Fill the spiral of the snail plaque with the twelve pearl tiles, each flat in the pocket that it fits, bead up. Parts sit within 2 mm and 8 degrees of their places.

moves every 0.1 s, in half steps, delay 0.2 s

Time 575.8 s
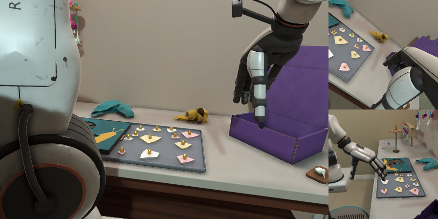C517 R558532382501600500507500600136t521485675i530648677m506649678r482650673l460647646e469449305

hold
B500504500
B501515500
R496498500 B502530500
B502544500
B502553501
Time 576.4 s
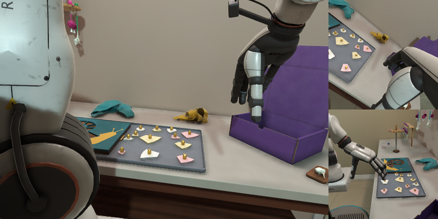C517 R552532382500600500507500600136t521485675i530648677m506649678r482650673l460647646e463449306

B503557501
B503557500
B503554500
B502545500
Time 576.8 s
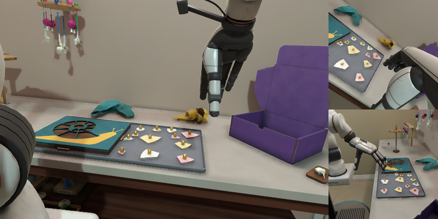C517 R527532385500600500506500600136t521485675i530648677m506649678r482650673l460647646e439449309

B501533500
B501519500
hold
hold
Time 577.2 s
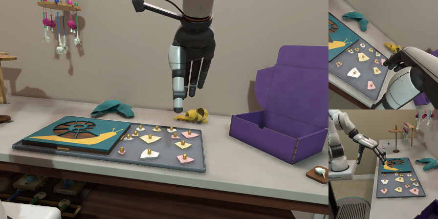C517 R512532387501600500506500600136t521484675i530648677m506649678r482650673l460647646e423449310

hold
hold
hold
hold
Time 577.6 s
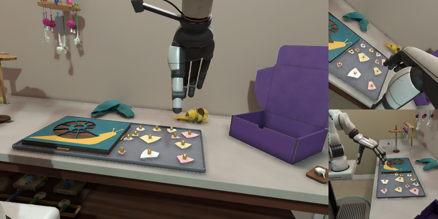C517 R513532387501600500506500600136t521484675i530648677m506649678r482650673l460647646e424449311

hold
hold
R500508500e500508500
R500524500e500524500
R498540500e500538500
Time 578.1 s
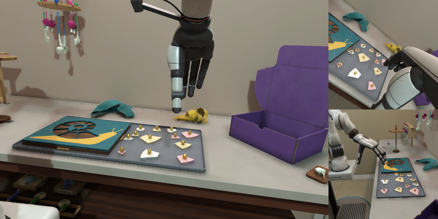C517 R512533387501600500506500600136t521484675i530648677m506649678r482650673l460647646e424449311

R498550500e500544500
R500550500e502542500
R500544498e500540500
R500536498e498540500
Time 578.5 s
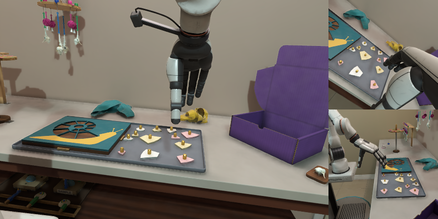C517 R512542387500600500506500600136t521484675i530648677m506649678r482650673l460647646e424458311

R498522500e496538498
hold
hold
hold
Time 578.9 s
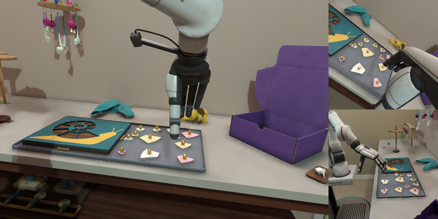C517 R512548387501600500506500600136t521484675i530648677m506649678r482650673l460647646e423465311

hold
hold
Rm500499500
Ri498500500m500483501r500491501l500499501
Ri495500500m500438481r500454496l502475509
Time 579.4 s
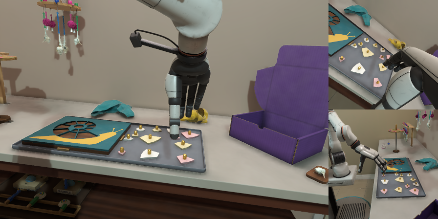C517 R512548387501600500506500600136t521485675i530648677m506649678r482650673l460647646e424465311

Ri493500499m502420447r502415462l507431500
Ri494500499m503441437r503426433l510413463
Rm502478456r502463432l506443435
Rm501495483l502482444
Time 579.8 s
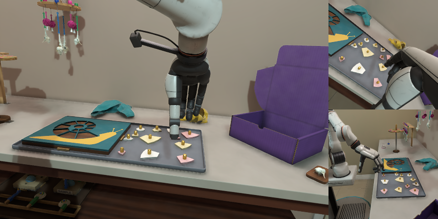C517 R512548387501600500506500600101t521484675i523648676m508566628r484564633l468573642e423465311

Rm501499491r501499488l500501475
Rr501500497l501500497
Rr501500498l501500497
Rr500500498
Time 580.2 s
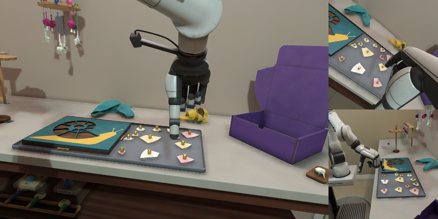C517 R512548387501600500506500600099t521484675i522648676m509561607r486557596l469555588e423465311

Rt500503501i500490502
R500500500500504500500t500509501i500484502
R502502502500510500500t500511501i500483501
R502504504500518500500t500511500i500487500
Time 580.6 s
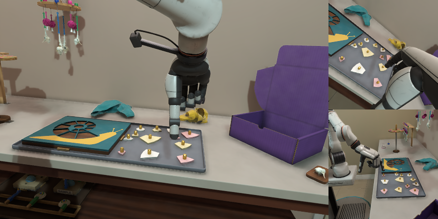C517 R512548387500600500508500600090t522488676i522638678m509561606r486557594l470555585e423465310

R503506506500526500500t500512500i500487500
R505508509500536498500t500513500i500487500
R507512511500542498500t500513500i500487497
R508514513500546498500t500512500i500488489
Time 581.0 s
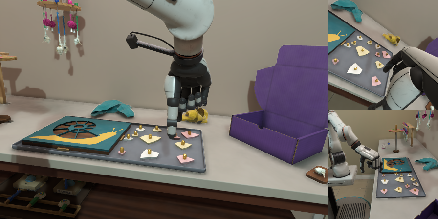C517 R513550389500600500527500596064t522505677i522619678m509561606r486557594l470555585e420465309

R510516515500548498500t500511500i501488481
R510516517500546498500t500510496i502489483
R510518519500542498500t500510490i502490491
R510518519500536496500t501510482i502490497
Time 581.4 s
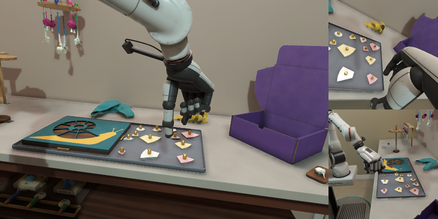C517 R516554392499600500559501581040t522520676i523601659m509561606r486557594l470555585e418465307

R510520517500534496500t501508483i501494499
R510520517502534498500t501508489i500495500
R510522517500532498500t501510495i500496500
R510522517500532498500t501510498i500496500
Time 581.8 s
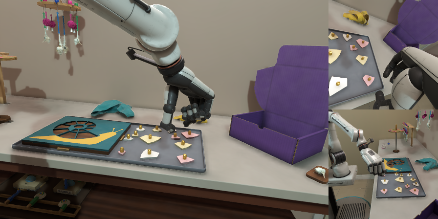C517 R518558396499600500579500562023t523532656i525592656m509561606r486557594l470555585e420465307

R510524517500534498500
R510526517500538498500
R510528517498544498500
R510530517498552500500
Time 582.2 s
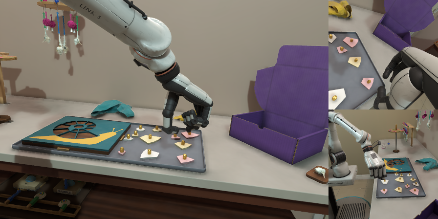C517 R520563399500600500592500539012t524542654i525589656m509561606r486557594l470555585e425465311

R512532517500558498500
R510532513500558498500
R507532511498554498500
R507534509498546498500t500501499i501495498m500501498r500501499l500501499
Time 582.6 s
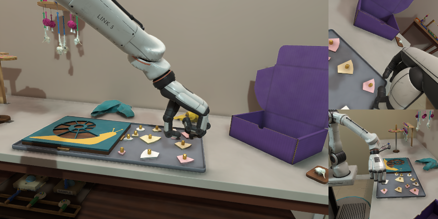C517 R523570403500600501600500499012t524542654i525589656m509561606r486557594l470555585e432466322

R505534508498538500500t500498500i500499500m500501500r500501500l500501500
R502530504498524500500t500501501i500501501
R500524502500514500500t501503500i500498500m499500500l501500500
R500516500500506500500t502511496i502490495m500500496r500500496l501500497
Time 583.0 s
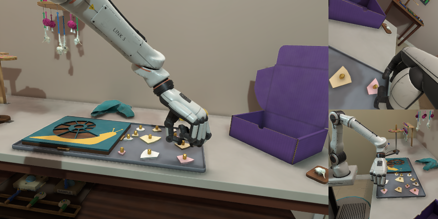C517 R524577405500600500596500470012t524541654i525588656m509562605r486558594l469556585e439469332

R500510498t500502499i500499499m499500500r500499500l501500500
Rt499499502i499505502m500500502
Rt499496503r500500502
Ri499503501
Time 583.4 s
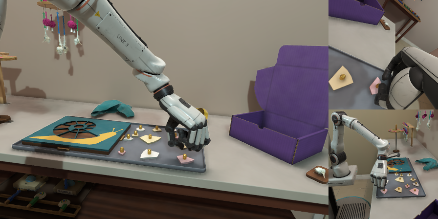C517 R524580405500600500595500468006t525546653i526585655m509562605r486557593l470556584e440469334

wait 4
R498498498
hold
hold
hold
R498514498t500507499i500495500
R498530496
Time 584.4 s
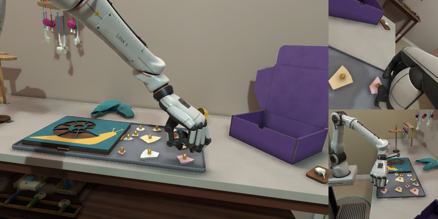C517 R524580405500600500595500468009t524545655i525588656m509562606r486557594l470556585e440469334

R498534498t500505500i500495500
R498522498t500502500i501495500
R498512498t500501500i501495500
Rt500497500i501495500
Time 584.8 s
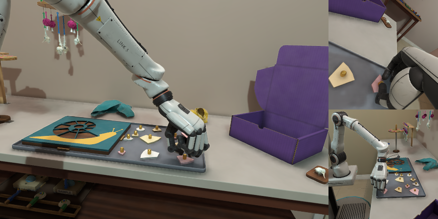C517 R524586405500600500595500468000t524551654i525584657m509562605r486557594l470556585e441470336

Rt500499500i500499499m500500499
Rt501503499i500498498m500500496r500500496l500500497
Rm500499495l500500496
Ri500497499m500500495r500500496
Rt500503499m500500495r500500496l501501496
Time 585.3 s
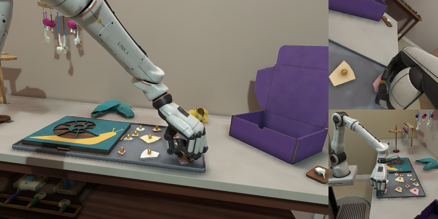C517 R524587405500600500595500468000t524551654i526581656m509562603r486557591l470556583e441470336

Rm500500496r500500496
Rm500500496r500501496l501501497
Rm500500496r500501496l500501497
hold
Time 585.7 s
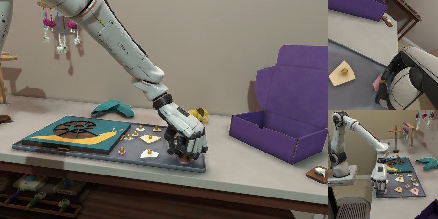C517 R524587405500600500595500468000t524551654i526581657m509561596r486557586l470557578e441470336

R498492498m500501497r499501497l500501497
R498480498
R496464502502496502500t501504499m500501498r499502499
R489454507502488502500
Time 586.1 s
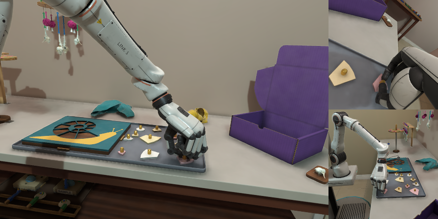C517 R523586405500600500595500468000t524551654i526581657m509562592r486558582l470558575e440470336

R469452514502468502500
R448458524500448502500
R431470534502432500500
R422484539504424502500
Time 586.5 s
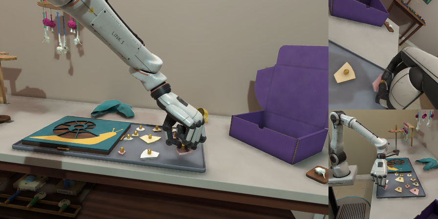C517 R519576407499600501599501485000t525551654i526581657m509563591r486559582l469559574e434467327

R418492539504420502500
R422496537504422502500
R426500537504430502500
R428500536504440504500
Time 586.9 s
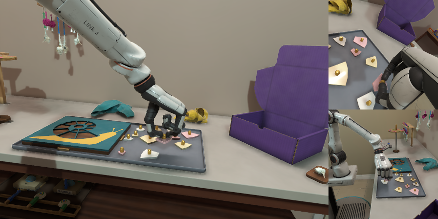C517 R502573416499600500591501541000t525551654i526581657m509563591r486560582l469559574e427465316

R426500537504446504500
R422498539506450503500
R420500539504452504500
R418500541504454504500
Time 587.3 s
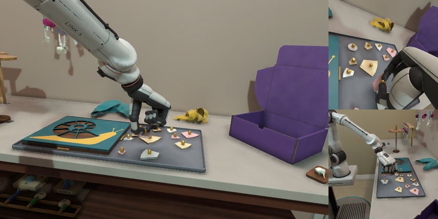C517 R486573424499600501564500577000t525551654i526581657m509563591r486560582l469559574e425465312

R416500544504456504500
R416500542504456504500
R418500541504454504500
R418500541504450504500
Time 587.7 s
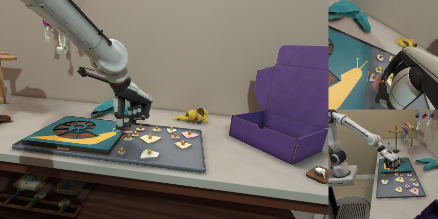C517 R468573433499600502534499594000t525551654i526581657m509563591r486560582l469559574e425465314

R416498542504446504500
R418498539504444504500
R420498541504438504500
R420500541504430504500
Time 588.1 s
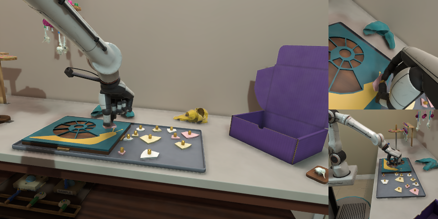C517 R450573442498600503496497600000t525551654i526581657m509563591r486560582l469559574e427465321

R420500539504424504500
R418500541504418504500
R420500541504418504500
R418500541504418504500
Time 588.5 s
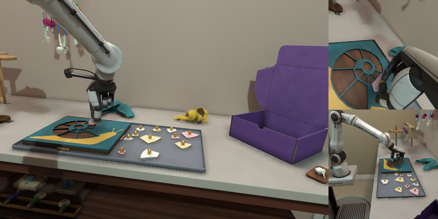C517 R433573450498600504445496583000t525551654i526581657m509563591r486560582l469559574e431469336

R420502539504420504500
R429506534504428504500
R441510529504440502500
R452514523502452502500
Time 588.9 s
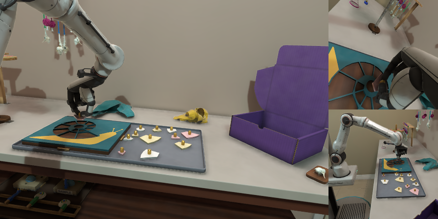C517 R416574459496600505407494537000t525551654i526581657m509563591r486560582l469559574e432477356

R467518514502466502500
R483520508502480502500
R490516503500490504500
R498510500
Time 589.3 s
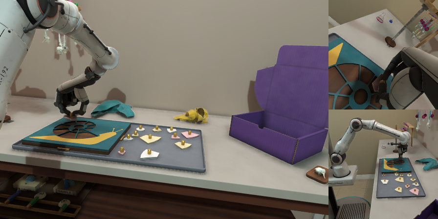C517 R406577464494600506400494505000t525551654i526581657m509563591r486560582l469559574e431485367

R502506498i501496499r500501499
hold
Rt499499501i500500501m500499513r500497511l501497510
R500498498t499503501i500497501m500499515r500497512l501497511
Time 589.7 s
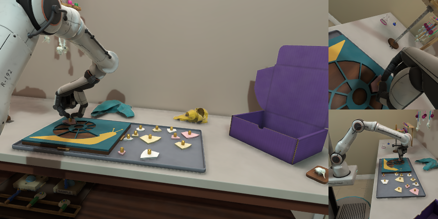C517 R405579464493600506400493502000t525555653i527577656m509563591r486560582l469559574e431486368

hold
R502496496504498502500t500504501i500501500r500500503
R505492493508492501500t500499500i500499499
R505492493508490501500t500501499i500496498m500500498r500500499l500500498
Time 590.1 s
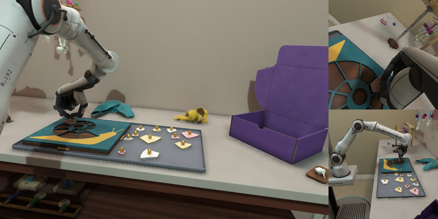C517 R405579464493600506400493502000t524557654i526576657m509561605r486557593l470555584e431486367

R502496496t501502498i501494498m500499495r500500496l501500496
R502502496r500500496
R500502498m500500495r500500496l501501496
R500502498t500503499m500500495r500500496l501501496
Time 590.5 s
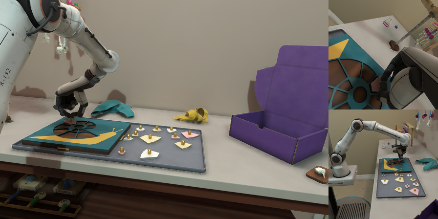C517 R406578464492599510400492497000t525557654i527574656m509561602r486557591l470556582e432485367

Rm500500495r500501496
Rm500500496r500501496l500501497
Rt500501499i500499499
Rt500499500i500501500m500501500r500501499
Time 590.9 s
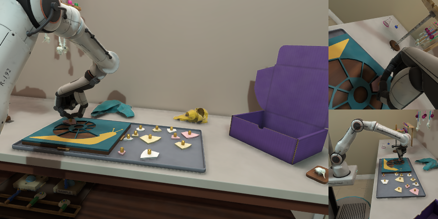C517 R406579464492599510400492497000t524557654i527574656m509561596r486557586l470557577e432485367

R500496498t500494500i499507500m500500503r500499503l501499502
Rt500490501i498513500m500501506r500499506l501497505
R502494498t500490500i498513500m500500505l500498508
R502488498t500494500
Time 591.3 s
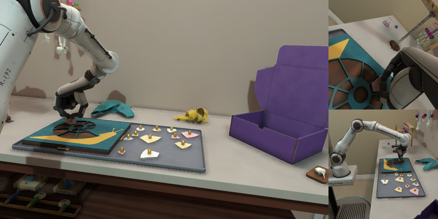C517 R406579464492599510400492497000t524553654i526578656m510562597r486557586l470557577e432485367

R502478498m499500503r500500503l500500502
R512478499500504500500m499500503l501501501
R528484501498512500500m500500503r499500503
R557490502496522500500m500500503l500500501
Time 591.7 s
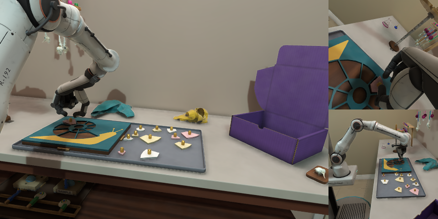C517 R406576464492599510400492497009t524545654i525589656m509562602r486556592l470555584e432484365

R585496503496534500500i500499500
R605498502494544503500
R615498501494548503500r500501500
R619498503496548500500
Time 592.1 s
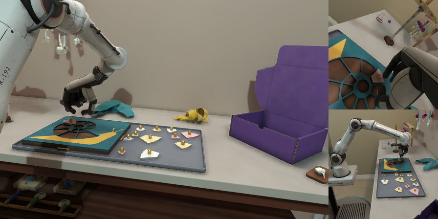C517 R423575465493599508403491522009t524545654i525589657m509561605r486556594l469555585e437482362

R617500503496548498500
R621500503496550498500
R619498503498550500500
R617496503498550498500
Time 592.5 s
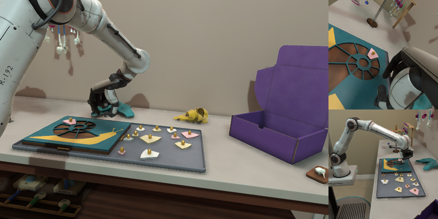C517 R446575465494600506415492552009t524545654i525589657m509561605r486557594l469555585e445481358

R621496503496550498500
R617498503496548498500
R619500503498550496500
R619498505498550496500
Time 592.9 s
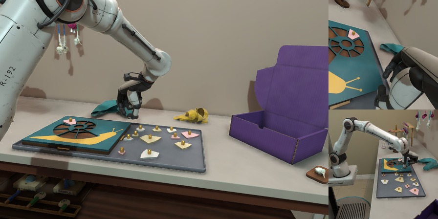C517 R472574466494600504441493580009t524545654i525589657m509561605r486557594l469555585e451482355

R619498505498550496500
R611502504498546496500
R597506503497540494500
R577514503497534494500
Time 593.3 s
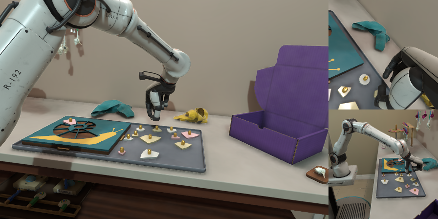C517 R499575467495600503474496597009t524545654i525589657m509561605r486557594l469555585e457484355

R555522502499524494500
R532524500499514494500
R516524500499508494500
R504516502
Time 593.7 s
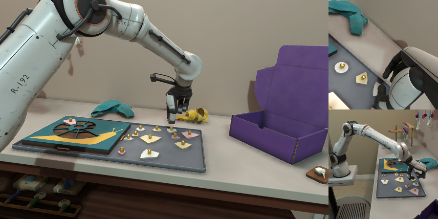C517 R514579468497600501496498600009t524545654i525589657m509561605r486557594l469555585e461487356

R498510500498500496500
hold
R496500498
hold
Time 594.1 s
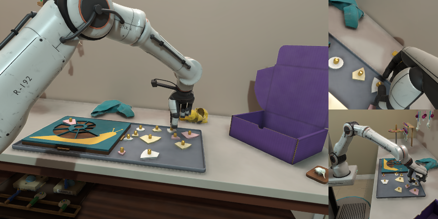C517 R516582468500600500499500600009t524545654i525589657m509561605r486557594l469555585e461487357

hold
hold
hold
R498508498t500503500i500497500
R498516496t500504500i500496500
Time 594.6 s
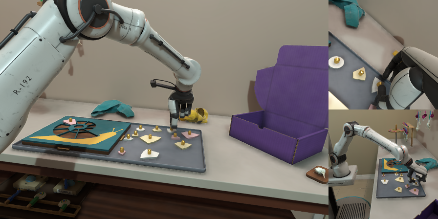C517 R516582468500600500499500600009t524545654i525589657m509561605r486557594l469555585e461487357

R498518496t500504500i500495500
R498512498t500503500i501495500
R498506498i501495500
Rt500502500i501495500
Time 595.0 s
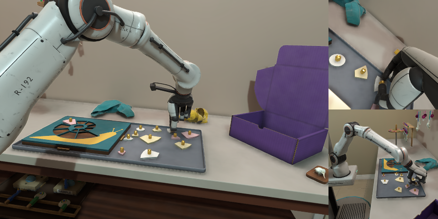C517 R515586468500600500499500600002t524549654i525584657m509561605r486557594l469555585e461488358

Rt500498500i500495500
Rt500499500i500499499
Rt500502499i500497498m500500497r500500497l501501497
Rt500504499m500499495r500500496l501501496
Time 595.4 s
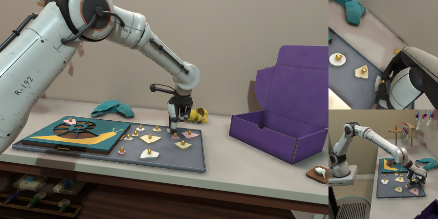C517 R515586468500600500499500600001t524548654i526580657m509562605r486557594l469555585e461488358

Rt501505499i501497499r500500496
Rm500500495r500500496l501501496
Ri501496499m500500495r500500496
Ri500496498m500500496r500501496l501501497
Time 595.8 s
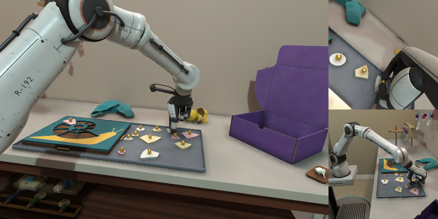C517 R515586468500600500499500600000t525551654i526580657m509561600r486557589l470556580e461488358

Rm500500496r500501496l500501497
R500490498
R498480498502500500500m500501497r500501497l500501497
R494464499502502500500
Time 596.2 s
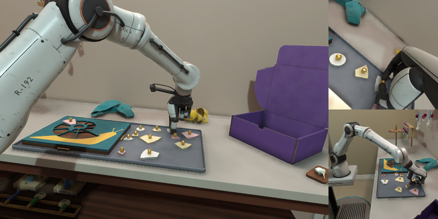C517 R515586468500600500499500600000t525550655i526580657m509561594r486558584l470558576e461488358

R486456498502508500500t500504498m500502498r499502498
R466452498502518500500
R443456498502526500500
R423466499502532500500
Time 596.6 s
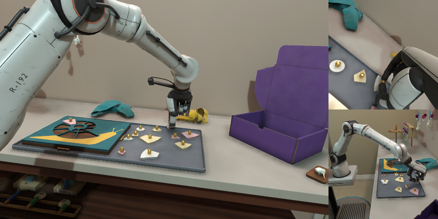C517 R512578468500600502505498600000t525551654i526580657m509563592r486560582l469559574e457483354

R413480498502532500500
R411490498500528500500
R411496498500526500500
R407498498500524502500
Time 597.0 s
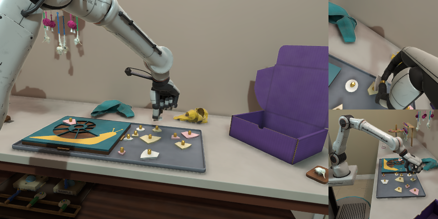C517 R492573468500600503531497595000t524551654i526580657m509563591r485560582l469559574e444475347

R407498498502520502500
R409498498502520502500
R411498496500522502500
R413498498500524502500
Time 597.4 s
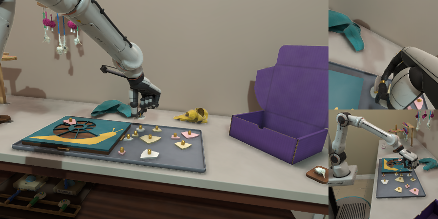C517 R475573467500600505544495590000t524551654i526580657m509563591r485560582l469559574e435471342

R413498498500526502500
R411500498500532504500
R413500498500542504500
R411500498500556504500
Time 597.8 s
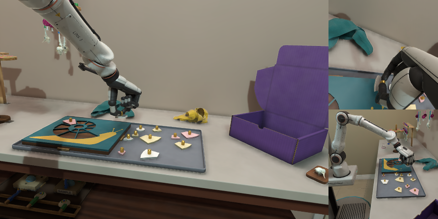C517 R456573467499600506562495579000t524551654i526580657m509563591r485560582l469559574e428470340

R411498500498566504500
R411500500499570506500
R413502498499572506500
R419506497499568506500
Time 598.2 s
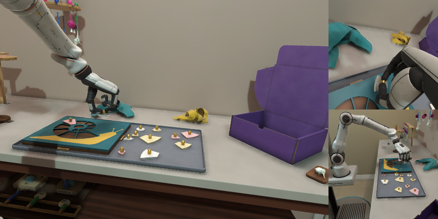C517 R436573467499600509590497543000t524551654i526580657m509563591r485560582l469559574e420473347

R429510498499558506500
R443516498497546506500
R457522497497536506500
R473524497498522504500
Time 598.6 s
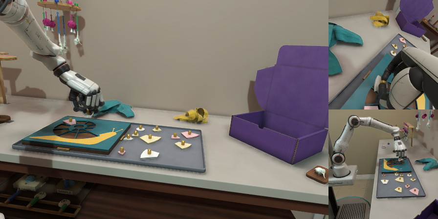C517 R420575467500599510600500500000t524551654i526580657m509563591r485560582l469559574e412481360

R488522497500510504500
R498514496500504504500
R502510496
R502504498500500502500
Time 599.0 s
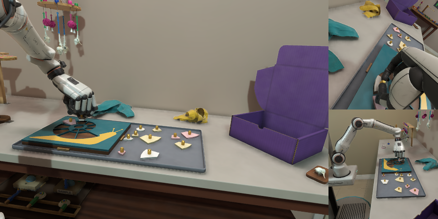C517 R416579467499599510599503488000t524551654i526580657m509563591r485560582l469559574e410484364

hold
hold
hold
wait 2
R504496500
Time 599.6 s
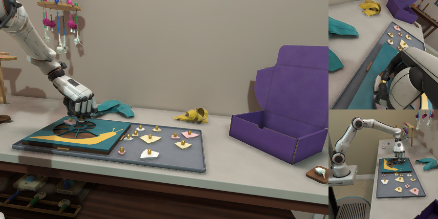C517 R416580467498599510599503488000t524551654i526580657m509563591r485560582l469559574e410484364

hold
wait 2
R500502496504498502500
R495504494504496502500
R497504494502496502500
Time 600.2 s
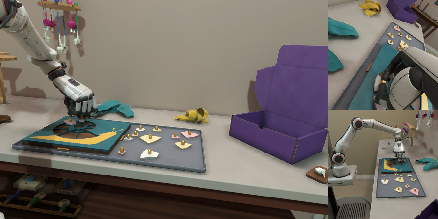C517 R417580467498599511599503488000t524551654i526580657m509563591r485560582l469559574e410483363

R500504498
R502504500
R502504498
R503504492
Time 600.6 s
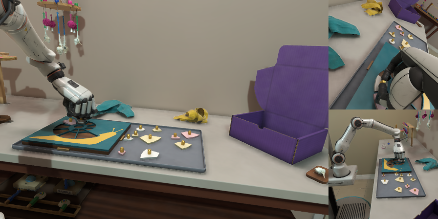C517 R416581467497599512599505491000t524551654i526580657m509563591r485560582l469559574e410483363

R503500490
R503500492
R502502498
R500506502492500499500
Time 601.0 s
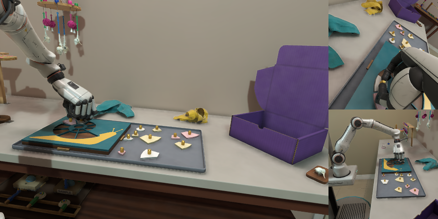C517 R416582466497599512599505491000t525551654i526580657m509563591r485560582l469559574e410482362

R500506504486500498500
R500504502490500497500
hold
hold
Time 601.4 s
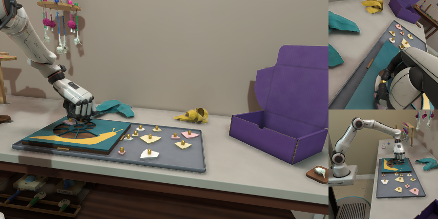C517 R416583466498600506600503490000t525551654i526580657m509563591r485560582l469559574e409486366

R502498498
Rt500503499i501498499
Rt500501500i500499500
R502496498t500499500i500501500
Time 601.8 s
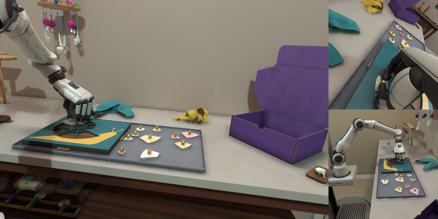C517 R416583466498600505600502490000t525551654i526580657m509563591r485560582l469559574e409486366

R502494498t500498500
R502492498t500498500i500502500
R502484500t500498500i499502500
R502476500t500495500i499507500m500499502r500499502l500499502
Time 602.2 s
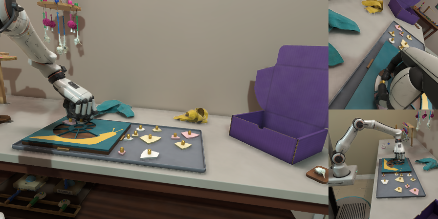C517 R416583466498600505600502490003t524548655i526582657m509563591r485560582l469559574e409485366

R502474498t500497500m500499507l500500504
R500476498498498498500m500500509r501496505l501498507
R496470500498492498500m500500509r500499508l501498506
R492462501498482498500i500500499m500500503l500499503
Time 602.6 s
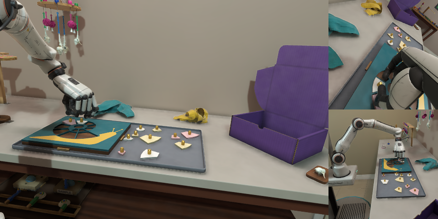C517 R416578466499600505600502491009t524545655i525589657m509562598r486558585l469558578e409485365

R484458500500466498500m500500503r500501505l500500502
R474464503500448498500m500500503r500500503l501500502
R466478504500434498500
R464490504500428498500l501499501
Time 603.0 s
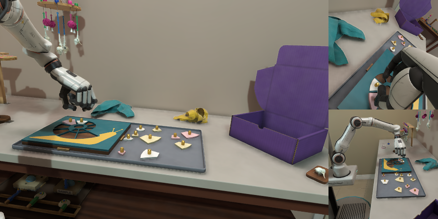C517 R412570467499600503599500516009t524545655i525589656m509562603r486557592l469556583e410480358

R464496502500430500500r500500501l500499501
R468496502500438500500
R476496503502450500500
R482498502502462500500
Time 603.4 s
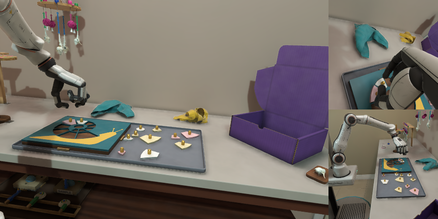C517 R405569468500600501578499563009t524545655i525589656m509562605r486557594l469555584e412474348

R488498499500474502500
R492498499500482502500
R496498498500488502500
R498500498498494500500
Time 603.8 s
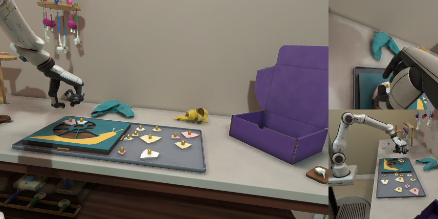C517 R401569468500600501562499579009t524545655i525589656m509562605r486557594l469555584e414472345

hold
hold
hold
Ri500500501
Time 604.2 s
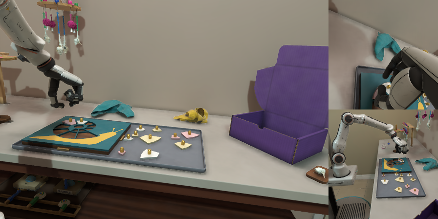C517 R401569468500600500560500580009t524545655i525589657m509562605r486557594l469555584e414472345

Rt517506503i498514507m499499506r500500502
Rt549531498i498547513m497512543r499500524l501497507
Rt563555482i504588497m494572572r494538568l496510540
Rt547572462i508591475m497636543r489612564l481560562
Rt510572451i511553476m501630497r491637518l467607533
R502496498t489548466i510518487r495602474l478603492
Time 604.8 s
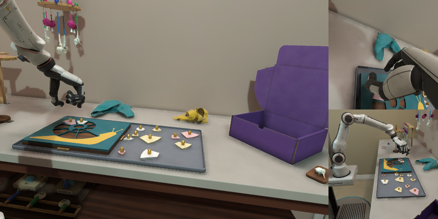C517 R401569468500600500560500580027t586586647i525663665m504605673r483575650l472559614e414472345

Rt486520486i507508492m501519485r501528484l494550481
Rt497497505i499492509m500498501r501502498l502514488
Rt496479515i488448534m498439525r501471517l502494505
Rt484461519i486402539m500375502r505403514l510445520
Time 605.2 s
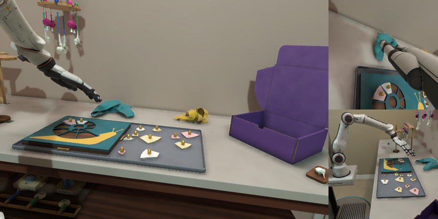C517 R401569468500600500560500580038t584645606i537699642m506708654r476695649l441667629e414472345

Rt466445509i493395520m503371449r509370465l521397495
Rt455444494i500426500m504425434r508404429l522406456
Rt468462489i502465494m502480460r504466437l505450440
Rt483481492i501488497l507490463
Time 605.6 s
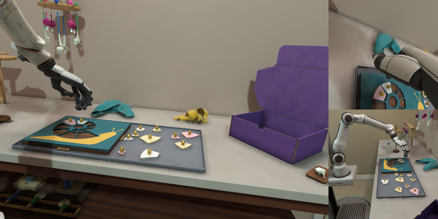C517 R401569468500600500560500580000t557595625i523591682m507568634r484569639l461581637e414472345

Rt494495496m500499496r500500493l504500488
R502500496t498497499i500497499l502500497
R497508488t498497499i500499500m500501493
R494518483t497497499l501500499
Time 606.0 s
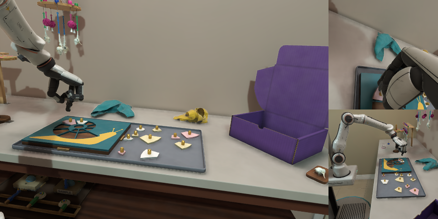C517 R401569468500600500560500580000t533566615i524570678m508561611r485557595l467555586e414472345

R495526491t498498499i500499500
R498528502
R500526504
R502520500
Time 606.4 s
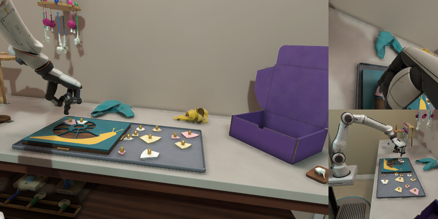C517 R400574467500600500560500580000t530563614i524569677m508562605r485557594l469555585e413473345

R505510493
R509504489
R511500489
R511500489
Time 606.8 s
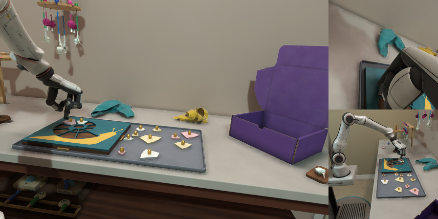C517 R400578467500600500560500580000t530563614i524567677m508562605r485557594l469555585e413473346

R507500493
R504500496
R502500498
hold
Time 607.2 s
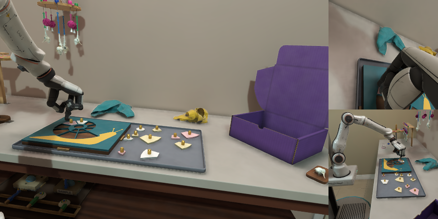C517 R402578465500600500560500580000t530563614i524567677m508562605r485557594l469555585e414472345

R502494498
R500488498
R498478500
R498468502
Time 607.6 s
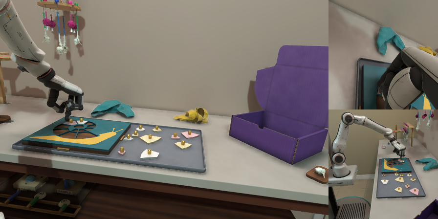C517 R402577465500600500560500580000t530563614i524567677m508562605r485557594l469555585e414472345

R499462494
R498462486
R499468488
R501480492
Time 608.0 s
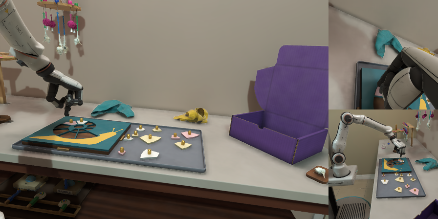C517 R401571465500600500560500580000t530563614i524567677m508562605r485557594l469555585e414471342

R502490496
hold
hold
hold
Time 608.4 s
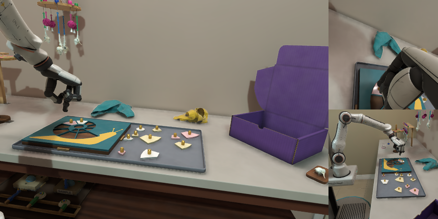C517 R401568464500600500560500580000t530563614i524567677m508562605r485557594l469555585e415470340

Rt500500503i499505501
Rt499499522i497524505
Rt496476553i496552506
Rt491437558i495566501l501500500
Rt494429535i499558495
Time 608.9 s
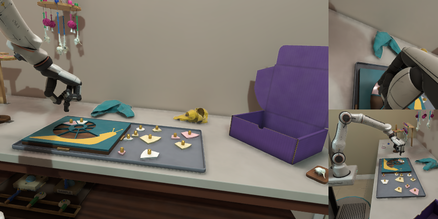C517 R401568464500600500560500580000t528559642i522590682m508562605r485557594l469555585e415470340

Rt497450507i501533493
Rt500479496
Rt500492498i501506498
hold
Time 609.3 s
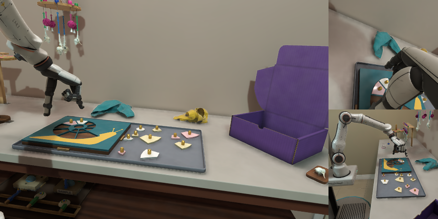C517 R401568464500600500560500580093t522488676i521643678m508562605r485557594l469555585e415470340

hold
hold
R506498495500504500500t500504501i500496500
R511500493500510500500t500510501i500491500
R521500492502518500500t500515501i500492500
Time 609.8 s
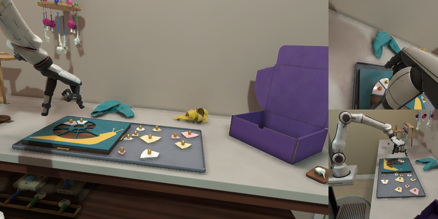C517 R401568463500600500560500580097t522485675i522644678m508562605r485557594l469555585e415470340

R531500488502528500500t500513500i500493498
R542500483500540500500t499512500i499492499
R552502480498550500500t499512500i499489500
R564504477500562500500t500512500i500487500
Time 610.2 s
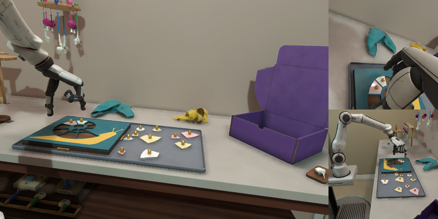C517 R406568462500600501573499568074t522501677i522631678m508562605r485557594l469555585e415471341

R574506474500570498500t500511500i500488500
R576506473498572498500t500509499i500488493
R576506473498572498500t500509494i500488485
R576506473498572498500t500510487i502488480
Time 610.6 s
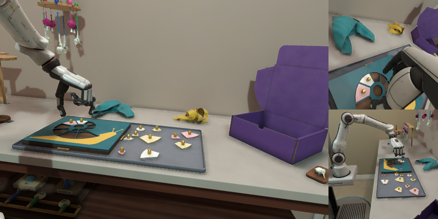C517 R420569457500600502596500527051t521516677i521615678m508562605r485557594l469555585e415473348

R575506471498574500500t501508486i503490486
R575508471498574500500t500503492i502490494
R577508471498574498500t501506490i501491499
R577508471496572498500t502511493i500495500
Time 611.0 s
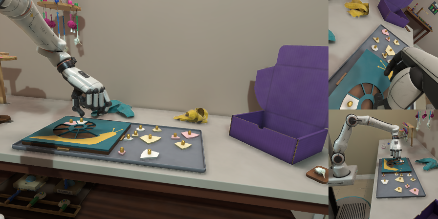C517 R436571451499600502596501473031t522528663i524598657m508562605r485557594l469555585e418478357

R577510473498572500500t502511494i500495500
R576510473498572500500t502508498
R573510472498572500500t501505500i501496500
R568510474498564500500t500502500
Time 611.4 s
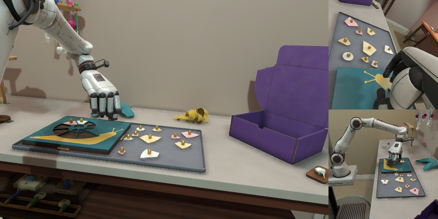C517 R452573446500600501568501427016t524539655i524591657m508562605r485557594l469555585e426484366

R558510477498554500500t500501500
R542510483500542500500t500502500
R537510486500534500500t500500499i500497499r500501499l501501499
R525508489500524500500t500501500i500499500
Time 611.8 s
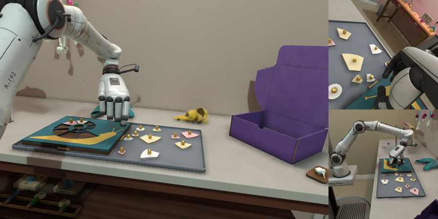C517 R465575441500600501529501404011t524543655i525589657m508562605r485557594l469555585e435490371

R517506492500516500500i500498499
R509506495500510500500t500502501i500501500
R506504495500506500500
R502502498t500501500
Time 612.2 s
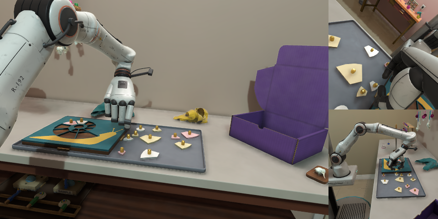C517 R471577439500600501512501401010t524544655i525587656m508562605r486557593l470556584e439492373

hold
R500498498
hold
hold
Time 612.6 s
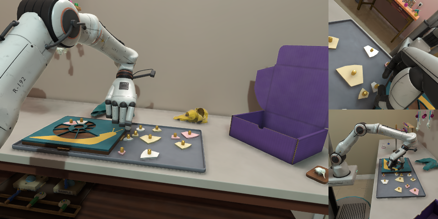C517 R471578439500600500510500400009t525545655i525589657m508562605r486557593l470556584e439492373

hold
hold
R498500498
hold
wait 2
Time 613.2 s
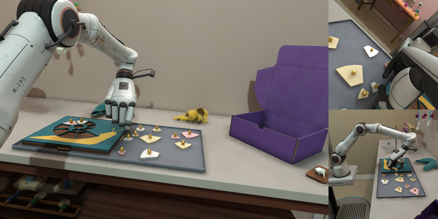C517 R471578439500600501510501401009t525545655i525589657m508562605r486557593l470556584e439492373

R500520498t500505500i500495500
R500540498
R500544500i500495500
R500532500t500503500i501495500
R500516498i501495500
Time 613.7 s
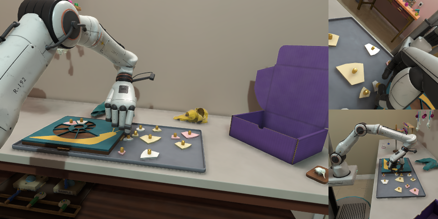C517 R471584439500600500510500401003t525549655i526585657m508562605r486557593l470556584e439494375

Rt500503500i501494500
Rt500500499i500499499
Rt500502498i500497498m500500497r500500497l500500498
Ri500497497m501500495r500500496l501500496
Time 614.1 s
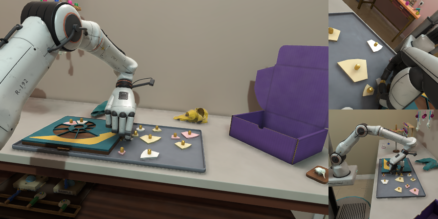C517 R471587439500600500510500401000t525551655i526581658m508562605r486557593l470556584e439494375

Rt500504498i500496498r500500496l501501496
Rm500500495r500500496l501501496
Rm500500496r500501496l501501497
Rm500500496r500501496l500501497
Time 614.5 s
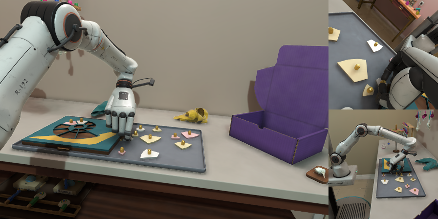C517 R471587439500600500510500401000t524551654i526580656m509562600r486557589l470557580e439494375

Rm500500496r500501496l500501497
R500496498m500500496r500501496l500501497
R500490498500500498500
R498480498500498498500m500501498r500502498
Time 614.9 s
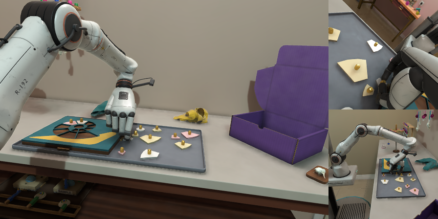C517 R471587439500600500510500401000t524551654i526580656m509562594r486558584l469558576e439494375

R496468500500490498500
R492462501500478498500
R486464502498460498500
R480468504498444498500
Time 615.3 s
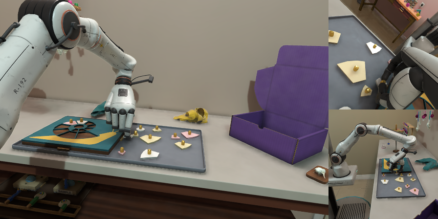C517 R470582439501600501516500401000t524551654i526580656m509563592r486560582l469558574e437491373

R475476507498432496500
R471480507498420496500
R469484508498418498500
R469488508496416498500
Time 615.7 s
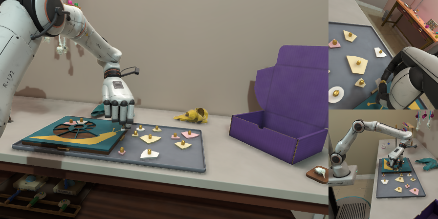C517 R466576441503600500557498418000t524551654i526580656m509563592r486560582l469558574e429483365

R471492507496416498500
R471492507498418498500
R470494505498418498500
R468496506498416498500
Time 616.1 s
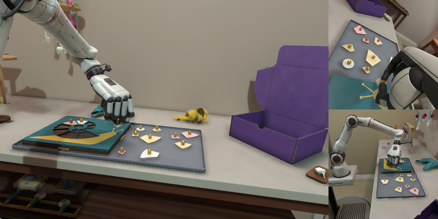C517 R459574443504600498595495468000t524551654i526580656m509563592r486560582l469558574e424474351

R471496507498416500500
R472496505496418500500
R470498505496418500500
R471498507496420502500
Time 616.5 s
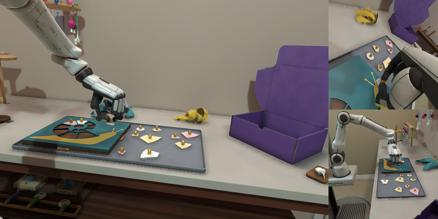C517 R453573445507600498595494531000t524551654i526580656m509563592r486560582l469558574e423468335

R471498507496420502500
R472498505498426502500
R473500507498440502500
R473498509498448502500
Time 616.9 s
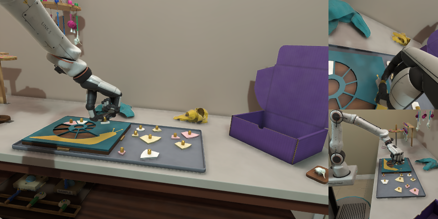C517 R446573446509600497560497580000t524551654i526580656m509563592r486560582l469558574e424466324

R473500509498458500500
R473500507498462500500
R473504507496464502500
R475506509496466502500
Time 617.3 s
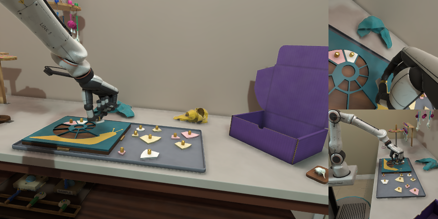C517 R440574448511599497526500596000t524551654i526580656m509563592r486560582l469558574e425466323

R477508509498472502500
R479508506498474502500
R482510504498478502500
R486512504498482500500
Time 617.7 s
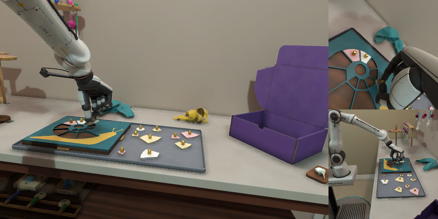C517 R434575450512599497502502600000t524551654i526580656m509563592r486560582l469558574e425466325

R490514503498488500500
R494514501498494500500
R498512498
R500506498
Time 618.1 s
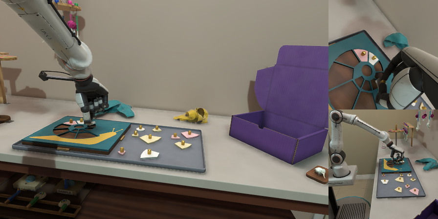C517 R432578451513599497490504599000t524551654i526580656m509563592r486560582l469558574e425467328

R500502500
hold
hold
hold
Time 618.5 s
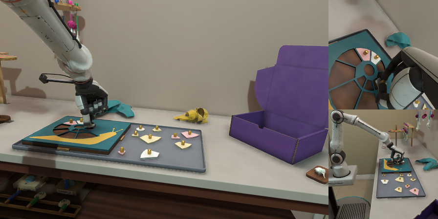C517 R431580451513599497489505599000t524551654i526580656m509563592r486560582l469558574e425467329

R501502494500498500500
R501506492500496500500
R500508496
R500508498
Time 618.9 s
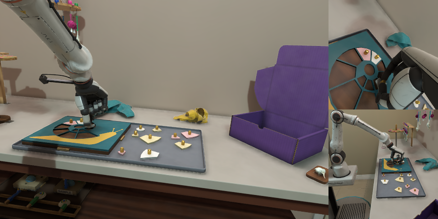C517 R431581450513599497488505599000t524551654i526580656m509563592r486560582l469558574e425467329

R496504500
R492500501
R494502501
R500504498500500502500
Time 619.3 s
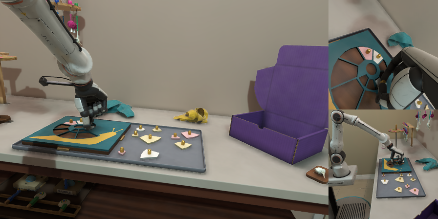C517 R430582450513599497488505599000t524551654i526580656m509563592r486560582l469558574e425467330

R506506495503500510500
R508504495506500519500
R508502497504500518500
R504500498503500508500
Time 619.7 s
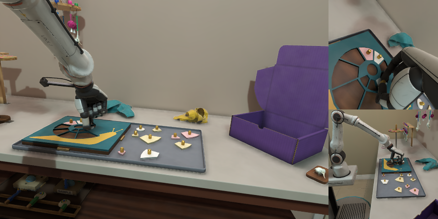C517 R430583450506600499487502599000t524551654i526580656m509563592r486560582l469558574e426467330

hold
hold
Rt501503499
Rt500501500i500498500
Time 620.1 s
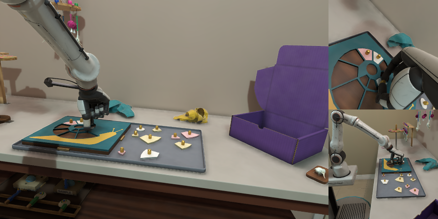C517 R431583450503600500487500599000t524551654i526580656m509563592r486560582l469558574e427467330

R502496500t499500500i500501500
Rt500499500
R500494498t500498499i500502499
R500484498t501497500i500502500
R502474498500502500500t500497500i499503500
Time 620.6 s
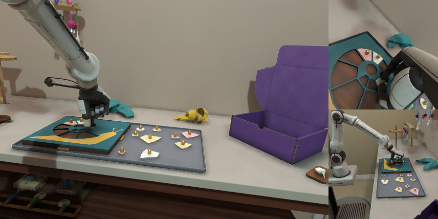C517 R431583450503600500487500599002t524550654i526582657m509563592r486560582l469558574e427467330

R512468499500506500500t500497500i499505500m500499506r500499502l500499502
R526468497500512500500t500498500m500500508r500500505
R552474496500522502500m500499510r500498505l501496505
R576482497500534502500i500501500m500500507r500499503l501497505
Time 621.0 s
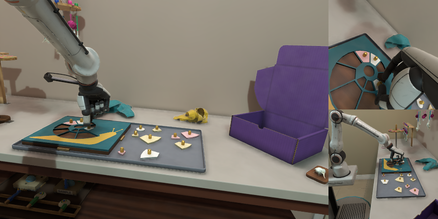C517 R432578450503600500490500600007t524546654i525586656m509562595r486559583l469558576e426466326

R592490498500540500500m500499504r499500503l501498504
R600494497502542498500m499500503r500500503
R604498494502542498500r500500503l501500502
R604500494500542498500r500500503l501500502
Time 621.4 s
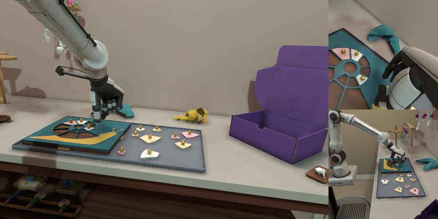C517 R449575450501600500516500599008t524545654i525588657m509562604r486559588l470554581e428466326

R594508495500540498500r500500503
R580512497500534498500l500501502
R562518497500526498500r500499502
R546524497500520496500
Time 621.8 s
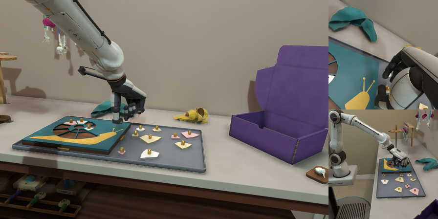C517 R470576449500600500545500589008t524545654i525589657m508562605r486558592l470554583e431467329

R526526497502512496500
R510522499502506498500
R502514498
R500506498
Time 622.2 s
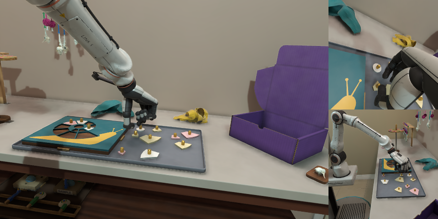C517 R478581449500600500556500583008t524545654i525589657m508562605r486557594l470555585e432468333

R500502498
hold
hold
R500510498t500502500i500497500
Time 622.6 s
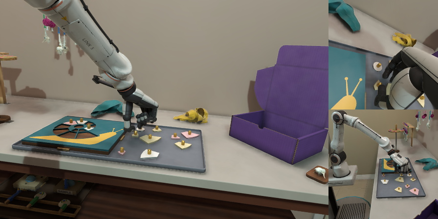C517 R479582449501600501556499583008t524545654i525589657m508562605r486557594l470555585e433468334

R500520496t500505500i500495500
R499522494i500495500
R500514496i501495500
R500506498t500502501i501494500
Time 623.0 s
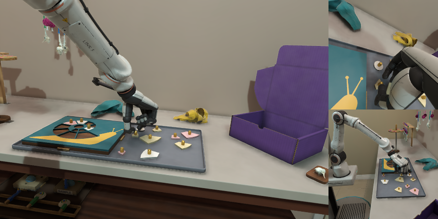C517 R478585449501600500556499583004t524549654i525586657m509561605r486557594l470555585e433469335

Rt500502500
Rt500498500i500499499
Rt500501499i500498498m500500499r500500499l500500499
Rt500503498i500496497m500500495r500500496l501500496
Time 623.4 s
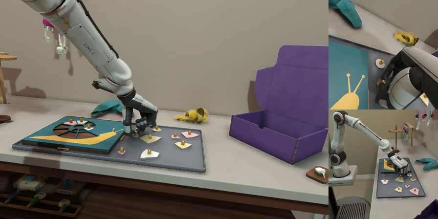C517 R478587448501600501556499583000t524550655i526581658m508561605r486557594l470555585e433469335

hold
Ri501497499m500500495r500500496l501501496
Rt501503499m500500496r500500496l501501496
Rm500500496r500500496
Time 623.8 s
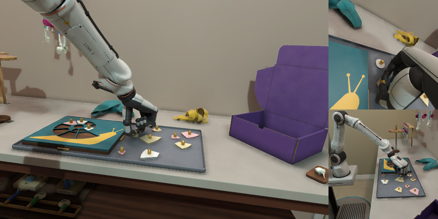C517 R478587448501600500556499583000t524550654i526580656m509562600r486557589l470556580e433469335

Ri500497499m500500496r500501496l500501497
Rm500500496r499501496l500501497
R500490500498500500500
R498482500t500504499m500501497r499502498l500501498
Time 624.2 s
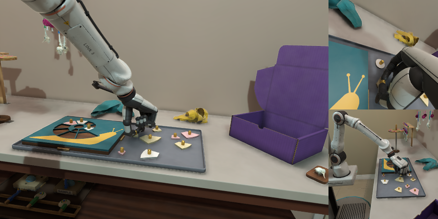C517 R478587448501600500556499583000t524550654i526580656m509562595r486558585l470557577e433469335

R496468500498500498500
R490458497496502496500
R472454497496510496500
R451456495496516498500
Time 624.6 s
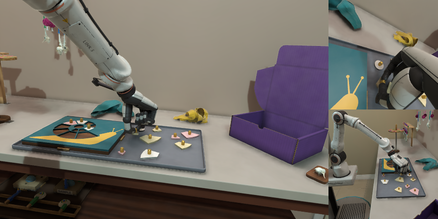C517 R478582449502600499556500583000t524551654i526580657m509563592r486560582l469558574e432468333

R433466493496526498500
R423480493496536496500
R419492493497550494500
R419498493497562494500
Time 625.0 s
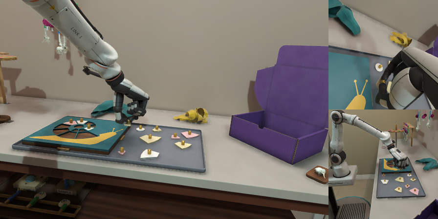C517 R466574447503600496569501572000t524551654i526580657m509563592r486560582l469558574e427467330

R419500493497568492500
R421502493497570492500
R419502493497572492500
R421504493497570494500
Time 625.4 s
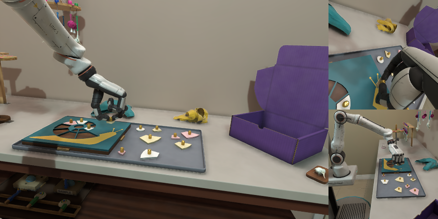C517 R449573446505600495594497533000t524551654i526580657m509563592r486560582l469558574e421470340

R425510492497566494500
R437514493497556494500
R449518494497546494500
R463522494496534496500
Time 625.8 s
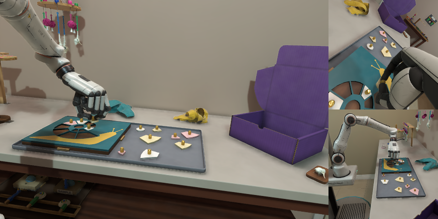C517 R433574444507599492598492483000t524551654i526580657m509563592r486560582l469558574e414478356

R477524496496522498500
R490520497496510498500
R498514498496502498500
R500508500496500500500
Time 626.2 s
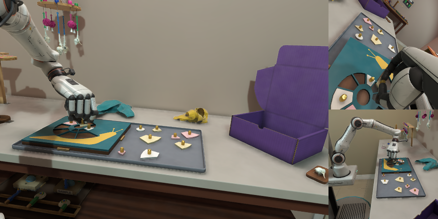C517 R425578443509599489592488463000t524551654i526580657m509563592r486560582l469558574e411484364

hold
R502500498
hold
hold
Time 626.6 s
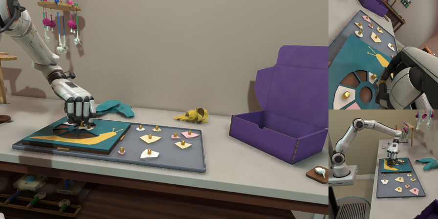C517 R425580443509599486592487462000t524551654i526580657m509563592r486560582l469558574e410485366

hold
hold
R504498498
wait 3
R500504498500502498500
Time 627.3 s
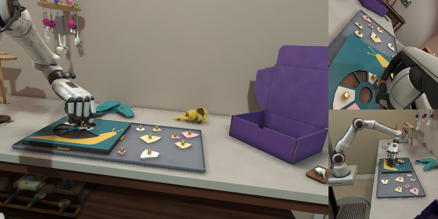C517 R425580443509599486592487462000t524551654i526580657m509563592r486560582l469558574e411485366

R498508498
R498510498
R500506500
R498502502
R497500506502500502500
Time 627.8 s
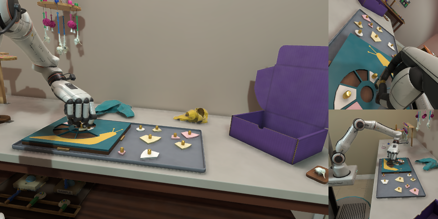C517 R425582443510599486591486462000t524551654i526580657m509563592r486560582l469558574e410486367

R498502504
R502504498502500502500
R505504493511500507500t501504498r500501499
R505504491519500512500
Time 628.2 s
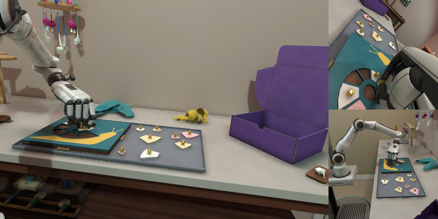C517 R424583445509599487591487461000t524551654i526580657m509563592r486560582l469558574e410486367

R503502492515500510500
R502498496
hold
hold
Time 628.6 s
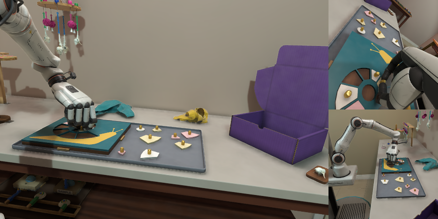C517 R424584444503600497592496461000t524551654i526581657m509563592r486560582l469558574e412482361

Rt501502499i500497499
R502496498t500501500i500499500
Rt500499500i500501500
R502492498t500499500i500501500
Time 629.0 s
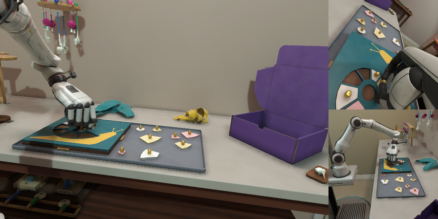C517 R424584444503600497592496461000t524551654i526581657m509563592r486560582l469558574e412482362

R502484498t500498500i500502500
R502474498t500498500i500502500
R511468493t500495500i499506499m500500502r500499502l500499502
R525466487502498500500t500496500m500499507r500500504
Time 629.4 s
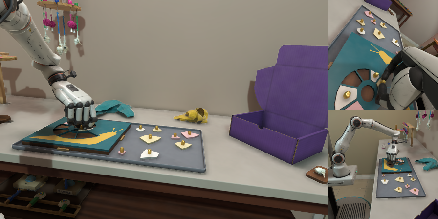C517 R425581444503600496592496461002t524549654i526583657m509563592r486560582l469558574e412481361

R553474474502492502500m500500509r500500505l501498507
R578482461500488502500m500500509r500500505
R593490453500488500500m500500503l501499505
R599494449500488500500m500500503r500500503
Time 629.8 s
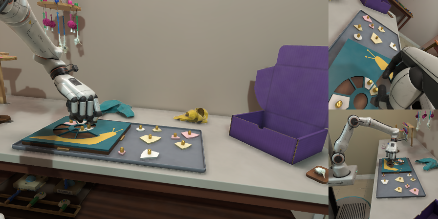C517 R435575439502600498594497465009t524545654i525589656m509562601r486560587l470556580e417475352

R601496446500486500500m500500503r500500503l500500503
R603498446500486500500
R603498446502488500500m500500502r500499502
R607498446502486498500
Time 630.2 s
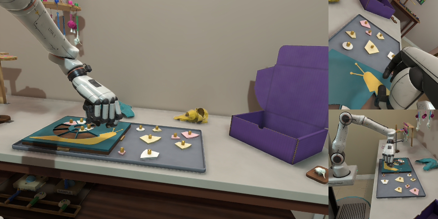C517 R454575430501600498597499474009t524545654i525589657m509562604r486560591l469555583e424469338

R603498448500486498500r500499501
R603502448500486498500r500499501
R593506453502488498500r500499501
R578510459502490498500r500499501
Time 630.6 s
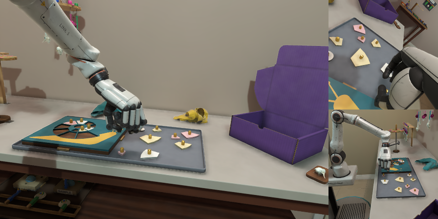C517 R477575419500600499599500485009t524545654i525589657m509561605r486559592l469556584e427466326

R559516469502494498500r500499501
R542524479502496498500
R523524487
R511522493500498498500
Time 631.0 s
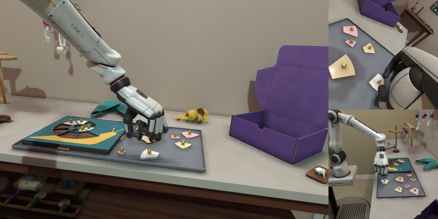C517 R493578411499600500600501492009t524545654i525589657m509561605r486557594l469556584e428466323

R504514498
R502508500
hold
hold
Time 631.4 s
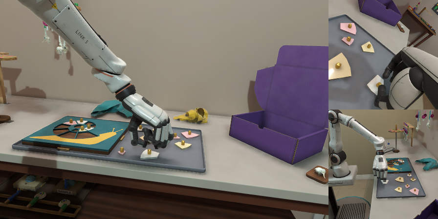C517 R495582410500600500600500493009t524545654i525589657m509561605r486557594l469556584e429466324

hold
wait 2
R498500500
hold
hold
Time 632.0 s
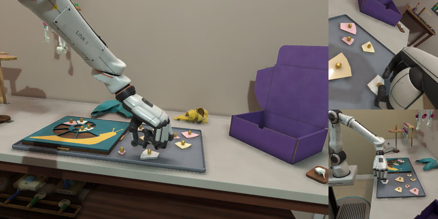C517 R495582410500600500600500493009t524545654i525589657m509561605r486557594l469556584e429466324

hold
R498510498t500504500i500495500
R498520496
R498520498t500504501i501495500
R500512500502500500500i501495500
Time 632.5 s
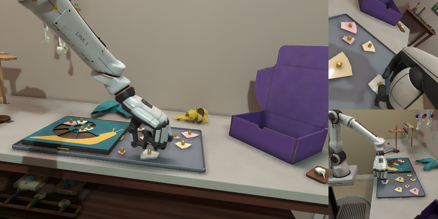C517 R495585410500600500600500493004t524548654i525586657m509561605r486557594l469556584e430466325

R500508498t500502500i501495500
Rt500503500i500495500
Rt500500499i500499499
Rt500502499i500498498m500500498r500500498l501500499
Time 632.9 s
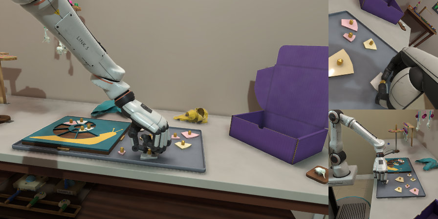C517 R495587410500600500600500493000t524550655i526581657m509561605r486557594l469556584e430466326

Rt500502498i500497498m500499495r500500496l501501496
Rt501504499i501496499r500500496
Rm500500495r500500496l501501496
Rm500500495r500500496l501501497
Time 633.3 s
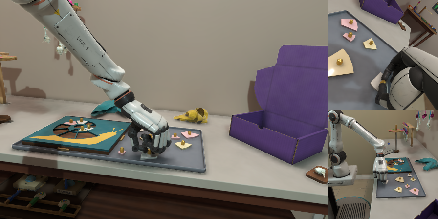C517 R495587410500600500600500493000t524550654i526580656m509561601r486557590l470556581e430466326

Rm500500496r500500496l500501497
Rm500500496r500501496l500501497
R500498500
R500490500m500501497r500501497l500501497
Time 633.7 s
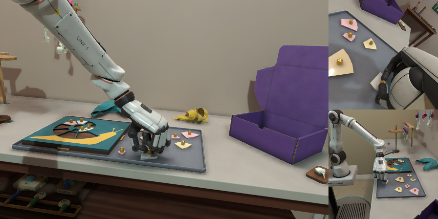C517 R494587410500600500600500493000t524550655i526580657m509561595r486557585l470558577e430466326

R500480500
R496468500498498502500m500502498r499502498
R486456504498496502500
R463450512498490502500
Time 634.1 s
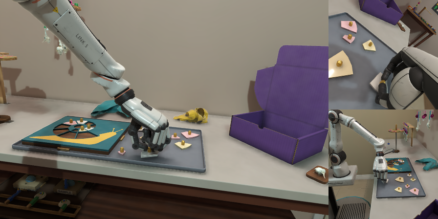C517 R494583410500600500600500493000t524550655i526580657m509562592r486559582l469559574e429466324

R436456521498484500500
R409470530498478500500
R391486536498472502500
R384496539500468504500
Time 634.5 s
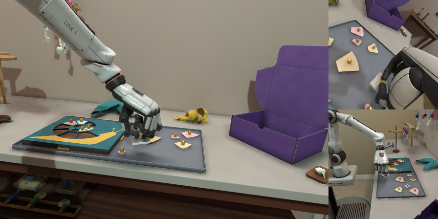C517 R481574414500600499600500504000t525550655i526580657m509563591r486560582l469559574e426465318

R384498539501468506500
R384500539499470506500
R384502541499470506500
R386502539501470506500
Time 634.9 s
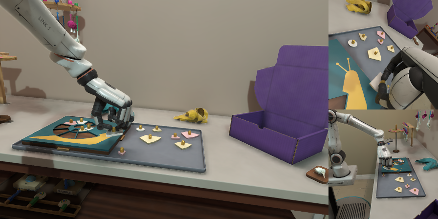C517 R456573423499600498596502527000t525550655i526580657m509563591r486560582l469559574e424465317

R384500539501468506500
R384500539501468506500
R384502539501470506500
R395506536501474506500
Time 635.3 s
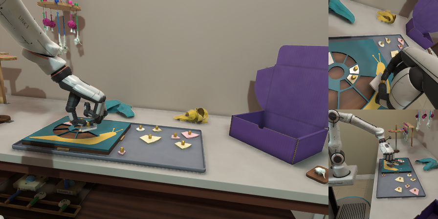C517 R431573431498600497587503548000t525550655i526580657m509563591r486560582l469559574e422465320

R413508530501476506500
R432514524501480506500
R448520518501486506500
R469524512500492504500
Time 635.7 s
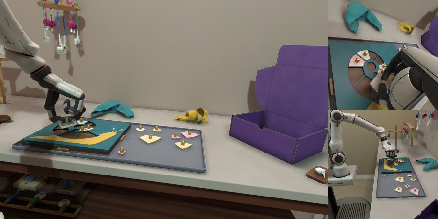C517 R411575438497600496578505563000t525550655i526580657m509563591r486560582l469559574e419466326

R488522503500496504500
R498514500
R502508498
R502504500500500502500
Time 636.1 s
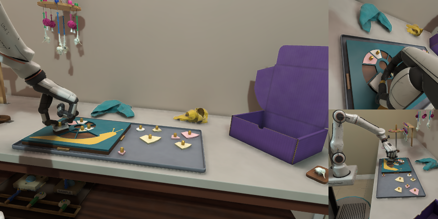C517 R406580439495600495575507566000t525550655i526580657m509563591r486560582l469559574e418467329

R502500500
hold
hold
hold
hold
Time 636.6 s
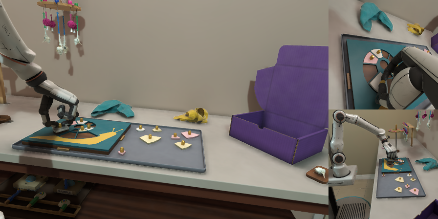C517 R406580440494600495575507566000t525550655i526580657m509563591r486560582l469559574e418467330

R502498498
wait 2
R500502496
R499504494500502500500
R500506496
R502506498
R504504502
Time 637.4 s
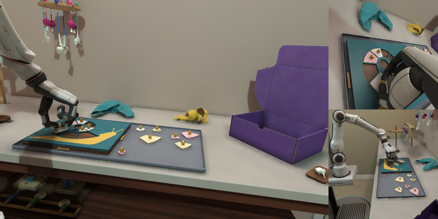C517 R406581439494600495575507565000t525550655i526580657m509563591r486560582l469559574e418467330

R508502503
R506502503
R502502500
R500504496504500496500
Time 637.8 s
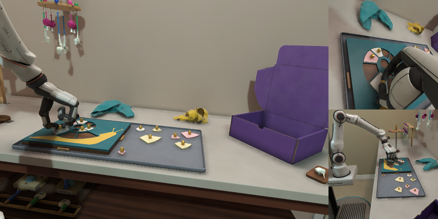C517 R407582440495600495575507565000t525550655i526580657m509563591r486560582l469559574e418467331

R497504494507500491500
R498502496507500493500
R500500498
hold
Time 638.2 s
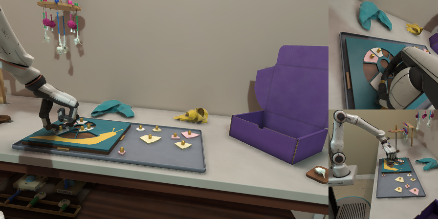C517 R406583439498600498576502565000t525550655i526580657m509563591r486560582l469559574e417467330

hold
Rt500502499i500498499
R502496498t500501500i500499500
Rt500499500i500501500
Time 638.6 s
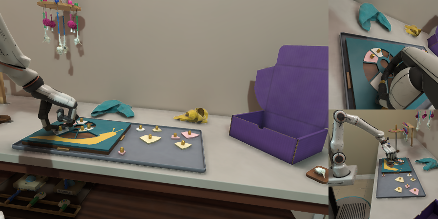C517 R407583439499600499576501565000t524550655i526580657m509563591r486560582l469559574e417467330

R502494498t500498500i500502500
R500484500t500497500i500503500
R502474498t500497500i500503500
R513468492t500496500i499506500m500499505r500498503l500499502
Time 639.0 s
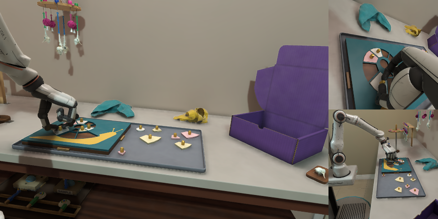C517 R407582439499600499576501565003t524548655i526582657m509563591r486560582l469559574e417467330

R531468486t500498500m500499508r501496505
R560474475500498500500m500499510r500498509l501496505
R586484462500496500500m500500508l501497505
R604492454500496500500r500501505l501498504
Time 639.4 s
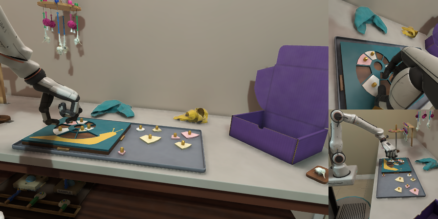C517 R413576436499600499575501566009t524545655i525588657m509562600r486556588l469557577e420466323

R613496449500496500500m500500503r500500503l501500502
R615498447500496498500r500500502l501500503
R613498447502496498500
R611500449l500500502
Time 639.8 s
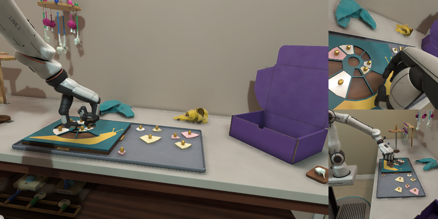C517 R437575426498600499573502569009t524545655i525589657m509562605r486557593l470555582e424465307

R613502449500498498500l500501502
R602504454500496496500
R586508462
R567518470
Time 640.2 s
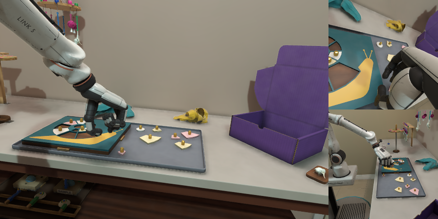C517 R461575416498600500570501571009t524545655i525589657m509562605r486557594l470555585e421466298

R548524479500500496500
R527526487
R511522495
R504516498500500498500
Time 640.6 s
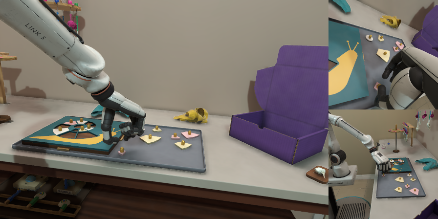C517 R472580411499600500570500572009t524545655i525589657m509562605r486557594l470556585e420466300

R502508500
hold
hold
hold
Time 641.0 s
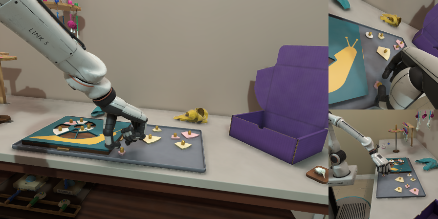C517 R473582411500600500570500572009t524545655i525589657m509562605r486557594l470556585e420465301

hold
hold
R498500500
hold
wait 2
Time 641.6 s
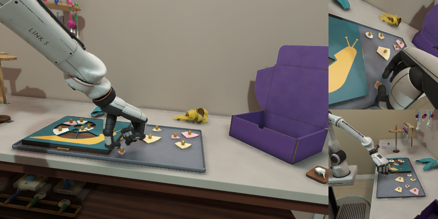C517 R472582411500600500570500572009t524545655i525589657m509562605r486557594l470556585e420465301

R500510498t500505500i500494500
R498520498
R498520498i500494500
R500516498t500503499i501494499
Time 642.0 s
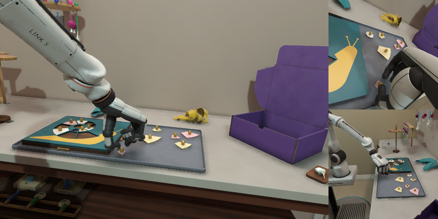C517 R472585411500600500570500571003t524549655i525584657m509562605r486557594l470556585e421465302

Ri501494499
Rt500498500i500499499
Rt500500499i500498498m500500499r500500499l500500499
Rt501502499i501497498m500499495r500500496l501500496
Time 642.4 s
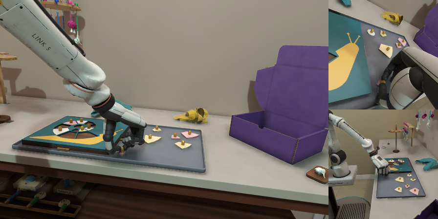C517 R472587411500600500570500572000t524550654i526580657m509562605r486557594l470556585e421465303

hold
Rt500503499m500500495r500500496l501501496
Ri500497499m500500495r500500496l501501496
Rt500503499r500500496
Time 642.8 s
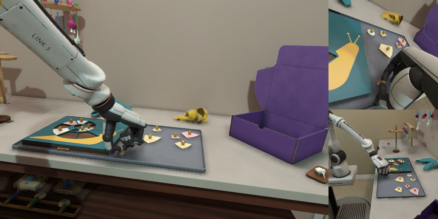C517 R472587410500600500570500571000t525550654i526580656m509561600r486557589l470556581e421465304

Rm500500496r500501496l500501497
Rm500501496r500501496l500501497
hold
R500492500t501504499m500501498r499502498l500501498
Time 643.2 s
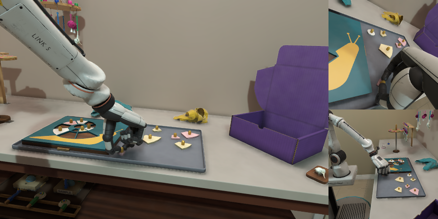C517 R472587411500600500570500572000t524550654i526580656m509562594r486557584l470558576e421465303

R500482500498500500500
R498468502496498500500
R491458507494496501500m500501499r500502499
R470452521494494501500
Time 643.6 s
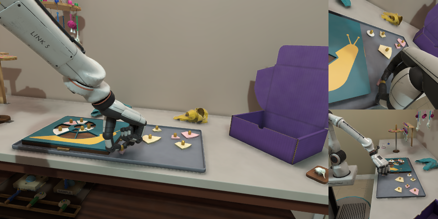C517 R472583411500600498569501572000t525550654i526580656m510563592r486559582l469559574e421465302

R448454536494488503500
R425468551494482503500
R408484561494478503500
R402496563496478502500
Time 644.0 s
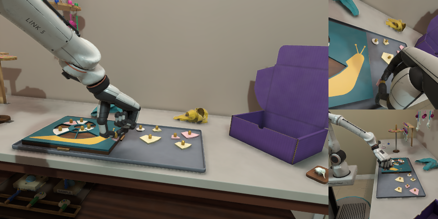C517 R461574418500600495563504577000t525550654i526580656m510564591r486560582l469559574e422465301

R401498565496476504500
R401500565496476504500
R403502565497476506500
R412506556497480506500
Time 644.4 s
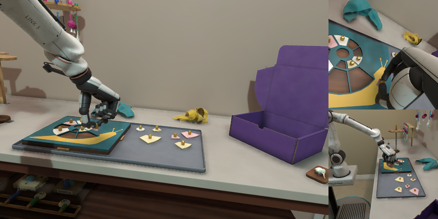C517 R440573431501600491549508587000t525550654i526580656m510564591r486560582l469559574e424465312

R427510548497482506500
R440516539497486506500
R457522527498490504500
R476522515498494504500
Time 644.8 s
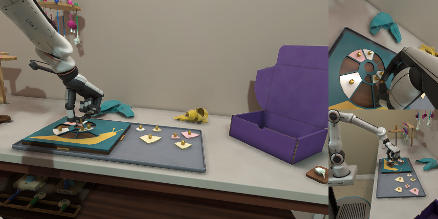C517 R423575442500599486537513592000t525550654i526580656m510564591r486560582l469559574e423466324

R489522507496498502500
R498514504496500502500
R500508500
hold
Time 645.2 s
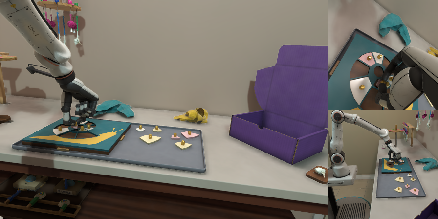C517 R419580444499599483534516593000t525550654i526580656m510564591r486560582l469559574e422467330

R502500498500500500500
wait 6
R502498498
hold
hold
hold
R500502496498498500500
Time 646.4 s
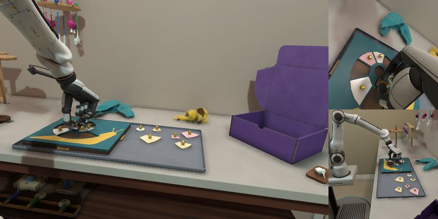C517 R420580444498599483534517593000t525550654i526580656m510564591r486560582l469559574e422467330

R497504494498494500500
R498506496
R500506498
R502504502
R503502506
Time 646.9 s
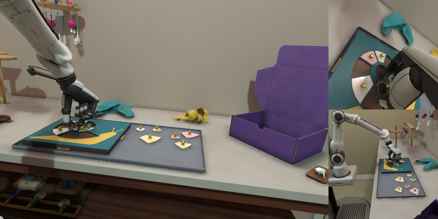C517 R419582444499598482532517593000t525550654i526580656m510564591r486560582l469559574e422467330

R503502506
R502504500502500500500
R501504494516500498500
R499502488526500497500
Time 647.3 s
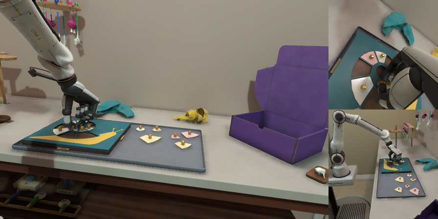C517 R420583445499598482532518593000t525550654i526580657m510564591r486560582l469559574e422467332

R497502490520500498500
hold
hold
hold
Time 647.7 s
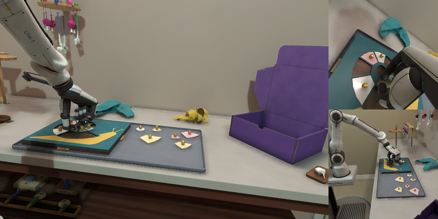C517 R419583444500600495532505595000t525550654i526580656m510564591r486560582l469559574e423466325

R502498498t500503499i500498499
Rt500501500i500499500
R502496498t500499500i500501500
R502494498t500499500i500501500
R500484498t500498500i500502500
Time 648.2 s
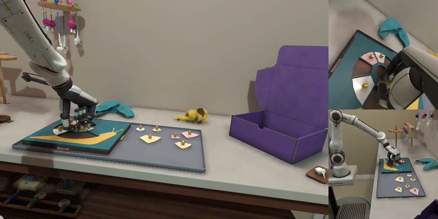C517 R419583444500600495532505595000t525550654i526580657m510564591r486560582l469559574e423466325

R502474500t500497500i499502500
R512468503t500495500i499507500m500499502r500499502l500499502
R527468509502504500500t500497500m500499507r500500504l500500504
R554474518502508500500m499499510r500500505l500500505
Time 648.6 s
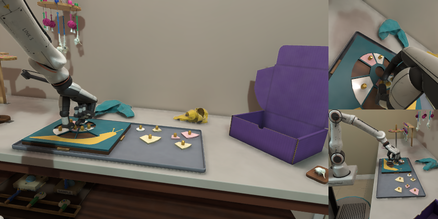C517 R420580444501600495532505595005t524547654i525583657m509563591r486560582l469559574e423466323

R581482525502510500500m499500509r500500505l500500504
R600492531502512500500m500499505
R606496534502514500500m500500503r500500503l500500502
R611500536502514500500m500500503r500500503l500500502
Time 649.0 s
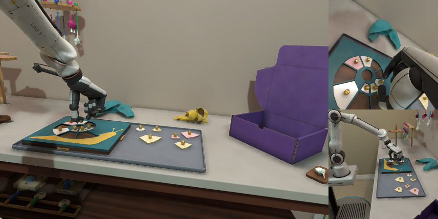C517 R433575449500600496537504593009t524545654i525589657m509562602r486560588l469558580e425466326

R611498536502514498500
R608500534504514498500r500499502l501499501
R609500536504514498500l501499501
R600506533504512498500r500499501
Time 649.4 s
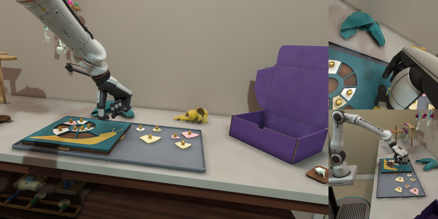C517 R456575457499600496547504588009t524545654i525589657m509561605r486560591l469558582e429468336

R586510527504510496500r500499501l500499501
R565518519504510496500r500499501
R544522513r500499501l501499501
R523524505504504498500r500499501l501499501
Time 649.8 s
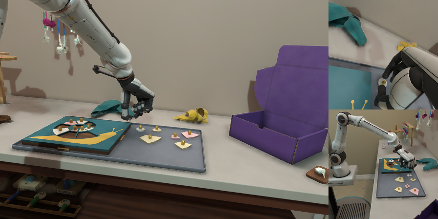C517 R477577464499600498554502584009t524545654i525589657m509561605r486558593l469556583e435472345

R510522501
R502514498
R500506498
R500500500502500500500
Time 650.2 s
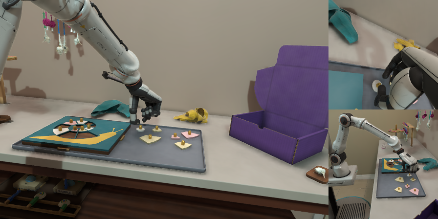C517 R482582465500600499556501583009t524545654i525589657m509561605r486557594l470555584e437474347

hold
hold
hold
hold
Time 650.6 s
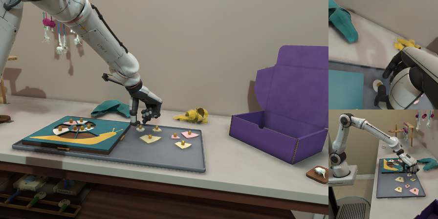C517 R482582466500600500556500583009t524545654i525589657m509561605r486557594l470555584e437474347

hold
hold
R498498498
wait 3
R499508494t500505500i501494499
R499516494
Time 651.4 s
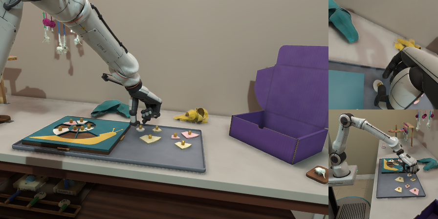C517 R482582466500600500556500583009t524545654i525589657m509561605r486557594l470555584e437474347

R499518494
R500514496t500502500i500495500
Rt500502500
Rt500502500i500496500
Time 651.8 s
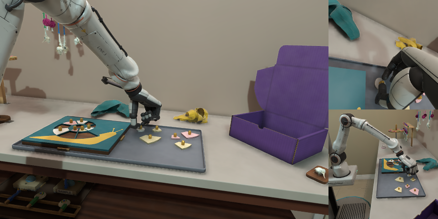C517 R481586465500600500556500583001t524550654i526583656m509561605r486557594l470555584e437474348

Rt500499499i500499499
Rt500501498i500497498m500500496r500501496l500501497
Rm500499495r500500496l501501496
Rt501504499i501497499m500500495r500500496
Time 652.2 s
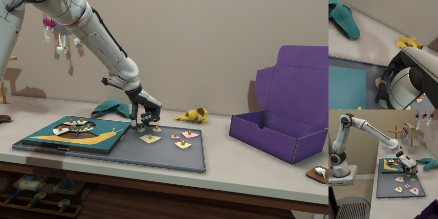C517 R481586465500600500556500583000t524550654i526581656m509562604r486557593l470555583e437474348

Rm500500495r500500496l501501497
Rm500500495r500500496l500501497
Rt500503499i500497499m500500496r500500496l500501497
Rm500500496r499501496l500501497
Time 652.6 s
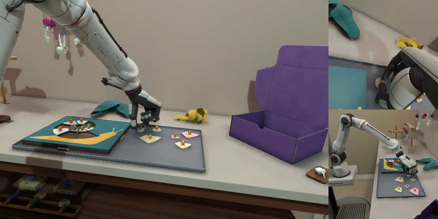C517 R481586465500600500556500583000t525551654i526580656m509561596r486557587l470557578e437474348

Rm500501497l500501497
R500490498502500502500
R500480498i501496499m500502498r500502498
R496466496502500502500
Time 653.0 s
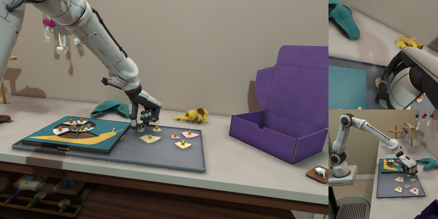C517 R481586465499600500556500583000t524551654i526580656m509562593r486558583l469558575e437474348

R487456495502500504500
R465454492502500504500
R436454489502500504500
R408468484502500504500
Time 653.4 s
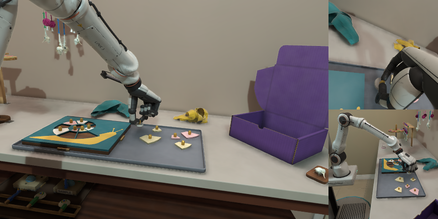C517 R478578464497600503556499583000t524550654i526580657m509564591r486560582l469558575e435472343

R391484480500500504500
R383496477500500504500
R383498479501500506500
R385500479501498506500
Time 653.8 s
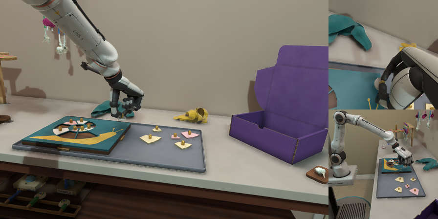C517 R456573461495600504557499582000t524550654i526580657m509564591r486560582l469558575e428468334

R389500480501498506500
R397504481
R410510484501500506500
R432516487503500506500
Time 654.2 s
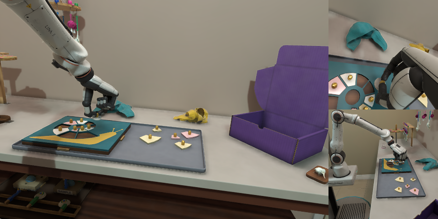C517 R431573457493600506556499583000t524550654i526580657m509564591r486560582l469558575e424467329

R451520489503498506500
R471522491501498506500
R487520495501500506500
R498514498503500506500
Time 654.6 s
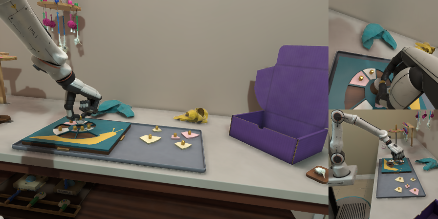C517 R419578455490599508556499583000t524550654i526580657m509564591r486560582l469558575e422467329

R500508498
hold
R502500498500500502500
hold
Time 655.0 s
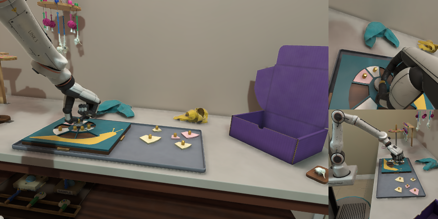C517 R419580455487599509556500583000t524550654i526580657m509564591r486560582l469558575e422467329

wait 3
R502498500
hold
hold
R502498498
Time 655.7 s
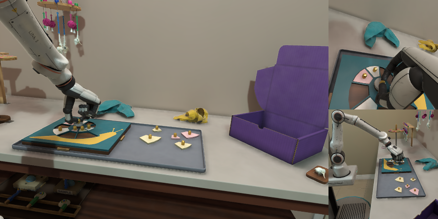C517 R419580455487599509556500583000t524550654i526580657m509564591r486560582l469558575e422467329

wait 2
R502502496504500500500
R502504496506502499500
R502506496
R502506496502500502500
R504506496t501503500i500496498l500500499
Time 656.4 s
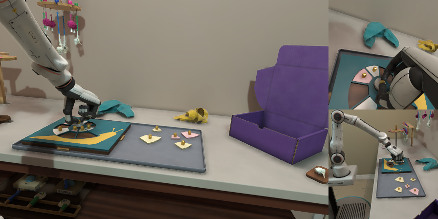C517 R419581454487599511557498582000t524550654i526580657m509564591r486560582l469558575e422467328

R506502495500500500500
R504502498498500496500
R500502500497500492500
R496502502493500489500
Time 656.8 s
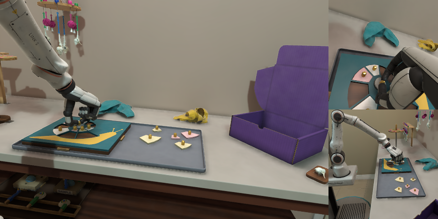C517 R420582454487598511557498582000t525550655i526579657m509564591r486560582l469558574e422467329

R496504502490500487500
R496504500493500491500
hold
R502500498
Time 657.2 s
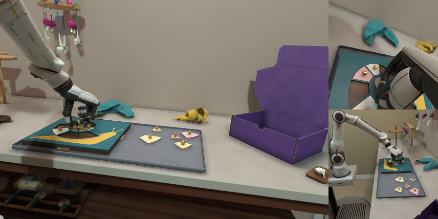C517 R419583454495600506557498582000t525550655i526579656m509564591r486560582l469558574e421467332

hold
Ri500498499
Rt500501500i500499500
R500498498t500499500i500501500
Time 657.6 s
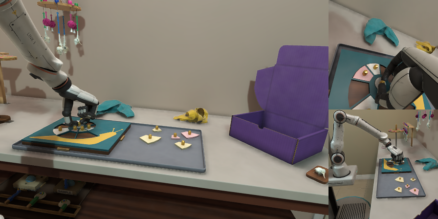C517 R419583454495600506557498582000t525550655i526579656m509564591r486560582l469558574e421467332

R500496498t500498500
R502494500t500497500i500502499
R502484500t500497500
R502474500t500495500i499507500m500499502r500499502l500499502
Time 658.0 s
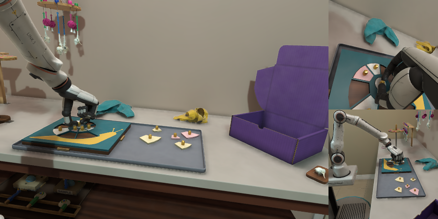C517 R419583454495600506557498582002t525548655i526581657m509564591r486560582l469558574e421467332

R512468501500498498500t500497499m500499507r500500504
R531468505t499499499m500499510r500499505l501498508
R561476509m500500508r500500505
R588486512498498500500m500499505r500500505l501500504
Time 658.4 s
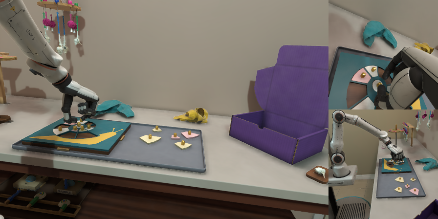C517 R421577454496600506556497583010t525544655i525587657m509562596r486559585l469557576e422467329

R604492516498496498500m499500503r500500503l501500503
R613496518m499500503r500500503
R617498517500498498500r500499502
R619498517500496498500m500500502r500499502l500500501
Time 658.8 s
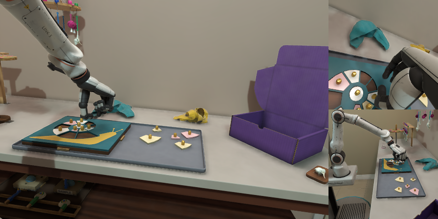C517 R441575458497600504554499584009t524545654i525588657m509562603r486559590l470556583e426467332

R617498517
R617498517502498498500r500499502
R619498519502496496500
R615500517500496496500
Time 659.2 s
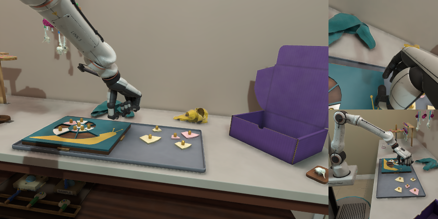C517 R466575462497600503552500585009t524545654i525589657m509561605r486558593l470556584e432470339

R606504514
R590510512500498498500
R565518509
R549524507502500496500
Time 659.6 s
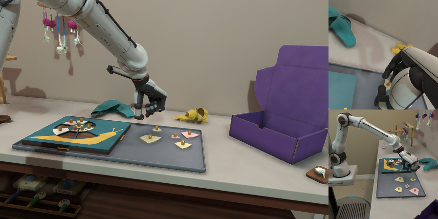C517 R490575466497600501549500587009t524545654i525589657m509561605r486557594l470556584e441474347

R527524503502500496500
R510520501500500496500
R500512498
R498508498
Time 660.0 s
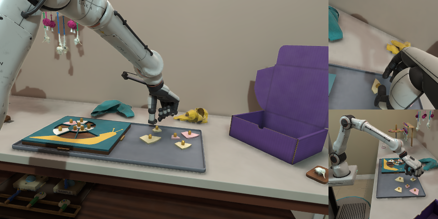C517 R500581467499600501549500587009t524545654i525589657m509561605r486557594l470556584e445477351

R498502498500500498500
hold
hold
hold
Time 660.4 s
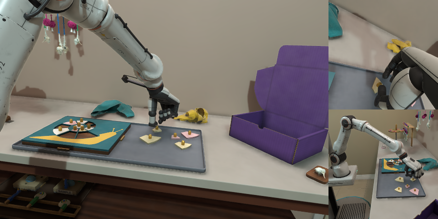C517 R500582467500600500549500587009t524545654i525589657m509561605r486557594l470556584e445477351

hold
hold
R498498498
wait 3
R500508496t500505500i500495500
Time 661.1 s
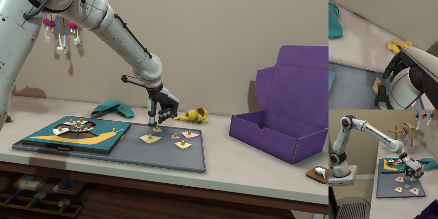C517 R499582467500600500549500587009t524545654i525589657m509561605r486557594l470556584e445477351

R500518496
R498520496i500495500
R498512496t500502501i501494500
R500504498t500502500
R500500498t500503500i501494499
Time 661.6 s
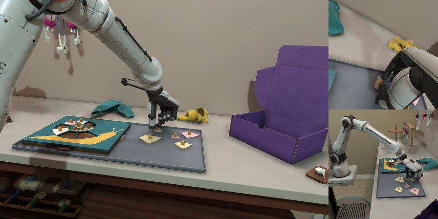C517 R499586467500600500549500587002t524549654i525584657m509561605r486557594l470556584e445478352

Rt500500499i500498499
Rt500502499i500497498m500500497r500500497l501500498
Rt501503498m500500495r500500496l501501496
Rt501504498i501496498r500500496
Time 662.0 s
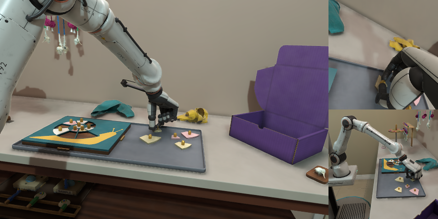C517 R499586467500600500549500587000t524550655i526581657m509561605r486557594l470556584e445478352

Rm500500495r500500496l501501496
Rm500500496r500500496l500501497
Rm500500496r500500496l500500497
Rt500503499m500500496r500501496l500501497
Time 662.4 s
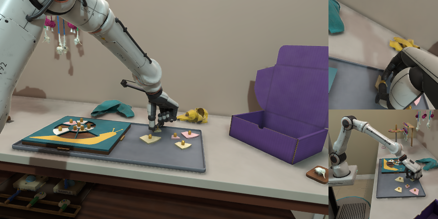C517 R499587467500600500549500587000t525550654i526580657m509562599r486557588l470557579e445478352

R500496498
R500490498m500501497r499501497l500501497
R498482498502500500500
R496468498504500500500m500501498r499502498
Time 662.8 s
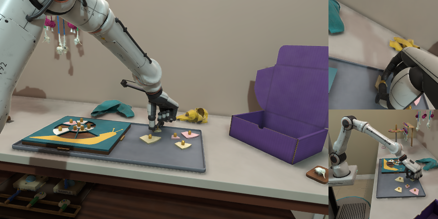C517 R499586467500600500549500587000t524550654i526580657m509562594r486558584l470558576e445478352

R488458497504498498500
R464452498502496498500
R437456497502492500500
R413468498502488498500
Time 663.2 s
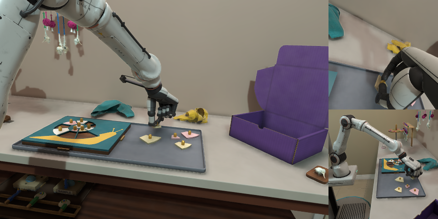C517 R497579467501600503548497588000t524550654i526580657m509563592r486559582l469558574e442475348

R397482497502486498500
R385492497502484500500
R387496497502484500500
R387500497500484500500
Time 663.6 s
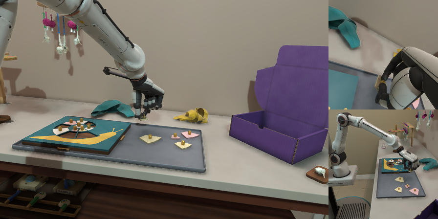C517 R474573467503600505538494592000t524550654i526580657m509563592r486560582l469558574e434471341

R387500497500484500500
R383500497502484500500
R391500496502484500500
R399504497502484500500
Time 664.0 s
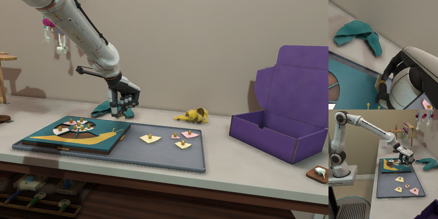C517 R453573466504600506528493596000t524550654i526580657m509563592r486560582l469558574e428469336

R413508498502488500500
R431516498502490502500
R451520497502492502500
R472522497
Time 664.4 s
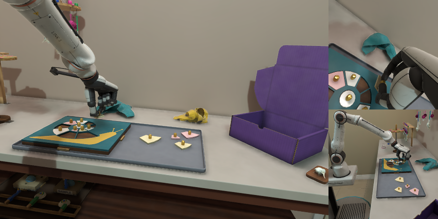C517 R432575466505600508518491598000t524550654i526580657m509563592r486560582l469558574e425468335

R485520496502498500500
R496514496
R500508498502500500500
hold
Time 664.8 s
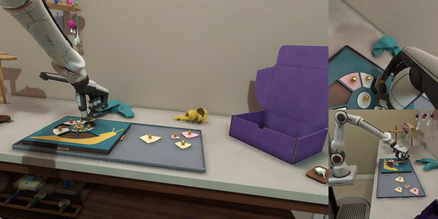C517 R426580466505599510515490598000t524550654i526580657m509563592r486560582l469558574e424469336

hold
hold
hold
hold
R504498498
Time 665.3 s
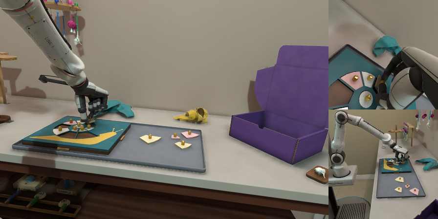C517 R426580466505599510516489598000t524550654i526580657m509563592r486560582l469558574e424469336

hold
hold
hold
R500502496502500498500
R500504496
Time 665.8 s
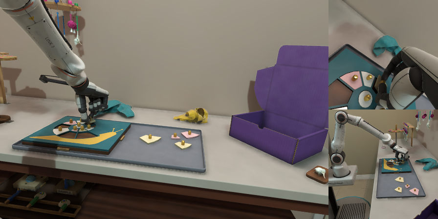C517 R427580466505599510516489598000t524550654i526580657m509563592r486560582l469558574e424469336

R500506496502500498500
R502506496
R499504494
R497500492
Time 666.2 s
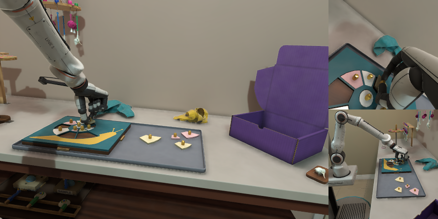C517 R427582466507599511515488598000t524550654i526580657m509563592r486560582l469558574e424469336

R497500492
R500504496498500500500
R504506502492500503500
R506506503487500508500
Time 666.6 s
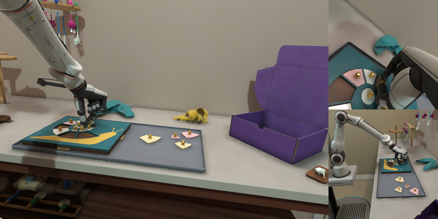C517 R426582465507599511515488598000t524550654i526580657m509563592r486560582l469558574e424469336

R504502504489500507500
hold
hold
R500498498500500500500
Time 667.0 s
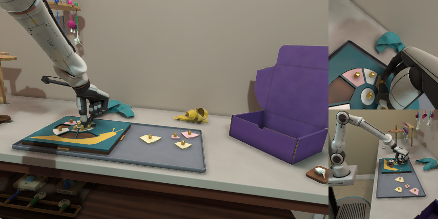C517 R427583465503600504516496599000t524550654i526580657m509563592r486560582l469558574e424470339

hold
hold
R502498498
Rt501502499i500497499
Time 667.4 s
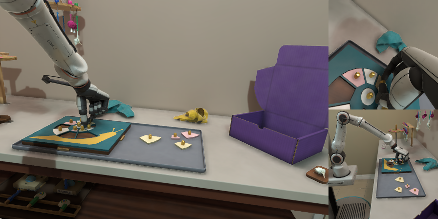C517 R426583465503600503516496599000t524550654i526580657m509563592r486560582l469558574e424470340

Rt500501500i500499500
R502496498t500499500i500501500
Rt500499500i500501500
R500494498t500498500i500502500
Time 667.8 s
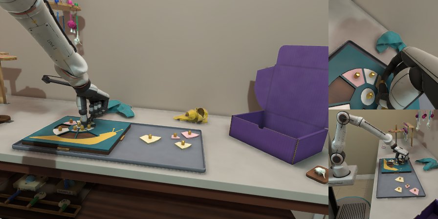C517 R427583465503600503516496599000t524550654i526580657m509563592r486560582l469558574e424470339

R500484498t500497500i500503500
R502474498t500495500i499507500m500500502r500499502l500499502
R514468496t500497500m500499507
R530468495500502502500m500499510r501496505l501496505
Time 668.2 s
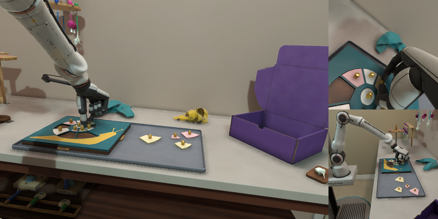C517 R427581465503600504516496599005t524547654i526584657m509563592r486559582l469558574e424469338

R557472490500504502500m500500508r500499509l501498507
R587482484498506500500m500500503
R607492482498506500500m500500503l500501504
R615496481500506500500i500499499m500500503r500500503l501500502
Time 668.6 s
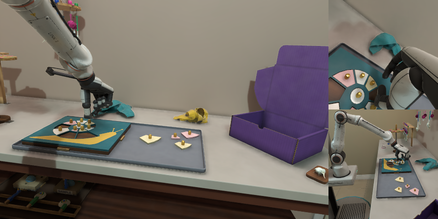C517 R436575464503600504518496598009t524545654i525589657m509562602r486557590l470555581e427468335

R618498479500506500500m500500503l501500502
R614498479498506500500
R618498479498506500500
R618500479500508500500
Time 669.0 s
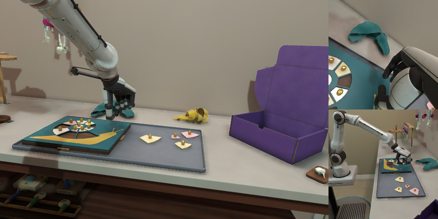C517 R460575460501600503522497598009t524545654i525588656m509562605r486557594l470555584e432468335

R614500479500508498500
R616500479500506498500
R616500479500506498500
R612500479498506498500
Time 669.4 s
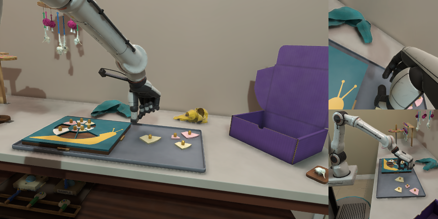C517 R486575456501600502527498596009t524545654i525588656m509562605r486557594l470555584e439470338

R605504482500506498500
R589510484500506500500
R567518486
R547524491500504498500
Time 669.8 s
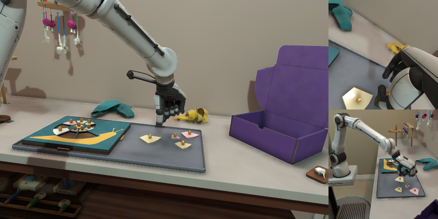C517 R510576452500600501531499595009t524545654i525588656m509562605r486557594l470555584e448474342

R523524493
R510520497500502498500
R502514498
R498508498
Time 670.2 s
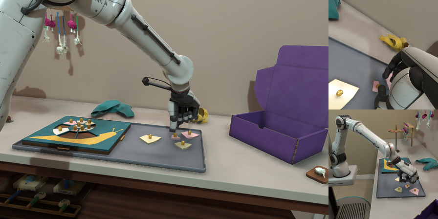C517 R519581450500600501533499594009t524545654i525588656m509562605r486557594l470555584e452476344

R498500498500500500500
hold
hold
hold
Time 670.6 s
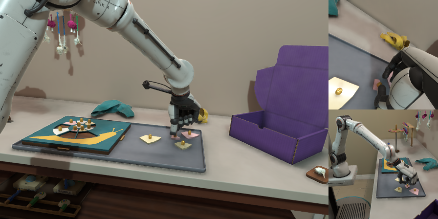C517 R519583450500600501533499594009t524545654i525588656m509562605r486557594l470555584e453477344

hold
hold
R496496498
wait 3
R498510496t500502500i500498500
R498520496t500505500i500495500
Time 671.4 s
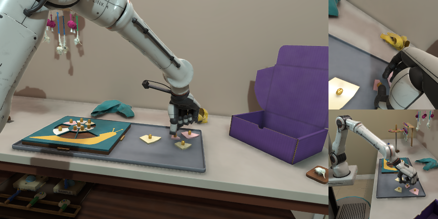C517 R519582450500600501533499594009t524545654i525588656m509562605r486557594l470555584e452476344

R500520496
R500512496i501495500
R498506498t500502500i501495500
R498502498t500502500i501495500
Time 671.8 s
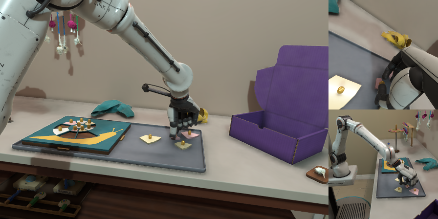C517 R519586450500600501533499594002t524549654i525584657m509562605r486557594l470555584e453477345

Rt500498500i500499500
Rt500500499i500499498m500500499r500500498l500500499
Rt500502499i500497498m500499495r500500496l501500496
Ri500498499r500500496
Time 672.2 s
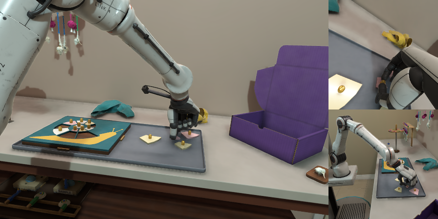C517 R519587450500600501533499594001t524549654i526581657m509562605r486557594l470555584e453477345

Rt500504499i500497499m500500495r500500496l501501496
Rm500500495r500500496l501501496
Rt501503499r500500496
Rm500500496r500501496l500501497
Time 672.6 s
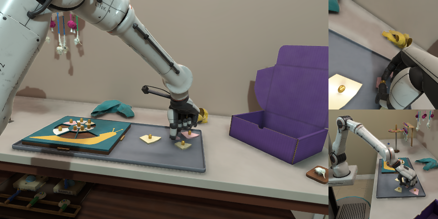C517 R518587450500600501533499594000t524550654i526580656m509561599r486557589l470556580e453477345

R500496498m500501496r500501496l500501497
R500490498
R498480498500498498500m500502498r499502498l500501498
R492466499502496496500
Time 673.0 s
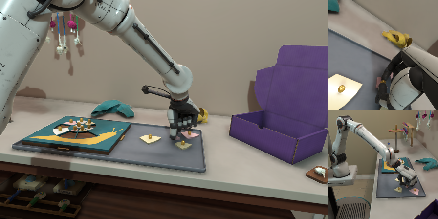C517 R519586450500600501533499594000t525550654i526580656m509562593r486558584l470558575e453477345

R484454502502494498500
R460450502500484498500m500500499r500501499
R434454505500470496500
R408470508500454496500
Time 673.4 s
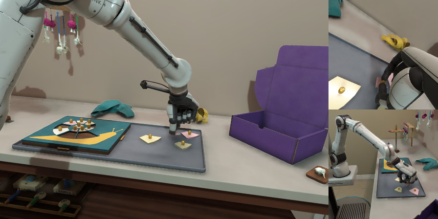C517 R516579450502600501529498596000t525550654i526580656m509563592r486559582l469558574e449474342

R390484510500442498500
R385496511498436500500
R381496513498432500500
R385498513498434498500
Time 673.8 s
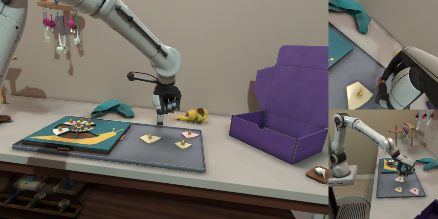C517 R496573452505600502493498600000t525550654i526580656m509563591r486560582l469558574e444472340

R383500511498434498500
R383502511496432500500
R383500511496432500500
R381500511496432498500
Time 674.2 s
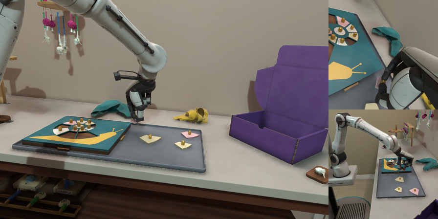C517 R471573455508600503446502584000t525550654i526580656m509563591r486560582l469558574e442473344

R383500511494434499500
R397504512494440499500
R410510508496448500500
R430516506496460500500
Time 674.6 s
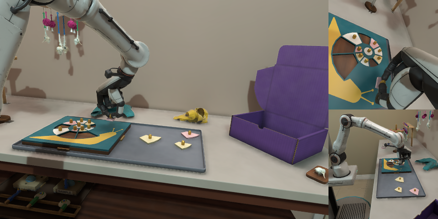C517 R445573458509599504412506547000t525550654i526580656m509563591r486560582l469558574e438477353

R446520504498470500500
R468522502500482498500
R484522498500492498500
R496514498
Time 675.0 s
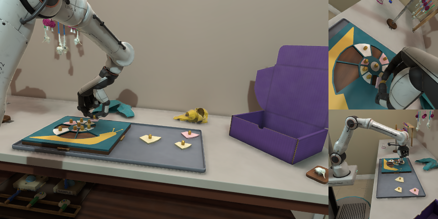C517 R431577459510599505403509521000t525550654i526580656m509563591r486560582l469558574e435480359

R500508498500500500500
hold
hold
hold
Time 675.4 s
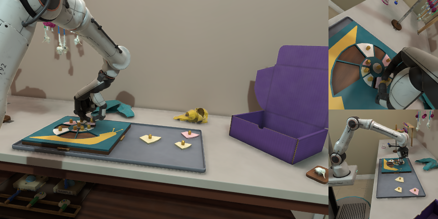C517 R430580459511599505402510519000t525550654i526580656m509563591r486560582l469558574e435480360

hold
hold
R502500500
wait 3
R502500496502496500500
R501504494504494500500
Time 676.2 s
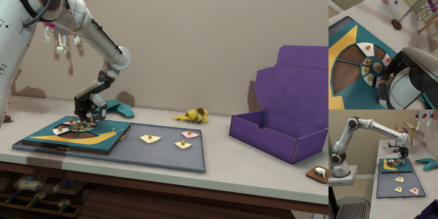C517 R431580460511599505402510519000t525550654i526580656m509563591r486560582l469558574e435480360

R501508494
R500506496
R496502496
R493500495
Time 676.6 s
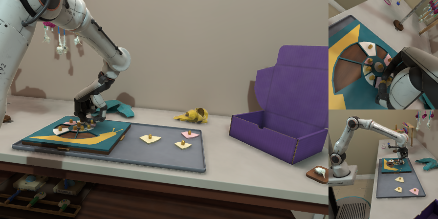C517 R431582459511599507402510517000t525550654i526580656m509563591r486560582l469558574e435480359

R496502496
R500504498
R504504500497500508500
R506504501494500517500
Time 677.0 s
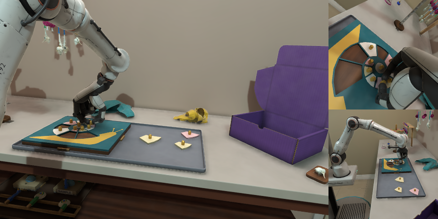C517 R430583459511599507402510517000t525550654i526580656m509563591r486560582l469558574e435480359

R506502501494500515500
hold
R500498498
hold
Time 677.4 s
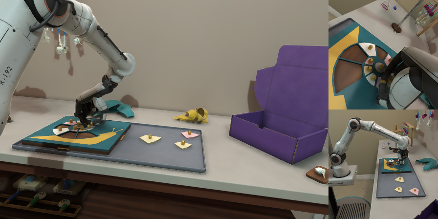C517 R430584459503600503401502516000t525550654i526580656m509563591r486560582l469558574e438483363

hold
hold
Rt500502500i500498500
R500496498t500501500i500499500
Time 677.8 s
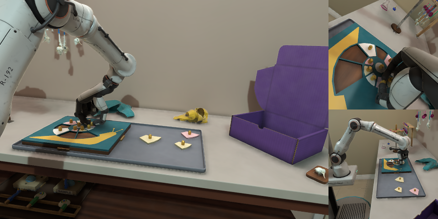C517 R430584459503600503401502517000t525550654i526580656m509563591r486560582l469558574e438483363

Rt500499500i500501500
R500494498t500498499i500502499
R500484498t500497499i500503499
R504474498t500497500
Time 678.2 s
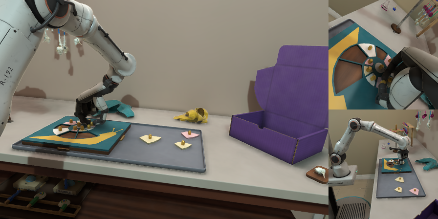C517 R430583459503600503401502517002t524549654i526582656m509563591r486560582l469558574e438483363

R514468498500504500500t500497500i499505500m500499505r500498503l501498503
R528466499500512500500t500498501i499504501m500500508r500496505l500498505
R556472500500524502500m500499510r500498508
R586482498500534502500m499500508r500500506
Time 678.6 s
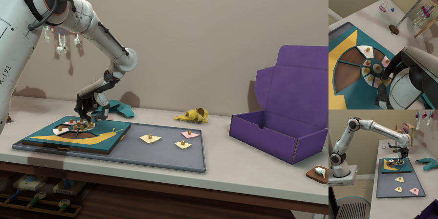C517 R433577459503600503402502520008t524546654i525587656m509562596r486557585l469557577e438481360

R606492498500542502500i500501500m499499505r500501505l501500502
R610496498500546502500m500500503r500500503l501500502
R614498497502546500500m500500502r500500503l500500502
R612500497502546500500l500500502
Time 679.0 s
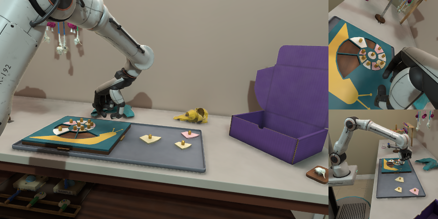C517 R455575459502600502413500549009t524545655i525589657m509561604r486557592l470556580e445480356

R614500497502548500500l500500502
R617500499500548500500l501500502
R617498499500546498500l501500502
R615500499502546498500
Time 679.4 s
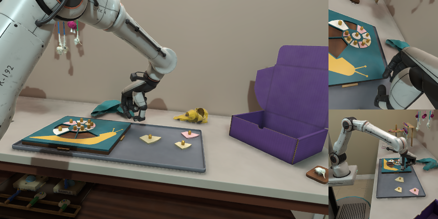C517 R480575459500600502435499576009t524545655i525589657m509561605r486557594l469556583e451480353

R613498499502546498500l500499501
R616498497502548498500l500499501
R614500497502548498500
R611500500502546498500
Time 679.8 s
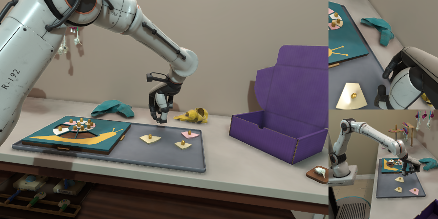C517 R505575459500600501466499594009t524545655i525589657m509561605r486557594l470555584e458483352

R603504501500542498500
R591510500500536498500
R566518499502528496500
R546522499502520496500
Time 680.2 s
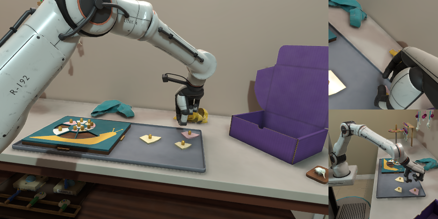C517 R527576459499600500497499600009t524545655i525589657m509561605r486557594l470555585e465487353

R526524499500512496500
R510520499
R500514500
R498506498500500500500
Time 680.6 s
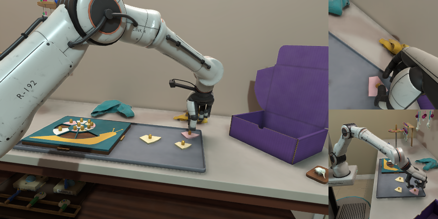C517 R535581459500600500507500600009t524545655i525589657m509561605r486557594l470555585e468490354

hold
hold
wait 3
R496498500
hold
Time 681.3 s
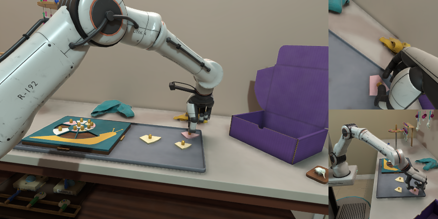C517 R535582459500600500507500600009t524545655i525589657m509561605r486557594l470555585e468490355

hold
hold
R499506494t500503500i500497500
R499516492t500505500i500495500
R497518494i501495500
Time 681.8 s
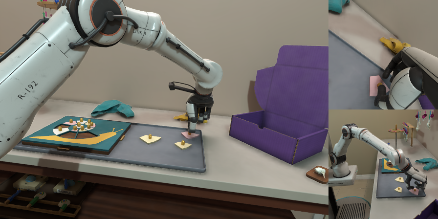C517 R534583459500600500507500600008t524546655i525589657m509561605r486557594l470555585e468490355

R498512496t500503500i501494500
Rt500502500i501494500
Rt500502500i500494500
Rt500499500i500499499
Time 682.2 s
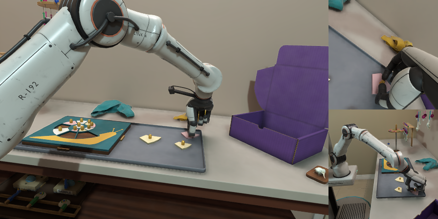C517 R534586458500600500507500600001t524550655i526583657m509561605r486557594l470555585e468490355

Rt500501499i500498498m500500499r500500499l500500499
Rt501503498i501496497m500500496r500500496l501501496
Rm500500495
Rt500504499m500500495r500500496l501501496
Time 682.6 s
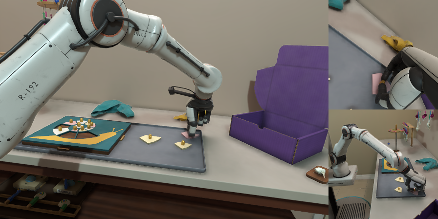C517 R534586458500600500507500600000t524550655i526581657m509561604r486557593l469555584e468490355

Ri500497499m500500495r500500496l501501497
Rm500500496r500500496l500501497
Rm500500496r500501496l500501497
Rm500500496r500501496l500501497
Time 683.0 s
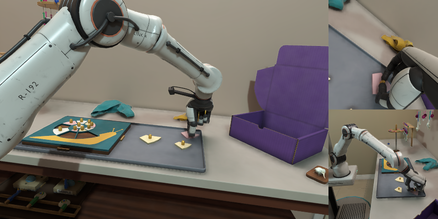C517 R534586458500600500507500600000t524551655i526580657m509562597r486557588l470557579e468490355

R498490500
R498480498m500501497r499501498l500501498
R494466497500502500500
R485456496498504500500t501503498m500501499r499502498
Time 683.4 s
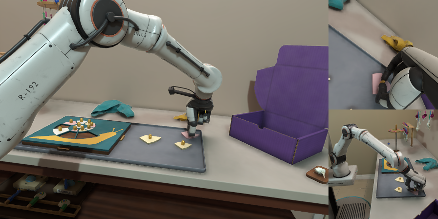C517 R534585458500600500507500600000t524551655i526580657m509562593r486558583l470558575e468490355

R461452492498512500500
R436458485498522500500
R411468480498528498500
R399482475498528498500
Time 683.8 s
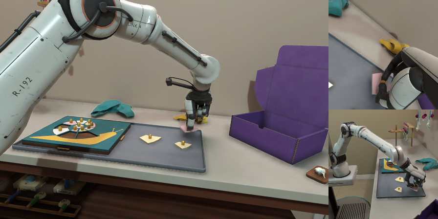C517 R529577457499600499514501599000t525551654i526580657m509563591r486560582l469559574e460482350

R392492474498524500500
R392496474498520500500
R390498474498516500500
R392498474496512500500
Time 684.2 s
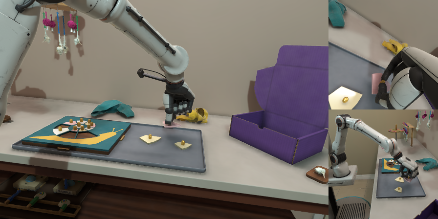C517 R507574452500600499534501594000t525551654i526580657m509563591r486560582l469559574e444472339

R392498474496512500500
R393498476496510500500
R393498476496508500500
R392498474496510502500
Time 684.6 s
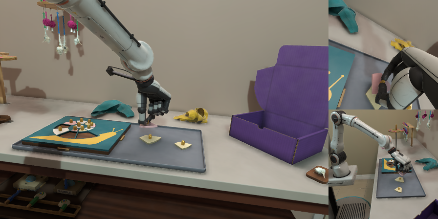C517 R484574446500600499544501590000t525551654i526580657m509563591r486560582l469559574e432467329

R395498476498510502500
R395500476496510502500
R392500474496512502500
R392500474496516502500
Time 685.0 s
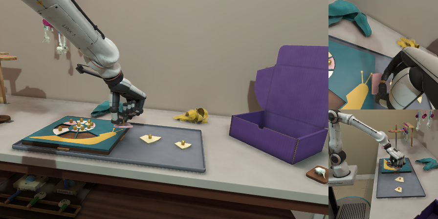C517 R458573440500600498551502586000t525551654i526580657m509563591r486560582l469559574e426465319

R393500476496522500500
R395502476496526500500
R405504478496530500500
R417508481496532500500
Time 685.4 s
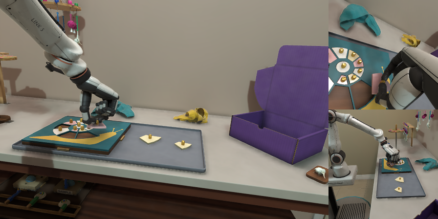C517 R437573436500600497562502578000t525551654i526580657m509563591r486560582l469559574e424465315

R434516485496528500500
R453522489496522502500
R473522493496514502500
R487520495496506502500
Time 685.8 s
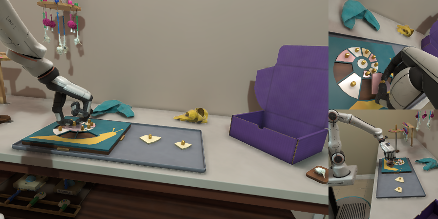C517 R421576432500600497577502563000t525551654i526580657m509563591r486560582l469559574e422465320

R496514498496502502500
R500508500496500502500
R502502500
hold
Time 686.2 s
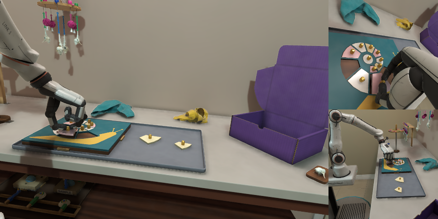C517 R418580431499600494580504559000t525551654i526580657m509563591r486560582l469559574e420466323

hold
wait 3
R504500500
hold
hold
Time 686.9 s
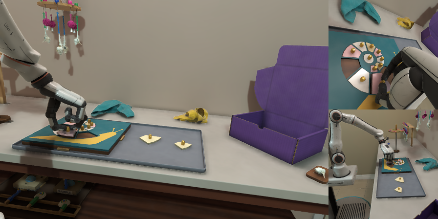C517 R418580431498600494580505559000t525551654i526580657m509563591r486560582l469559574e420466324

hold
R500502498
R500504496
R500506496502498500500
R500506500
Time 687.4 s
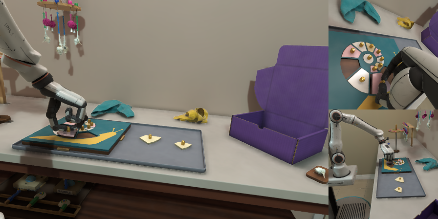C517 R418581431498600494580505559000t525551654i526580657m509563591r486560582l469559574e420466324

R500504504500500502500
R503502508
R502502504500500500500
R502504500
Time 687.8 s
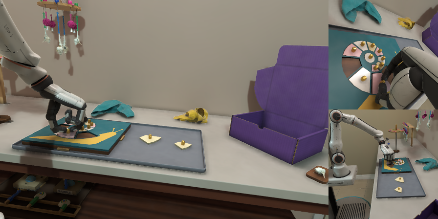C517 R418582432498600494580505560000t525551654i526580657m509563591r486560582l469559574e420466325

R502504496506500499500
R501504494512500499500
R499502494
hold
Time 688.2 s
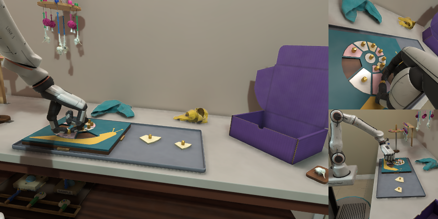C517 R418583432498600497580503560000t525551654i526580657m509563591r486560582l469559574e420466323

hold
hold
Rt500502499i501498499
Rt500499500i500499500
R502496498i500501500
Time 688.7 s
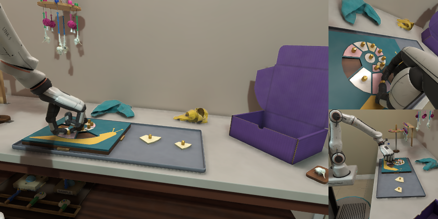C517 R418583432499600499580501560000t525551654i526580657m509563591r486560582l469559574e420466323

R502494498t500498500i499502500
R502484500t500498500i499503500
R502474500t500497500i499503500
R512468501500502500500t500496500i499506500m500499505r500498503l500499502
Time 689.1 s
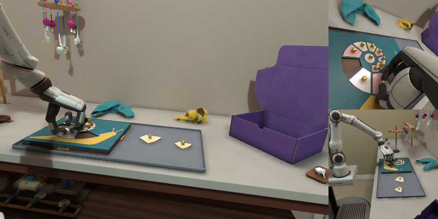C517 R418583432499600499580501560002t524549654i526582657m509563591r486560582l469559574e421466322

R526470501500506500500t500498500m500500508r500498506
R555476506500514500500m500500509r500499505l501497505
R582482509500520500500m500500508r500500503l501499504
R600492511500524500500m500499505r500500503
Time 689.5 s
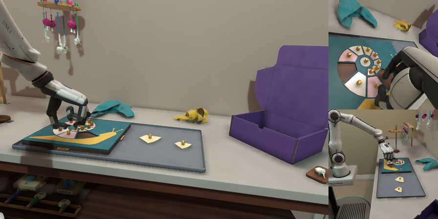C517 R422576432498600500582501558009t524545654i525588657m509562598r486558586l469558576e422465320

R608496512500526498500m500500503r500500503l500500502
R612500514500528496500m500500502r500500503l500500502
R612500514502528496500r500500503l500500502
R612500512502526498500r500500503l501500502
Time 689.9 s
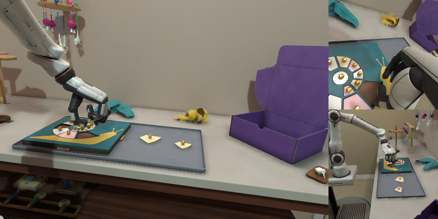C517 R444575435498600499591502542008t524545654i525589657m509562604r486558590l469556581e424466325

R614500511500528498500l501500502
R612500514500528496500r500499502
R608502514502526496500l500499502
R600506509502524496500
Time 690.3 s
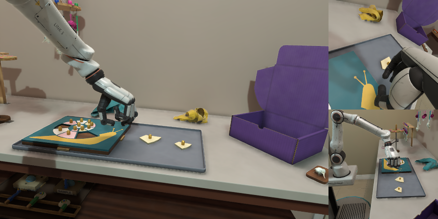C517 R468575438498600499597502522008t524545654i525589657m509561605r486558593l470556583e427468334

R587512508500522496500
R563520507500516496500l501500500
R545526505502512496500
R524524501
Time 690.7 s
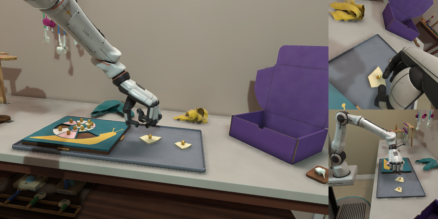C517 R488577441498600500600502505008t524545654i525589657m509561605r486557594l469555585e433471343

R510520499
R502514498
R500506500
R500500500
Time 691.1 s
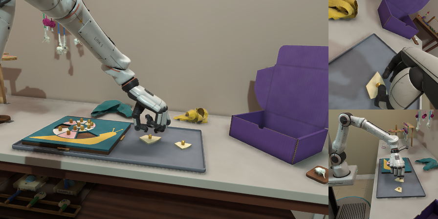C517 R493582441500600500600500502008t524545654i525589657m509561605r486557594l470556585e434473346

hold
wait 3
R498498496
hold
hold
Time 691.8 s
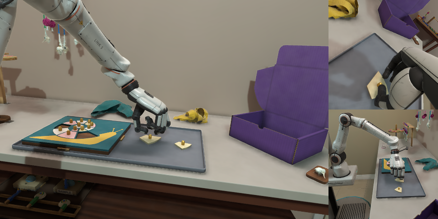C517 R493582441500600500600500502008t524545654i525589657m509561605r486557594l470556585e434473346

hold
R500508498t500505500i501494499
R498516498
R498518498i501495500
R498514498t500502500i500495500
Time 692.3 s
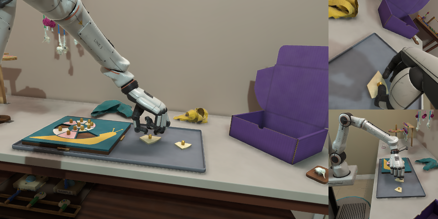C517 R493584441500600500600500502004t524548654i525585657m509561605r486557594l470556585e434473347

Rt500502500i500495500
R500502498t500503500i500498500
Rt500499500i500499499r500501499
Rt501501499i501497498m500500496r500501496l500500497
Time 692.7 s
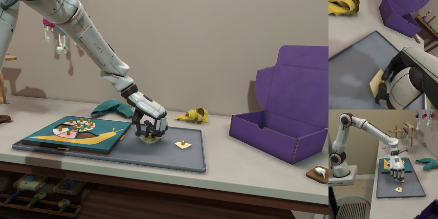C517 R493586441500600500600500502000t524551654i526581657m509561605r486557594l470556585e435473347

Rm500499495r500500496l501500496
Rt500503499i500496499m500500495r500500496
Ri500496499m500500495r500500496l501501496
Rm500500495r500500496
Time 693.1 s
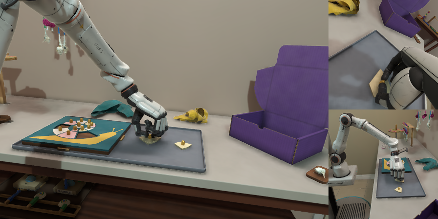C517 R493586441500600500600500502000t525551654i526580656m509561600r486557590l470556581e435473348

Rm500500496r500501496l500501497
Rm500500496r500501496l500501497
Rm500501497l500501497
R500492498m500501497r500501497
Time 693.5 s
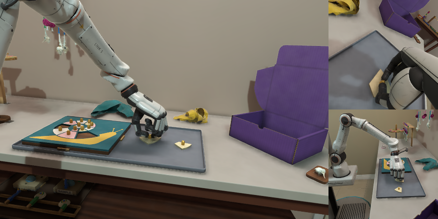C517 R493586441500600500600500502000t524551654i526580657m510561595r486558585l470557577e435473348

R498482498
R496468498498502498500t501504499m500501499r499502498l500501499
R488456497498504498500
R465452494498508498500
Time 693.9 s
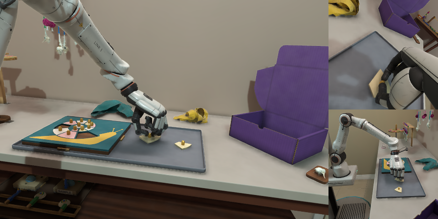C517 R492583441500600500600500501000t524551654i526580657m510563592r486559582l469558575e434473346

R439454491500512498500
R414468488498518498500
R396482486498522500500
R388494484498524500500
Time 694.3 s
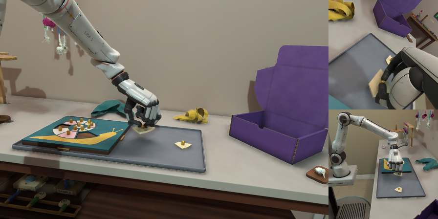C517 R480574439502600499600498492000t525551655i526580657m510563591r486560581l469559574e430471343

R385498483498524500500
R385500483496524500500
R389502482496522500500
R400506485498520500500
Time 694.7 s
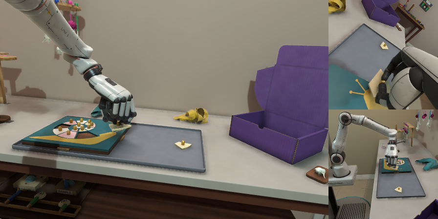C517 R456573436503600499597497474000t525551655i526580657m510563591r486560581l469559574e423471345

R412510486498518502500
R430516490496516502500
R451518491496512502500
R473522495
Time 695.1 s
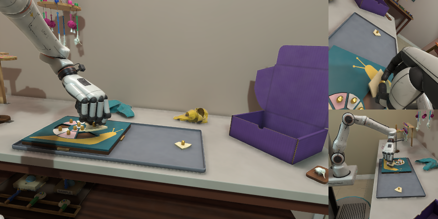C517 R435576433504600497592495460000t525551655i526580657m510563591r486560581l469559574e418474349

R486520498498502502500
R496514498
R500506498
R502500498500500500500
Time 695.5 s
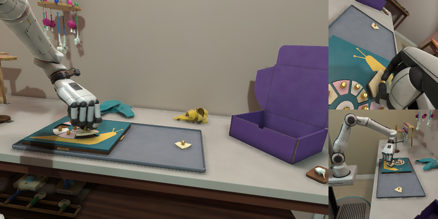C517 R432580433503600495591495459000t525551655i526580657m510563591r486560581l469559574e416475352

hold
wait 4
R502500498
hold
R502498498
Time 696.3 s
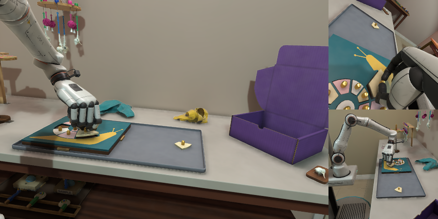C517 R433580433503600495591495459000t525551655i526580657m510563591r486560581l469559574e416475352

hold
R502498498
hold
R502500498500500502500
R500504498500498504500
R500506498
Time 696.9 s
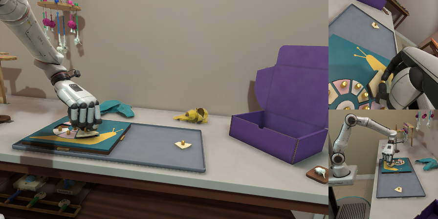C517 R433580433503600495591495459000t525551655i526580657m510563591r486560581l469559574e416475352

R500506498
R498502502
R496500504
R498502502
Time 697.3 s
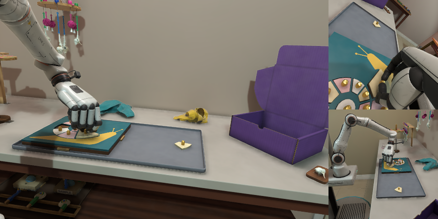C517 R432582433502600495591496460000t525551655i526580657m510563591r486560581l469559574e416475352

R500504498
R502504496504500504500
R503504494509500505500
R504502496508500503500
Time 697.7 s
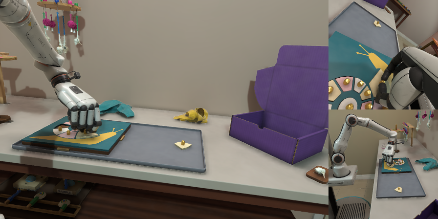C517 R432583433500600497591499460000t525551655i526580657m510563591r486560581l469559574e416475352

hold
hold
hold
R502498498t500502499i500498499
R502496498t500501500i500499500
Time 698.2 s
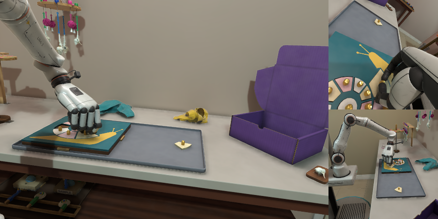C517 R432583433500600500591500460000t525551655i526580657m510563591r486560581l469559574e417474350

Rt500499500i500501500
R502494498t500498500i500502500
R502484498t500497500i500502500
R504474498t500497500i499503500m500500501r500500501l500500501
R514468498500502500500t500495500i499506500m500499507r500499503l501498505
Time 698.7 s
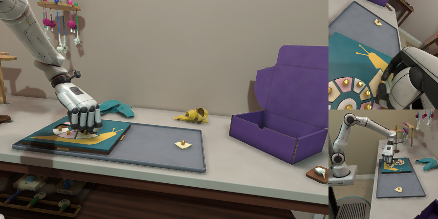C517 R432582433500600500591500460002t525549655i526582657m510563591r486560581l469559574e417474350

R528470499500504500500t500497500m499499510r501496505l500499505
R558476498500508500500m499500509r500498508l500500504
R586486496500512500500m500500503l501498505
R606492496500514500500i500500499m500500503r500501505
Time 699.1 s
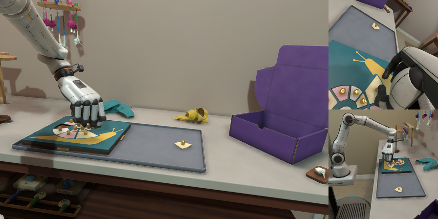C517 R439575433500600500590500457009t525545655i525588657m509562601r486556587l469558579e419473348

R614496495500516500500m500500503r500500503l501498504
R614498495500516500500r500500503
R614500495500516498500m500500502
R616500495500516498500
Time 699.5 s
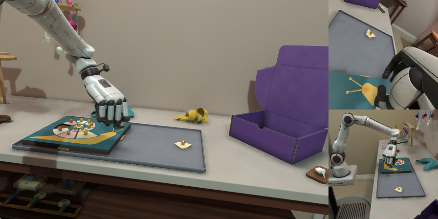C517 R463574433498600500585501447009t525545655i525589657m509562604r486557593l470555584e427474349

R614500495500516498500
R616500495502516496500
R614500497502516496500
R614498497500516498500
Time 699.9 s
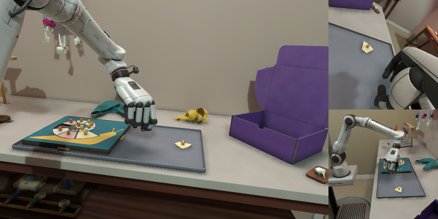C517 R491575432499600500576501435009t525545655i525589657m509561605r486557594l470555585e435477354

R610500496500516498500
R604504496502514496500
R586510496502512496500
R564518497502508498500
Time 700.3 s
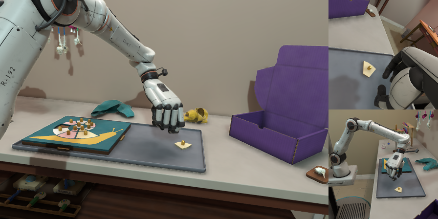C517 R513575431499600500569501428009t525545655i525589657m509561605r486557594l470555585e446484361

R546524497502506498500
R524524497
R510520499
R500512500
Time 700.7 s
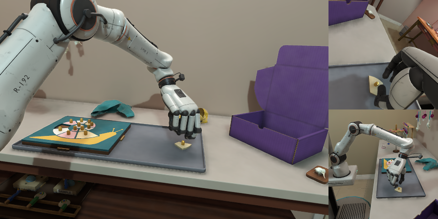C517 R524580431499600500565501424009t525545655i525589657m509561605r486557594l470555585e452489364

R498506498
R498502498
hold
hold
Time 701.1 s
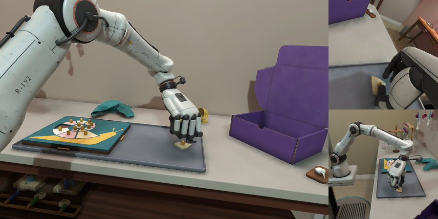C517 R524582431500600500566500424009t525545655i525589657m509561605r486557594l470555585e452489365

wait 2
R498498500
hold
R498498498
hold
R498496498
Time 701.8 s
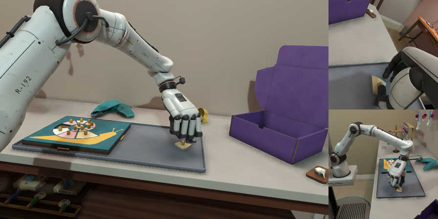C517 R524582431500600500566500425009t525545655i525589657m509561605r486557594l470555585e452489365

hold
R498504498t500505500i501495500
R498514498
R500518498i501495500
R500516498t500503500i500495500
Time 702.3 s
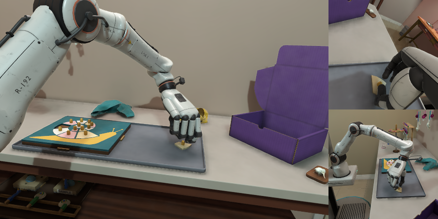C517 R524584431500600500566500425003t525549655i526585657m509561605r486557594l470555585e452489365

R498510498i500495500
R498504498t500499500i500495500
Rt500500499i500499499r500500499
Rt500502498i500497498m500500497r500501496l500501497
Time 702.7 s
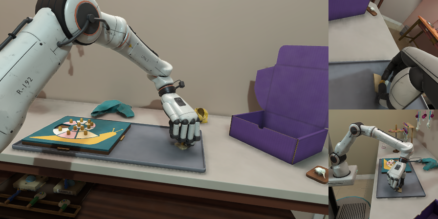C517 R524586431500600500566500425000t525550655i526581657m509562605r486557594l470555585e453490366

Rt500503498m500499495r500500496l501501496
Rt500504499r500500496
Rm500500495r500500496l501501496
Rm500500495r500500496
Rm500500496r500501496l500501497
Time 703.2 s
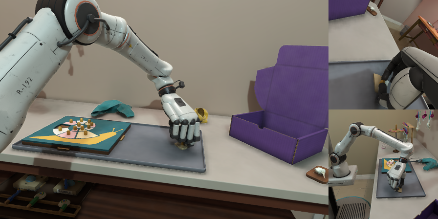C517 R524587431500600500566500425000t525551654i526581656m509561600r486557589l470556581e453490366

Ri500496498m500500496r500501496l500501497
hold
R500494498t500502499m500501497r499501497l500501497
R500486498
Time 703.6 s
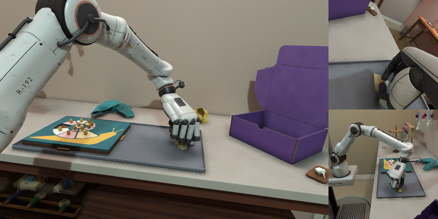C517 R524587431500600500566500425000t525551654i526581656m509561594r486558584l470558576e453490366

R496472498500498500500m500502498r499502498
R490458499500492502500
R476452503500476502500
R458454507500454500500
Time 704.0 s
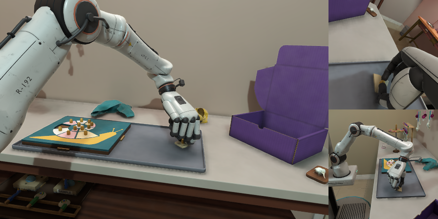C517 R523583431500600500567501425000t524550654i526580656m509563592r485559581l469559574e451488364

R441464509502436500500
R429478510502424502500
R421486511502416502500
R417494513502414502500
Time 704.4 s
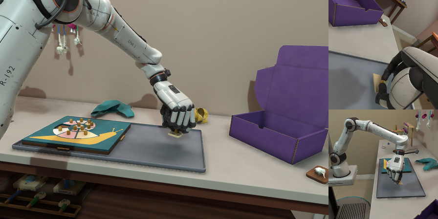C517 R513574433499600500590501456000t524550654i526580656m509563591r485560581l469559574e441476351

R419498513504416502500
R419498513504414502500
R423496511504416502500
R427496510504420504500
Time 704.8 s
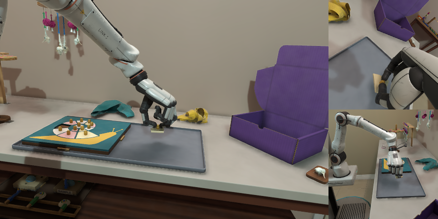C517 R496574436498600499598502519000t524550654i526580656m509563591r485560581l469559574e432468334

R431498510504428504500
R433498512504438504500
R433498512505444506500
R431498512505448506500
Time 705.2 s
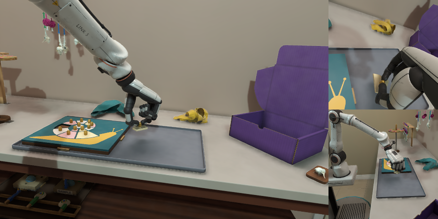C517 R479574439498600499571502570000t524550654i526580656m509563591r485560581l469559574e429466324

R425498514504450504500
R421498515504454504500
R421498515503456506500
R421498513503456506500
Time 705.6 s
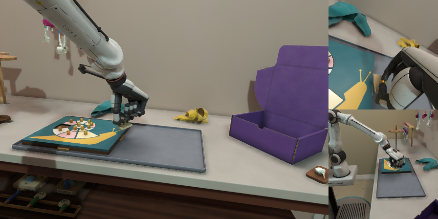C517 R464573442498600500539501592000t524550654i526580656m509563591r485560581l469559574e427465321

R421498515503456506500
R421500515503454506500
R421500515503450506500
R423498513503446506500
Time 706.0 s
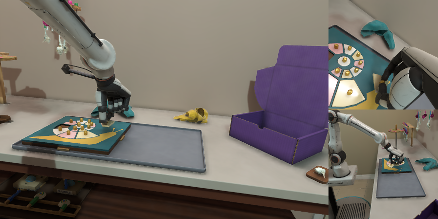C517 R444573445497600500501500600000t524550654i526580656m509563591r485560581l469559574e427466322

R425498514505440506500
R425498514505432506500
R423498515505424506500
R421500515505420506500
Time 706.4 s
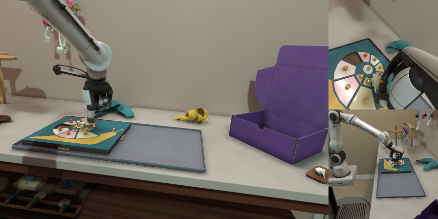C517 R430573448496600500464498593000t524550654i526580656m509563591r485560581l469559574e428467329

R425502514503418506500
R427504514503420506500
R437508511503432506500
R451512508503444506500
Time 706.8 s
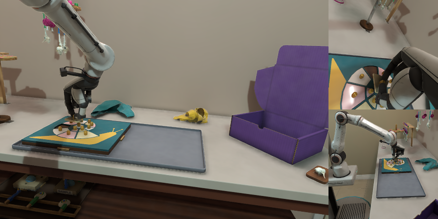C517 R413574451496600501417496555000t524550654i526580656m509563591r485560581l469559574e430472345

R460516506501454506500
R474520505500472504500
R486520502500484504500
R494514499
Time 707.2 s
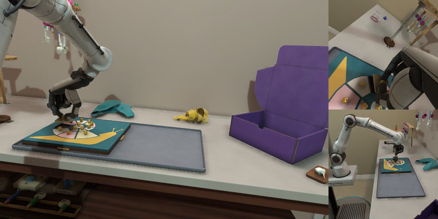C517 R402577453494600501402494519000t524550654i526580656m509563591r485560581l469559574e429478357

R498508498
R500504498498500502500
Rt501504499i500498499
hold
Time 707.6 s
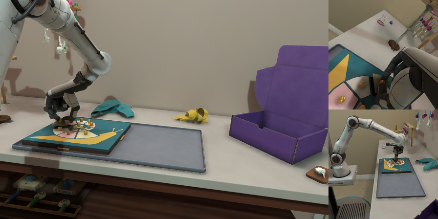C517 R401580453492600500401492515000t524550654i526580656m509563591r485560581l469559574e429479359

hold
hold
hold
R504498498
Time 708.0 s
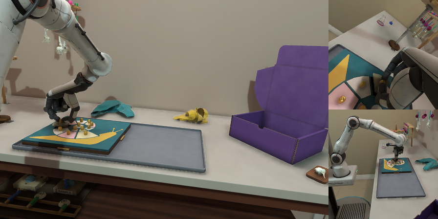C517 R401580453492600500401492515000t525551654i526581656m509563591r485560581l469559574e429479359

hold
hold
hold
R502502498502500500500
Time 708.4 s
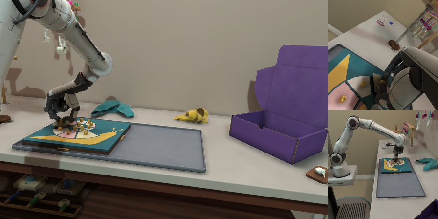C517 R401580453492600500401492515000t525551654i526581656m509563591r485560581l469559574e430479359

R504506498502500498500
R504508498
R504506498
R506504497
R510500499
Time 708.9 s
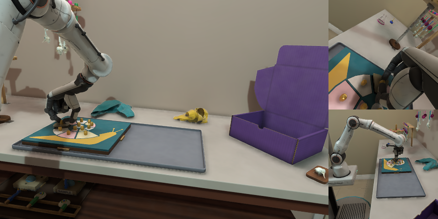C517 R402582453493600500401493515000t525551654i526581656m509563591r485560581l469559574e430479359

R506500499
R502502498
R498506498501500494500
R496506498501500488500
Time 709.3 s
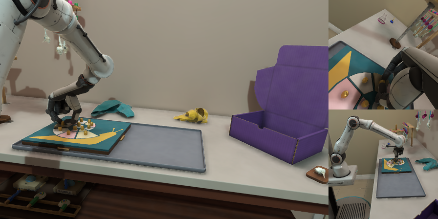C517 R403582453493600501401493515000t525551654i526581656m509563591r485560581l469559574e430479359

R498502498501500490500
hold
hold
hold
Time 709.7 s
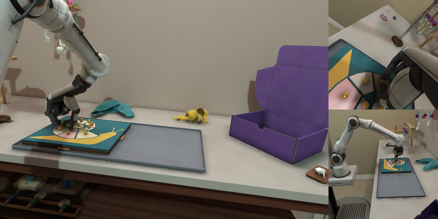C517 R402583453499600501401499515000t525552654i526581656m509563591r485560581l469559574e428479359

Rt500501499i500498499
R500496498t499500500i500499500
Rt500499500i500501500
R502494498t500498500i500502500
R502484498t501498500i500503500
R500474498t500497500i499503500
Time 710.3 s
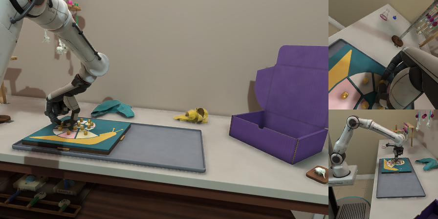C517 R402583453499600501401499515001t525550654i526582657m509563591r485560581l469559574e429479358

R500472498t500492500i499508500m500499505r500498503l500499502
R502472498t499487501i499513500m500499508r500498506l500500505
R504462500t498484504i498516503m499500509r500499505l500499505
R508452501t496486509i497514508m499500508r500500503l500499505
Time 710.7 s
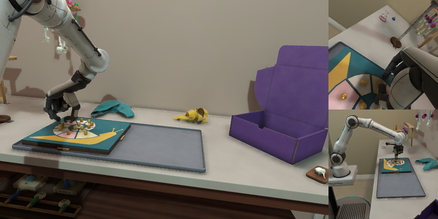C517 R402578453499600501401498515010t525544654i525589657m509563594r486558583l469558575e428478356

R525436503m500499506r500500503
R547428507500498498500r500500503l501500502
R572444512t500499501r500500503l501500502
R586472514r500500503l501500502
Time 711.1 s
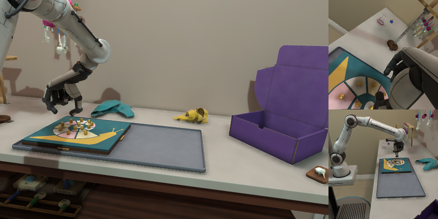C517 R406567454499600502401499514035t521528663i522606664m509562604r486558589l468557581e430476354

R578492511r500500503
R559498507l501499501
R541500505498500498500r500499502l501499501
R531500505
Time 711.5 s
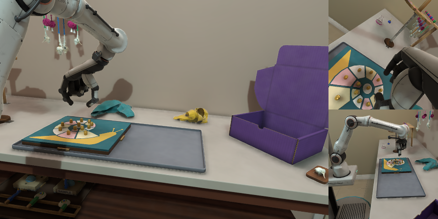C517 R422561457499600502401499514035t521527663i522606665m509561605r486558592l469557583e435479358

R520500502l500499501
R514500500
hold
R502498498
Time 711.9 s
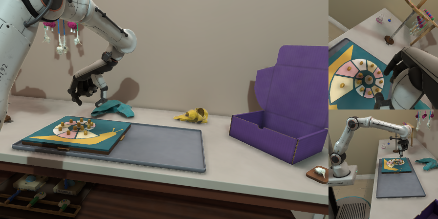C517 R428561458499600501401499514035t521527663i522606665m509561605r486557594l469555584e437481360

hold
hold
hold
hold
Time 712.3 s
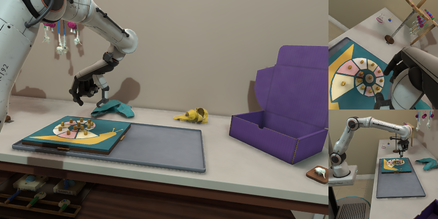C517 R429561458500600501401500514035t521527663i522606665m509561605r486557594l469555585e437481360

hold
hold
hold
hold
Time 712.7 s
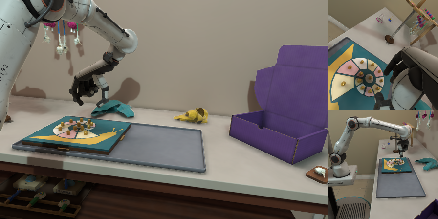C517 R429561458500600501401500514035t521527663i522606665m509561605r486557594l469555585e437481360

hold
hold
hold
hold
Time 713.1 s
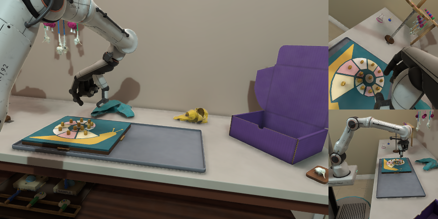C517 R429561458500600501401500514035t521527663i522606665m509561605r486557594l469555585e437481360

done
